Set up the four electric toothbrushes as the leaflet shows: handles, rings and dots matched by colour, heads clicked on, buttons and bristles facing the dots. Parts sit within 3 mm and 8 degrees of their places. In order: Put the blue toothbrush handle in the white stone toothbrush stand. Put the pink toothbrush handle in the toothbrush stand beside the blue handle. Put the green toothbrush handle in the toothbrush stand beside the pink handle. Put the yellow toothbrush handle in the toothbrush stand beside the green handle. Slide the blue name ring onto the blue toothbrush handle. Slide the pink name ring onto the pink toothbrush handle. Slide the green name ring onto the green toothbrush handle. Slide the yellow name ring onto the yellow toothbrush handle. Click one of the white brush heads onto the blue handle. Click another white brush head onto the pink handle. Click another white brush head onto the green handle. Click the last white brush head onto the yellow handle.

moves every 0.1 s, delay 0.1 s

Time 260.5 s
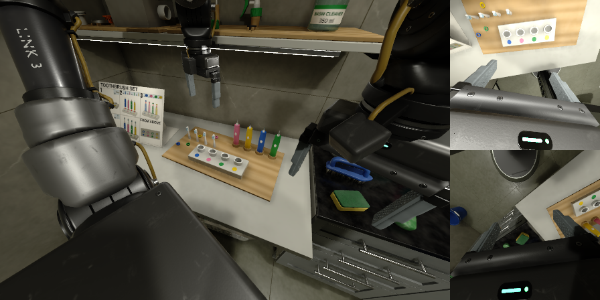C542 R542552281500600500431500573110e576471224 L485552367500600500569500428110e431479332 E546542

hold
B500500503
B501500509
B502500519
B502500529
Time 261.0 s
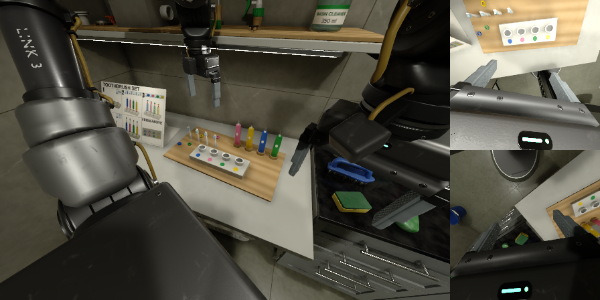C542 R542552281500600500431500573110e576471224 L485552367500600500569500428110e431479332 E546542

B503500539
L498500500 B504500547
L498500500 B505500554
L499500500 B505500562
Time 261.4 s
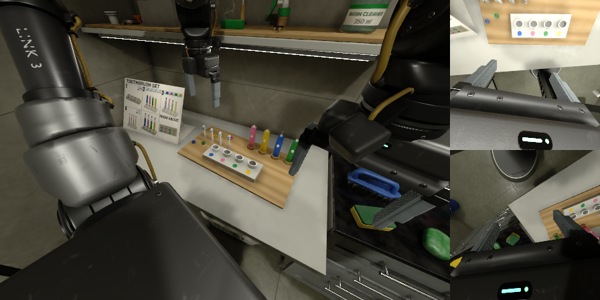C542 R542552281500600500431500573110e576471224 L485552367500600500569500428110e431479332 E546542

R499500500 B506500568
B506500574
B506501579
L499500500 B507501582
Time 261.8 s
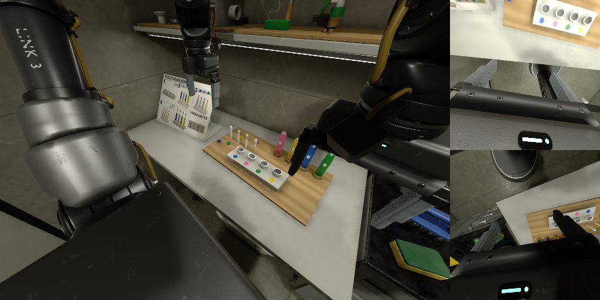C542 R542552281500600500431500573110e576471224 L485552367500600500569500428110e431479332 E546542

B507501584
B507501584
L500499499 B507501584
B507501582
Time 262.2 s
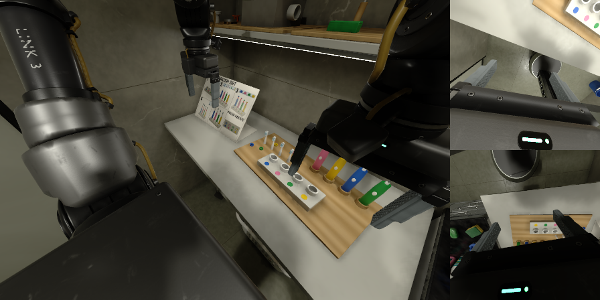C542 R542552281500600500431500573110e576471224 L485552367500600500569500428110e431479332 E546542

B507501580
B507501577
B506500572
B505500566
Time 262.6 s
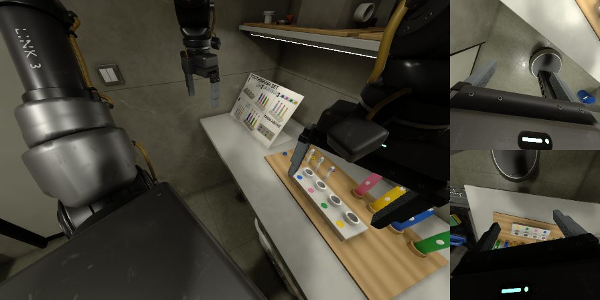C542 R542552281500600500431500573110e576471224 L485552367500600500569500428110e431479331 E546542

B505500561
B504500553
L501500500 B504500545
B503500537
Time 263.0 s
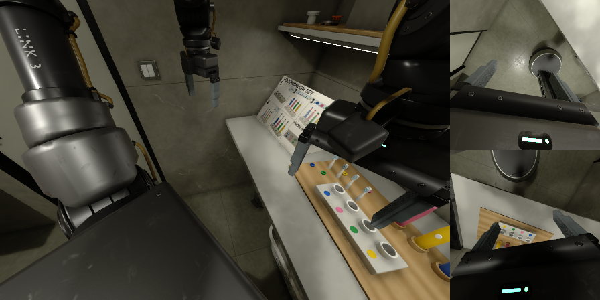C542 R542552281500600500431500573110e576471224 L485552367500600500569500428110e431479332 E546542

B502500527
L502500499 B501500518
R501500499
hold
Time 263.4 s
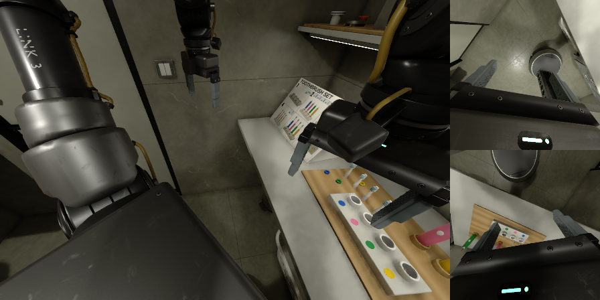C542 R542552281500600500431500573110e577471224 L485552367500600500569500428110e431479332 E546542

R502500499
L501499500
hold
L500500500
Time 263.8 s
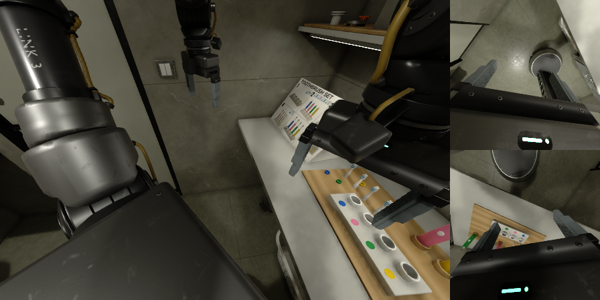C542 R542552281500600500431500573110e577471224 L485552367500600500569500428110e431479332 E546542

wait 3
R500501500 L500501500
R500505500e500505500 L500505500e500505500
R500511500e500511500 L500511500e500511500
R500517500e500518499 L500517500e500517500
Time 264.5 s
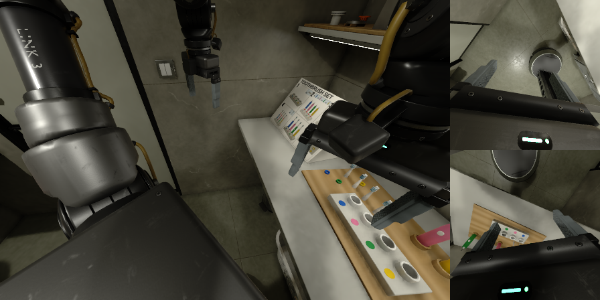C542 R542552281500600500431500573110e577472224 L485552367500600500569500428110e431480332 E546542

R500522500e501521500 L500522500e500521501
R500527500e502523502 L500527500e498524503
R500525500e502523502 L500525500e499523502
R500521500e501522500 L500522499e500522500
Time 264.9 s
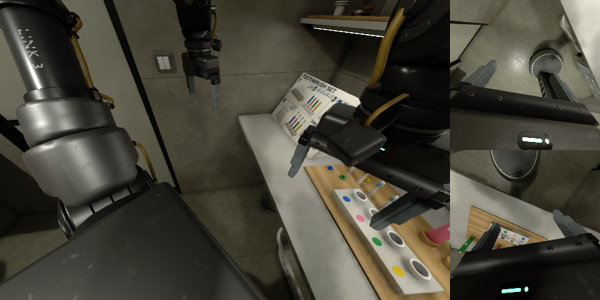C542 R542554281500600500431500573110e577473225 L485554367500600500569500428110e431481333 E546542

R500520500e500521499 L500520499e500521499
R500521499e500521499 L500520499e500521500
R500522499e500521500 L500521500e500522500
R500521500e500521500 L500522500e500522501
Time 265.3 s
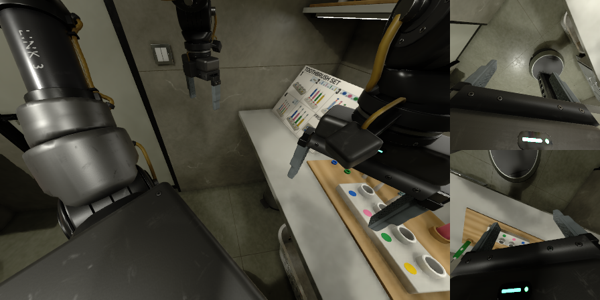C542 R542554281500600500431500573110e577473225 L485553367500600500569500428110e431481333 E546542

R500520500e500521500 L500521500e500521500
R500520500e500521500 L500520500e500520499
R500520500e500521499 L500520499e500521499
R501522499e500522500 L500521499e500522500
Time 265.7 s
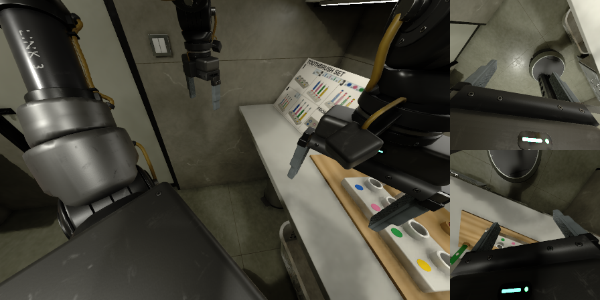C542 R542553281500600500431500573110e577473224 L485554367500600500569500428110e431481333 E546542

R500521500e500521500 L500521500e500521500
R500521500e500521500 L500521500e500521500
R500521500e500521500 L500521500e500521500
R500519500e499520499 L500519500e501520499
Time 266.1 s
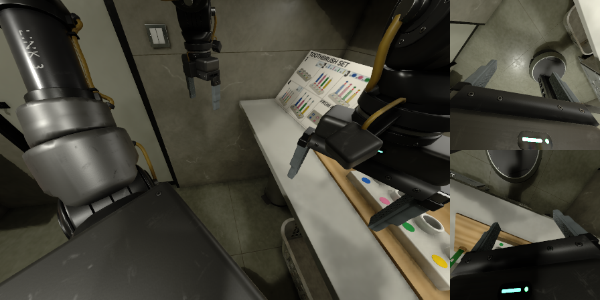C542 R542553281500600500431500573110e577473224 L485553367500600500569500428110e431481333 E546542

R500515500e498519497 L500515500e502518497
R500509500e498513497 L501509499e502513497
hold
L500500500
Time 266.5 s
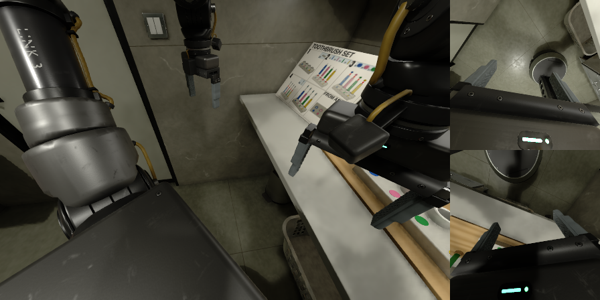C542 R542551281500600500431500573110e576471223 L485552367500600500569500428110e432479332 E546542

hold
hold
hold
E496499
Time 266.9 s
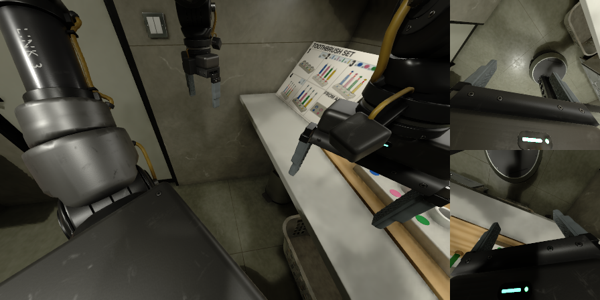C542 R542552281500600500431500573110e576471224 L485552367500600500569500428110e431479332 E546542

E478496
E450492
E416486
E385481
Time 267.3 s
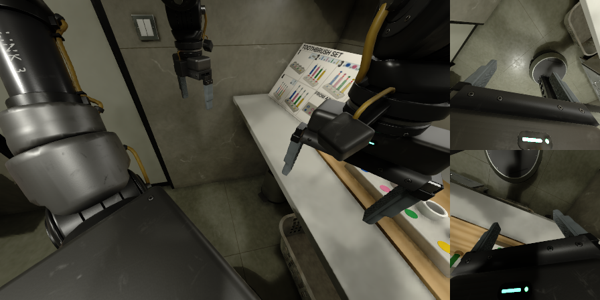C541 R536552286500600500424500564110e577471232 L470552364500600500577500436110e420480323 E539541

E361476
E347474
E344473
E352475
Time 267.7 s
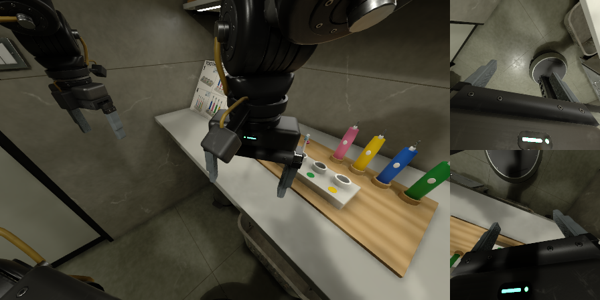C536 R500554295500600500401500512110e563473272 L401554325500600500599500488110e382482263 E506536

E370478
E397483
E432488
hold
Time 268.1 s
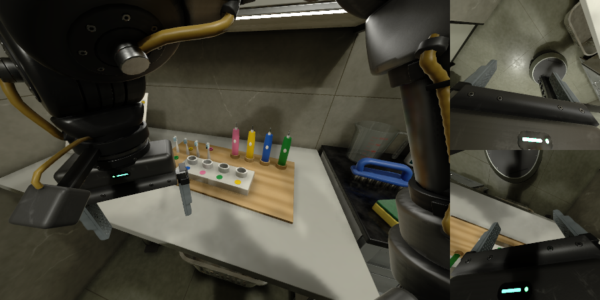C530 R465556284500600500408500460110e531476297 L365556260500600500591500540110e380484197 E475530

hold
hold
hold
R501500500
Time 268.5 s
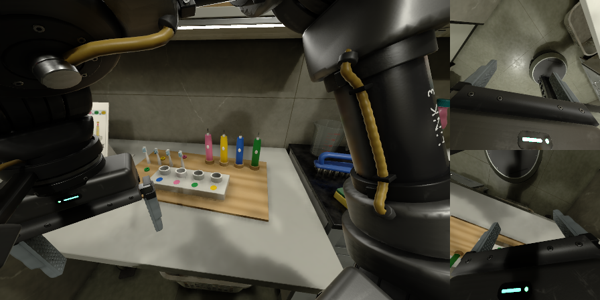C530 R461557281500600500412500452110e525476299 L363557248500600500588500548110e383484187 E470530

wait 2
R501500501500501500500
R502501503499503500500
R507501510498508499500
R513501520497512499460
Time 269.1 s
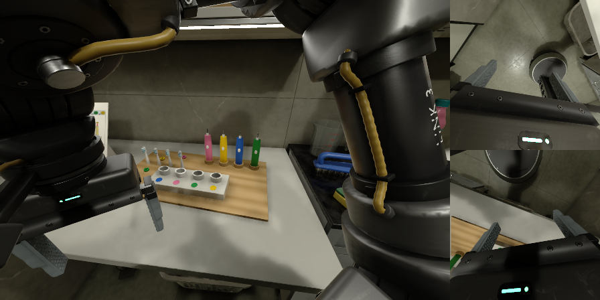C530 R462557282500600499411500455110e527476302 L363557248500600500588500548110e383484187 E470530

R520500530497515499460
R526500538497518499460
R528499539496519498500
R525498536496519499460
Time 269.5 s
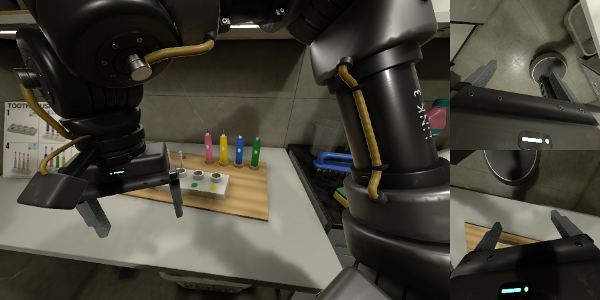C530 R471557295501600494403499477087e538479312 L363557248500600500588500548110e383484187 E470530

R522498531496520499465
R519498525497520499500
R516498522497520499500
R514498519497519500500
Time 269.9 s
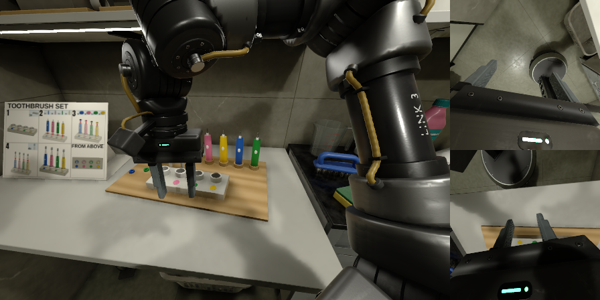C530 R480556307499599488400500506045e548482319 L363557248500600500588500548110e383484187 E470530

R513498517496519501500
R512499516496519501500
R511499515497519501500
R510499514497519501500
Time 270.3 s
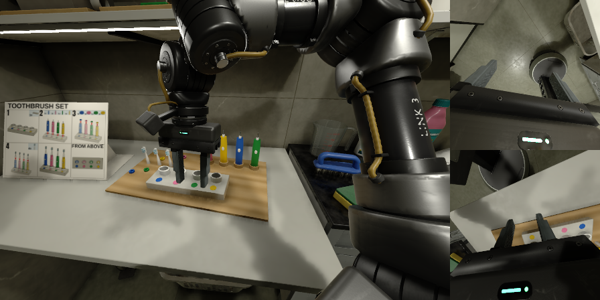C530 R485555314494598484406500533045e557486324 L363557248500600500588500548110e383484187 E470530

R509498513497520501500e521507507
R509499513497520502500e521508506
R508499513497519502500e521509507
R508499512497519503500
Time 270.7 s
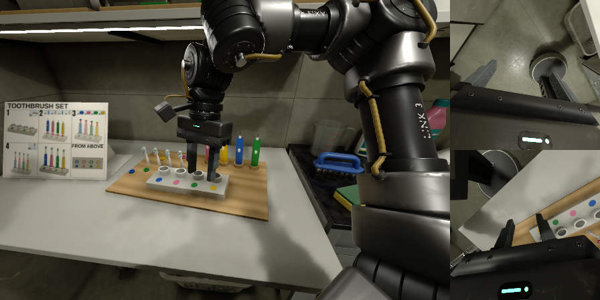C530 R489555320487597482419500559045e566489327 L363557248500600500588500548110e383484187 E470530

R507499512497520503500
R507500511497520503500
R507500511497519503500
R506500511498519503500
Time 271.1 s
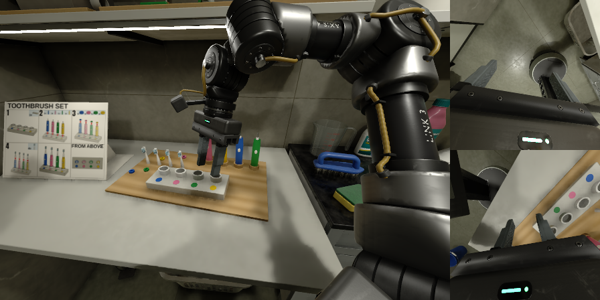C530 R492555325477596483439500579045e574494330 L363557248500600500588500548110e383484187 E470530

R506500511498519503500
R506500511498519503500
R506500512498519504500
R505501511499520504500
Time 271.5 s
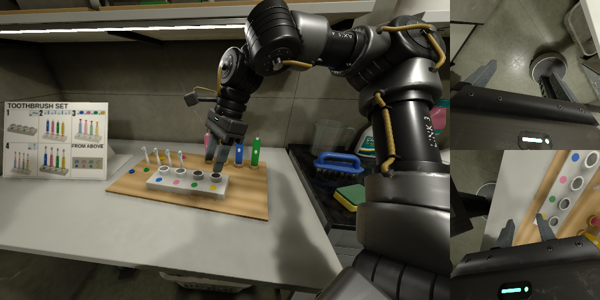C530 R495555329469594487463500593045e582499332 L363557248500600500588500548110e383484187 E470530

R505501511499520504500e518506498
R505500511499519504500
R506500512500519504500
R506501512500519504500
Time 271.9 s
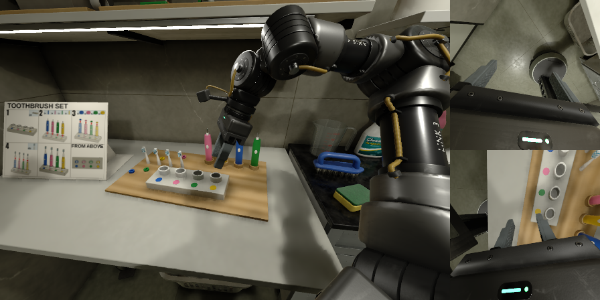C530 R497555334461592496491500600045e588501331 L363557248500600500588500548110e383484187 E470530

R506501512500519505500
R506501512501520505500
R506501512501520504500
R506502513501520504500
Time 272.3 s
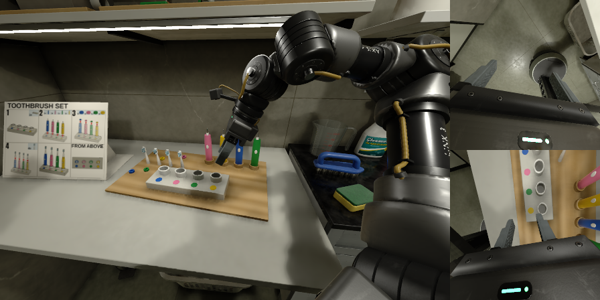C530 R499555339455589509519500598045e593504330 L363557248500600500588500548110e383484187 E470530

R505502513502519504500 L500500500
R506502513502519504500e505498496
R506502513502519504500e503497496
R507502514502519504500e501497497
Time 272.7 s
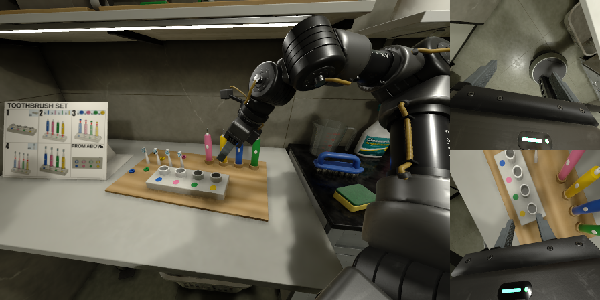C530 R502556345454586523546500589045e595504329 L363557248500600500588500548110e383484187 E470530

R507503514503519503500e499496498
R507504515503519503500e496495498
R507504515503520503500
R508504516503520503500
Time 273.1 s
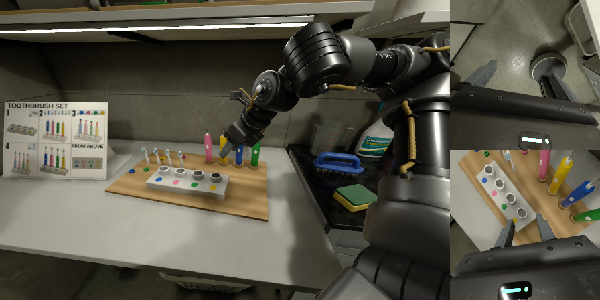C530 R505558351459582539569500573045e594502329 L363557248500600500588500548110e383484187 E470530

R508504516504519503500e490488496
R509505517504519503500e488484492
R509506518504520502500e484485494
R509506519505520502500e481488497
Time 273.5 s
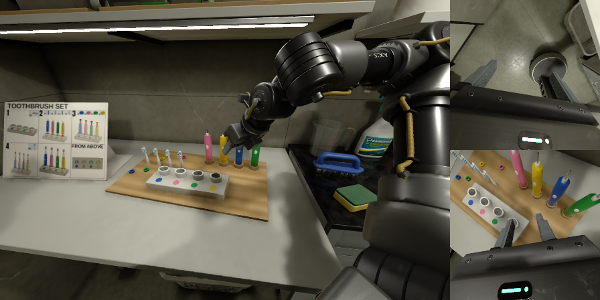C530 R509560358468579553586500551045e589497327 L363557248500600500588500548110e383484187 E470530

R510508521505519502500e478485495
R511509522505519501500e477486497
R512510524504519501500e476493503
R511512526504517501500e477498506
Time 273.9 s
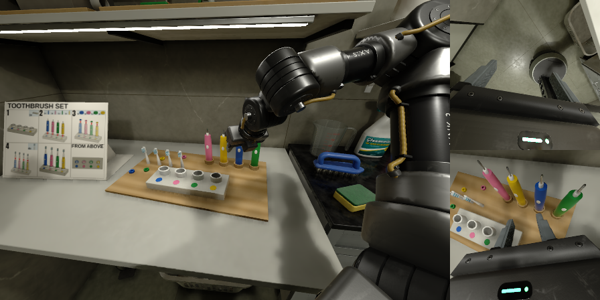C530 R513563367484574565597500524045e580493327 L363557248500600500588500548110e383484187 E470530

R510512525503514500500e480496503
R509510522503511500500e484497502
R506507515502507500500e490500503
R504504508
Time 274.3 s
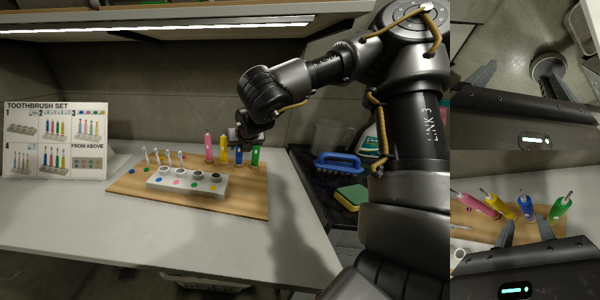C530 R517568377496571570600500506045e573492328 L363557248500600500588500548110e383484187 E470530

R502502504
hold
hold
hold
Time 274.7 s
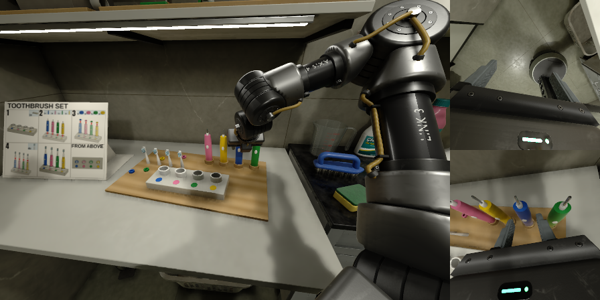C530 R518569378497571570600500504045e573493329 L363557248500600500588500548110e383484187 E470530

hold
R500502503
R500505506
R500510510
R499512513
R499511512
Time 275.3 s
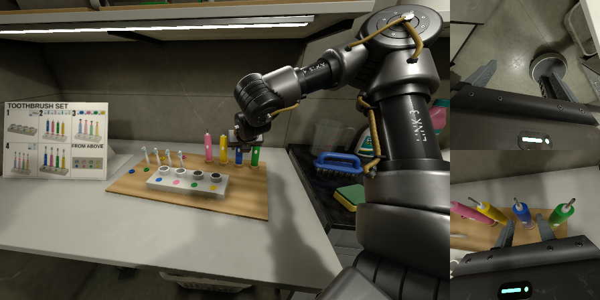C530 R518572381497571570600500504045e573496332 L363557248500600500588500548110e383484187 E470530

R499508509
R500504505
R500502502
hold
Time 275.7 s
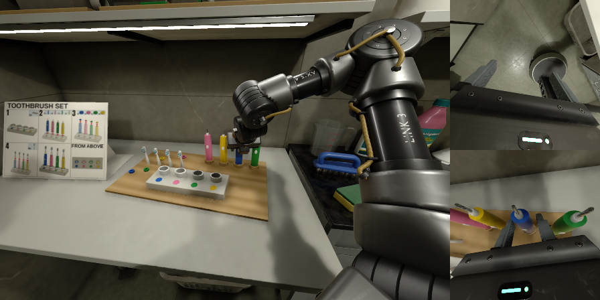C530 R518575385497571570600500504045e573498334 L363557248500600500588500548110e383484187 E470530

hold
R500500500500500500473
hold
hold
hold
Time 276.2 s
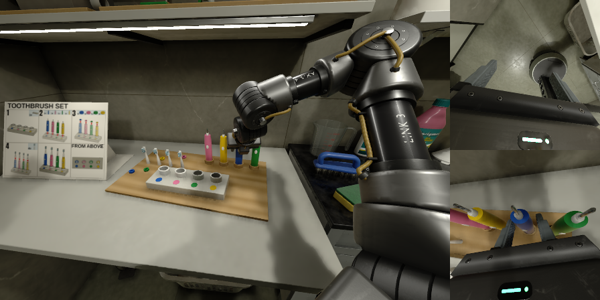C530 R517575385497571570600500504031e573498334 L363557248500600500588500548110e383484187 E470530

hold
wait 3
R500495499
R500489499
R500480499
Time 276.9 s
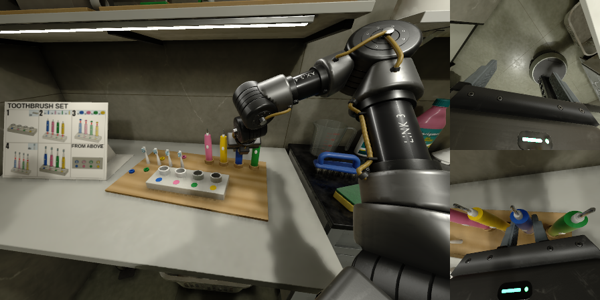C530 R517574384497571570600500504028e573497333 L363557248500600500588500548110e383484187 E470530

R498474498500499500500
R490469492498495500500e507486485
R481468484496491500500e504484484
R469472478496491499500e489482485
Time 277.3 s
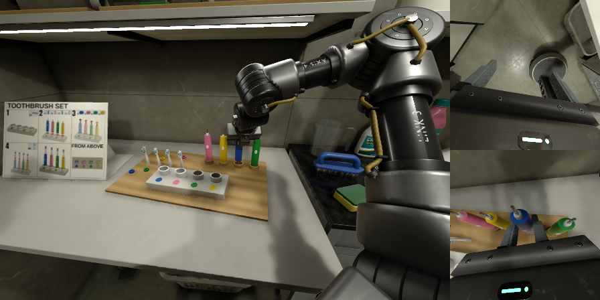C530 R515563382494572569600500509028e575492327 L363557248500600500588500548110e383484187 E470530

R460479477e471481487
R453486479500501500500e453482488
R450491483502505501500e443485488
R449496486503506500500e436489486
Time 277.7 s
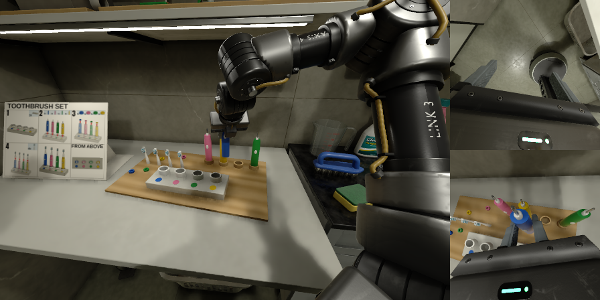C530 R498555374491574567599500513028e558484322 L363557248500600500588500548110e383484187 E470530

R449500489503507500500e433489478
R448502491503506501500e435495478
R448503492503504501500e441503482
R448505492e447510487
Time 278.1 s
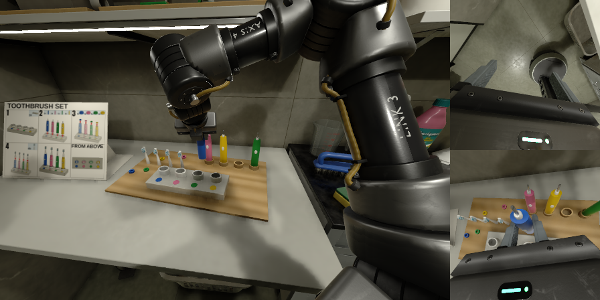C530 R476555370497571570600500504028e531483315 L363557248500600500588500548110e383484187 E470530

R449507492e451513488
R453507492500499500500
R458506491
R468505493500499500500
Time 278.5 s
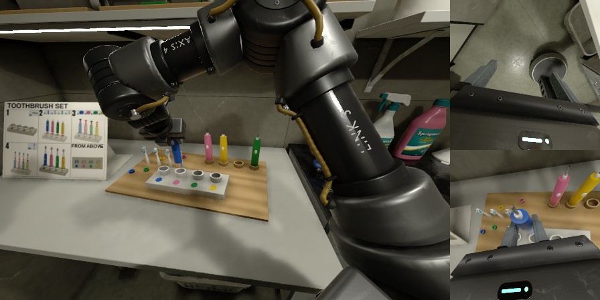C530 R455558367498571571600500503028e511489310 L363557248500600500588500548110e383484187 E470530

R478504494
R488502497
R494500499
hold
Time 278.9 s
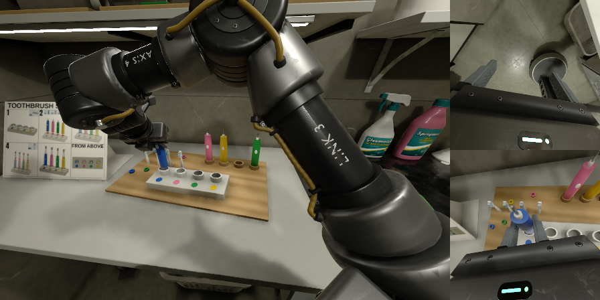C530 R447559365498571571600500504028e505491308 L363557248500600500588500548110e383484187 E470530

R500500499
hold
hold
hold
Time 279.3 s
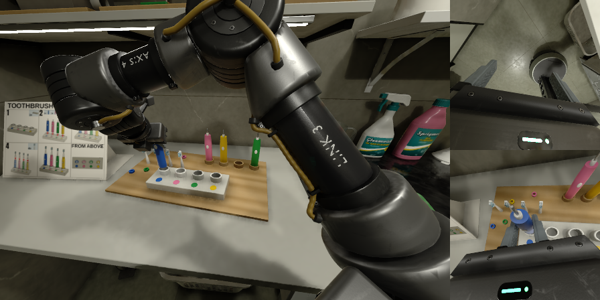C530 R446559365497571571600500504028e505492308 L363557248500600500588500548110e383484187 E470530

hold
R500504500500499500500
R500508501
R500512501
R500513500
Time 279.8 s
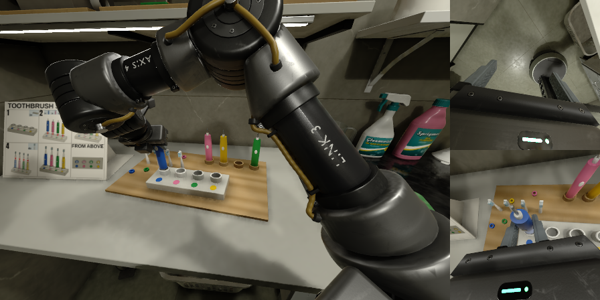C530 R446562365497571571600500505028e505493310 L363557248500600500588500548110e383484187 E470530

R500513500
R500511500
R500508500
R500504500
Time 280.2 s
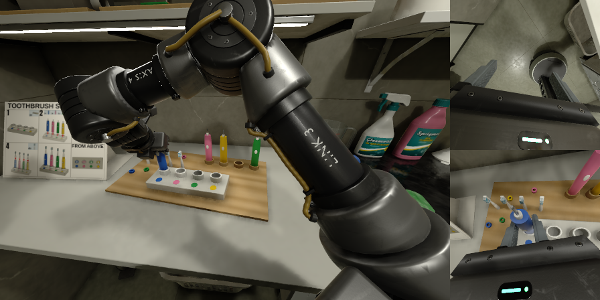C530 R446567365497571570600500505028e504495311 L363557248500600500588500548110e383484187 E470530

hold
hold
R500501500500500500517
hold
hold
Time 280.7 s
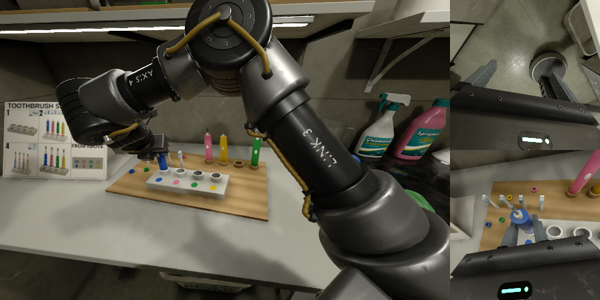C530 R446567365497571571600500505036e504495311 L363557248500600500588500548110e383484187 E470530

hold
R500497497
R501493493
R501487487
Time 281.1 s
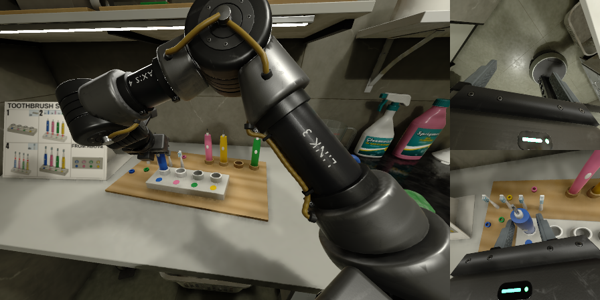C530 R446567364497571571600500505045e504494310 L363557248500600500588500548110e383484187 E470530

R503481482e505485485
R509479479500499500500e512481485
R518480479500497500500e523478489
R531486488e531476492
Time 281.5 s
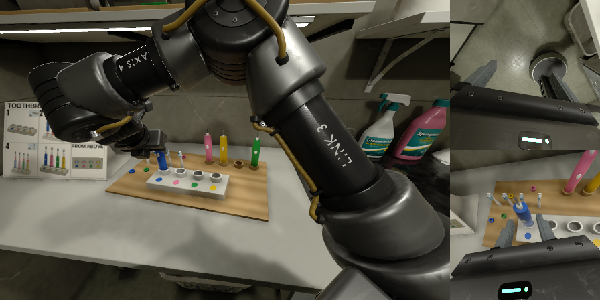C530 R448560357496571571600500506045e510487305 L363557248500600500588500548110e384484187 E470530

R541495504499500500500e535480501
R546503519499502500500e536489514
R544510530500503500500e534499524
R540513537e531507532
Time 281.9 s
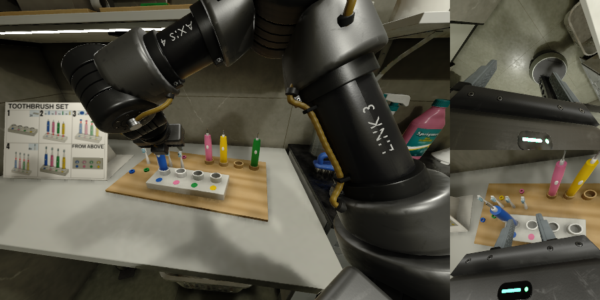C530 R465558359496571571600500506045e524482309 L363557248500600500588500548110e383484187 E470530

R535515541500502500500e529512535
R531516542e526514532
R526516540
R521513534
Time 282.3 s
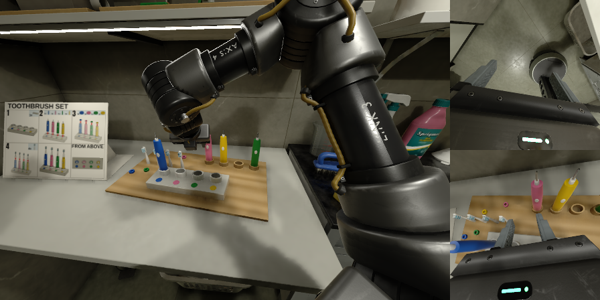C530 R479564376497571571600500504045e535487322 L363557248500600500588500548110e383484187 E470530

R515511525
R509507516e510510514
R504504509
R502501504
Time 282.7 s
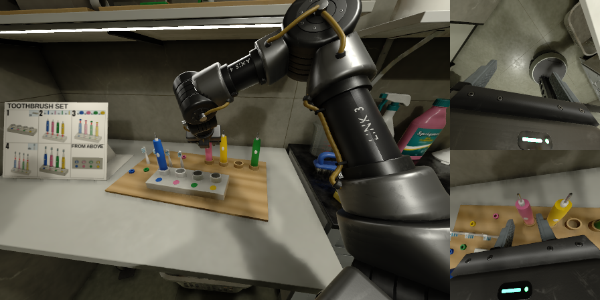C530 R485569385497571571600500504045e540491328 L363557248500600500588500548110e383484187 E470530

hold
hold
hold
hold
R500503503
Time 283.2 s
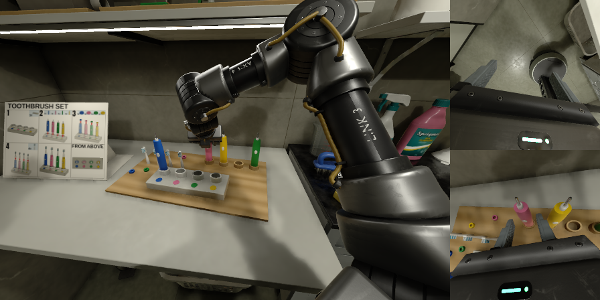C530 R486569386497571571600500504045e540492329 L363557248500600500588500548110e383484187 E470530

R500506506
R500510510e501512511
R500511512e503517516
R500511511e502515514
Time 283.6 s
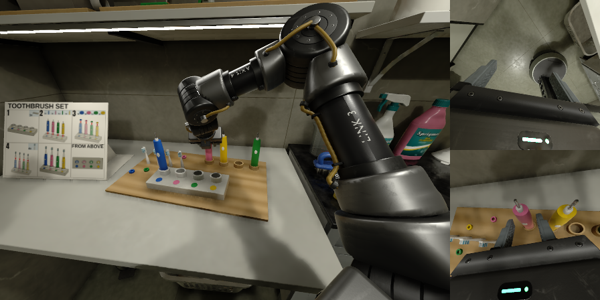C530 R486572390497571571600500504045e541496333 L363557248500600500588500548110e383484187 E470530

R500508508
R500504504
R500502502
hold
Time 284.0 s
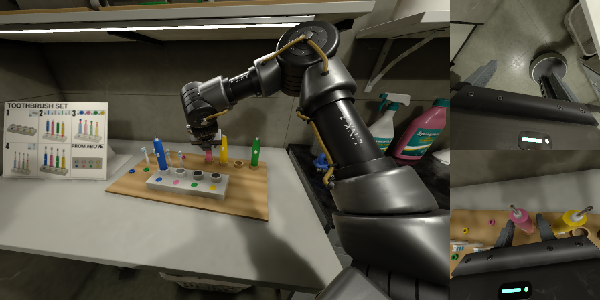C530 R485575392497571571600500504045e541498335 L363557248500600500588500548110e383484187 E470530

hold
R500500500500499500473
hold
R500499500500500500500
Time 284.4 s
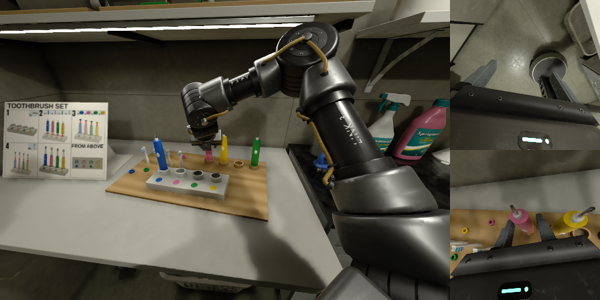C530 R485575392497571571600500504037e541499335 L363557248500600500588500548110e383484187 E470530

hold
R500500500
hold
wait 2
R500494500
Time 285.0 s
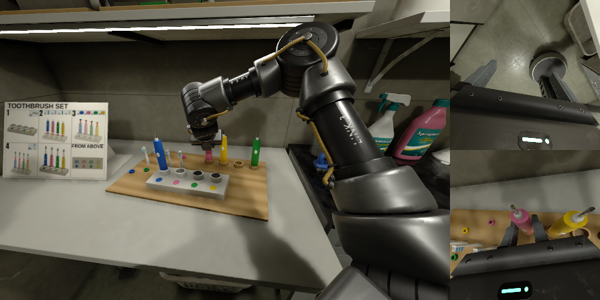C530 R485575392497571571600500504028e541499335 L363557248500600500588500548110e383484187 E470530

R500487499
R499479498
R495474494
R484473483
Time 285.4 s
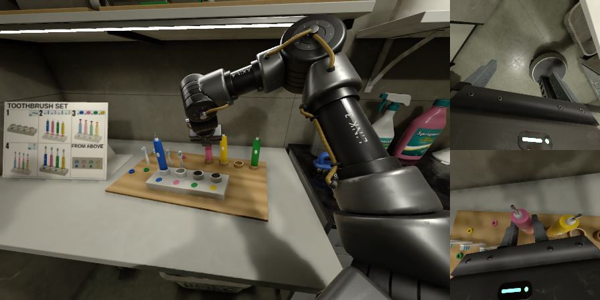C530 R485567391497571571600500504028e541495332 L363557248500600500588500548110e383484187 E470530

R474476472
R468480462e470483472
R467484457e466479463
R470491455e468482464
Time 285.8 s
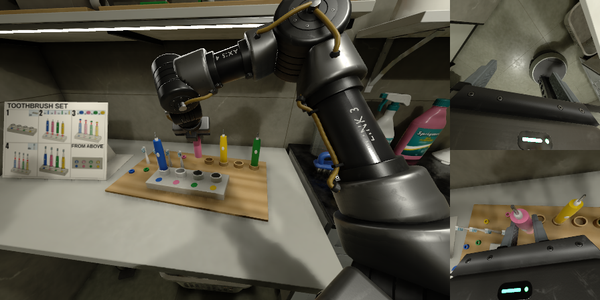C530 R472559377497571571600500504028e530488321 L363557248500600500588500548110e384484187 E470530

R475496458e472489472
R481502467e477493476
R486504477e482493478
R492503487e489496485
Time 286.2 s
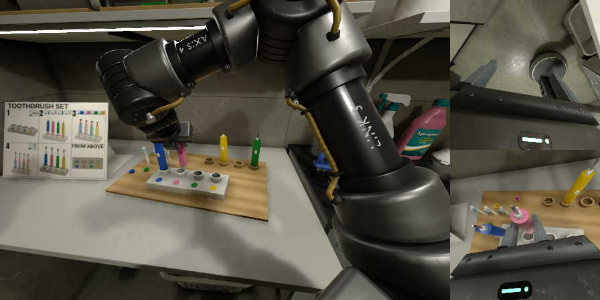C530 R464559363497570571600500504028e520484310 L363557248500600500588500548110e383484187 E470530

R496501493
R499500497
hold
hold
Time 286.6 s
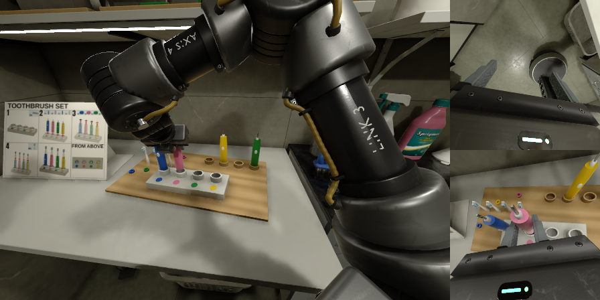C530 R462559361497571571600500504028e519484309 L363557248500600500588500548110e383484187 E470530

hold
R500504499500501500500
R500509499
R500512500
R501513500
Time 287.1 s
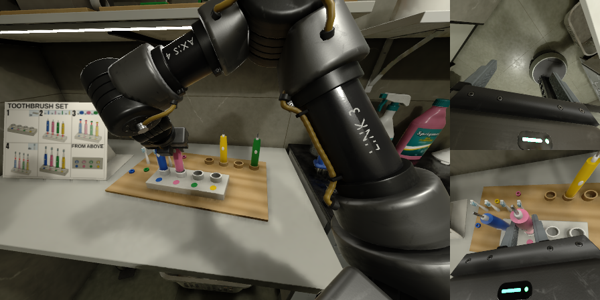C530 R462562361498571571600500503028e518485310 L363557248500600500588500548110e383484187 E470530

R501513500
R500511500
R500508500
R500504500
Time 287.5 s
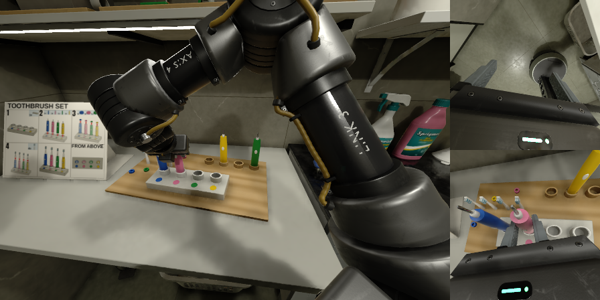C530 R462567361498571571600500503028e516487311 L363557248500600500588500548110e383484187 E470530

hold
hold
R500501500500500500517
hold
hold
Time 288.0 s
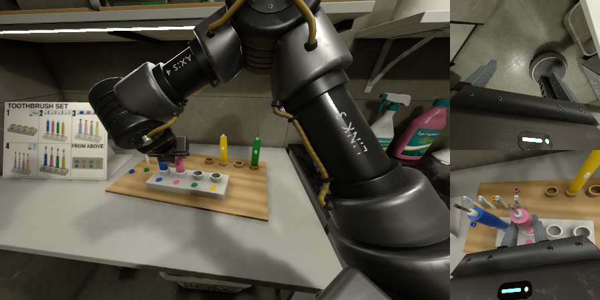C530 R462567361498570571600500503029e516487312 L363557248500600500588500548110e383484187 E470530

hold
hold
hold
R501497497
R501493493
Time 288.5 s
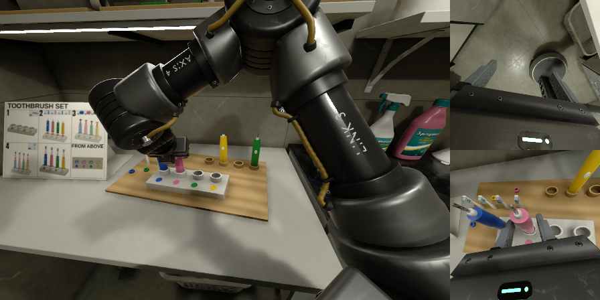C530 R462568361498571571600500503045e516487311 L363557248500600500588500548110e383484187 E470530

R501487487
R501480481
R510478478498498500500
R523480479496494499500e535480492
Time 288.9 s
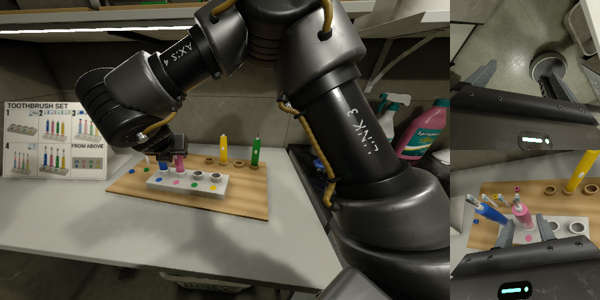C530 R463561355497571571600500504045e519482307 L363557248500600500588500548110e383484187 E470530

R538486486494493499500
R550492493493494499500
R555496499493496499500
R557498503494497499500
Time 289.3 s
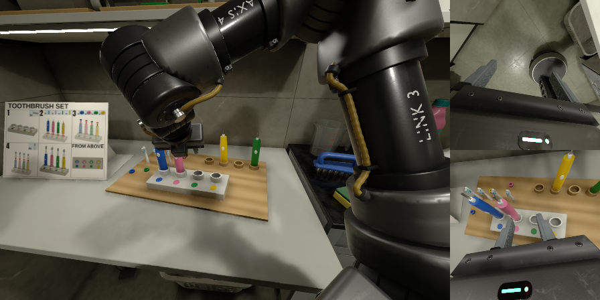C530 R479556349492576565599500513045e543476309 L363557248500600500588500548110e383484187 E470530

R557500507496498499500e563501509
R557501510498499500500
R556503514500499500500
R554506519501499500500
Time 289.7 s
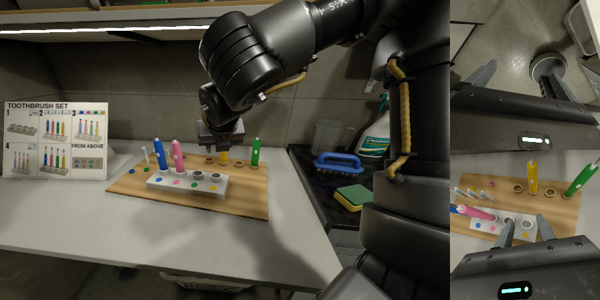C530 R503556352490579561599501515045e569479313 L363557248500600500588500548110e383484187 E470530

R551510524502500500500e552521511
R547513529503500500500e548525512
R541517532503500500500e542530515
R534519534502500500500
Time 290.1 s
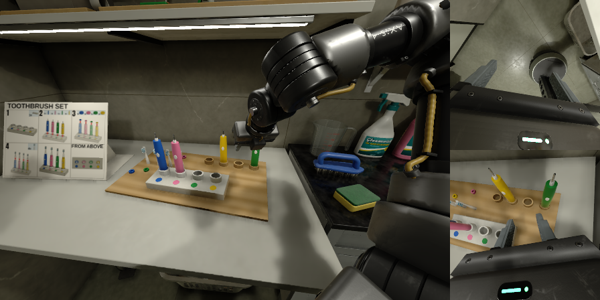C530 R524560362489577563599500517045e591490318 L363557248500600500588500548110e383484187 E470530

R525518531502500500500
R516515524
R509510515
R504505508
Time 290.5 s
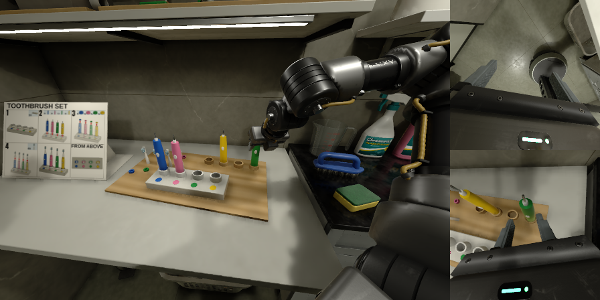C530 R533568374489576564599500517045e599500323 L363556248500600500588500548110e383484187 E470530

R502502504
hold
hold
hold
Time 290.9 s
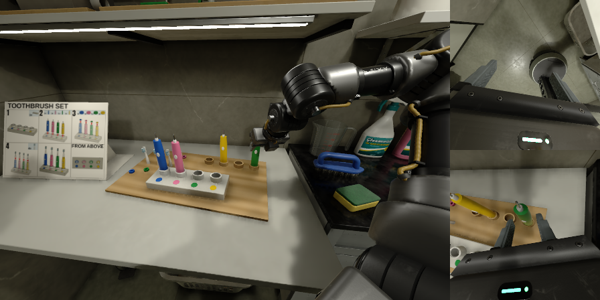C530 R534569375489575565599500517045e600501324 L363557248500600500588500548110e383484187 E470530

R499502502
R499506505
R499510509
R498513511e499514513
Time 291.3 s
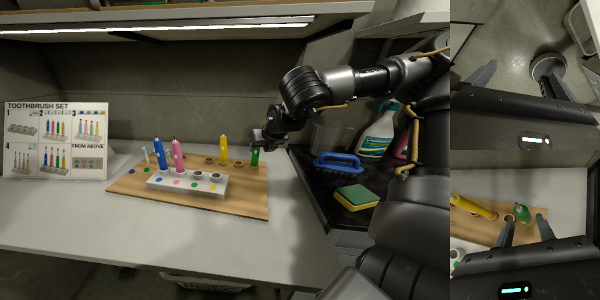C530 R534571377489575565599500517045e599502326 L363557248500600500588500548110e383484187 E470530

R498512509e499514513
R499509507
R499504504
R500502502
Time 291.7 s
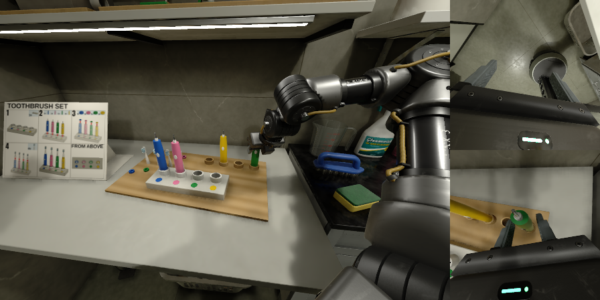C530 R533575380489575565599500517045e599507329 L363557248500600500588500548110e383484187 E470530

hold
hold
R500500500500500500473
hold
hold
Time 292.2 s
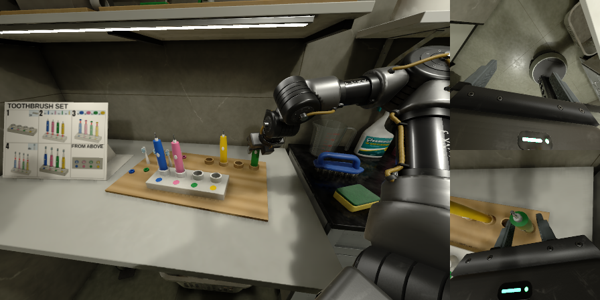C530 R534575381489575565599500517045e599507330 L363557248500600500588500548110e383484187 E470530

hold
hold
hold
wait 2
R500494500
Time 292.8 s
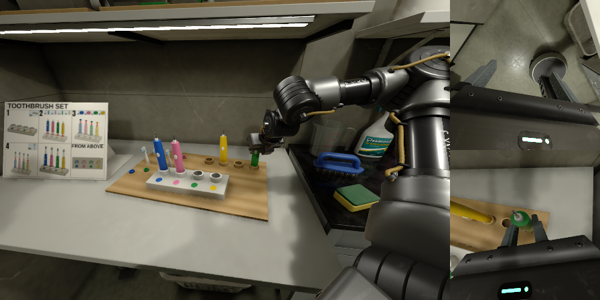C530 R534575381489575565599500517028e599507330 L363557248500600500588500548110e383484187 E470530

R499488500
R497482499500499500500
R493478497500497500500
R479479493499493500500
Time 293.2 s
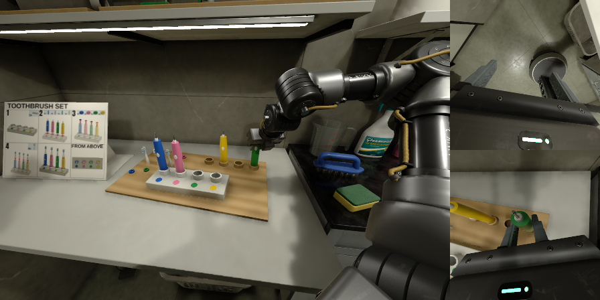C530 R532569380488576564598500519028e599504328 L363557248500600500588500548110e383484187 E470530

R465482488499490500500
R454484484499491500500e467477498
R449485482500495500500e456472497
R448486481500501500500e445470495
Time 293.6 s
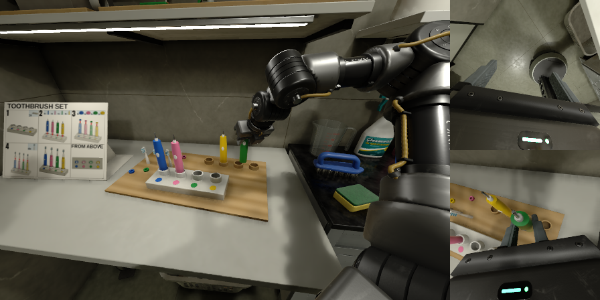C530 R515562375481576562596500529028e586496327 L363557248500600500588500548110e383484187 E470530

R449487479501506500500e437472492
R451489477501510500500e432473487
R452492475501510501500e431477483
R455497475501506501500e440485484
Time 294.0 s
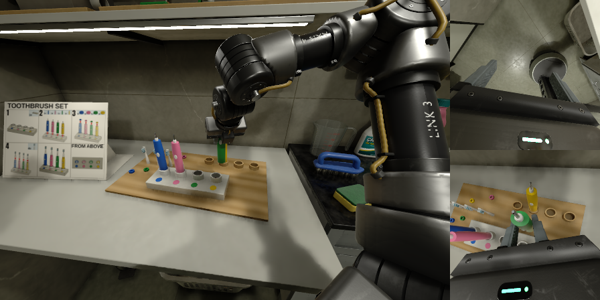C530 R494557366488576564598500518028e559485322 L363557248500600500588500548110e383484187 E470530

R460503477e452489482
R470506482e464491481
R479505487500499500500e475494486
R487503492
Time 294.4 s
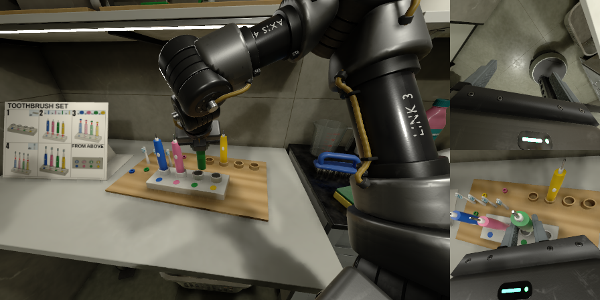C530 R480559358489575565599500516028e542481316 L363557248500600500588500548110e383484187 E470530

R493501496
hold
R500500500
hold
hold
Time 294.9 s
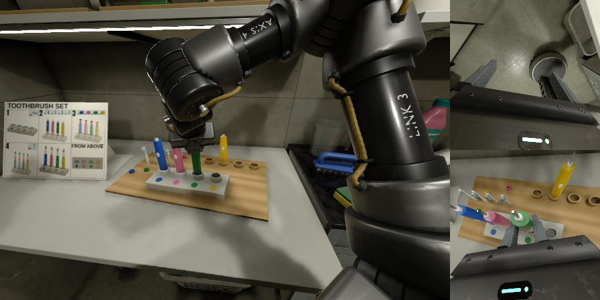C530 R478559357489575565599500517028e540481315 L363557248500600500588500548110e383484187 E470530

R500504500
R500508501
R500512501
R500513500
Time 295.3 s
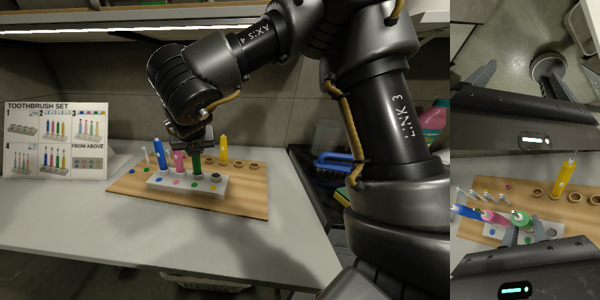C530 R478563357489575565599500517028e539482317 L363557248500600500588500548110e383484187 E470530

R500513499
R500512500
R500507500
R500503500
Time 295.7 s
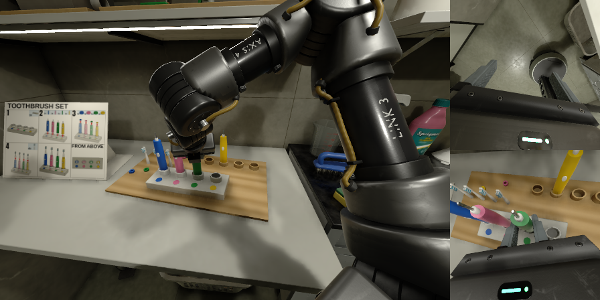C530 R478567357489575565599500517028e537484319 L363557248500600500588500548110e383484187 E470530

hold
hold
hold
R500500500500500500517
hold
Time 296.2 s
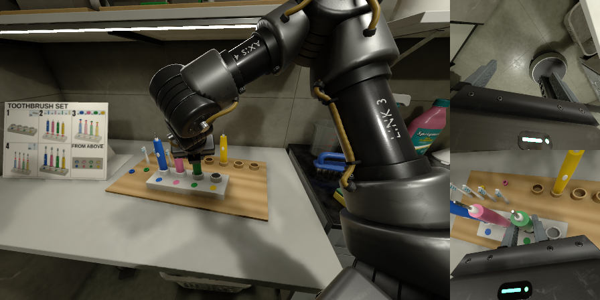C530 R478567357489575565599500517030e537484319 L363557248500600500588500548110e383484187 E470530

hold
hold
R501498498
R502494494
R503487489
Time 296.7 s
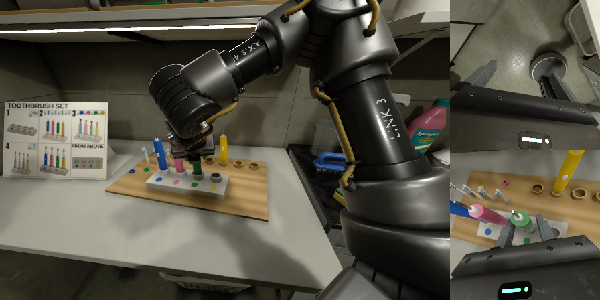C530 R478567357489575565599500517045e538483318 L363557248500600500588500548110e383484187 E470530

R504480483
R509475480499499500500e517484480
R517473481498498499500e529483481
R527477491498498499500
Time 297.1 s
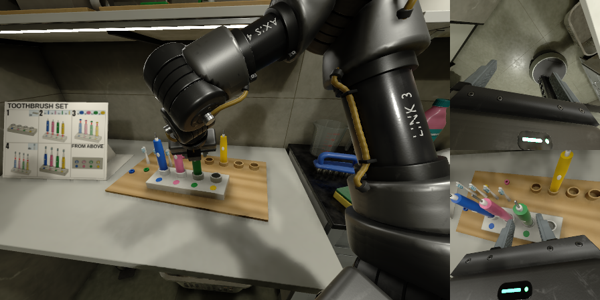C530 R481558350488576564598500518045e545477311 L363557248500600500588500548110e384484187 E470530

R534484505
R535496521500501500500
R530507535501502500500
R523516544501503500500
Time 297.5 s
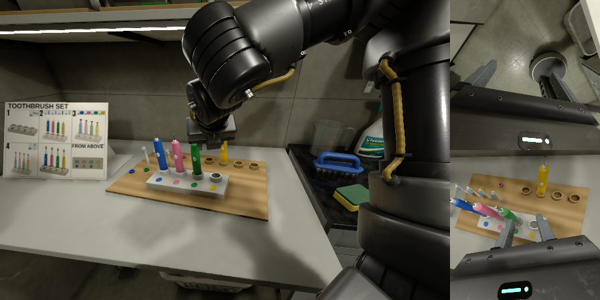C530 R494553354488576564598500519045e560479315 L363556248500600500588500548110e383484187 E470530

R516521547e513520527
R511523545501501500500
R507523542
R505521535
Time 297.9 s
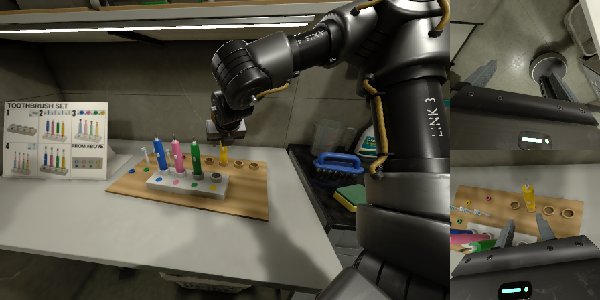C530 R501562372490576564599500516045e564488326 L363557248500600500588500548110e383484187 E470530

R502516526
R501510516
R500505508
R500502503
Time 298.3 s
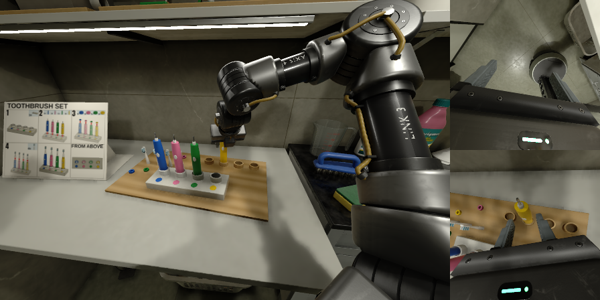C530 R502568382490576565599500516045e565493331 L363557248500600500588500548110e383484187 E470530

hold
R500500501
hold
hold
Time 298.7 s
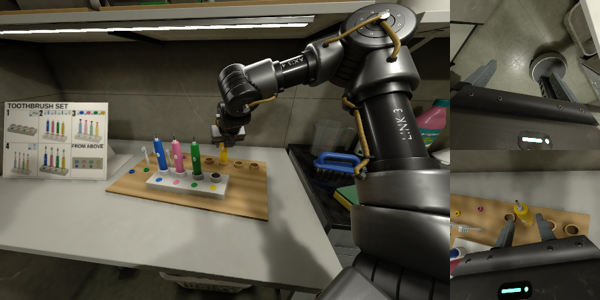C530 R502569383490575565599500516045e565493331 L363557248500600500588500548110e383484187 E470530

hold
R500502502
R499506505
R498510509
R498513511e500516514
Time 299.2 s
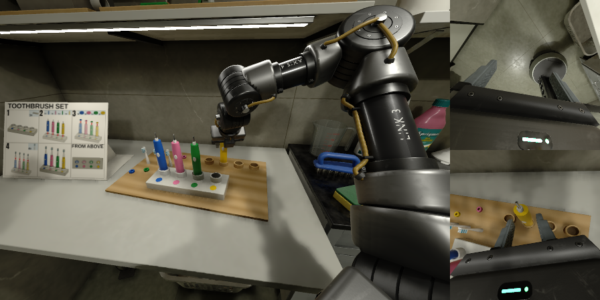C530 R502570384490575565599500516045e564495333 L363557248500600500588500548110e383484187 E470530

R498512510e501517514
R499509508e500511509
R499504505e499504504
R500502501e500501501
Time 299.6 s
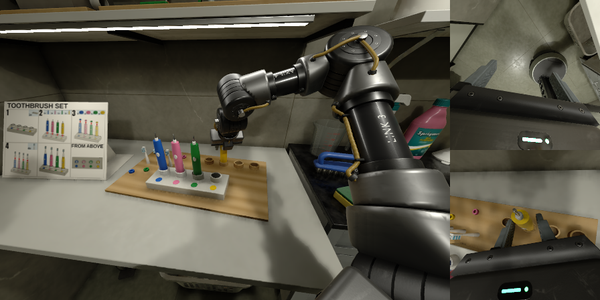C530 R501574388490576565599500516045e564500337 L363557248500600500588500548110e383484187 E470530

hold
R500500500
hold
R500500500500500500473
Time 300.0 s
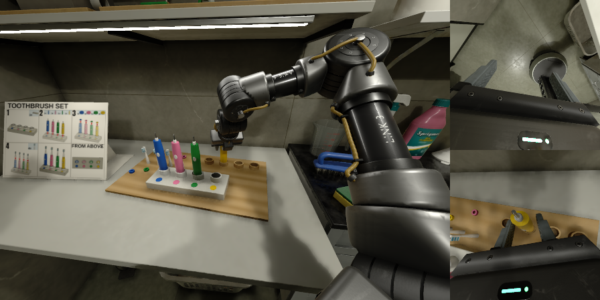C530 R501575388490575565599500516045e564500337 L363557248500600500588500548110e383484187 E470530

hold
hold
hold
hold
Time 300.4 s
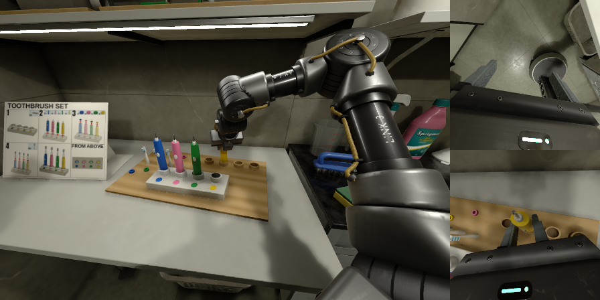C530 R501575388490575565599500516028e564500337 L363557248500600500588500548110e383484187 E470530

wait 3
R500495500
R500488499
R499480498
R499474494
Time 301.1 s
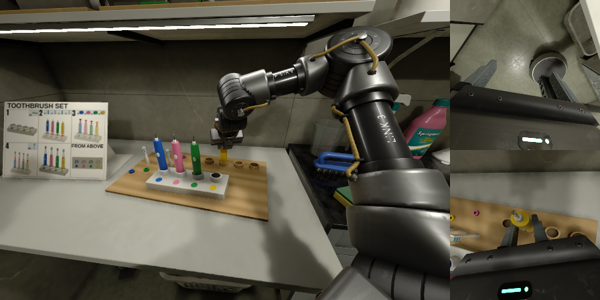C530 R501572388490576565599500516028e565498335 L363557248500600500588500548110e383484187 E470530

R496472481
R494474467
R492478455500499500500
R491484450e491476475
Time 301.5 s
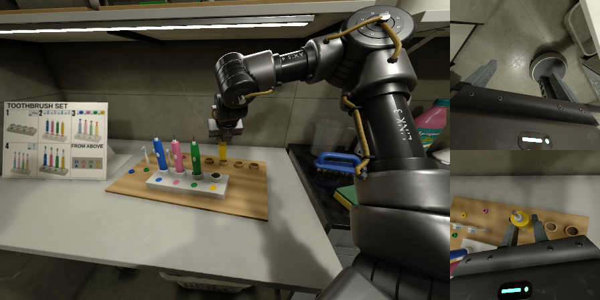C530 R499561379489575565599500516028e564490328 L363557248500600500588500548110e383484187 E470530

R491491451e486476474
R492498455e483474470
R494503465e485480475
R496504475
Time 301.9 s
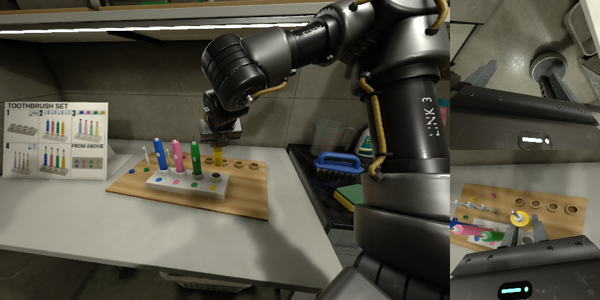C530 R495558359489575565599500517028e557481317 L363557248500600500588500548110e383484187 E470530

R497503486
R499501494
R500501497
R500500498
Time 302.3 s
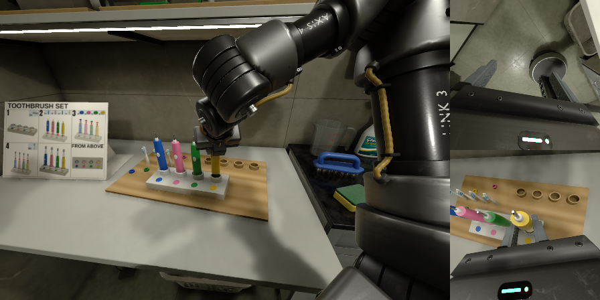C530 R494559354489575565599500517028e556479315 L363557248500600500588500548110e383484187 E470530

hold
hold
hold
R500504500
R500508500
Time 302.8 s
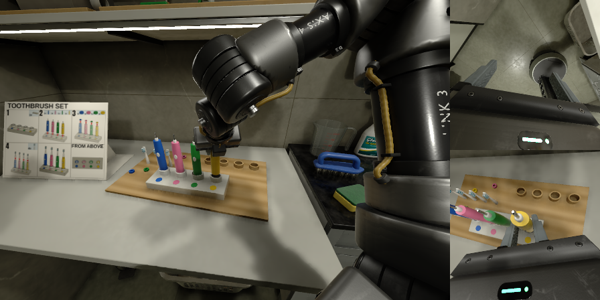C530 R494559354489575565599500517028e555479316 L363557248500600500588500548110e383484187 E470530

R500512500
R500514500
R500513500
R500511500
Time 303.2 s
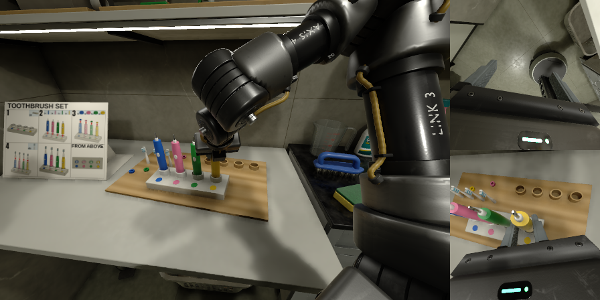C530 R494565354489575565599500517028e552481318 L363557248500600500588500548110e383484187 E470530

R500507500
R500504500
hold
hold
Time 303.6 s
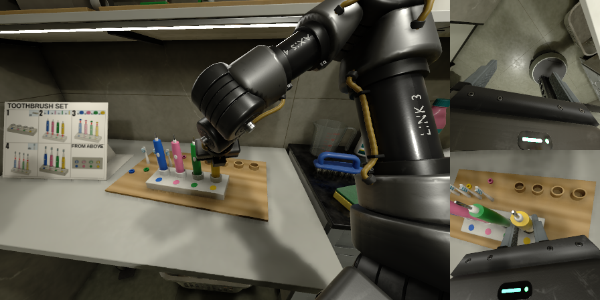C530 R494567354489575565599500517028e551482319 L363557248500600500588500548110e383484187 E470530

R500500500500500500517
hold
hold
hold
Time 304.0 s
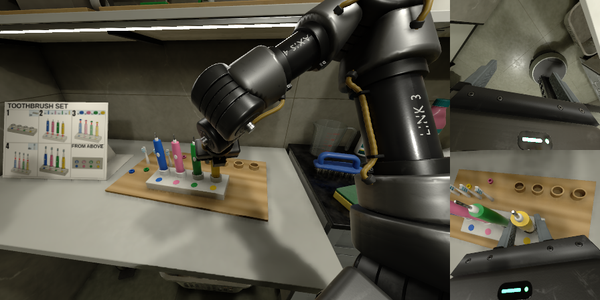C530 R494567354489575565599500517045e551482319 L363557248500600500588500548110e383484187 E470530

R500499499
R501496496
R502490492
R503482485
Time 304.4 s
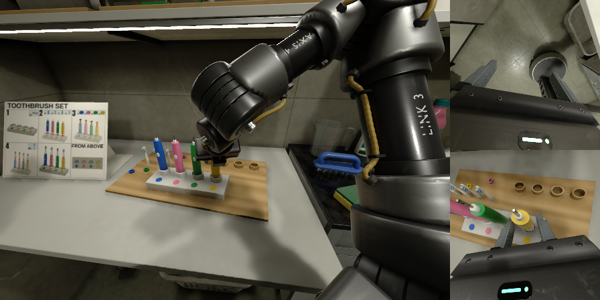C530 R494565352489575565599500517045e552481317 L363557248500600500588500548110e383484187 E470530

R502477479500499500491e508484476
R495477473499500500500
R485481470498501499500
R469493476
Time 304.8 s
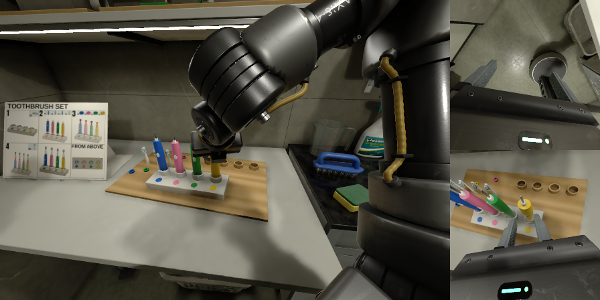C530 R492557342489576564599500517036e552475307 L363557248500600500588500548110e383484187 E470530

R455504485498498499500
R447513495499495500500e453507498
R445516502501493501500
R446517507503491502500
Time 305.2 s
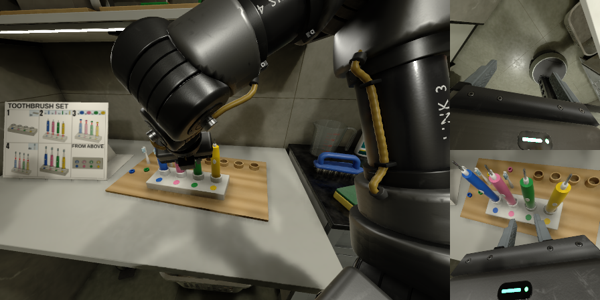C530 R472560339486577563598499522036e533477306 L363557248500600500588500548110e383484187 E470530

R446517510504490502500
R446518515504489502500
R446518518504489502500
R447518520505490502500e468524509
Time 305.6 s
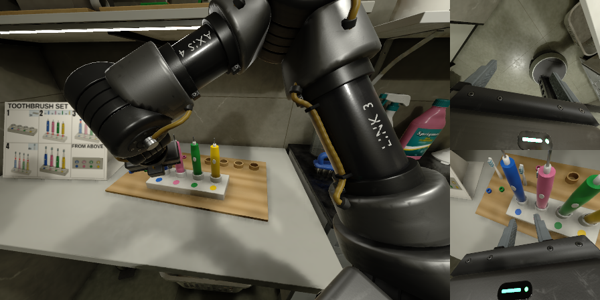C530 R449568344476573564593500536036e517486311 L363557248500600500588500548110e383484187 E470530

R450517522505491503500e469524508
R451517525504491503500e472527510
R452518528504492503500e474530514
R454519531504493502500e476538520
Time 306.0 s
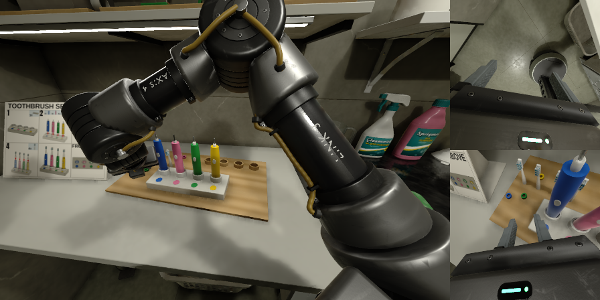C530 R428575354466569564588500547036e505497315 L363557248500600500588500548110e383484187 E470530

R457519532503494502500e479543524
R462519532502496502500e482545523
R469518531502497502500e485542519
R478515526e489532513
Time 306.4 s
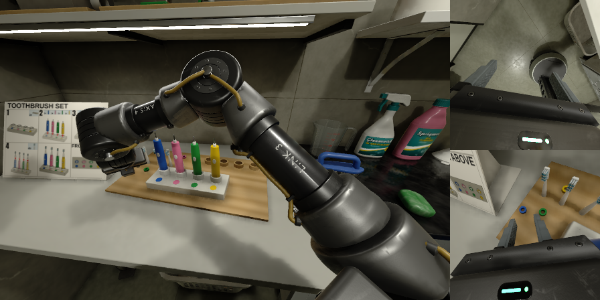C530 R412583367461567564585500552036e496515323 L363557248500600500588500548110e383484187 E470530

R486511520501498501500e493520507
R492505512e496513505
R496503506e499510505
R499501503e501507505
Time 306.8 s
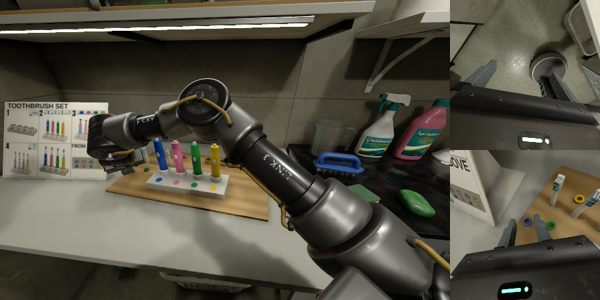C530 R408587373460566563584500554036e494521325 L363557248500600500588500548110e383484187 E470530

R500500502e501505504
Re501503503
hold
hold
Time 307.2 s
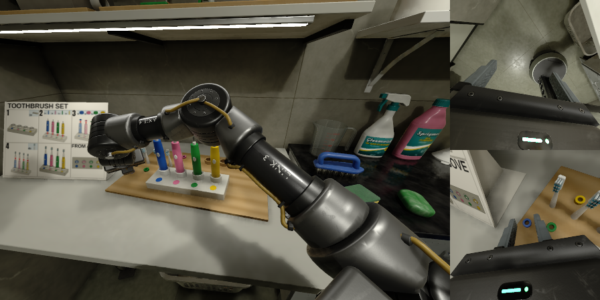C530 R408587373460566563584500554036e494523326 L363557248500600500588500548110e383484187 E470530

hold
R500502501
R499505502
R498509504
R498510504
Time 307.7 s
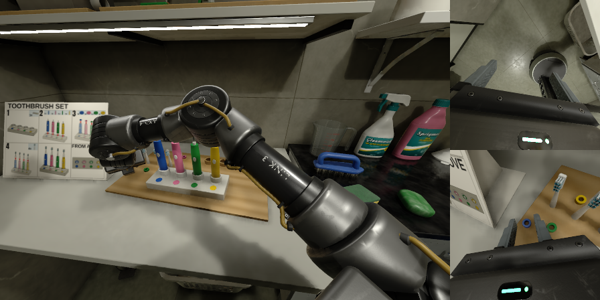C530 R408589374460566564584500554036e494524327 L363557248500600500588500548110e383484187 E470530

R498510504
R498509503
R499506502
hold
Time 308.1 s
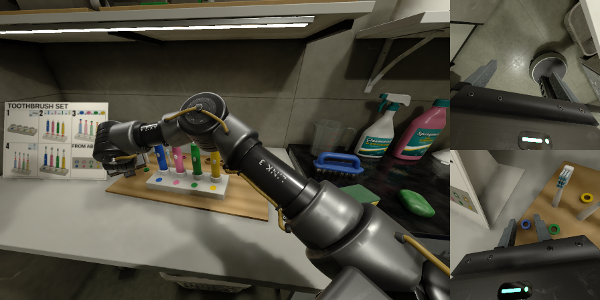C530 R407592376460566563584500554036e493527327 L363557248500600500588500548110e383484187 E470530

hold
R500500500501500500474
hold
hold
hold
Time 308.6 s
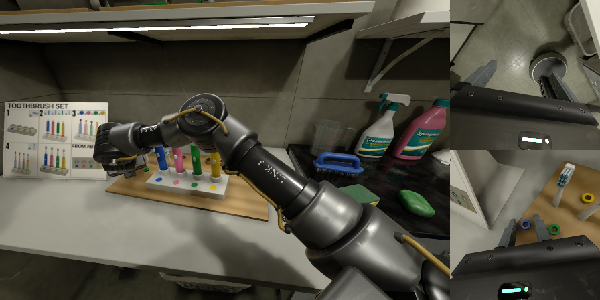C530 R407593376460565564584500554021e493527327 L363557248500600500588500548110e383484187 E470530

hold
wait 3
R500495500
R501489500
R502476499
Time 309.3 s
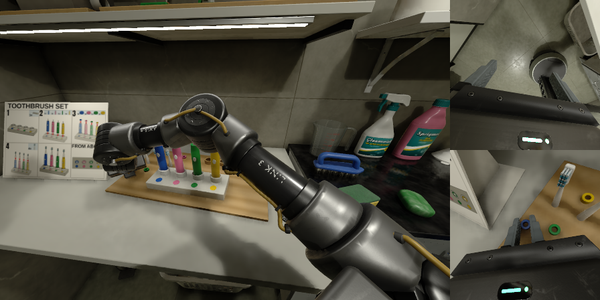C530 R407591376460565564584500554019e493526327 L363557248500600500588500548110e383484187 E470530

R503465497
R506454494
R511449491
R516446490
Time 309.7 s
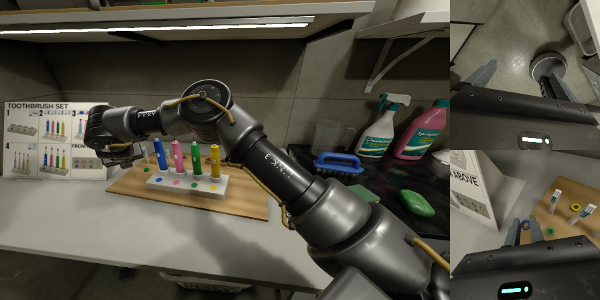C530 R408576374459565564584500554019e497516325 L363557248500600500588500548110e383484187 E470530

R521447490
R526450492499499500500e530464495
R531452493499497500500
R538458494500495500500
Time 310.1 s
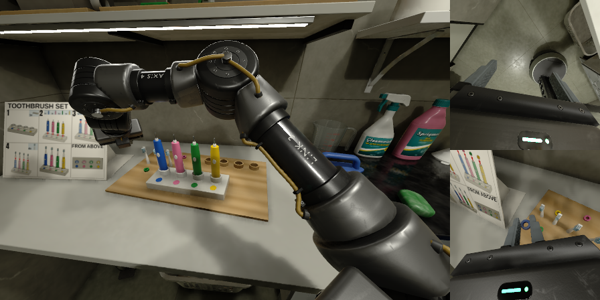C530 R418554370459565563584500555019e509501323 L363557248500600500588500548110e383484187 E470530

R543464494500494500500
R547475494500494500500
R545486493499494500500
R536497493499496499500
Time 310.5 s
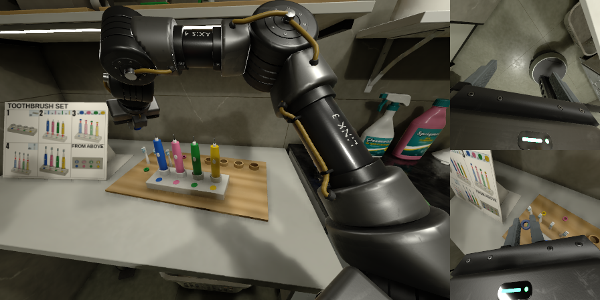C530 R435541367453565560579500561019e531493327 L363557248500600500588500548110e383484187 E470530

R525504494499498499500
R514506495500499499500
R507503498
R503501499
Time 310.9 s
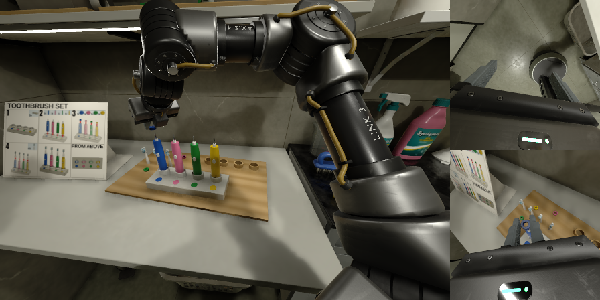C530 R445542364452565558577500564019e539492329 L363557248500600500588500548110e383484187 E470530

hold
hold
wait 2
R500504500
R500508500
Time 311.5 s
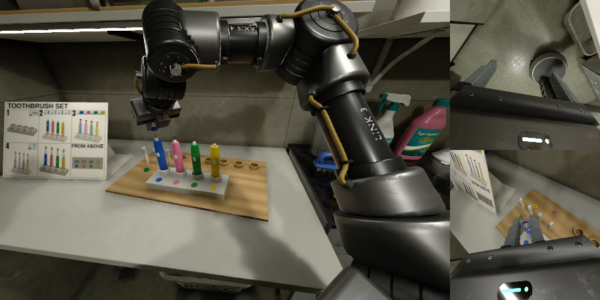C530 R445542364452565558577500564019e539492329 L363557248500600500588500548110e383484187 E470530

R500511500
R500512500
R500513500
R501512500e501503503
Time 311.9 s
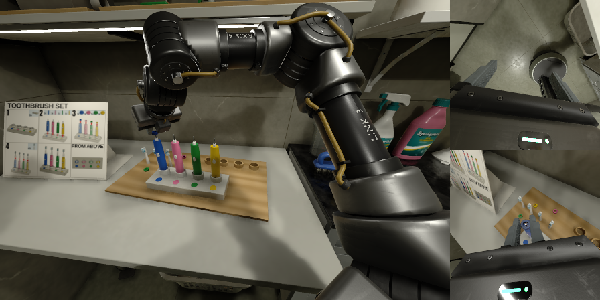C530 R445546364452565558577500564019e538494331 L363557248500600500588500548110e383484187 E470530

R501510500e501502502
R500508500e501502502
R500506500
hold
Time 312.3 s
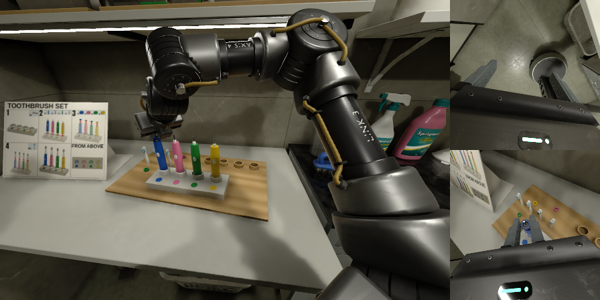C530 R445551364452565558577500564019e538495331 L363557248500600500588500548110e383484187 E470530

hold
hold
R500500500500499501516
hold
R500500500500500500500
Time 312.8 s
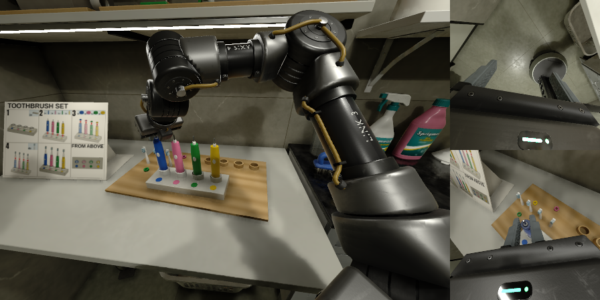C530 R445551364451565558576500564029e539496332 L363557248500600500588500548110e383484187 E470530

hold
R502498498
R505494495
R509486492501498501500
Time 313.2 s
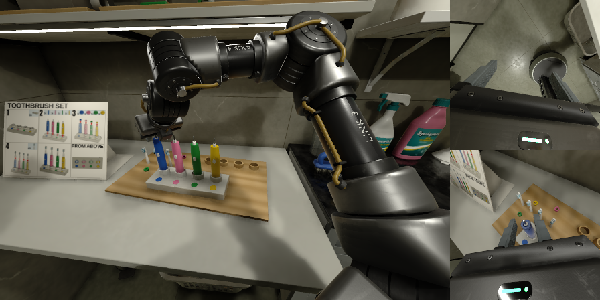C530 R446551364451565558577500564035e539495331 L363557248500600500588500548110e384484187 E470530

R513478492502494502500
R515475501503490503500
R514477516504487505500
R512488530505486506500
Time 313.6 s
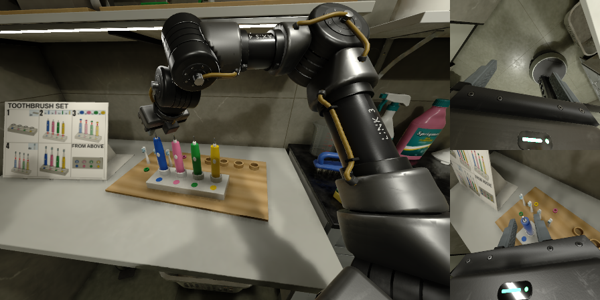C529 R451542363443561555570500572035e553495334 L363557248500600500588500548110e383484187 E470530

R510502539505487506500
R508517541503487504500e533536525
R507529540501487502500e526538523
R506539536499486499500e517538521
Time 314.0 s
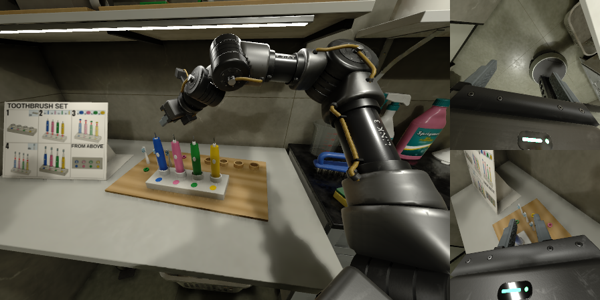C530 R455544378430555546554500584035e566509343 L363557248500600500588500548110e383484187 E470530

R505546532498486497500e509536518
R503549528498486495500
R502553526498487494500
R499551522498488494500
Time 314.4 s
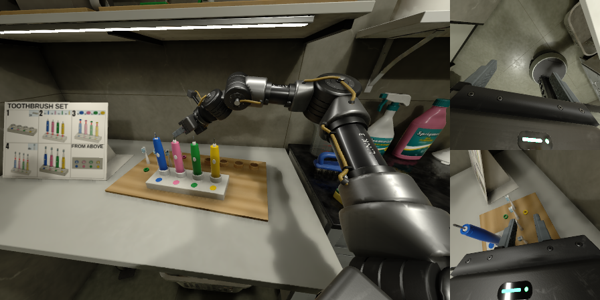C530 R457563391425560530537499593035e567523350 L363557248500600500588500548110e383484187 E470530

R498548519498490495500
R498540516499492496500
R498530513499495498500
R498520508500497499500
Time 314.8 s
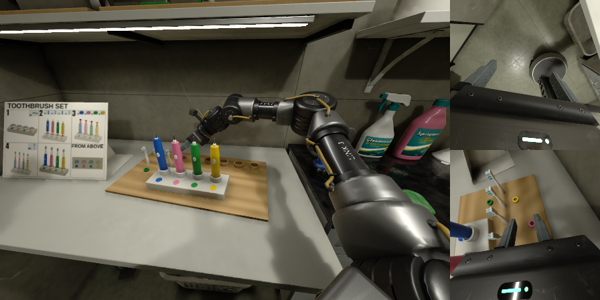C530 R456582399426565518524500597035e561532354 L363557248500600500588500548110e383484187 E470530

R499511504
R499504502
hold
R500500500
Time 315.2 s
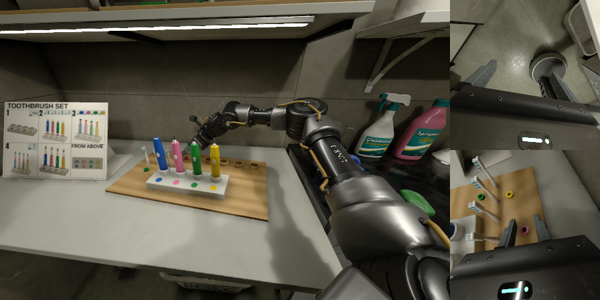C530 R456587401426566517522500598035e560534354 L363557248500600500588500548110e383484187 E470530

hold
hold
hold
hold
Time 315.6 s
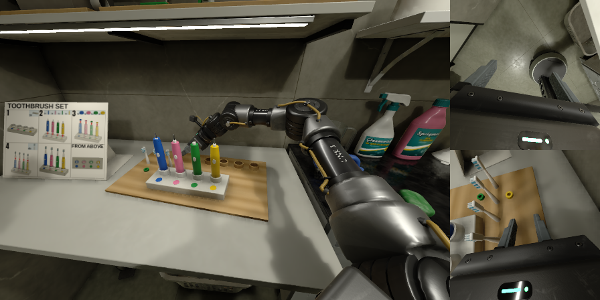C530 R456587401426566517522500598035e560534354 L363557248500600500588500548110e383484187 E470530

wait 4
R504500497499500499500
R509499493499499497500
R516498487499500494500
R523498481499500493500
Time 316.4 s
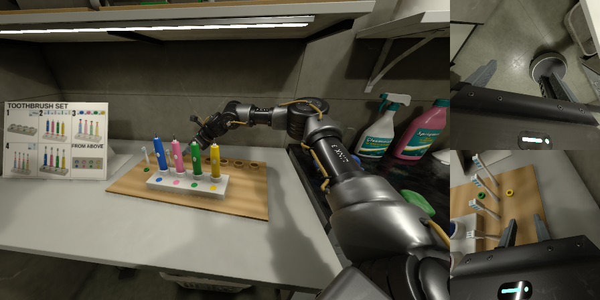C530 R458586399428568516522500598035e562532353 L363557248500600500588500548110e383484187 E470530

R526498478e525488494
R527500479e531495494
R522502484500500501500e528499495
R516502488e520502497
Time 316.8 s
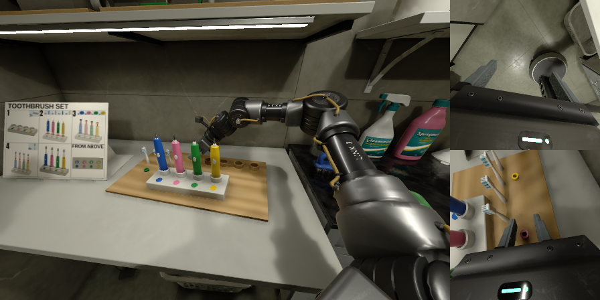C530 R469586390432571516522499598035e574529351 L363557248500600500588500548110e383484187 E470530

R509501493e512501498
R504501496
hold
R501500500
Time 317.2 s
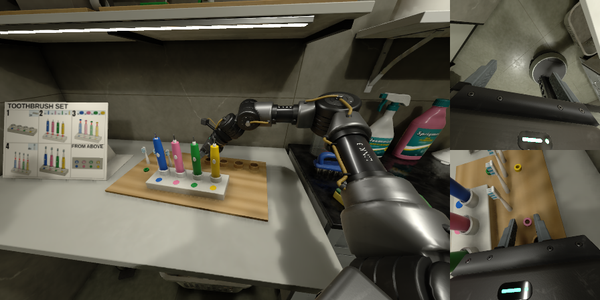C530 R472587387431571516522500598035e577529350 L363557248500600500588500548110e383484187 E470530

hold
hold
hold
R498503500
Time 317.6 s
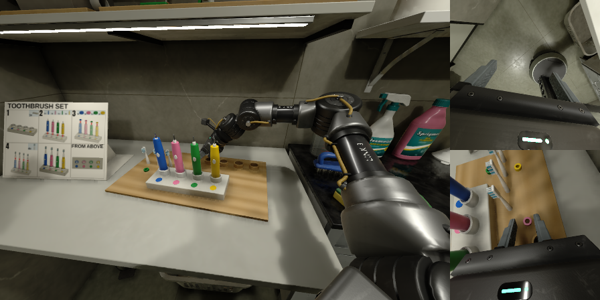C530 R472587387431571516522500598035e577529350 L363557248500600500588500548110e383484187 E470530

R497506501
R496509503
R495510503
R495511502
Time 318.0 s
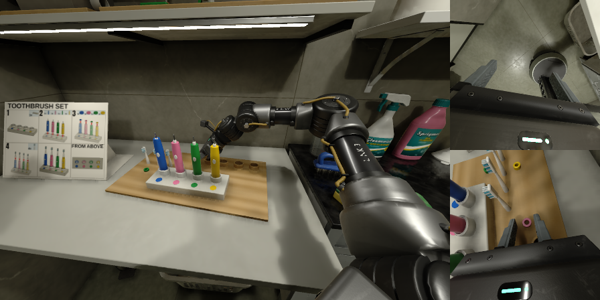C530 R471590388431571516522500598035e575531351 L363557248500600500588500548110e383484187 E470530

R496508501
R498505501
R499503500
hold
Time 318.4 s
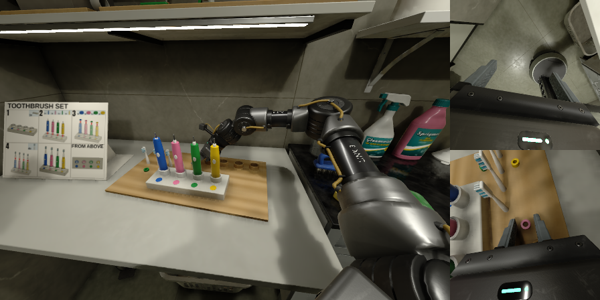C530 R469592389431571516522500598035e574532352 L363557248500600500588500548110e383484187 E470530

hold
R500499500500500500474
hold
hold
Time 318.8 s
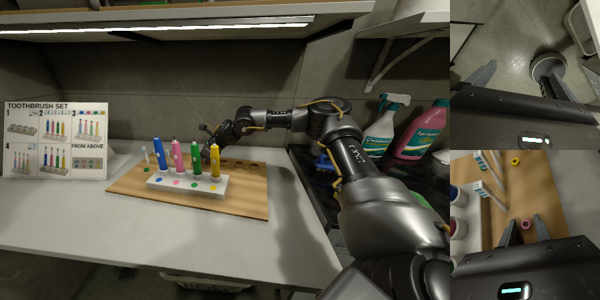C530 R469593389431571516522500598023e574532352 L363557248500600500588500548110e383484187 E470530

R500500500
hold
hold
R500494500
R501487500
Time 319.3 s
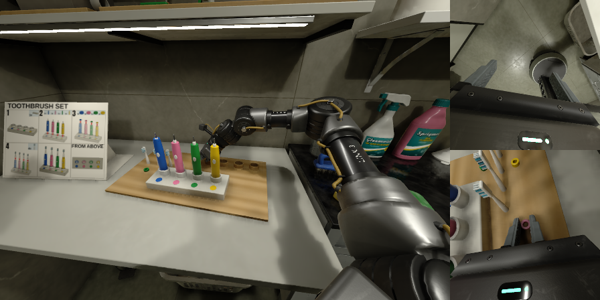C530 R469592389431571516522500598019e574532352 L363557248500600500588500548110e383484187 E470530

R502473500499504498500
R505463499498508495500
R506452496499512495500
R508448493500514497500e499463484
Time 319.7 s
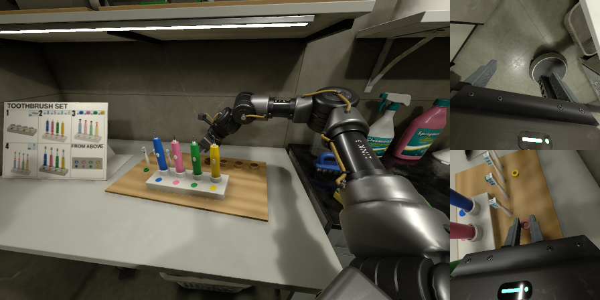C530 R471577388436574521532500595019e573523349 L363557248500600500588500548110e383484187 E470530

R506445490501514503500e507467483
R504445486504513508500
R499447480506512512500
R494449474507510513500
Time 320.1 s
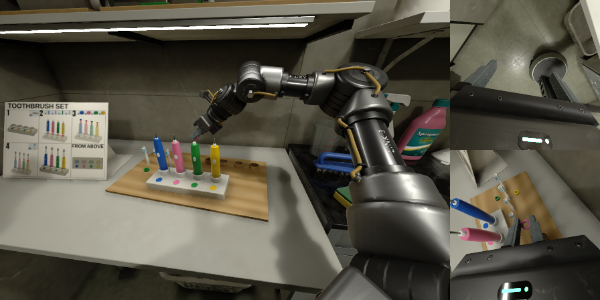C530 R472555382435566537550500587019e578511342 L363557248500600500588500548110e383484187 E470530

R488456468505506510500
R483464463502504504500
R481479463498503496500e474468483
R481492467495502491500e466468482
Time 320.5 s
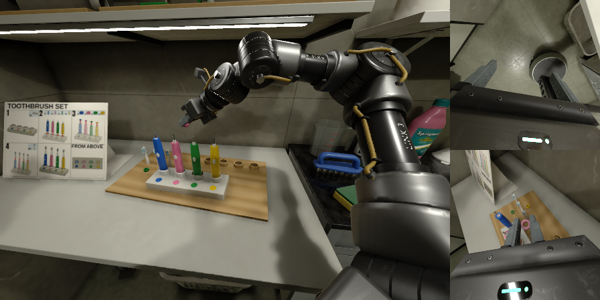C530 R466540368434561544556500583019e573501336 L363557248500600500588500548110e383484187 E470530

R485501475494501490500
R489506483495501492500
R494507491497501496500
R497505496
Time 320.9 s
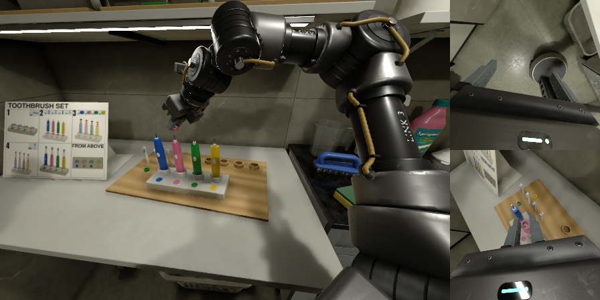C530 R461541360442570541557500582019e563494332 L363557248500600500588500548110e384484187 E470530

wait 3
R500500500
hold
hold
R500504500
R500508499
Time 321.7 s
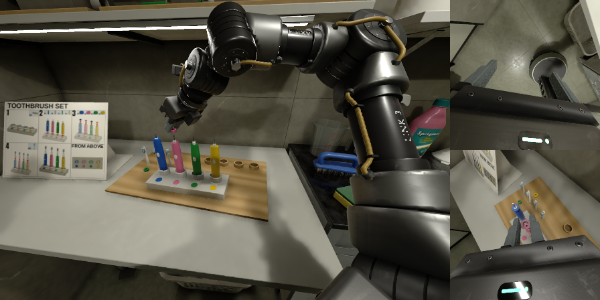C530 R461542360442570541557500582019e563495333 L363557248500600500588500548110e383484187 E470530

R500511500
R500512500
R500512500
R500511499
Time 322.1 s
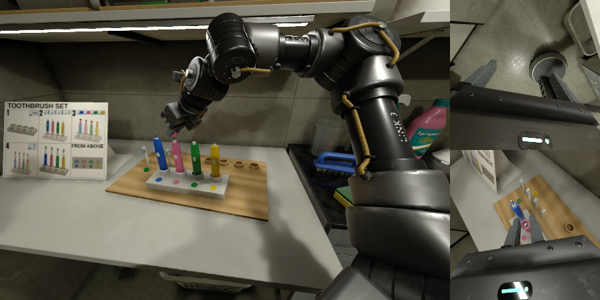C530 R461546360442570541557500582019e563497335 L363557248500600500588500548110e383484187 E470530

R500510499
R500509500
R500506500
R500503500
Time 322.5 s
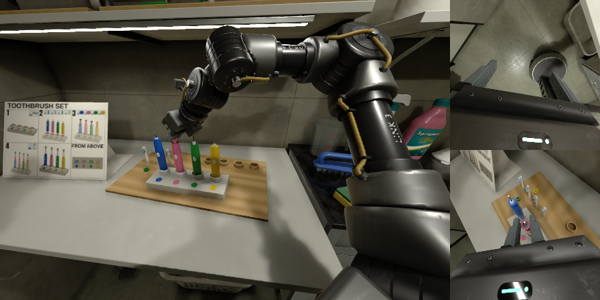C530 R461551360442570541557500582019e562498336 L363557248500600500588500548110e383484187 E470530

hold
hold
hold
R500500500500500500517
hold
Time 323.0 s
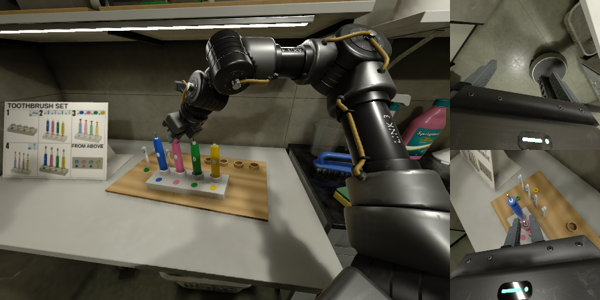C530 R461551360442570541557500582019e562499336 L363557248500600500588500548110e383484187 E470530

hold
hold
R502497499
R505493497
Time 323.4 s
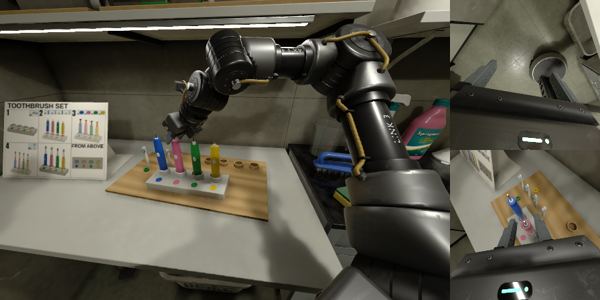C530 R461551360442570541557500582036e562498336 L363557248500600500588500548110e383484187 E470530

R509487493500502500500
R511481488500504501500
R501478484501507501500
R484480483501510501500e473474478
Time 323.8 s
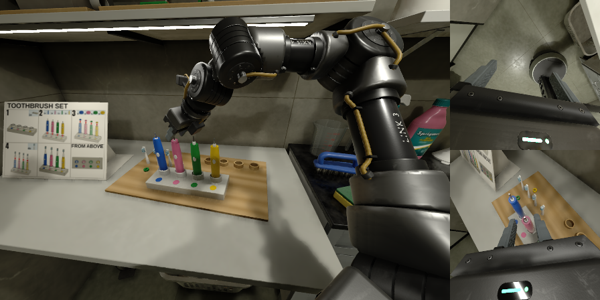C530 R464545356443570543561501580036e564494332 L363557248500600500588500548110e383484187 E470530

R467490485501512501500
R455501490501514501500
R451513497501514500500
R453521503500515500500
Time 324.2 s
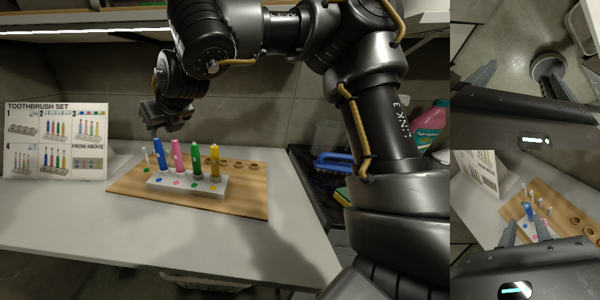C530 R450543351451568554574500568036e540487324 L363557248500600500588500548110e383484187 E470530

R457527508501516500500
R460532512501517501500
R464537516501518501500
R469541521501518501500
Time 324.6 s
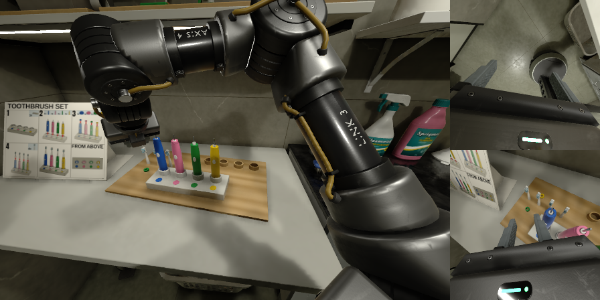C530 R432554355464568564587500549036e512495318 L363557248500600500588500548110e383484187 E470530

R476543524502517501500e447535488
R482545528502516501500
R488543528502513500500
R494540527502510500500
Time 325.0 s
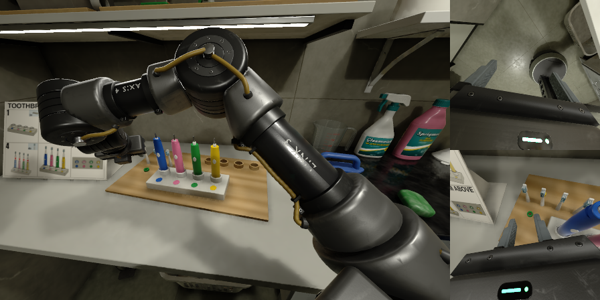C530 R422572366480567572597500526036e492511315 L363557248500600500588500548110e383484187 E470530

R498533524501507500500
R501525519501504501500
R502516512
R502509507
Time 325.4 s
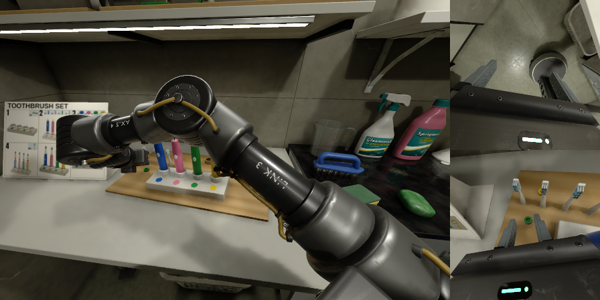C530 R421585374487566574598500518036e488521317 L363557248500600500588500548110e383484187 E470530

R501503504500500500500
hold
R500501500
hold
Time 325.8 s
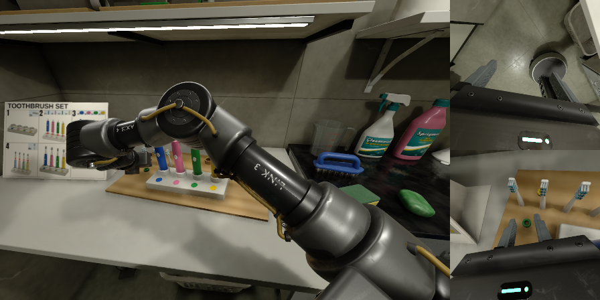C530 R422586376487566574598500517036e488521318 L363557248500600500588500548110e383484187 E470530

hold
hold
R500502501
R500505502
R499509504
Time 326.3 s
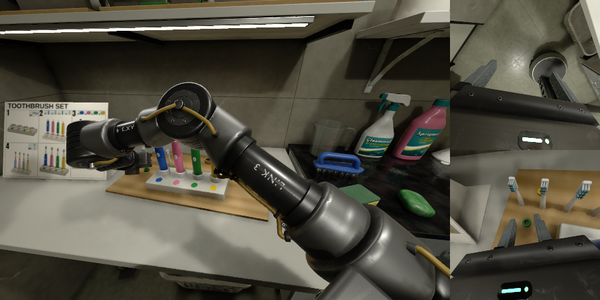C530 R422587376487566574598500517036e487522318 L363557248500600500588500548110e383484187 E470530

R499511505
R499510505e497512505
R500508504e498510505
R500505502e499506503
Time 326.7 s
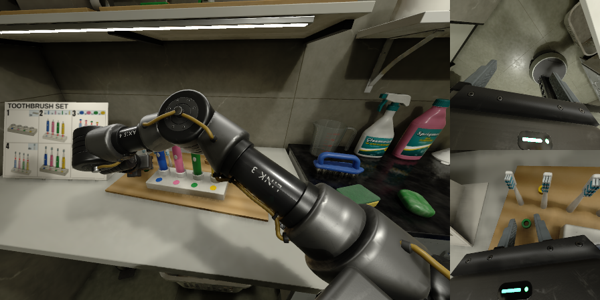C530 R421591378487566574598500517036e487526320 L363557248500600500588500548110e383484187 E470530

R500503501500500500500e498504501
hold
hold
hold
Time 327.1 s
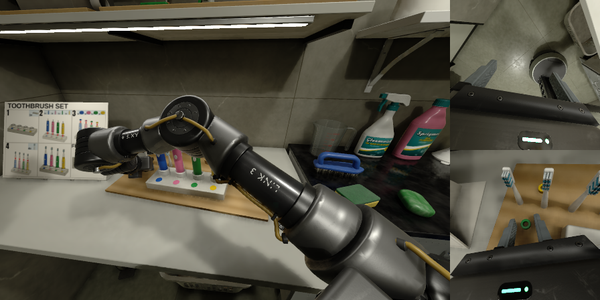C530 R421593378487566574599500517036e486527320 L363557248500600500588500548110e383484187 E470530

R500499500500500500474
hold
hold
hold
hold
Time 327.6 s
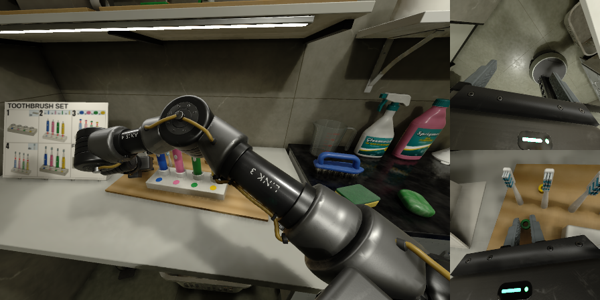C530 R421592378487566574599500517020e486527320 L363557248500600500588500548110e383484187 E470530

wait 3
R501495500
R500488499
R496478494499497500500
R493469487498493500500
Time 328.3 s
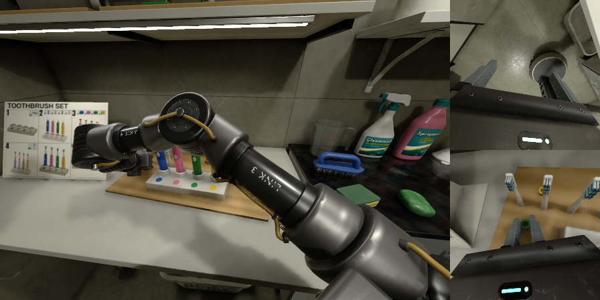C530 R420588377486566574598500519020e487524319 L363557248500600500588500548110e383484187 E470530

R491462478497491499500
R492459472496491499500
R497458469497491499500
R505458470498490499500
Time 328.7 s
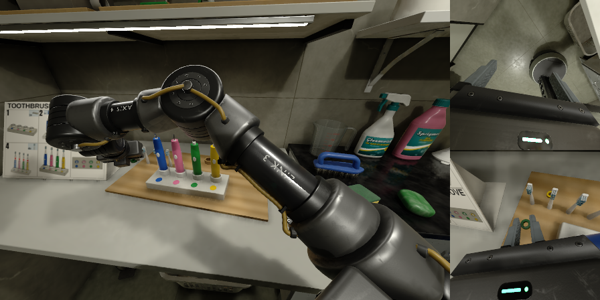C530 R417571367477569568595500531020e492512316 L363557248500600500588500548110e384484187 E470530

R515458473500490500500
R525459478501490501500e541461504
R533462484501489501500e551458503
R540466488501488501500e559462506
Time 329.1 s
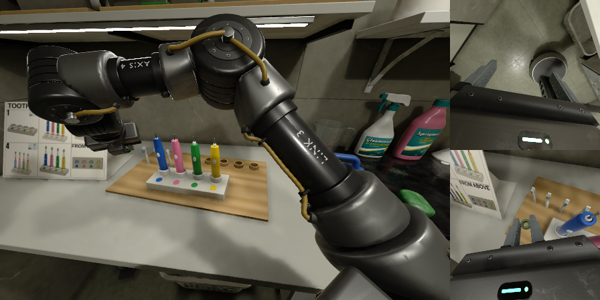C530 R426554357466568565589500546020e508496316 L363557248500600500588500548110e383484187 E470530

R545472493501488501500
R548475496501487501500
R549480500501486501500
R550484502500486500500
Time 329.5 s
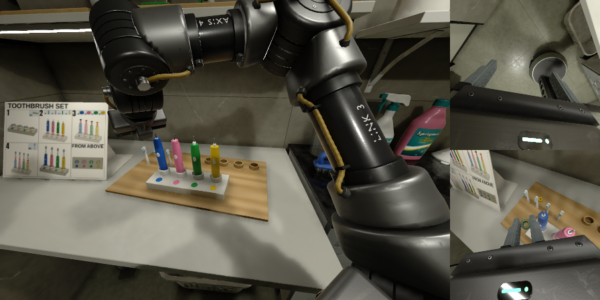C530 R445543354454566559579500561020e536487322 L363557248500600500588500548110e383484187 E470530

R552488504500486500500
R552492505500486500500
R548497505500487500500
R543502505499488500500
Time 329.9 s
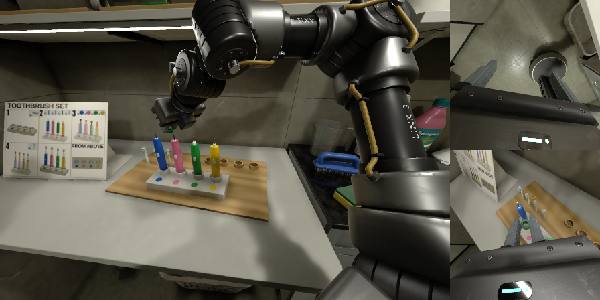C530 R466540355443565550565500576020e565492329 L363557248500600500588500548110e383484187 E470530

R533505504499491500500
R523506503499495500500
R513504502500498499500
R507502501500499499500
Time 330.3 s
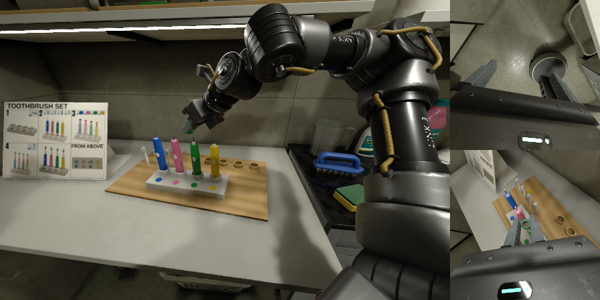C530 R476541356439566544558500581020e580498332 L363557248500600500588500548110e383484187 E470530

hold
R501501500
hold
hold
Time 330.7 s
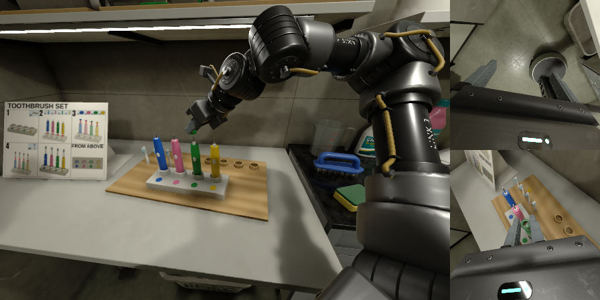C530 R477542356439566543558500582020e580499332 L363557248500600500588500548110e383484187 E470530

hold
R500504500
R500508500
R501511500
R501512500
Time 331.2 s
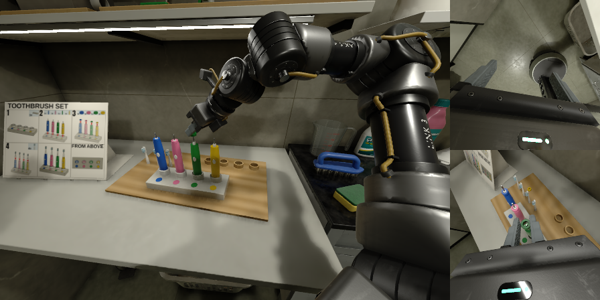C530 R477545356439566543558500582020e580500333 L363557248500600500588500548110e383484187 E470530

R500512500
R500511500
R500510500
R500509500
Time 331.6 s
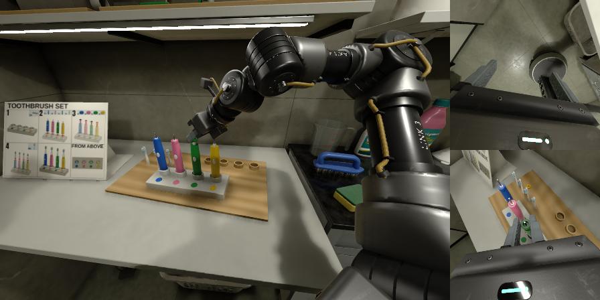C530 R477549356439566543558500582020e580502335 L363557248500600500588500548110e383484187 E470530

R500506500
hold
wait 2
R500500500500500500516
hold
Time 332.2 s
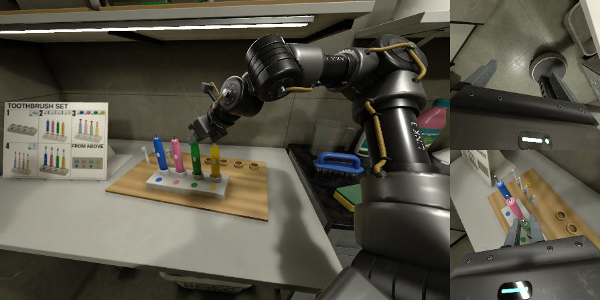C530 R477551356439566543558500582020e580503335 L363557248500600500588500548110e383484187 E470530

hold
hold
hold
hold
R502498498
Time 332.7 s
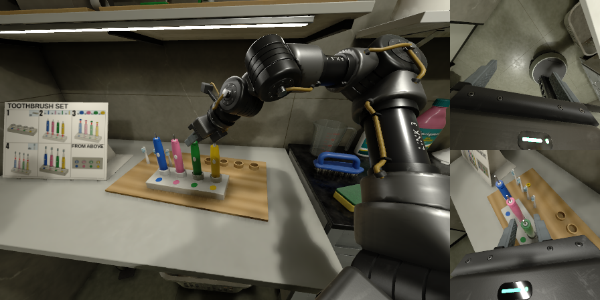C530 R477551356439566543558500582036e580503335 L363557248500600500588500548110e383484187 E470530

R506494496
R508488495501498502500
R508482495502496504500
R501478502504494507500
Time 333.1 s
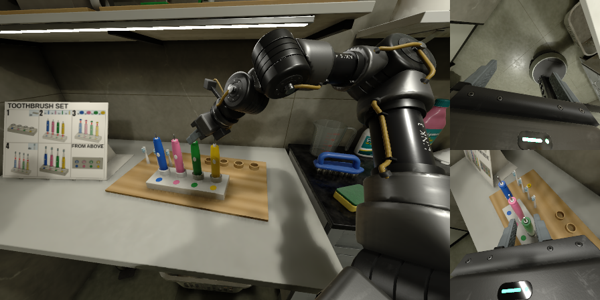C530 R480546355436564543556500583036e585503334 L363557248500600500588500548110e383484187 E470530

R489478513506492509500e514513504
R478482526506490510500e505519511
R471489535504489508500e496522517
R468498540502488506500e486523520
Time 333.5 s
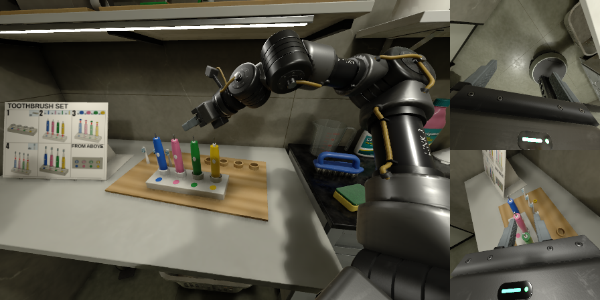C530 R472539364423552537544500590036e587510338 L363557248500600500588500548110e383484187 E470530

R466507541501487502500e478521520
R467515539500486499500e471518519
R468521537499485497500e465516518
R469528535499484496500e461515516
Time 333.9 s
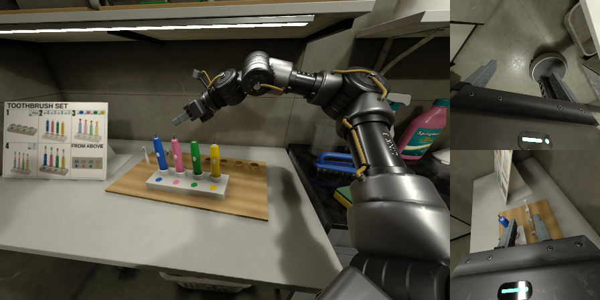C530 R459544380418553521525500597036e575517346 L363557248500600500588500548110e383484187 E470530

R471534532499484496500e457516514
R472538527500484496500
R472541523500485496500
R473544518500486497500
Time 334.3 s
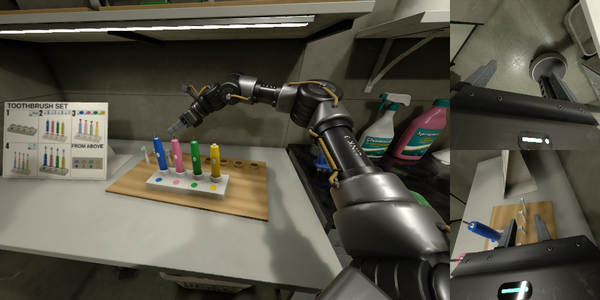C530 R447559392419558501502500600036e556524351 L363557248500600500588500548110e383484187 E470530

R473546514500488498500
R474545510501490499500
R476542507501492499500
R481535504500495500500
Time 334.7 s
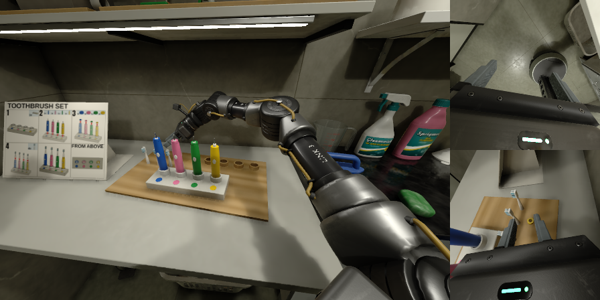C530 R437578397421560489486500599036e537535353 L363557248500600500588500548110e383484187 E470530

R485527501500497500500
R491517500
R495508500
R498503500
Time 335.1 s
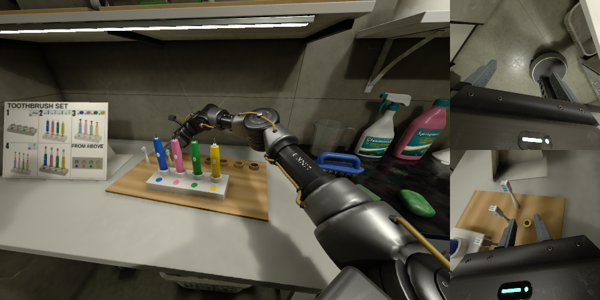C530 R432586398421560486483500599036e530541352 L363557248500600500588500548110e383484187 E470530

R499501500
R500501500
hold
hold
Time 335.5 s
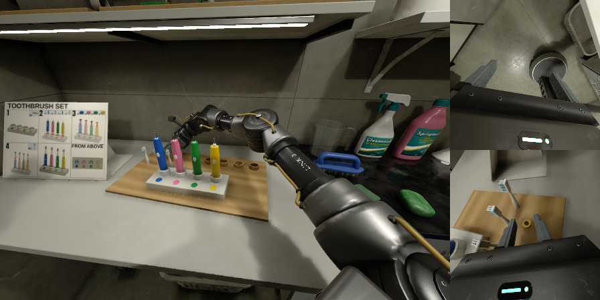C530 R432587398421560487483500599036e529541352 L363557248500600500588500548110e383484187 E470530

hold
R499502500
R498505499
R496509499
R495510499
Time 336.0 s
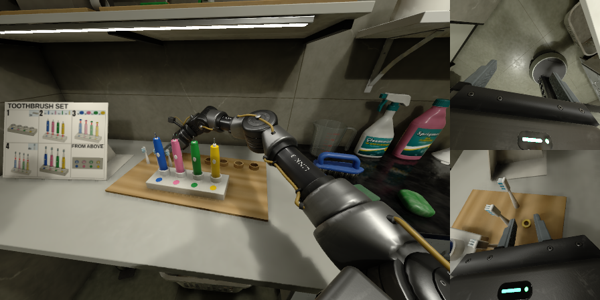C530 R431589397421560487483500599036e529543353 L363557248500600500588500548110e383484187 E470530

R495510499
R496508499
R498505500
R499502500
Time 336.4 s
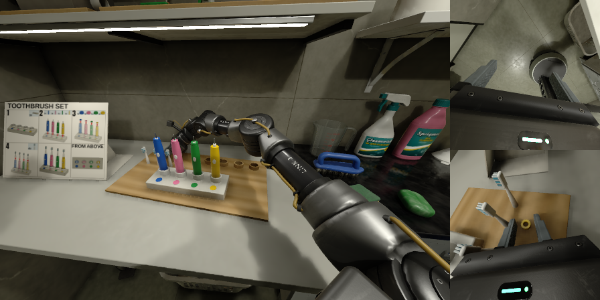C530 R429592397421560487483500599036e527545352 L363557248500600500588500548110e383484187 E470530

hold
R500500500500500500474
R500500500
hold
hold
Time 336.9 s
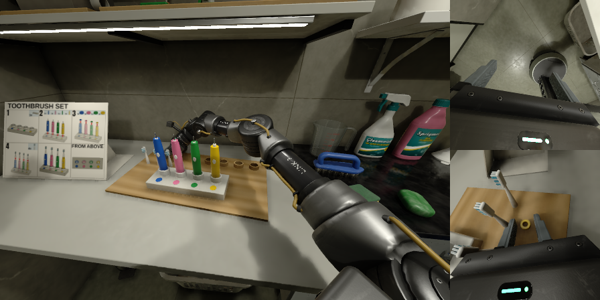C530 R429592397421560487483500599028e527545352 L363557248500600500588500548110e383484187 E470530

hold
hold
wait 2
R500494500
R501488500
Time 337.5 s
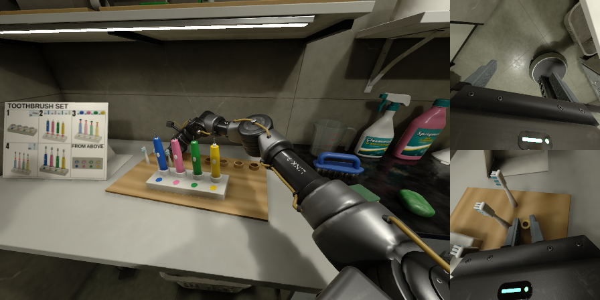C530 R429592397421560487483500599020e527545352 L363557248500600500588500548110e383484187 E470530

R506477502
R512469503
R523463505
R532463503500500501500
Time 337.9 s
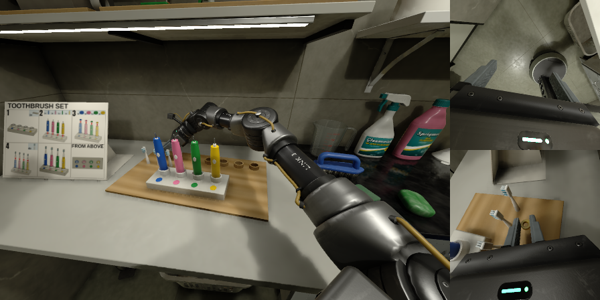C530 R434580398421560487483500599020e531537352 L363557248500600500588500548110e383484187 E470530

R538463500499500502500
R540464494499499503500
R539465486499498504500
R538466479499498504500
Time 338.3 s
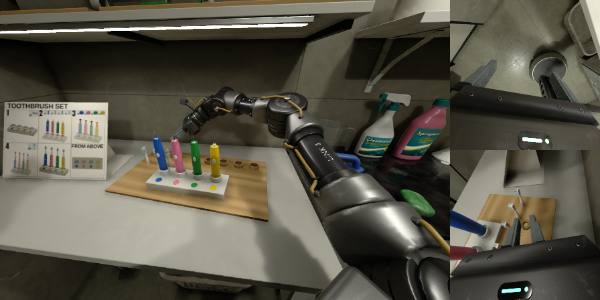C530 R450565396419557486483500599020e551529353 L363557248500600500588500548110e383484187 E470530

R536468473499498503500
R533469469499498502500
R531471465
R530473462
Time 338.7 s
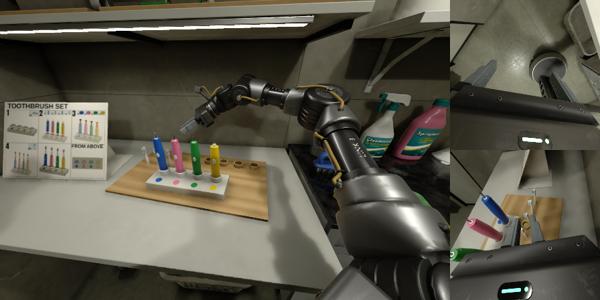C530 R464552383417554485482500598020e572523349 L363557248500600500588500548110e383484187 E470530

R530477460500499498500
R531480460500499497500
R532484460500500496500
R534488460500501496500e537492481
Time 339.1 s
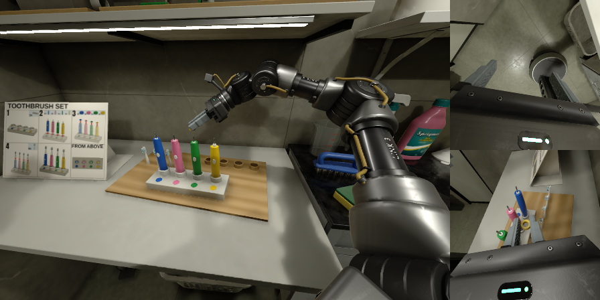C530 R477543367419556485482500598020e588520343 L363557248500600500588500548110e383484187 E470530

R534492464500501496500
R532496470500500497500
R526500478500500498500
R519502486
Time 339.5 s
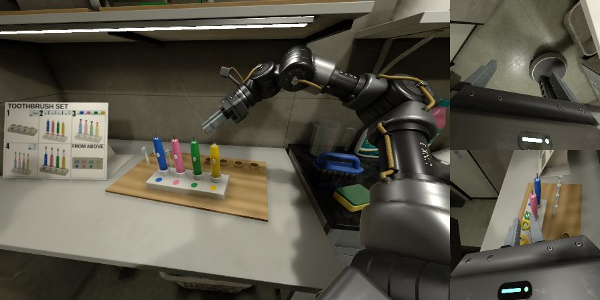C530 R489541354421559487483499599020e602520336 L363557248500600500588500548110e383484187 E470530

R512502492
R506501496
R502500498
hold
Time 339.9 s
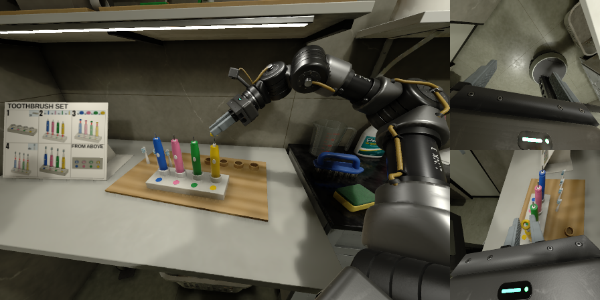C530 R493542351421560486483500599020e605521334 L363557248500600500588500548110e383484187 E470530

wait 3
R500504500500500499500
R500508500
R500511500
R500513499
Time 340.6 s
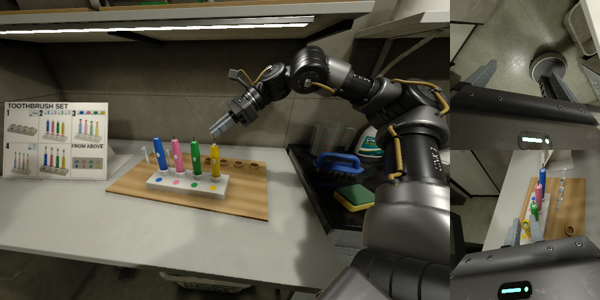C530 R493544351422560486483500599020e605522335 L363557248500600500588500548110e383484187 E470530

R500513499
R500511500
R500510500
R500508500
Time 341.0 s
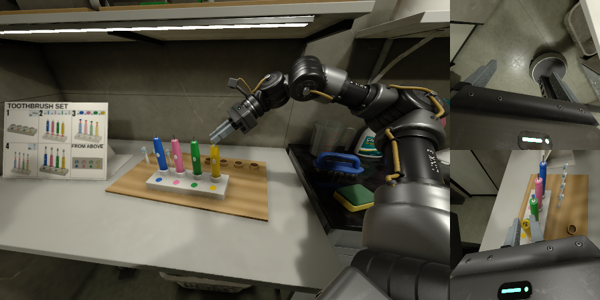C530 R493549351421560486483500599020e606524336 L363557248500600500588500548110e383484187 E470530

R500505500
R500503500
hold
hold
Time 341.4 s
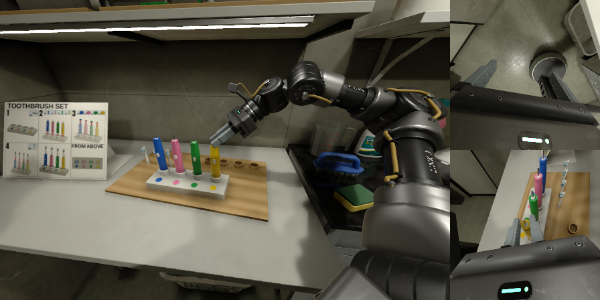C530 R493551351421560486483500599020e606525336 L363557248500600500588500548110e383484187 E470530

hold
R500500500500500500516
hold
hold
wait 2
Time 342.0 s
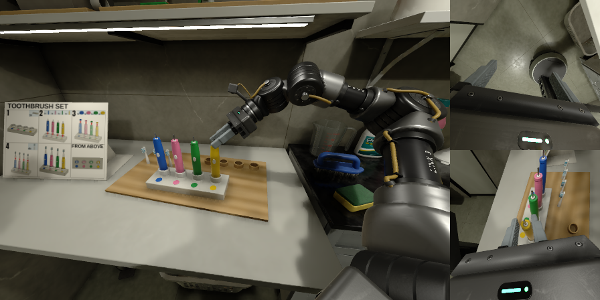C530 R493551351421560486483500599036e606525336 L363557248500600500588500548110e383484187 E470530

hold
R503498500
R507495501
R512490504
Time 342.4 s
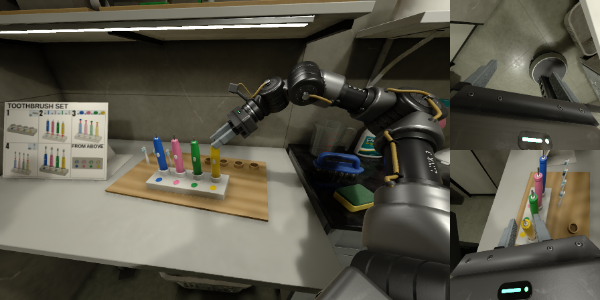C530 R494550351422560486483500599036e607525335 L363557248500600500588500548110e383484187 E470530

R517485509500499501500
R514487518500496501500e501495497
R502494530500494500500e485489505
R487504537500492498500
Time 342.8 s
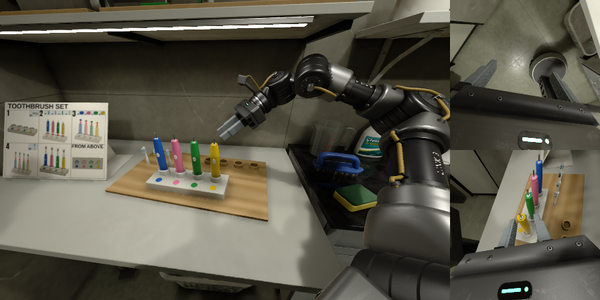C530 R498546359422560483478500598036e606523335 L363557248500600500588500548110e383484187 E470530

R475514538501491497500
R468521534501490497500
R465526529501489499500
R464530525500489501500
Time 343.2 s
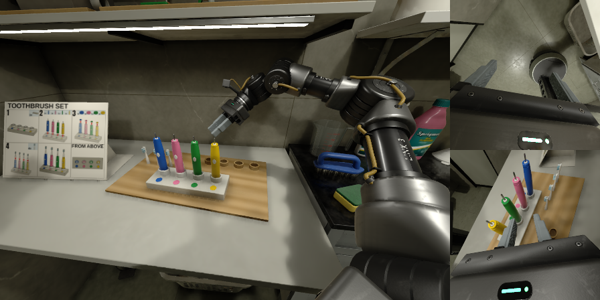C530 R487553373427562472464500593036e586519344 L363557248500600500588500548110e383484187 E470530

R464533521499490503500
R464536517498492504500
R465539513498493505500
R468539509498494504500
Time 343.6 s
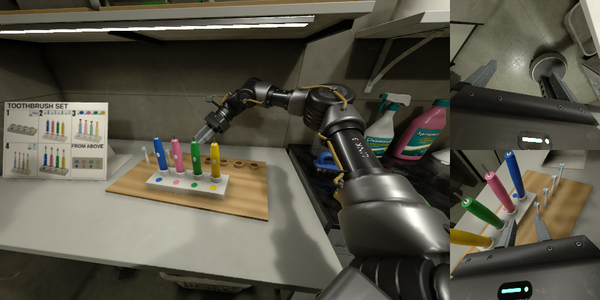C530 R472568381429558460452500588036e566527352 L363557248500600500588500548110e383484187 E470530

R473537506498496503500
R478531504499498503500
R484524502500499502500
R491515501
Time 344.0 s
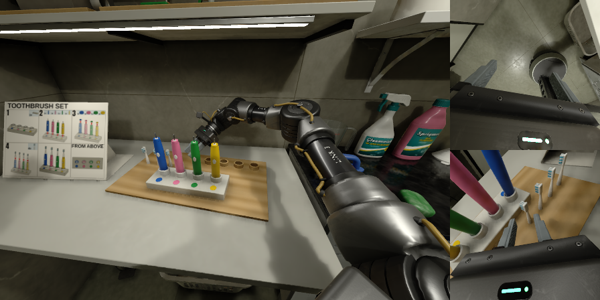C530 R463581383429555456448500585036e555537355 L363557248500600500588500548110e383484187 E470530

R495509500
R498504500500500500500
hold
hold
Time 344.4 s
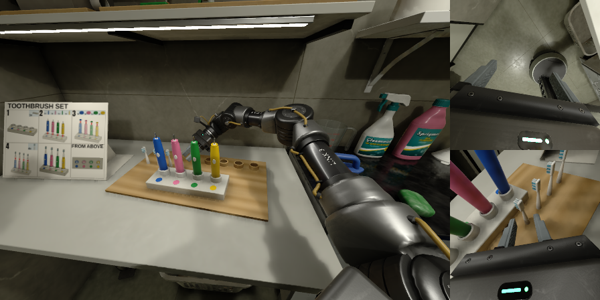C530 R461584383429555456447500585036e554538355 L363557248500600500588500548110e383484187 E470530

hold
R498501498
R495503497
R491507495
R489508493
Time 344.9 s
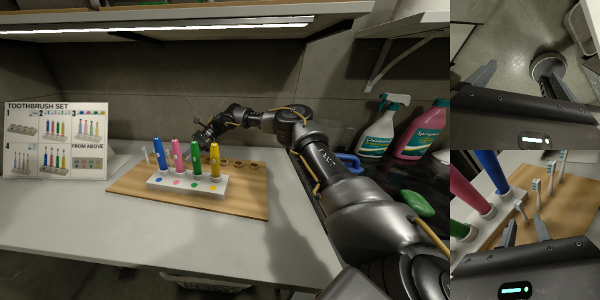C530 R459585382429555456447500585036e553539356 L363557248500600500588500548110e383484187 E470530

R490507493
R493505495
R496504497
hold
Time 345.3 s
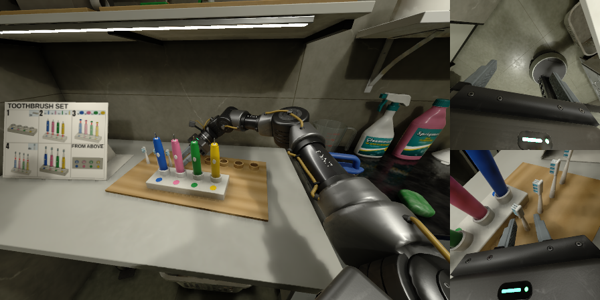C530 R456588380429555456447500585036e551541356 L363557248500600500588500548110e383484187 E470530

hold
R500499500500500500464
hold
hold
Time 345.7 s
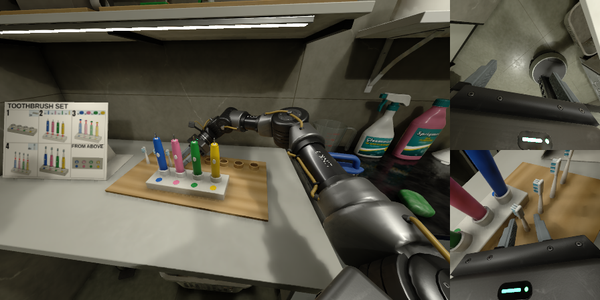C530 R456588380429555456447500585022e551541356 L363557248500600500588500548110e383484187 E470530

hold
hold
R500500500
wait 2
R500495500
R500488500
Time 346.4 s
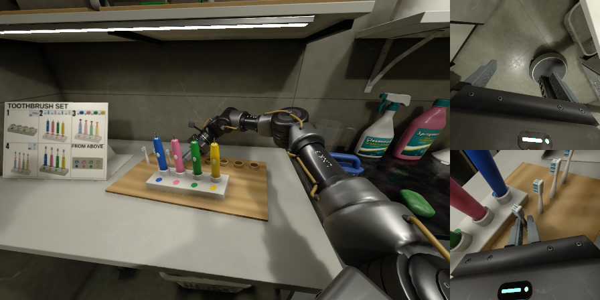C530 R456588380429555456447500585011e551540356 L363557248500600500588500548110e383484187 E470530

R500477499
R499468498
R498458495
R496451492
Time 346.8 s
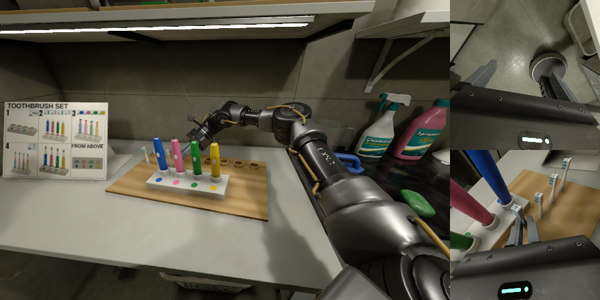C530 R456577379429555456447500585010e551533354 L363557248500600500588500548110e383484187 E470530

R495447489
R494444488
R493445485
R492447483500499501500
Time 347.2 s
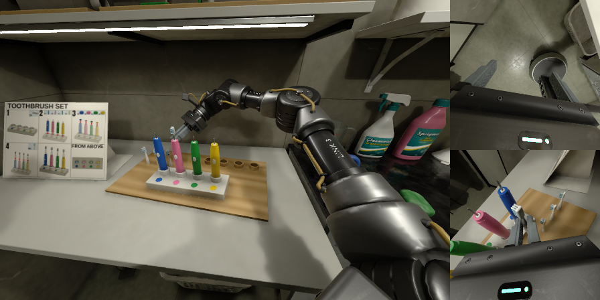C530 R453555375429555456447500585010e550521350 L363557248500600500588500548110e383484187 E470530

R488455479
R485465476
R485481477
R487493481
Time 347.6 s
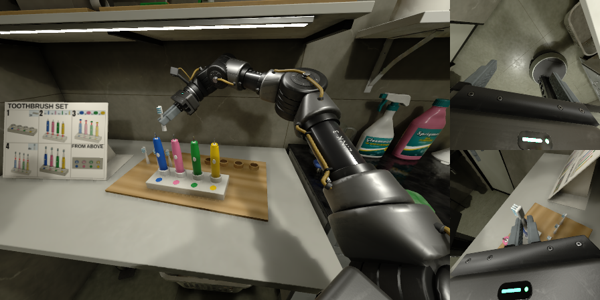C530 R448538366429554456447499585010e548514346 L363557248500600500588500548110e383484187 E470530

R491500488
R495501494
hold
hold
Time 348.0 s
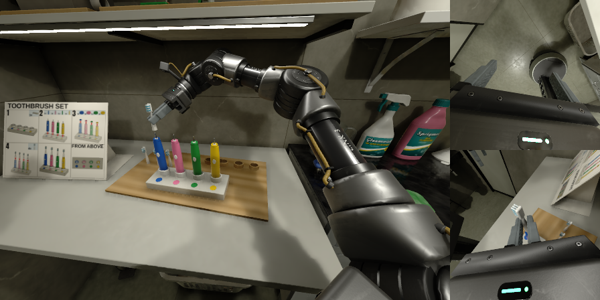C530 R445537362429554455447500585010e547514346 L363557248500600500588500548110e383484187 E470530

hold
R501501500500500499500
hold
hold
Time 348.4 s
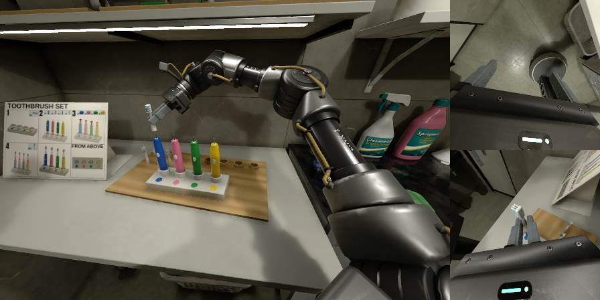C530 R445538362429555455447500585010e547514346 L363557248500600500588500548110e383484187 E470530

R500499500
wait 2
R500500500
R500501500
R500502500500501500500
R500502500
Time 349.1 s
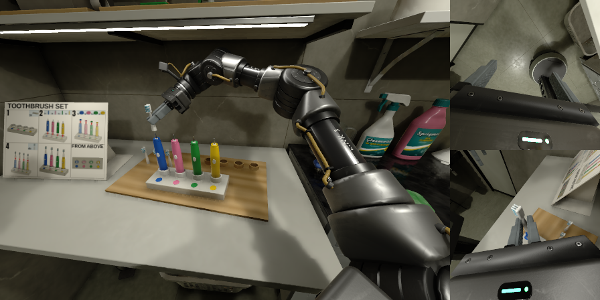C530 R445538362429555456447500585010e547514346 L363557248500600500588500548110e383484187 E470530

R500503500500501500500
R500505500
R500507500
R500507500
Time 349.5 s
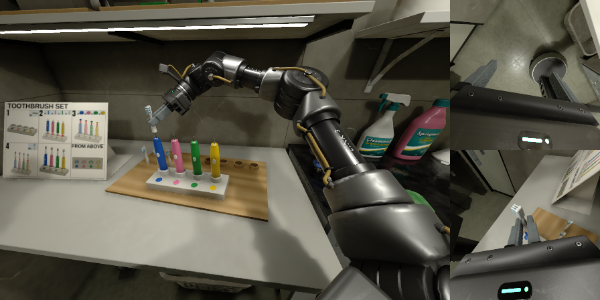C530 R445539362429555456448500585010e548516347 L363557248500600500588500548110e383484187 E470530

R500507500
R500508500
R500510500
R500511500
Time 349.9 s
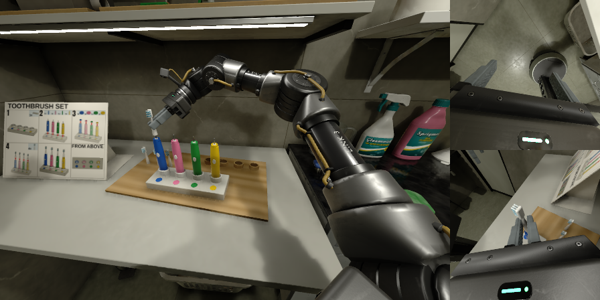C530 R444542362429555456448500585010e549517348 L363557248500600500588500548110e383484187 E470530

R500510501
R500511500
hold
R499508501
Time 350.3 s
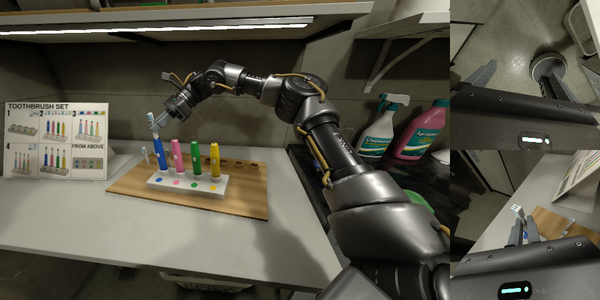C529 R445544362428554456448499585010e549519349 L363557248500600500588500548110e383484188 E470530

hold
hold
R499504501
R499501501
R499498500
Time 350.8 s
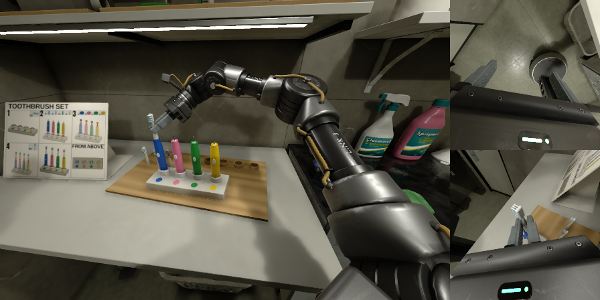C530 R445544362428554456448500585010e549518349 L363557248500600500588500548110e383484187 E470530

R500496500
R500494500
hold
hold
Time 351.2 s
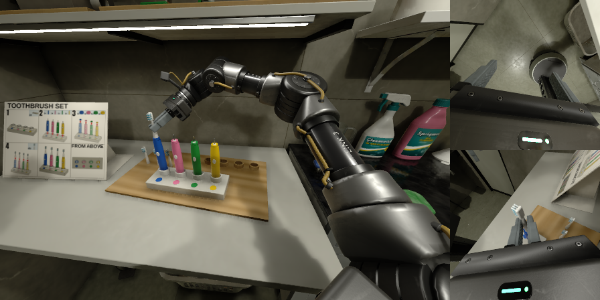C530 R444543362429555456448500585010e548517348 L363557248500600500588500548110e383484187 E470530

hold
R501501500
R501503500
R500503500
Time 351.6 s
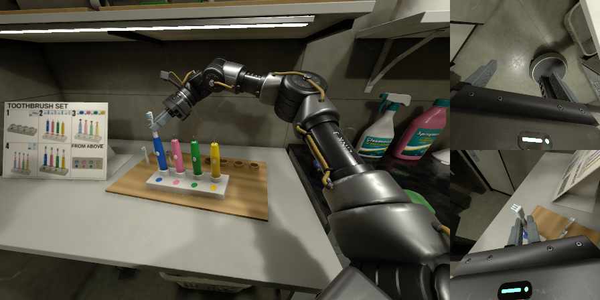C530 R445544362429555456448500585010e549517348 L363557248500600500588500548110e383484187 E470530

R500503500500500500523
hold
hold
hold
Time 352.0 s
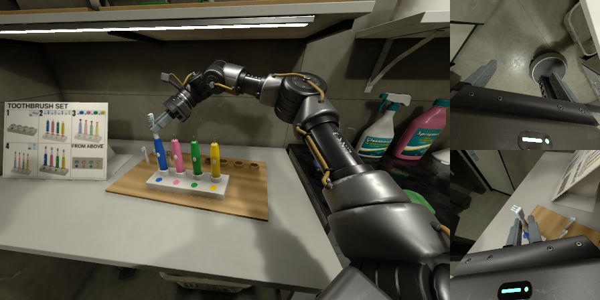C530 R445544362429555456448500585029e549518348 L363557248500600500588500548110e383484187 E470530

hold
hold
R501499500
R505496502
R509493506
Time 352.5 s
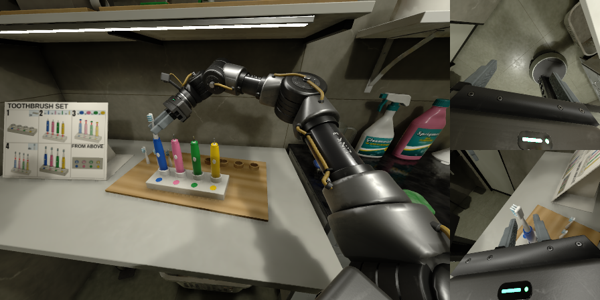C530 R445544362429555456448500585033e549518348 L363557248500600500588500548110e383484187 E470530

R516491511
R520493517
R518507525
R512525532500499500500
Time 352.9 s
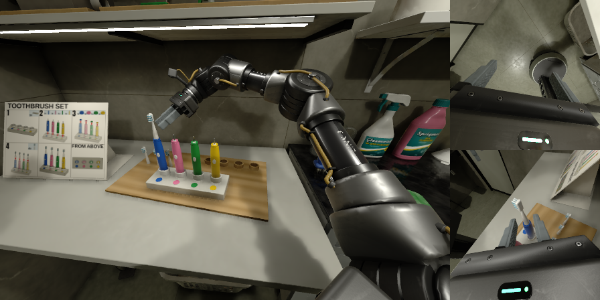C530 R452541367429555457448500585033e552516348 L363557248500600500588500548110e383484187 E470530

R504540534
R498546532
R493550526
R491551520
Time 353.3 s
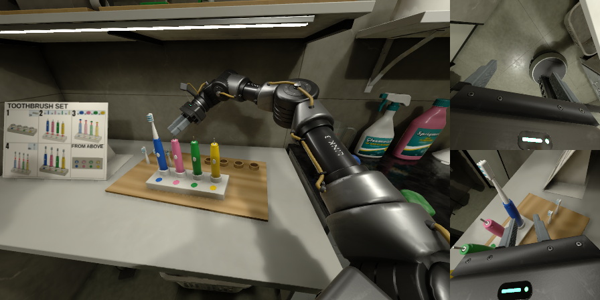C530 R453558381429555456447500585033e544526351 L363557248500600500588500548110e383484187 E470530

R490551514500500501500
R490546509
R492536504
R495525502
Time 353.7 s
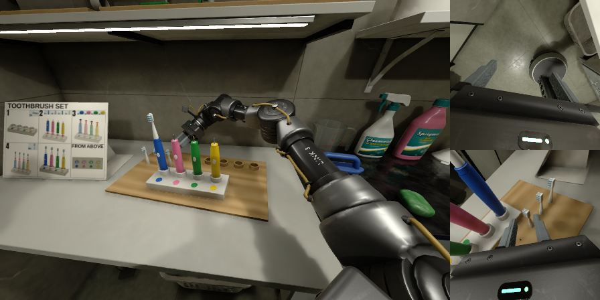C530 R449578386429554455447500585033e538538354 L363557248500600500588500548110e383484187 E470530

R497514500
R498508500
hold
R500501500
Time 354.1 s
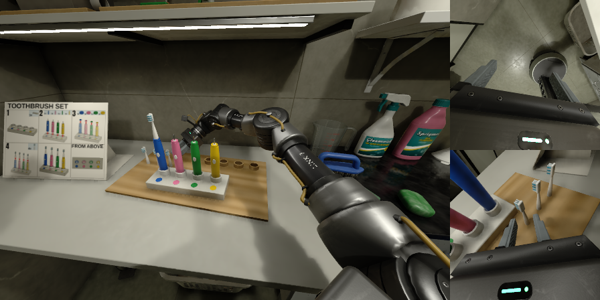C530 R448584386429554456447500585033e537541354 L363557248500600500588500548110e383484187 E470530

hold
hold
R495503497
R491507494
R488510492
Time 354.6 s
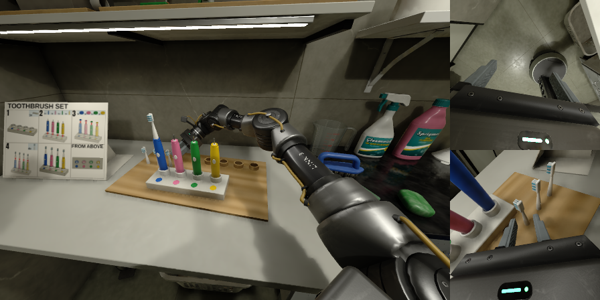C530 R446585385429554455447500585033e536542354 L363557248500600500588500548110e383484187 E470530

R489509493
R492505495
R496502498
R499501499
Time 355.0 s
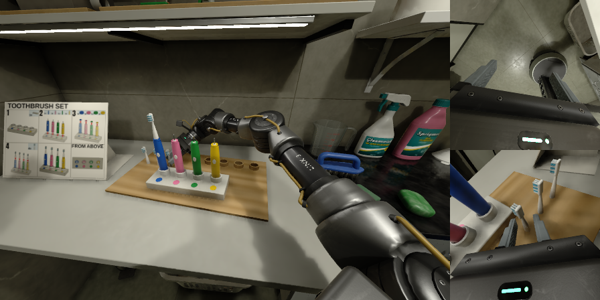C530 R443588383429554456447500585033e535543354 L363557248500600500588500548110e383484187 E470530

hold
hold
R500500500500500500466
hold
hold
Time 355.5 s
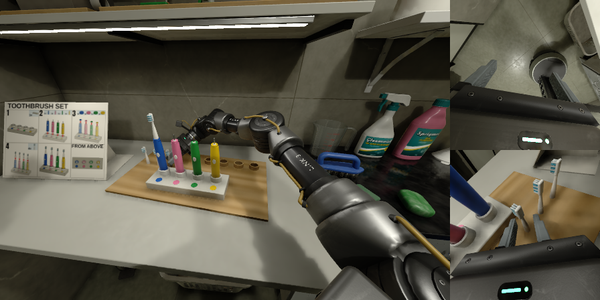C530 R442588383429554456447500585027e535543354 L363557248500600500588500548110e383484187 E470530

hold
hold
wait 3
R501494500
R501488500
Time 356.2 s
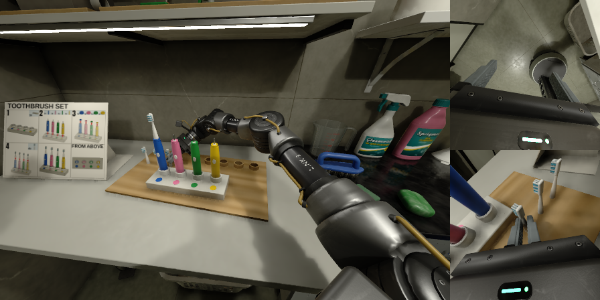C530 R442588383429554456447500585011e535543354 L363557248500600500588500548110e383484187 E470530

R501480499
R501474498
R504465495
R507458491500499500500
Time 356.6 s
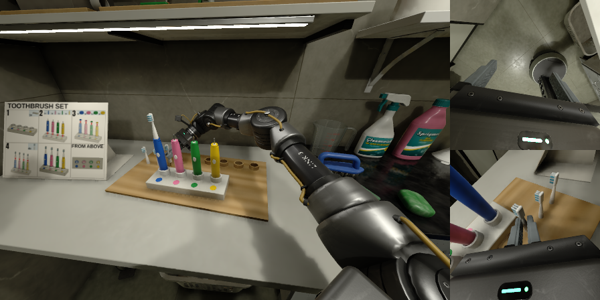C530 R443579383429554456447500585011e537537353 L363557248500600500588500548110e383484187 E470530

R511454486
R513453483
R515452481
R515453480
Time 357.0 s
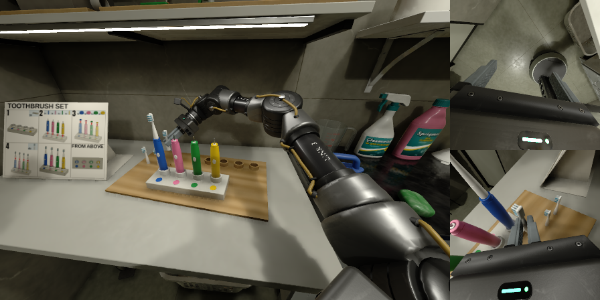C530 R447560377429554455447500585011e545525351 L363557248500600500588500548110e383484187 E470530

R516456478e519477492
R518457476
R519466474500498500500
R519476474
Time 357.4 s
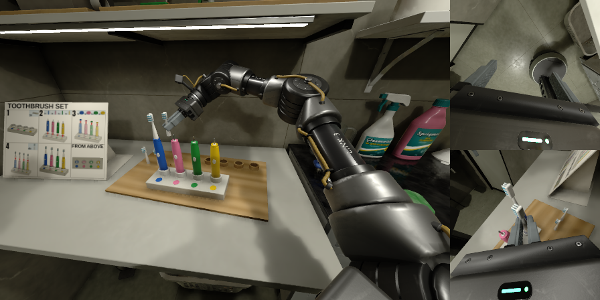C530 R454542367429554455447500585011e555516348 L363557248500600500588500548110e383484187 E470530

R516488477499498500500
R511496484
R506501490
R503502495
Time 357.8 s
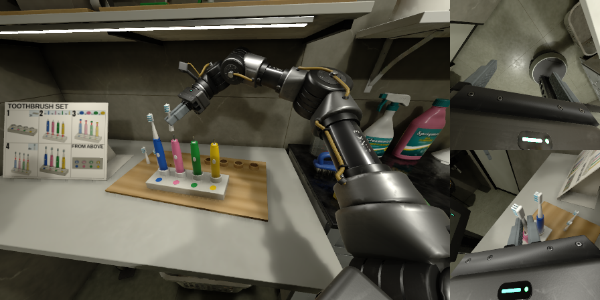C530 R460537359430554454445500583011e563516347 L363557248500600500588500548110e383484187 E470530

hold
hold
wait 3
R501501500
R501502500
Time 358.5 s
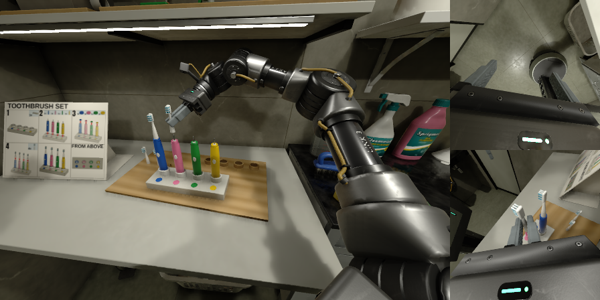C530 R460538358430554453445500583011e564516347 L363557248500600500588500548110e383484187 E470530

R500504500
R500505500
R500506499
R500507499
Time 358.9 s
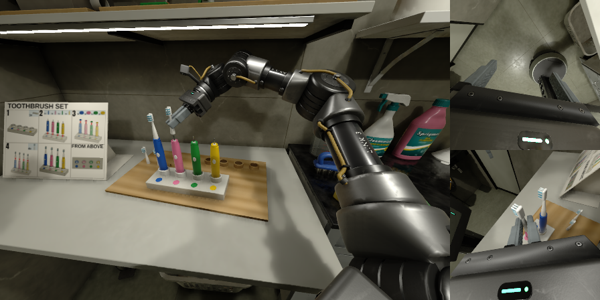C530 R460539358430554453445500583011e564517348 L363557248500600500588500548110e383484187 E470530

R500508500
R500509500
R500510500
R500511500
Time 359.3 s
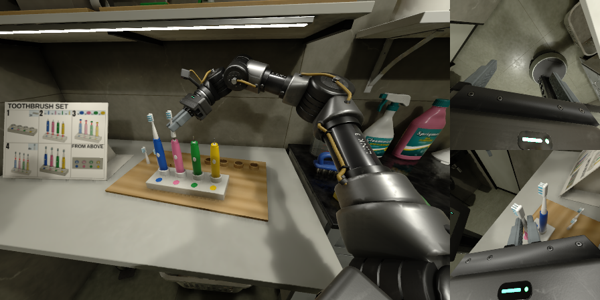C530 R460542358430554454445500583011e565519349 L363557248500600500588500548110e383484187 E470530

R500509500
R500510500
R499510501
R499509501500500498500
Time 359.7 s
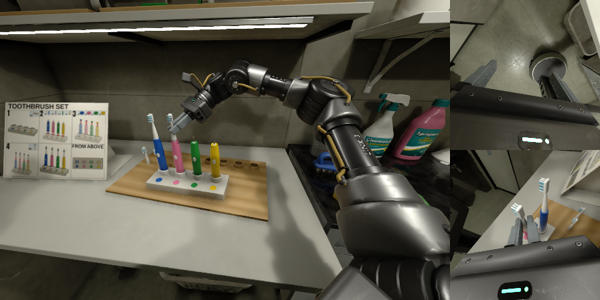C529 R460544358429553454445499583011e565520350 L363557248500600500588500548110e383484188 E470530

hold
hold
hold
hold
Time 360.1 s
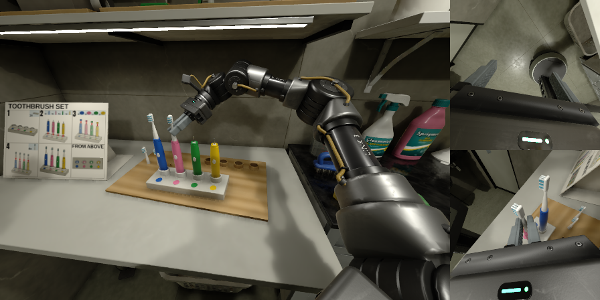C530 R460545358430554454445499583011e565520349 L363557248500600500588500548110e383484187 E470530

R500504501
R499501501
R499498500
R500495500
R500494499
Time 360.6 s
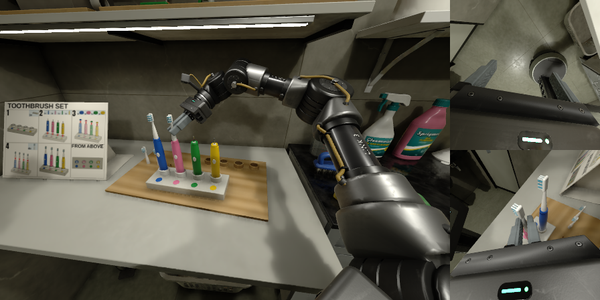C530 R460544358430554454445500583011e565519348 L363557248500600500588500548110e383484187 E470530

R500496499
hold
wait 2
R501501500
R501503500
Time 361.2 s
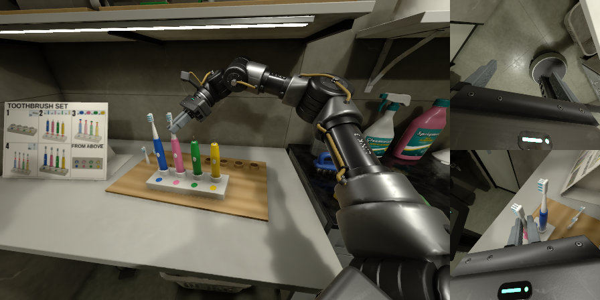C530 R460543358430555454445500583011e565519348 L363557248500600500588500548110e383484187 E470530

R500504500
R500503500500500500523
hold
hold
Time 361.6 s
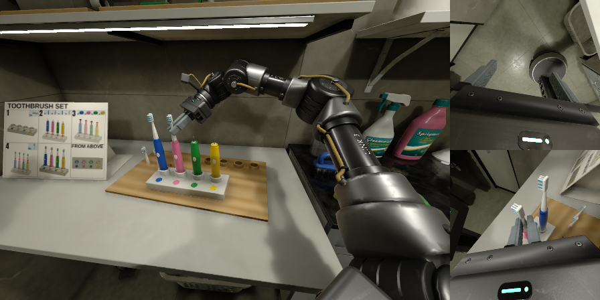C530 R460545358430555454445500583014e565519349 L363557248500600500588500548110e383484187 E470530

hold
R501499500
R504496503
R509493506
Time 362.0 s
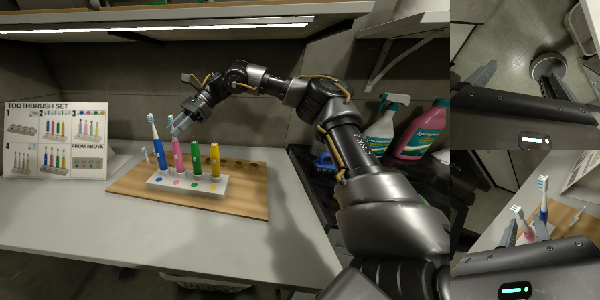C530 R461544358430555454445500583034e565519348 L363557248500600500588500548110e383484187 E470530

R514490511
R517492517500501500500
R510505526500503500500
R499521533500505500500
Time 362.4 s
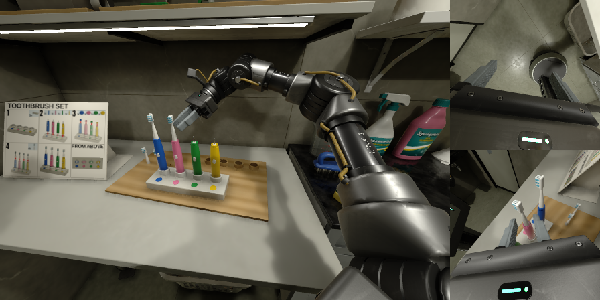C530 R466541363430554454446500584034e567517348 L363557248500600500588500548110e383484187 E470530

R485534533500508499500
R475539529500511499500
R467541525500513500500
R465540522500512501500
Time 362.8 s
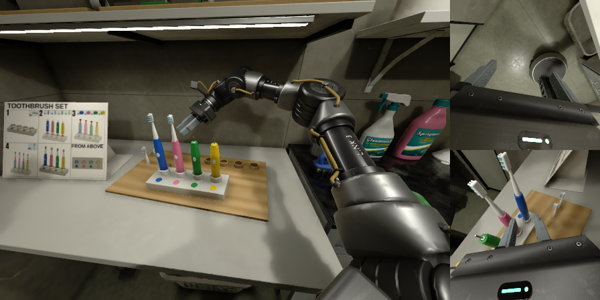C530 R460555377425555463456501590034e559525352 L363557248500600500588500548110e383484187 E470530

R463541518501510501500
R463542517500508500500
R465539514500506500500
R468535511
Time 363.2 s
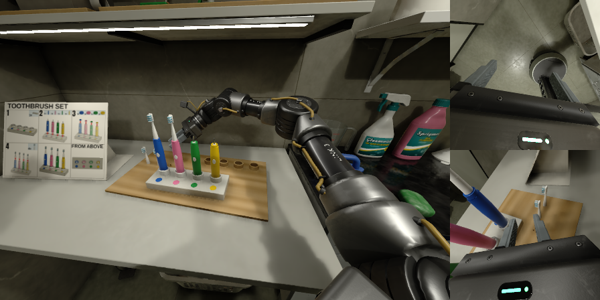C530 R445572385421555473468501595034e547536355 L363557248500600500588500548110e383484187 E470530

R476527508501502501500
R483519506
R490512504500502500500
R495506501
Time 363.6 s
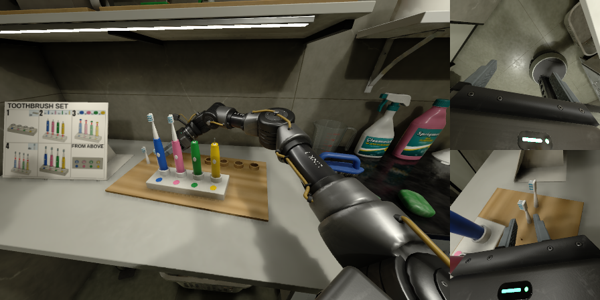C530 R436583388420554475470500595034e538542355 L363557248500600500588500548110e383484187 E470530

R498502501
hold
hold
hold
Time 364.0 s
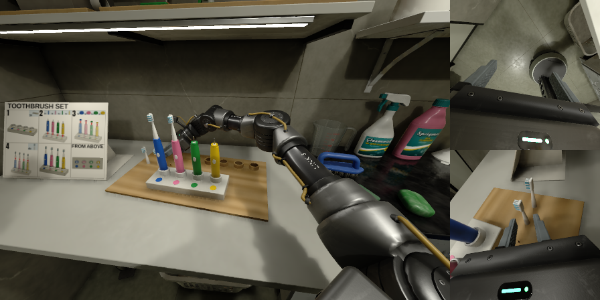C530 R435584388420555476471500596034e538542355 L363557248500600500588500548110e383484187 E470530

R498501499
R494503498
R490507496
R488509496
R489508497
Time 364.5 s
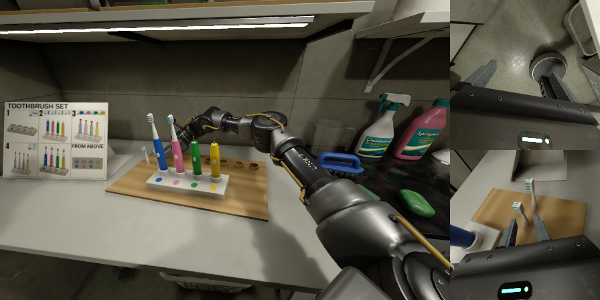C530 R431586387420555476471500596034e535544354 L363557248500600500588500548110e383484187 E470530

R492505498
R495503498
hold
hold
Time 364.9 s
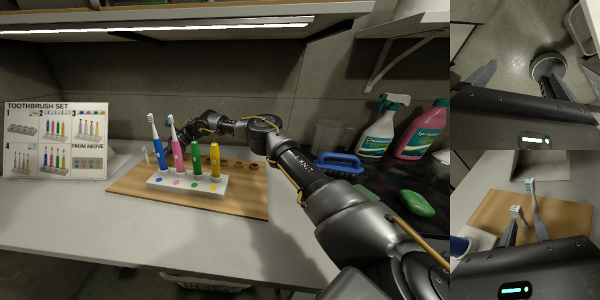C530 R429588387420555476471500596034e532545354 L363557248500600500588500548110e383484187 E470530

R500500500500500500466
hold
hold
hold
hold
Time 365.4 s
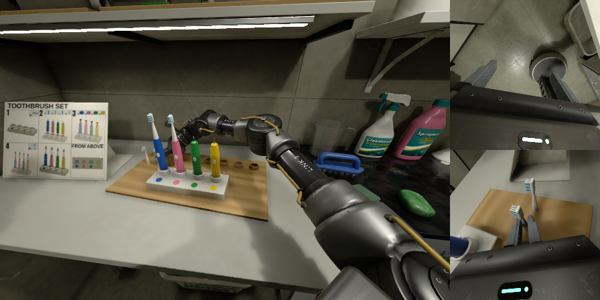C530 R429588387420555476471500596011e532545354 L363557248500600500588500548110e383484187 E470530

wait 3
R501494500
R501487500
R503477499
R507470496
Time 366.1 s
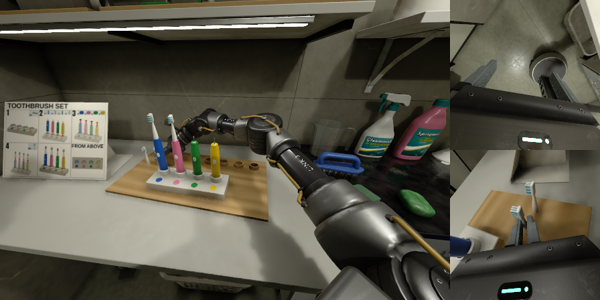C530 R429585387420555476471500596010e533542353 L363557248500600500588500548110e383484187 E470530

R516464493
R525460490
R532457489
R535456490500500500500
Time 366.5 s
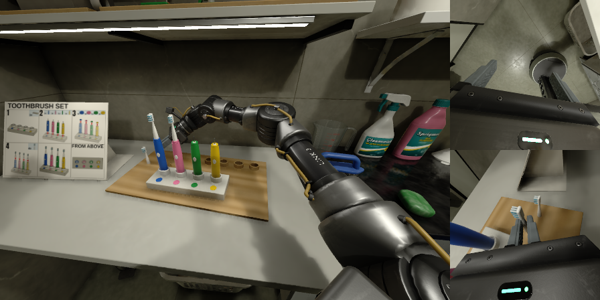C530 R437569383420555476472500596010e545532353 L363557248500600500588500548110e383484187 E470530

R535456491
R535457490
R537459486
R539463481
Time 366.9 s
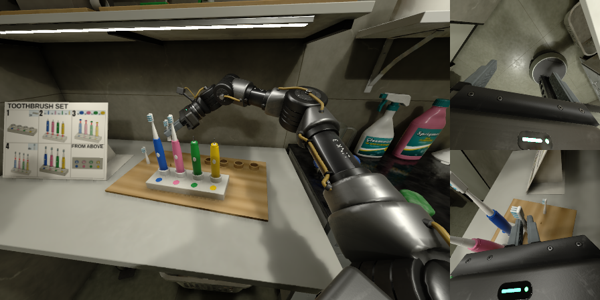C530 R451551379419555477472500596010e561523351 L363557248500600500588500548110e383484187 E470530

R539470473
R538477466
R534485463
R530490465
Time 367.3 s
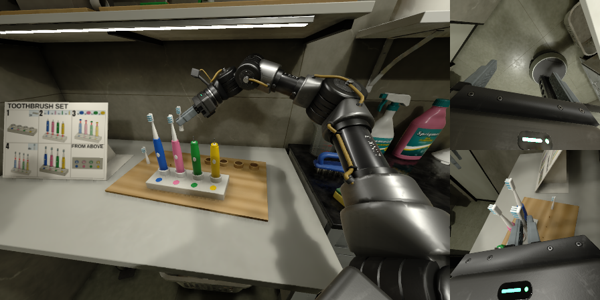C530 R467540367419555477472500596010e579520346 L363557248500600500588500548110e383484187 E470530

R523495471
R516498478
R509499487
R504499493
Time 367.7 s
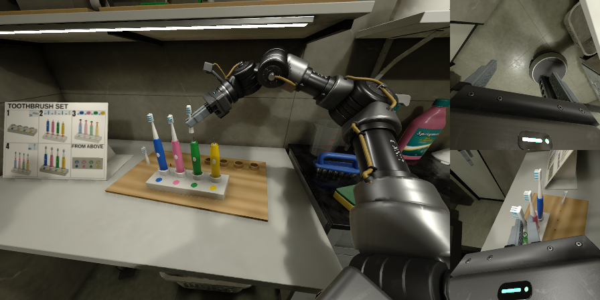C530 R476538356420555477472500596010e588521344 L363557248500600500588500548110e383484187 E470530

hold
R500500499
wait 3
R500502500
R500503499
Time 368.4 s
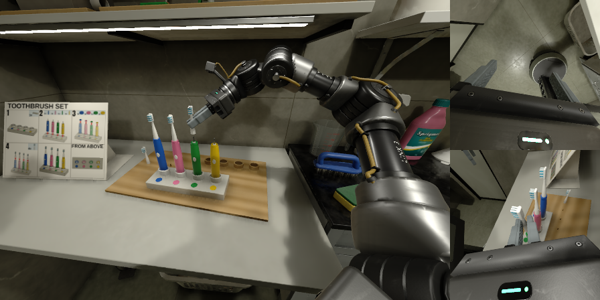C530 R476537355420555476472500596010e589521343 L363557248500600500588500548110e383484187 E470530

R500504499
R500505500
R500506500
R500507500
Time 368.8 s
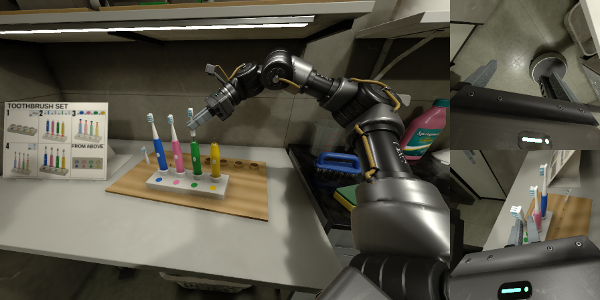C530 R476540354420555476472500596010e589523344 L363557248500600500588500548110e383484187 E470530

R500508500
R500509500
R501510500
R500511500500500499500
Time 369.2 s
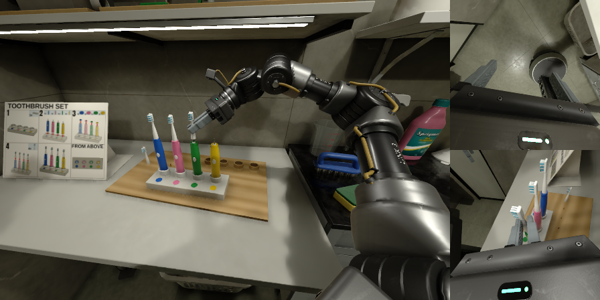C530 R476542354419554476472500596010e590525345 L363557248500600500588500548110e383484187 E470530

R500510501
R500510500
R500510500
hold
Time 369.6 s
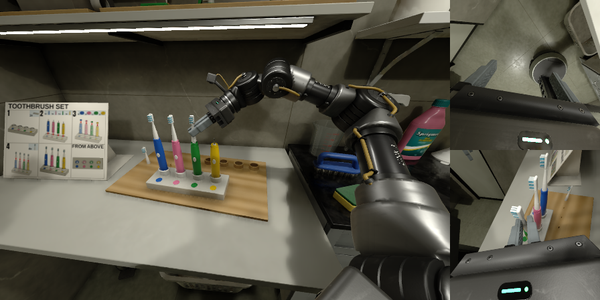C529 R476545355419554477472499596010e590526345 L363557248500600500588500548110e383484187 E470530

R500506500
hold
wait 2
R499504501
R499501500
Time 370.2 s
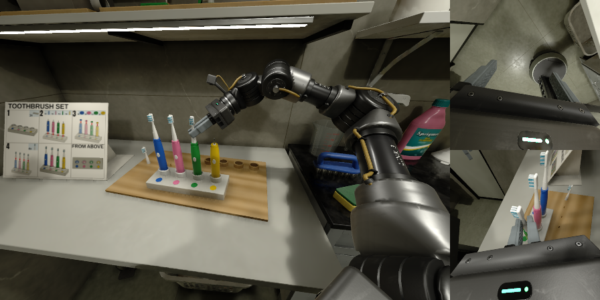C530 R476545355419554477472499596010e590526345 L363557248500600500588500548110e383484187 E470530

R500498500
R500496500
R500494500
hold
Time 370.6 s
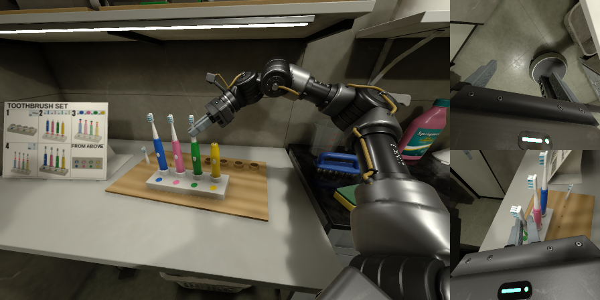C530 R476544354420555476472500596010e590524344 L363557248500600500588500548110e383484187 E470530

hold
R500499500
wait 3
R500502500
R500504500
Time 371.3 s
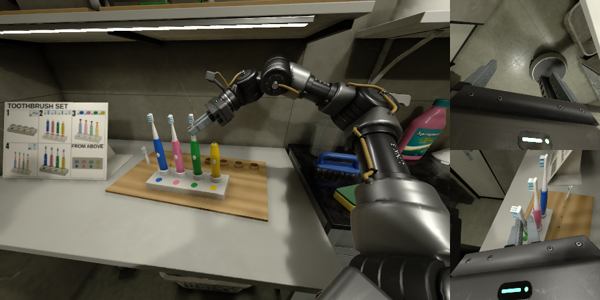C530 R476543355420555476472500596010e589524344 L363557248500600500588500548110e383484187 E470530

R500504500
R500502500500500500524
hold
hold
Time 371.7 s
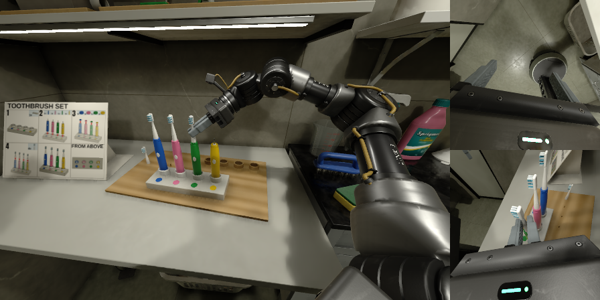C530 R476544355420555476472500596010e590525345 L363557248500600500588500548110e383484187 E470530

hold
hold
hold
R501500500
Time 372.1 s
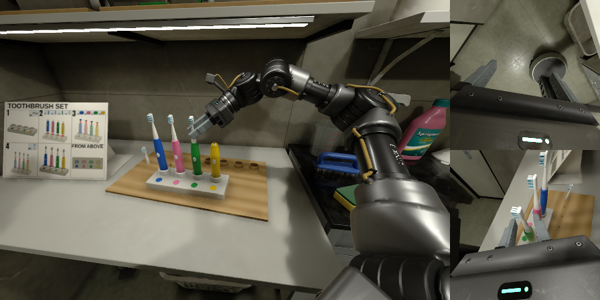C530 R476544355420555476472500596034e590525345 L363557248500600500588500548110e383484187 E470530

R505497501
R510494502
R516489505
R519487510e511493492
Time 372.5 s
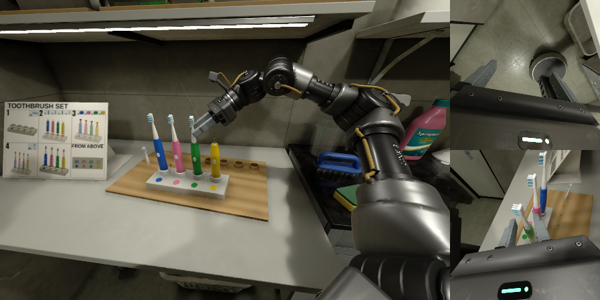C530 R480542356420555476472500596034e592524343 L363557248500600500588500548110e383484187 E470530

R513491521
R502498532500500499500
R486509536501501497500
R472518535501502496500
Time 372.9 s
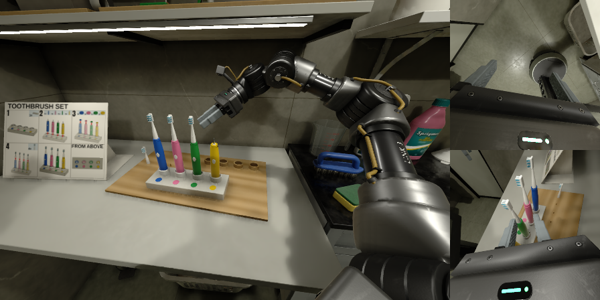C530 R481541367421556477472500596034e588521344 L363556248500600500588500548110e383484187 E470530

R463523530501504497500
R460526526501506498500
R458526521501507499500
R456527518500508500500
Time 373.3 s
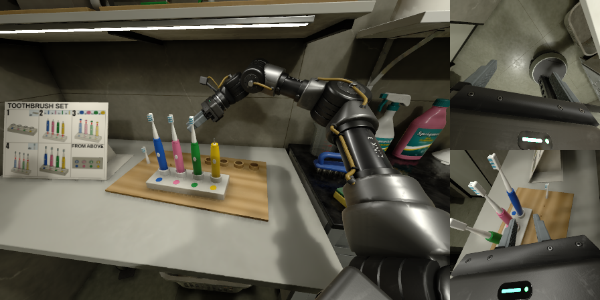C530 R466551379422559482478500598034e571522349 L363557248500600500588500548110e383484187 E470530

R455528515500508502500
R455529513500508503500
R455530511500507504500
R456530510500506505500
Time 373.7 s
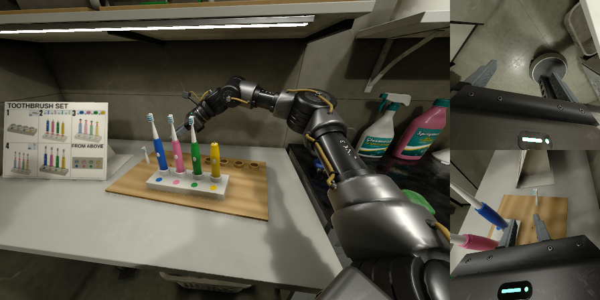C530 R448563385418557490488500599034e558530353 L363557248500600500588500548110e383484187 E470530

R456532509500506506500
R457531508499505506500
R461530506499504505500
R467528505500503504500
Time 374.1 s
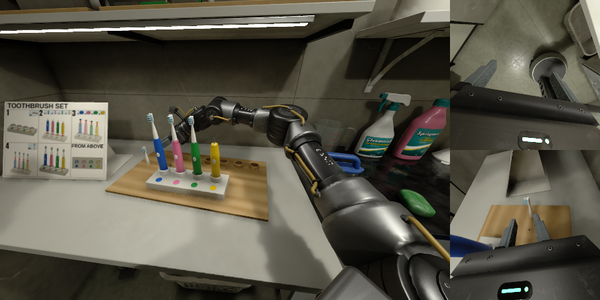C530 R430575388414551495495501600034e544541355 L363557248500600500588500548110e383484187 E470530

R475523504
R483516503500502502500
R490509502
R495505502
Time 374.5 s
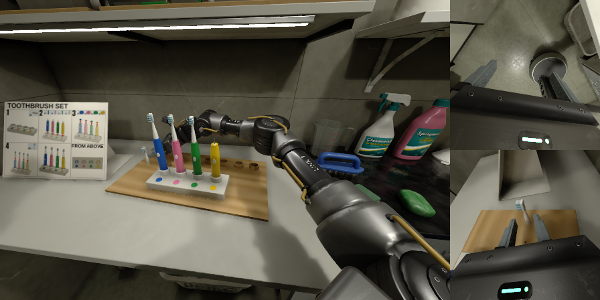C530 R423583390413549497497500600034e537547355 L363557248500600500588500548110e383484187 E470530

R498501501
hold
hold
R497502499
R494504499
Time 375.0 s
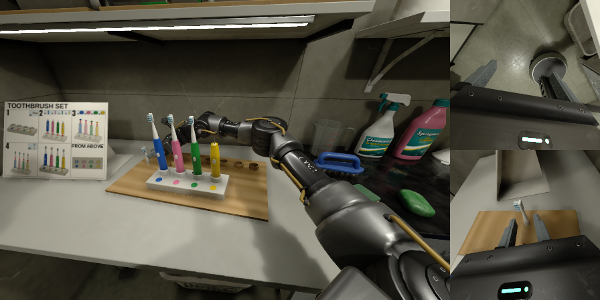C530 R422583391413549497497500600034e536547355 L363557248500600500588500548110e383484187 E470530

R489506500
R487507501
R488507499
R491505499
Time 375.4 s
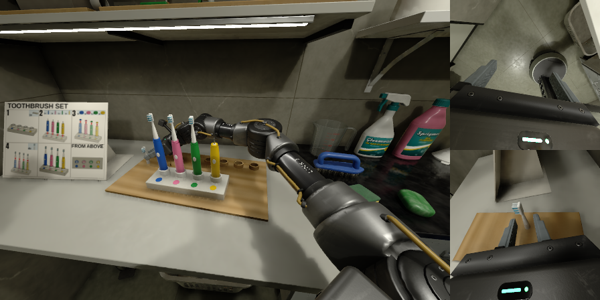C530 R417586390413549497497500600034e530549354 L363557248500600500588500548110e383484187 E470530

R495502500
R498501500
hold
R500500500500500500466
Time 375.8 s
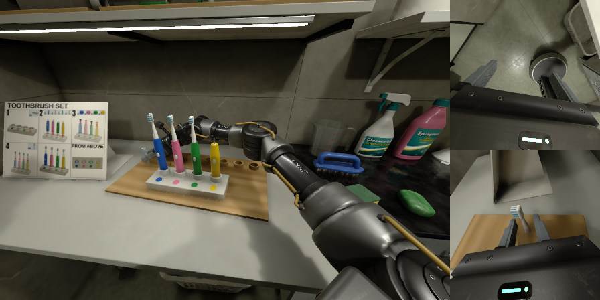C530 R415587390413549497497500600034e529550353 L363557248500600500588500548110e383484187 E470530

hold
hold
hold
hold
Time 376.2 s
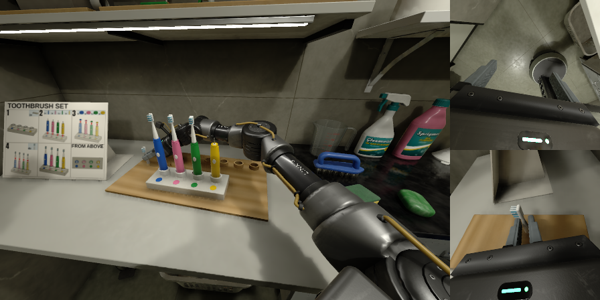C530 R415587390413549497497500600010e529550353 L363557248500600500588500548110e383484187 E470530

hold
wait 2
R500494500
R501487500
R503477499501498500500
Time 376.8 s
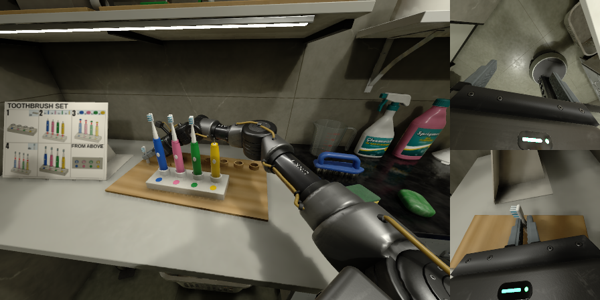C530 R415585390413549497497500600010e529548353 L363557248500600500588500548110e383484187 E470530

R509471496501495499500
R523469492500491497500
R536469489500488495500
R545470488501487494500
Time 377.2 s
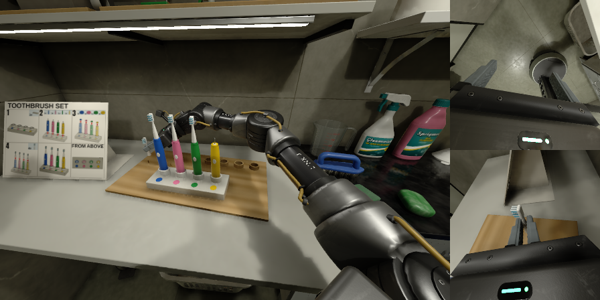C530 R424573387415552488486500599009e534539353 L363557248500600500588500548110e384484187 E470530

R549472488501489493500
R550472488501493493500
R550471489501497494500
R549470489501500495500
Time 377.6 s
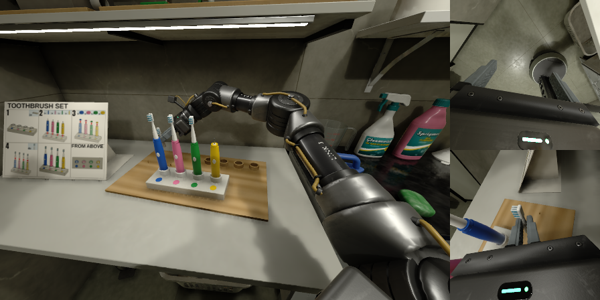C530 R444560383422559481476499597009e550526352 L363557248500600500588500548110e383484187 E470530

R548470489500502497500
R548469488500505499500
R546470486499507501500
R545470482499507504500
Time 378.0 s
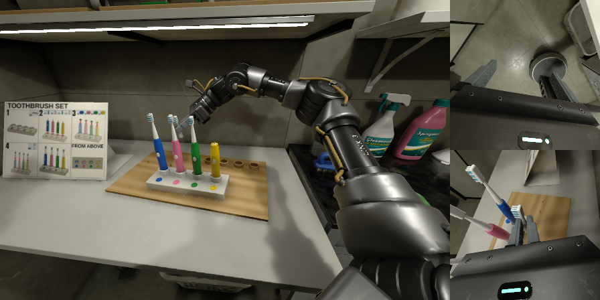C530 R464548377421560487483499599009e571520348 L363557248500600500588500548110e383484187 E470530

R544472477499507506500e559502486
R543477472499507507500e558507484
R541482466498506507500e556512482
R536489464499504506500
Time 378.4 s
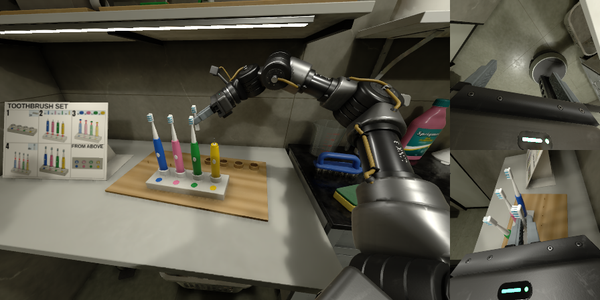C530 R481538366415552494493500600009e595523341 L363557248500600500588500548110e383484187 E470530

R531494465499502504500
R523498470
R516501478500500501500
R508501487
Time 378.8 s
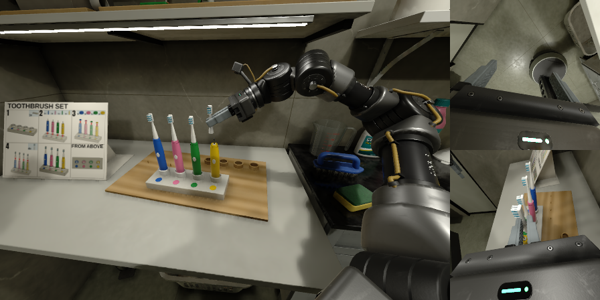C530 R491537353413549497496500600009e608528336 L363557248500600500588500548110e383484187 E470530

R504501493
hold
hold
hold
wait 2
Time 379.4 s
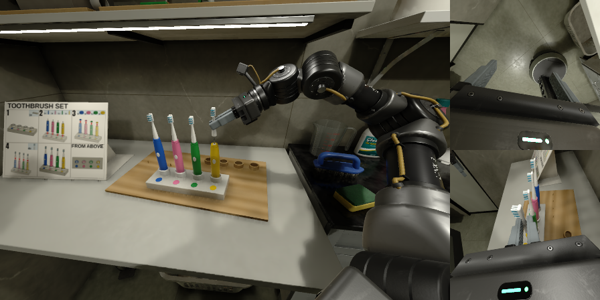C530 R492537352413549496495500600009e609529335 L363557248500600500588500548110e383484187 E470530

R500500499500499500500
hold
R500500500500498500500
hold
R500500500499499500500
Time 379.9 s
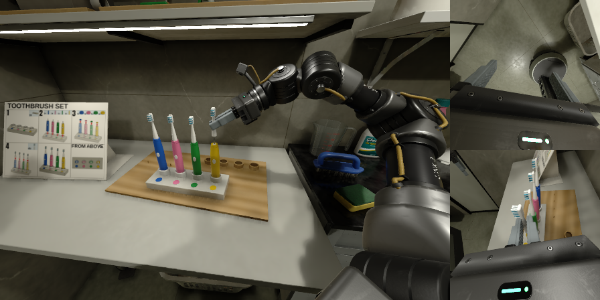C530 R492537351413549494493500600009e609529335 L363557248500600500588500548110e383484187 E470530

R500501500500499500500
R500501500500498500500
R500501500500498500500
R500501500500498500500
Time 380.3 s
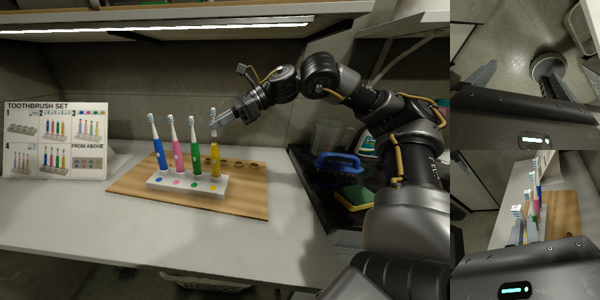C530 R492537351413549492491500600009e609529335 L363557248500600500588500548110e383484187 E470530

hold
R500501500500499500500
R500501499500498500500
R500501499
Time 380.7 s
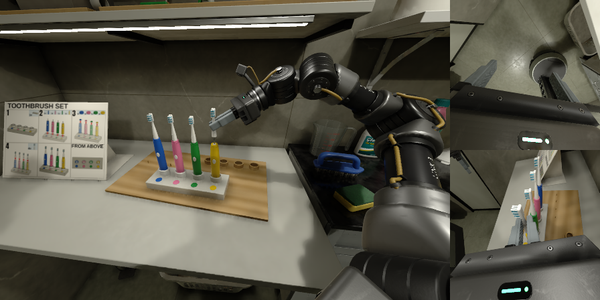C530 R492538351413549490489500599009e608529336 L363557248500600500588500548110e383484187 E470530

R500502500500499500500
R500505500
R501507500
R501508500
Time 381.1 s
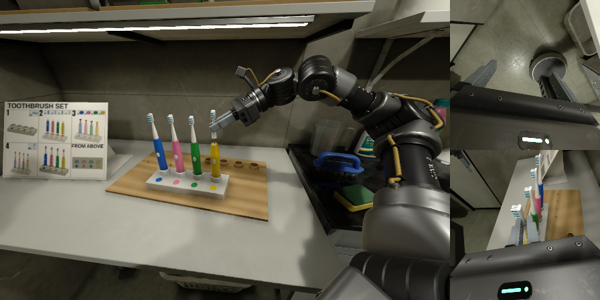C530 R492540351413549490488500599009e609530336 L363557248500600500588500548110e383484187 E470530

R500509500
R500510500
R500511500
R500510500
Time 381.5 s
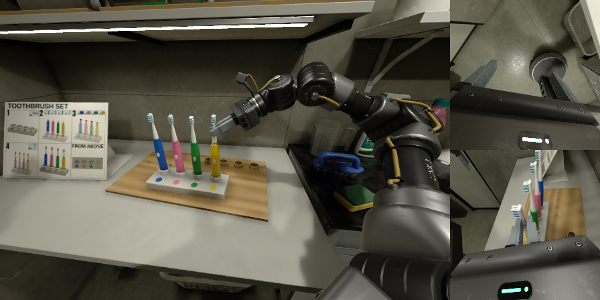C530 R492542351413548490488499599009e610532336 L363557248500600500588500548110e383484187 E470530

R500511500
R500511500
hold
R500507501
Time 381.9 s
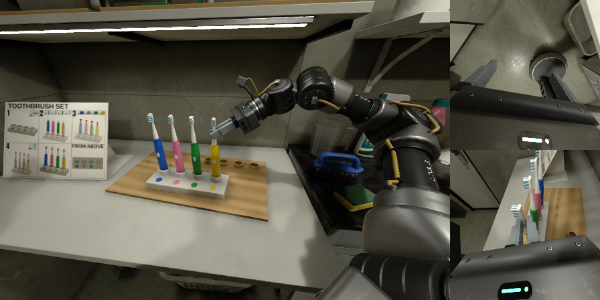C529 R492544351412547490488499599009e610533336 L363557248500600500588500548110e383484187 E470530

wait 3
R500504501
R500502501
R500499500
R500496500
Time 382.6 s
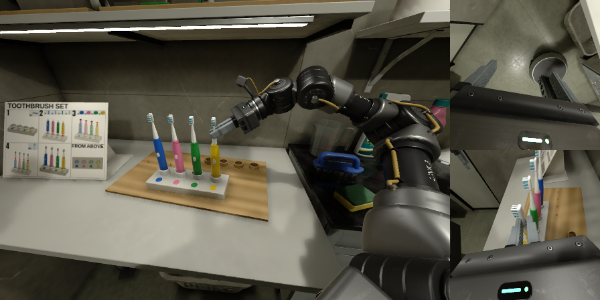C530 R492544351413548490488500599009e610533336 L363557248500600500588500548110e383484187 E470530

R500495500
R500495500
hold
hold
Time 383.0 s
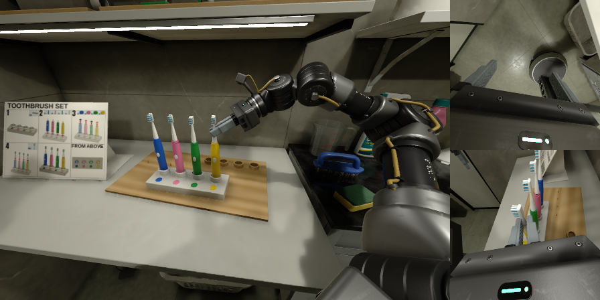C530 R492542351413549489488500599009e609532336 L363556248500600500588500548110e383484187 E470530

hold
R500502499
R500504499
R500504500
R500502500500499500525
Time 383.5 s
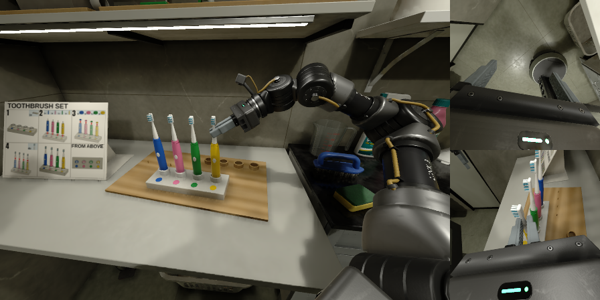C530 R492543351413549490488500599009e609532336 L363557248500600500588500548110e383484187 E470530

R500501500
hold
hold
R501500500
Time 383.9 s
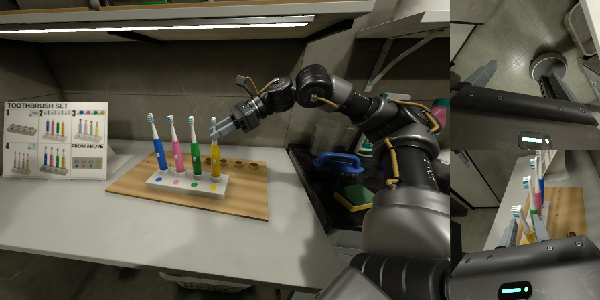C530 R492544351413549489487500599034e609533336 L363557248500600500588500548110e383484187 E470530

R505497501
R511494502
R521489503500501499500e513496489
R529486504500502497500e514495487
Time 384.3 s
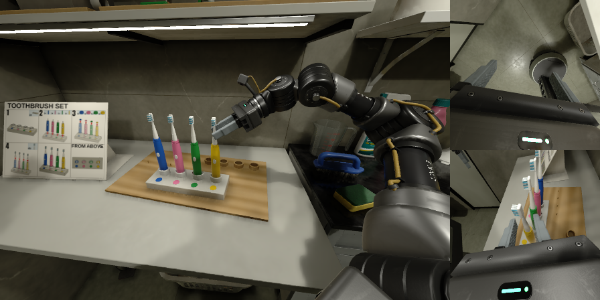C530 R495542352413549489487500599034e612532334 L363557248500600500588500548110e383484187 E470530

R534484507e515498487
R534487509500500499500
R529491510500499501500
R522495508500499502500
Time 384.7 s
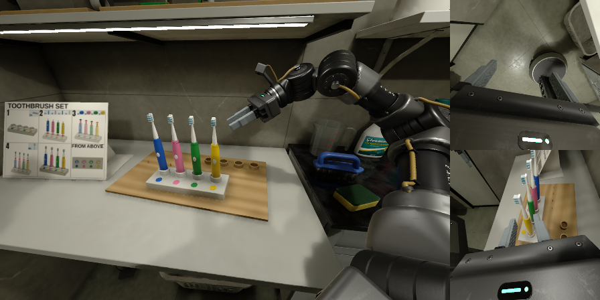C530 R509536355414550490489500599034e618533329 L363557248500600500588500548110e383484187 E470530

R513497505500499502500
R506498502
R502500501
hold
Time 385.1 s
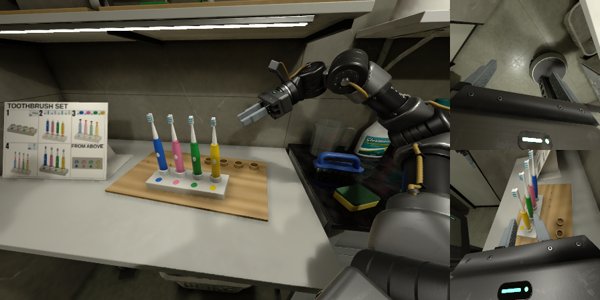C530 R514535357413548489488500599034e620534328 L363557248500600500588500548110e383484187 E470530

hold
R500500500
hold
hold
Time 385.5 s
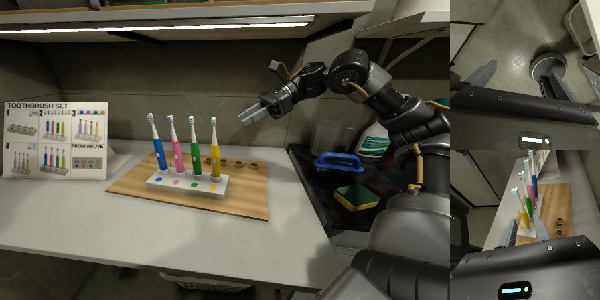C530 R514535357413548489488500599034e620534328 L363557248500600500588500548110e383484187 E470530

hold
hold
hold
hold
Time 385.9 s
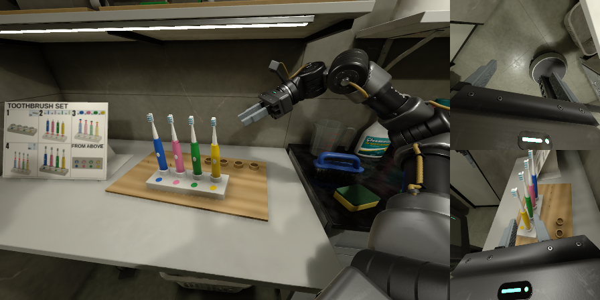C530 R514535357413548489488500599034e620534328 L363557248500600500588500548110e383484187 E470530

done
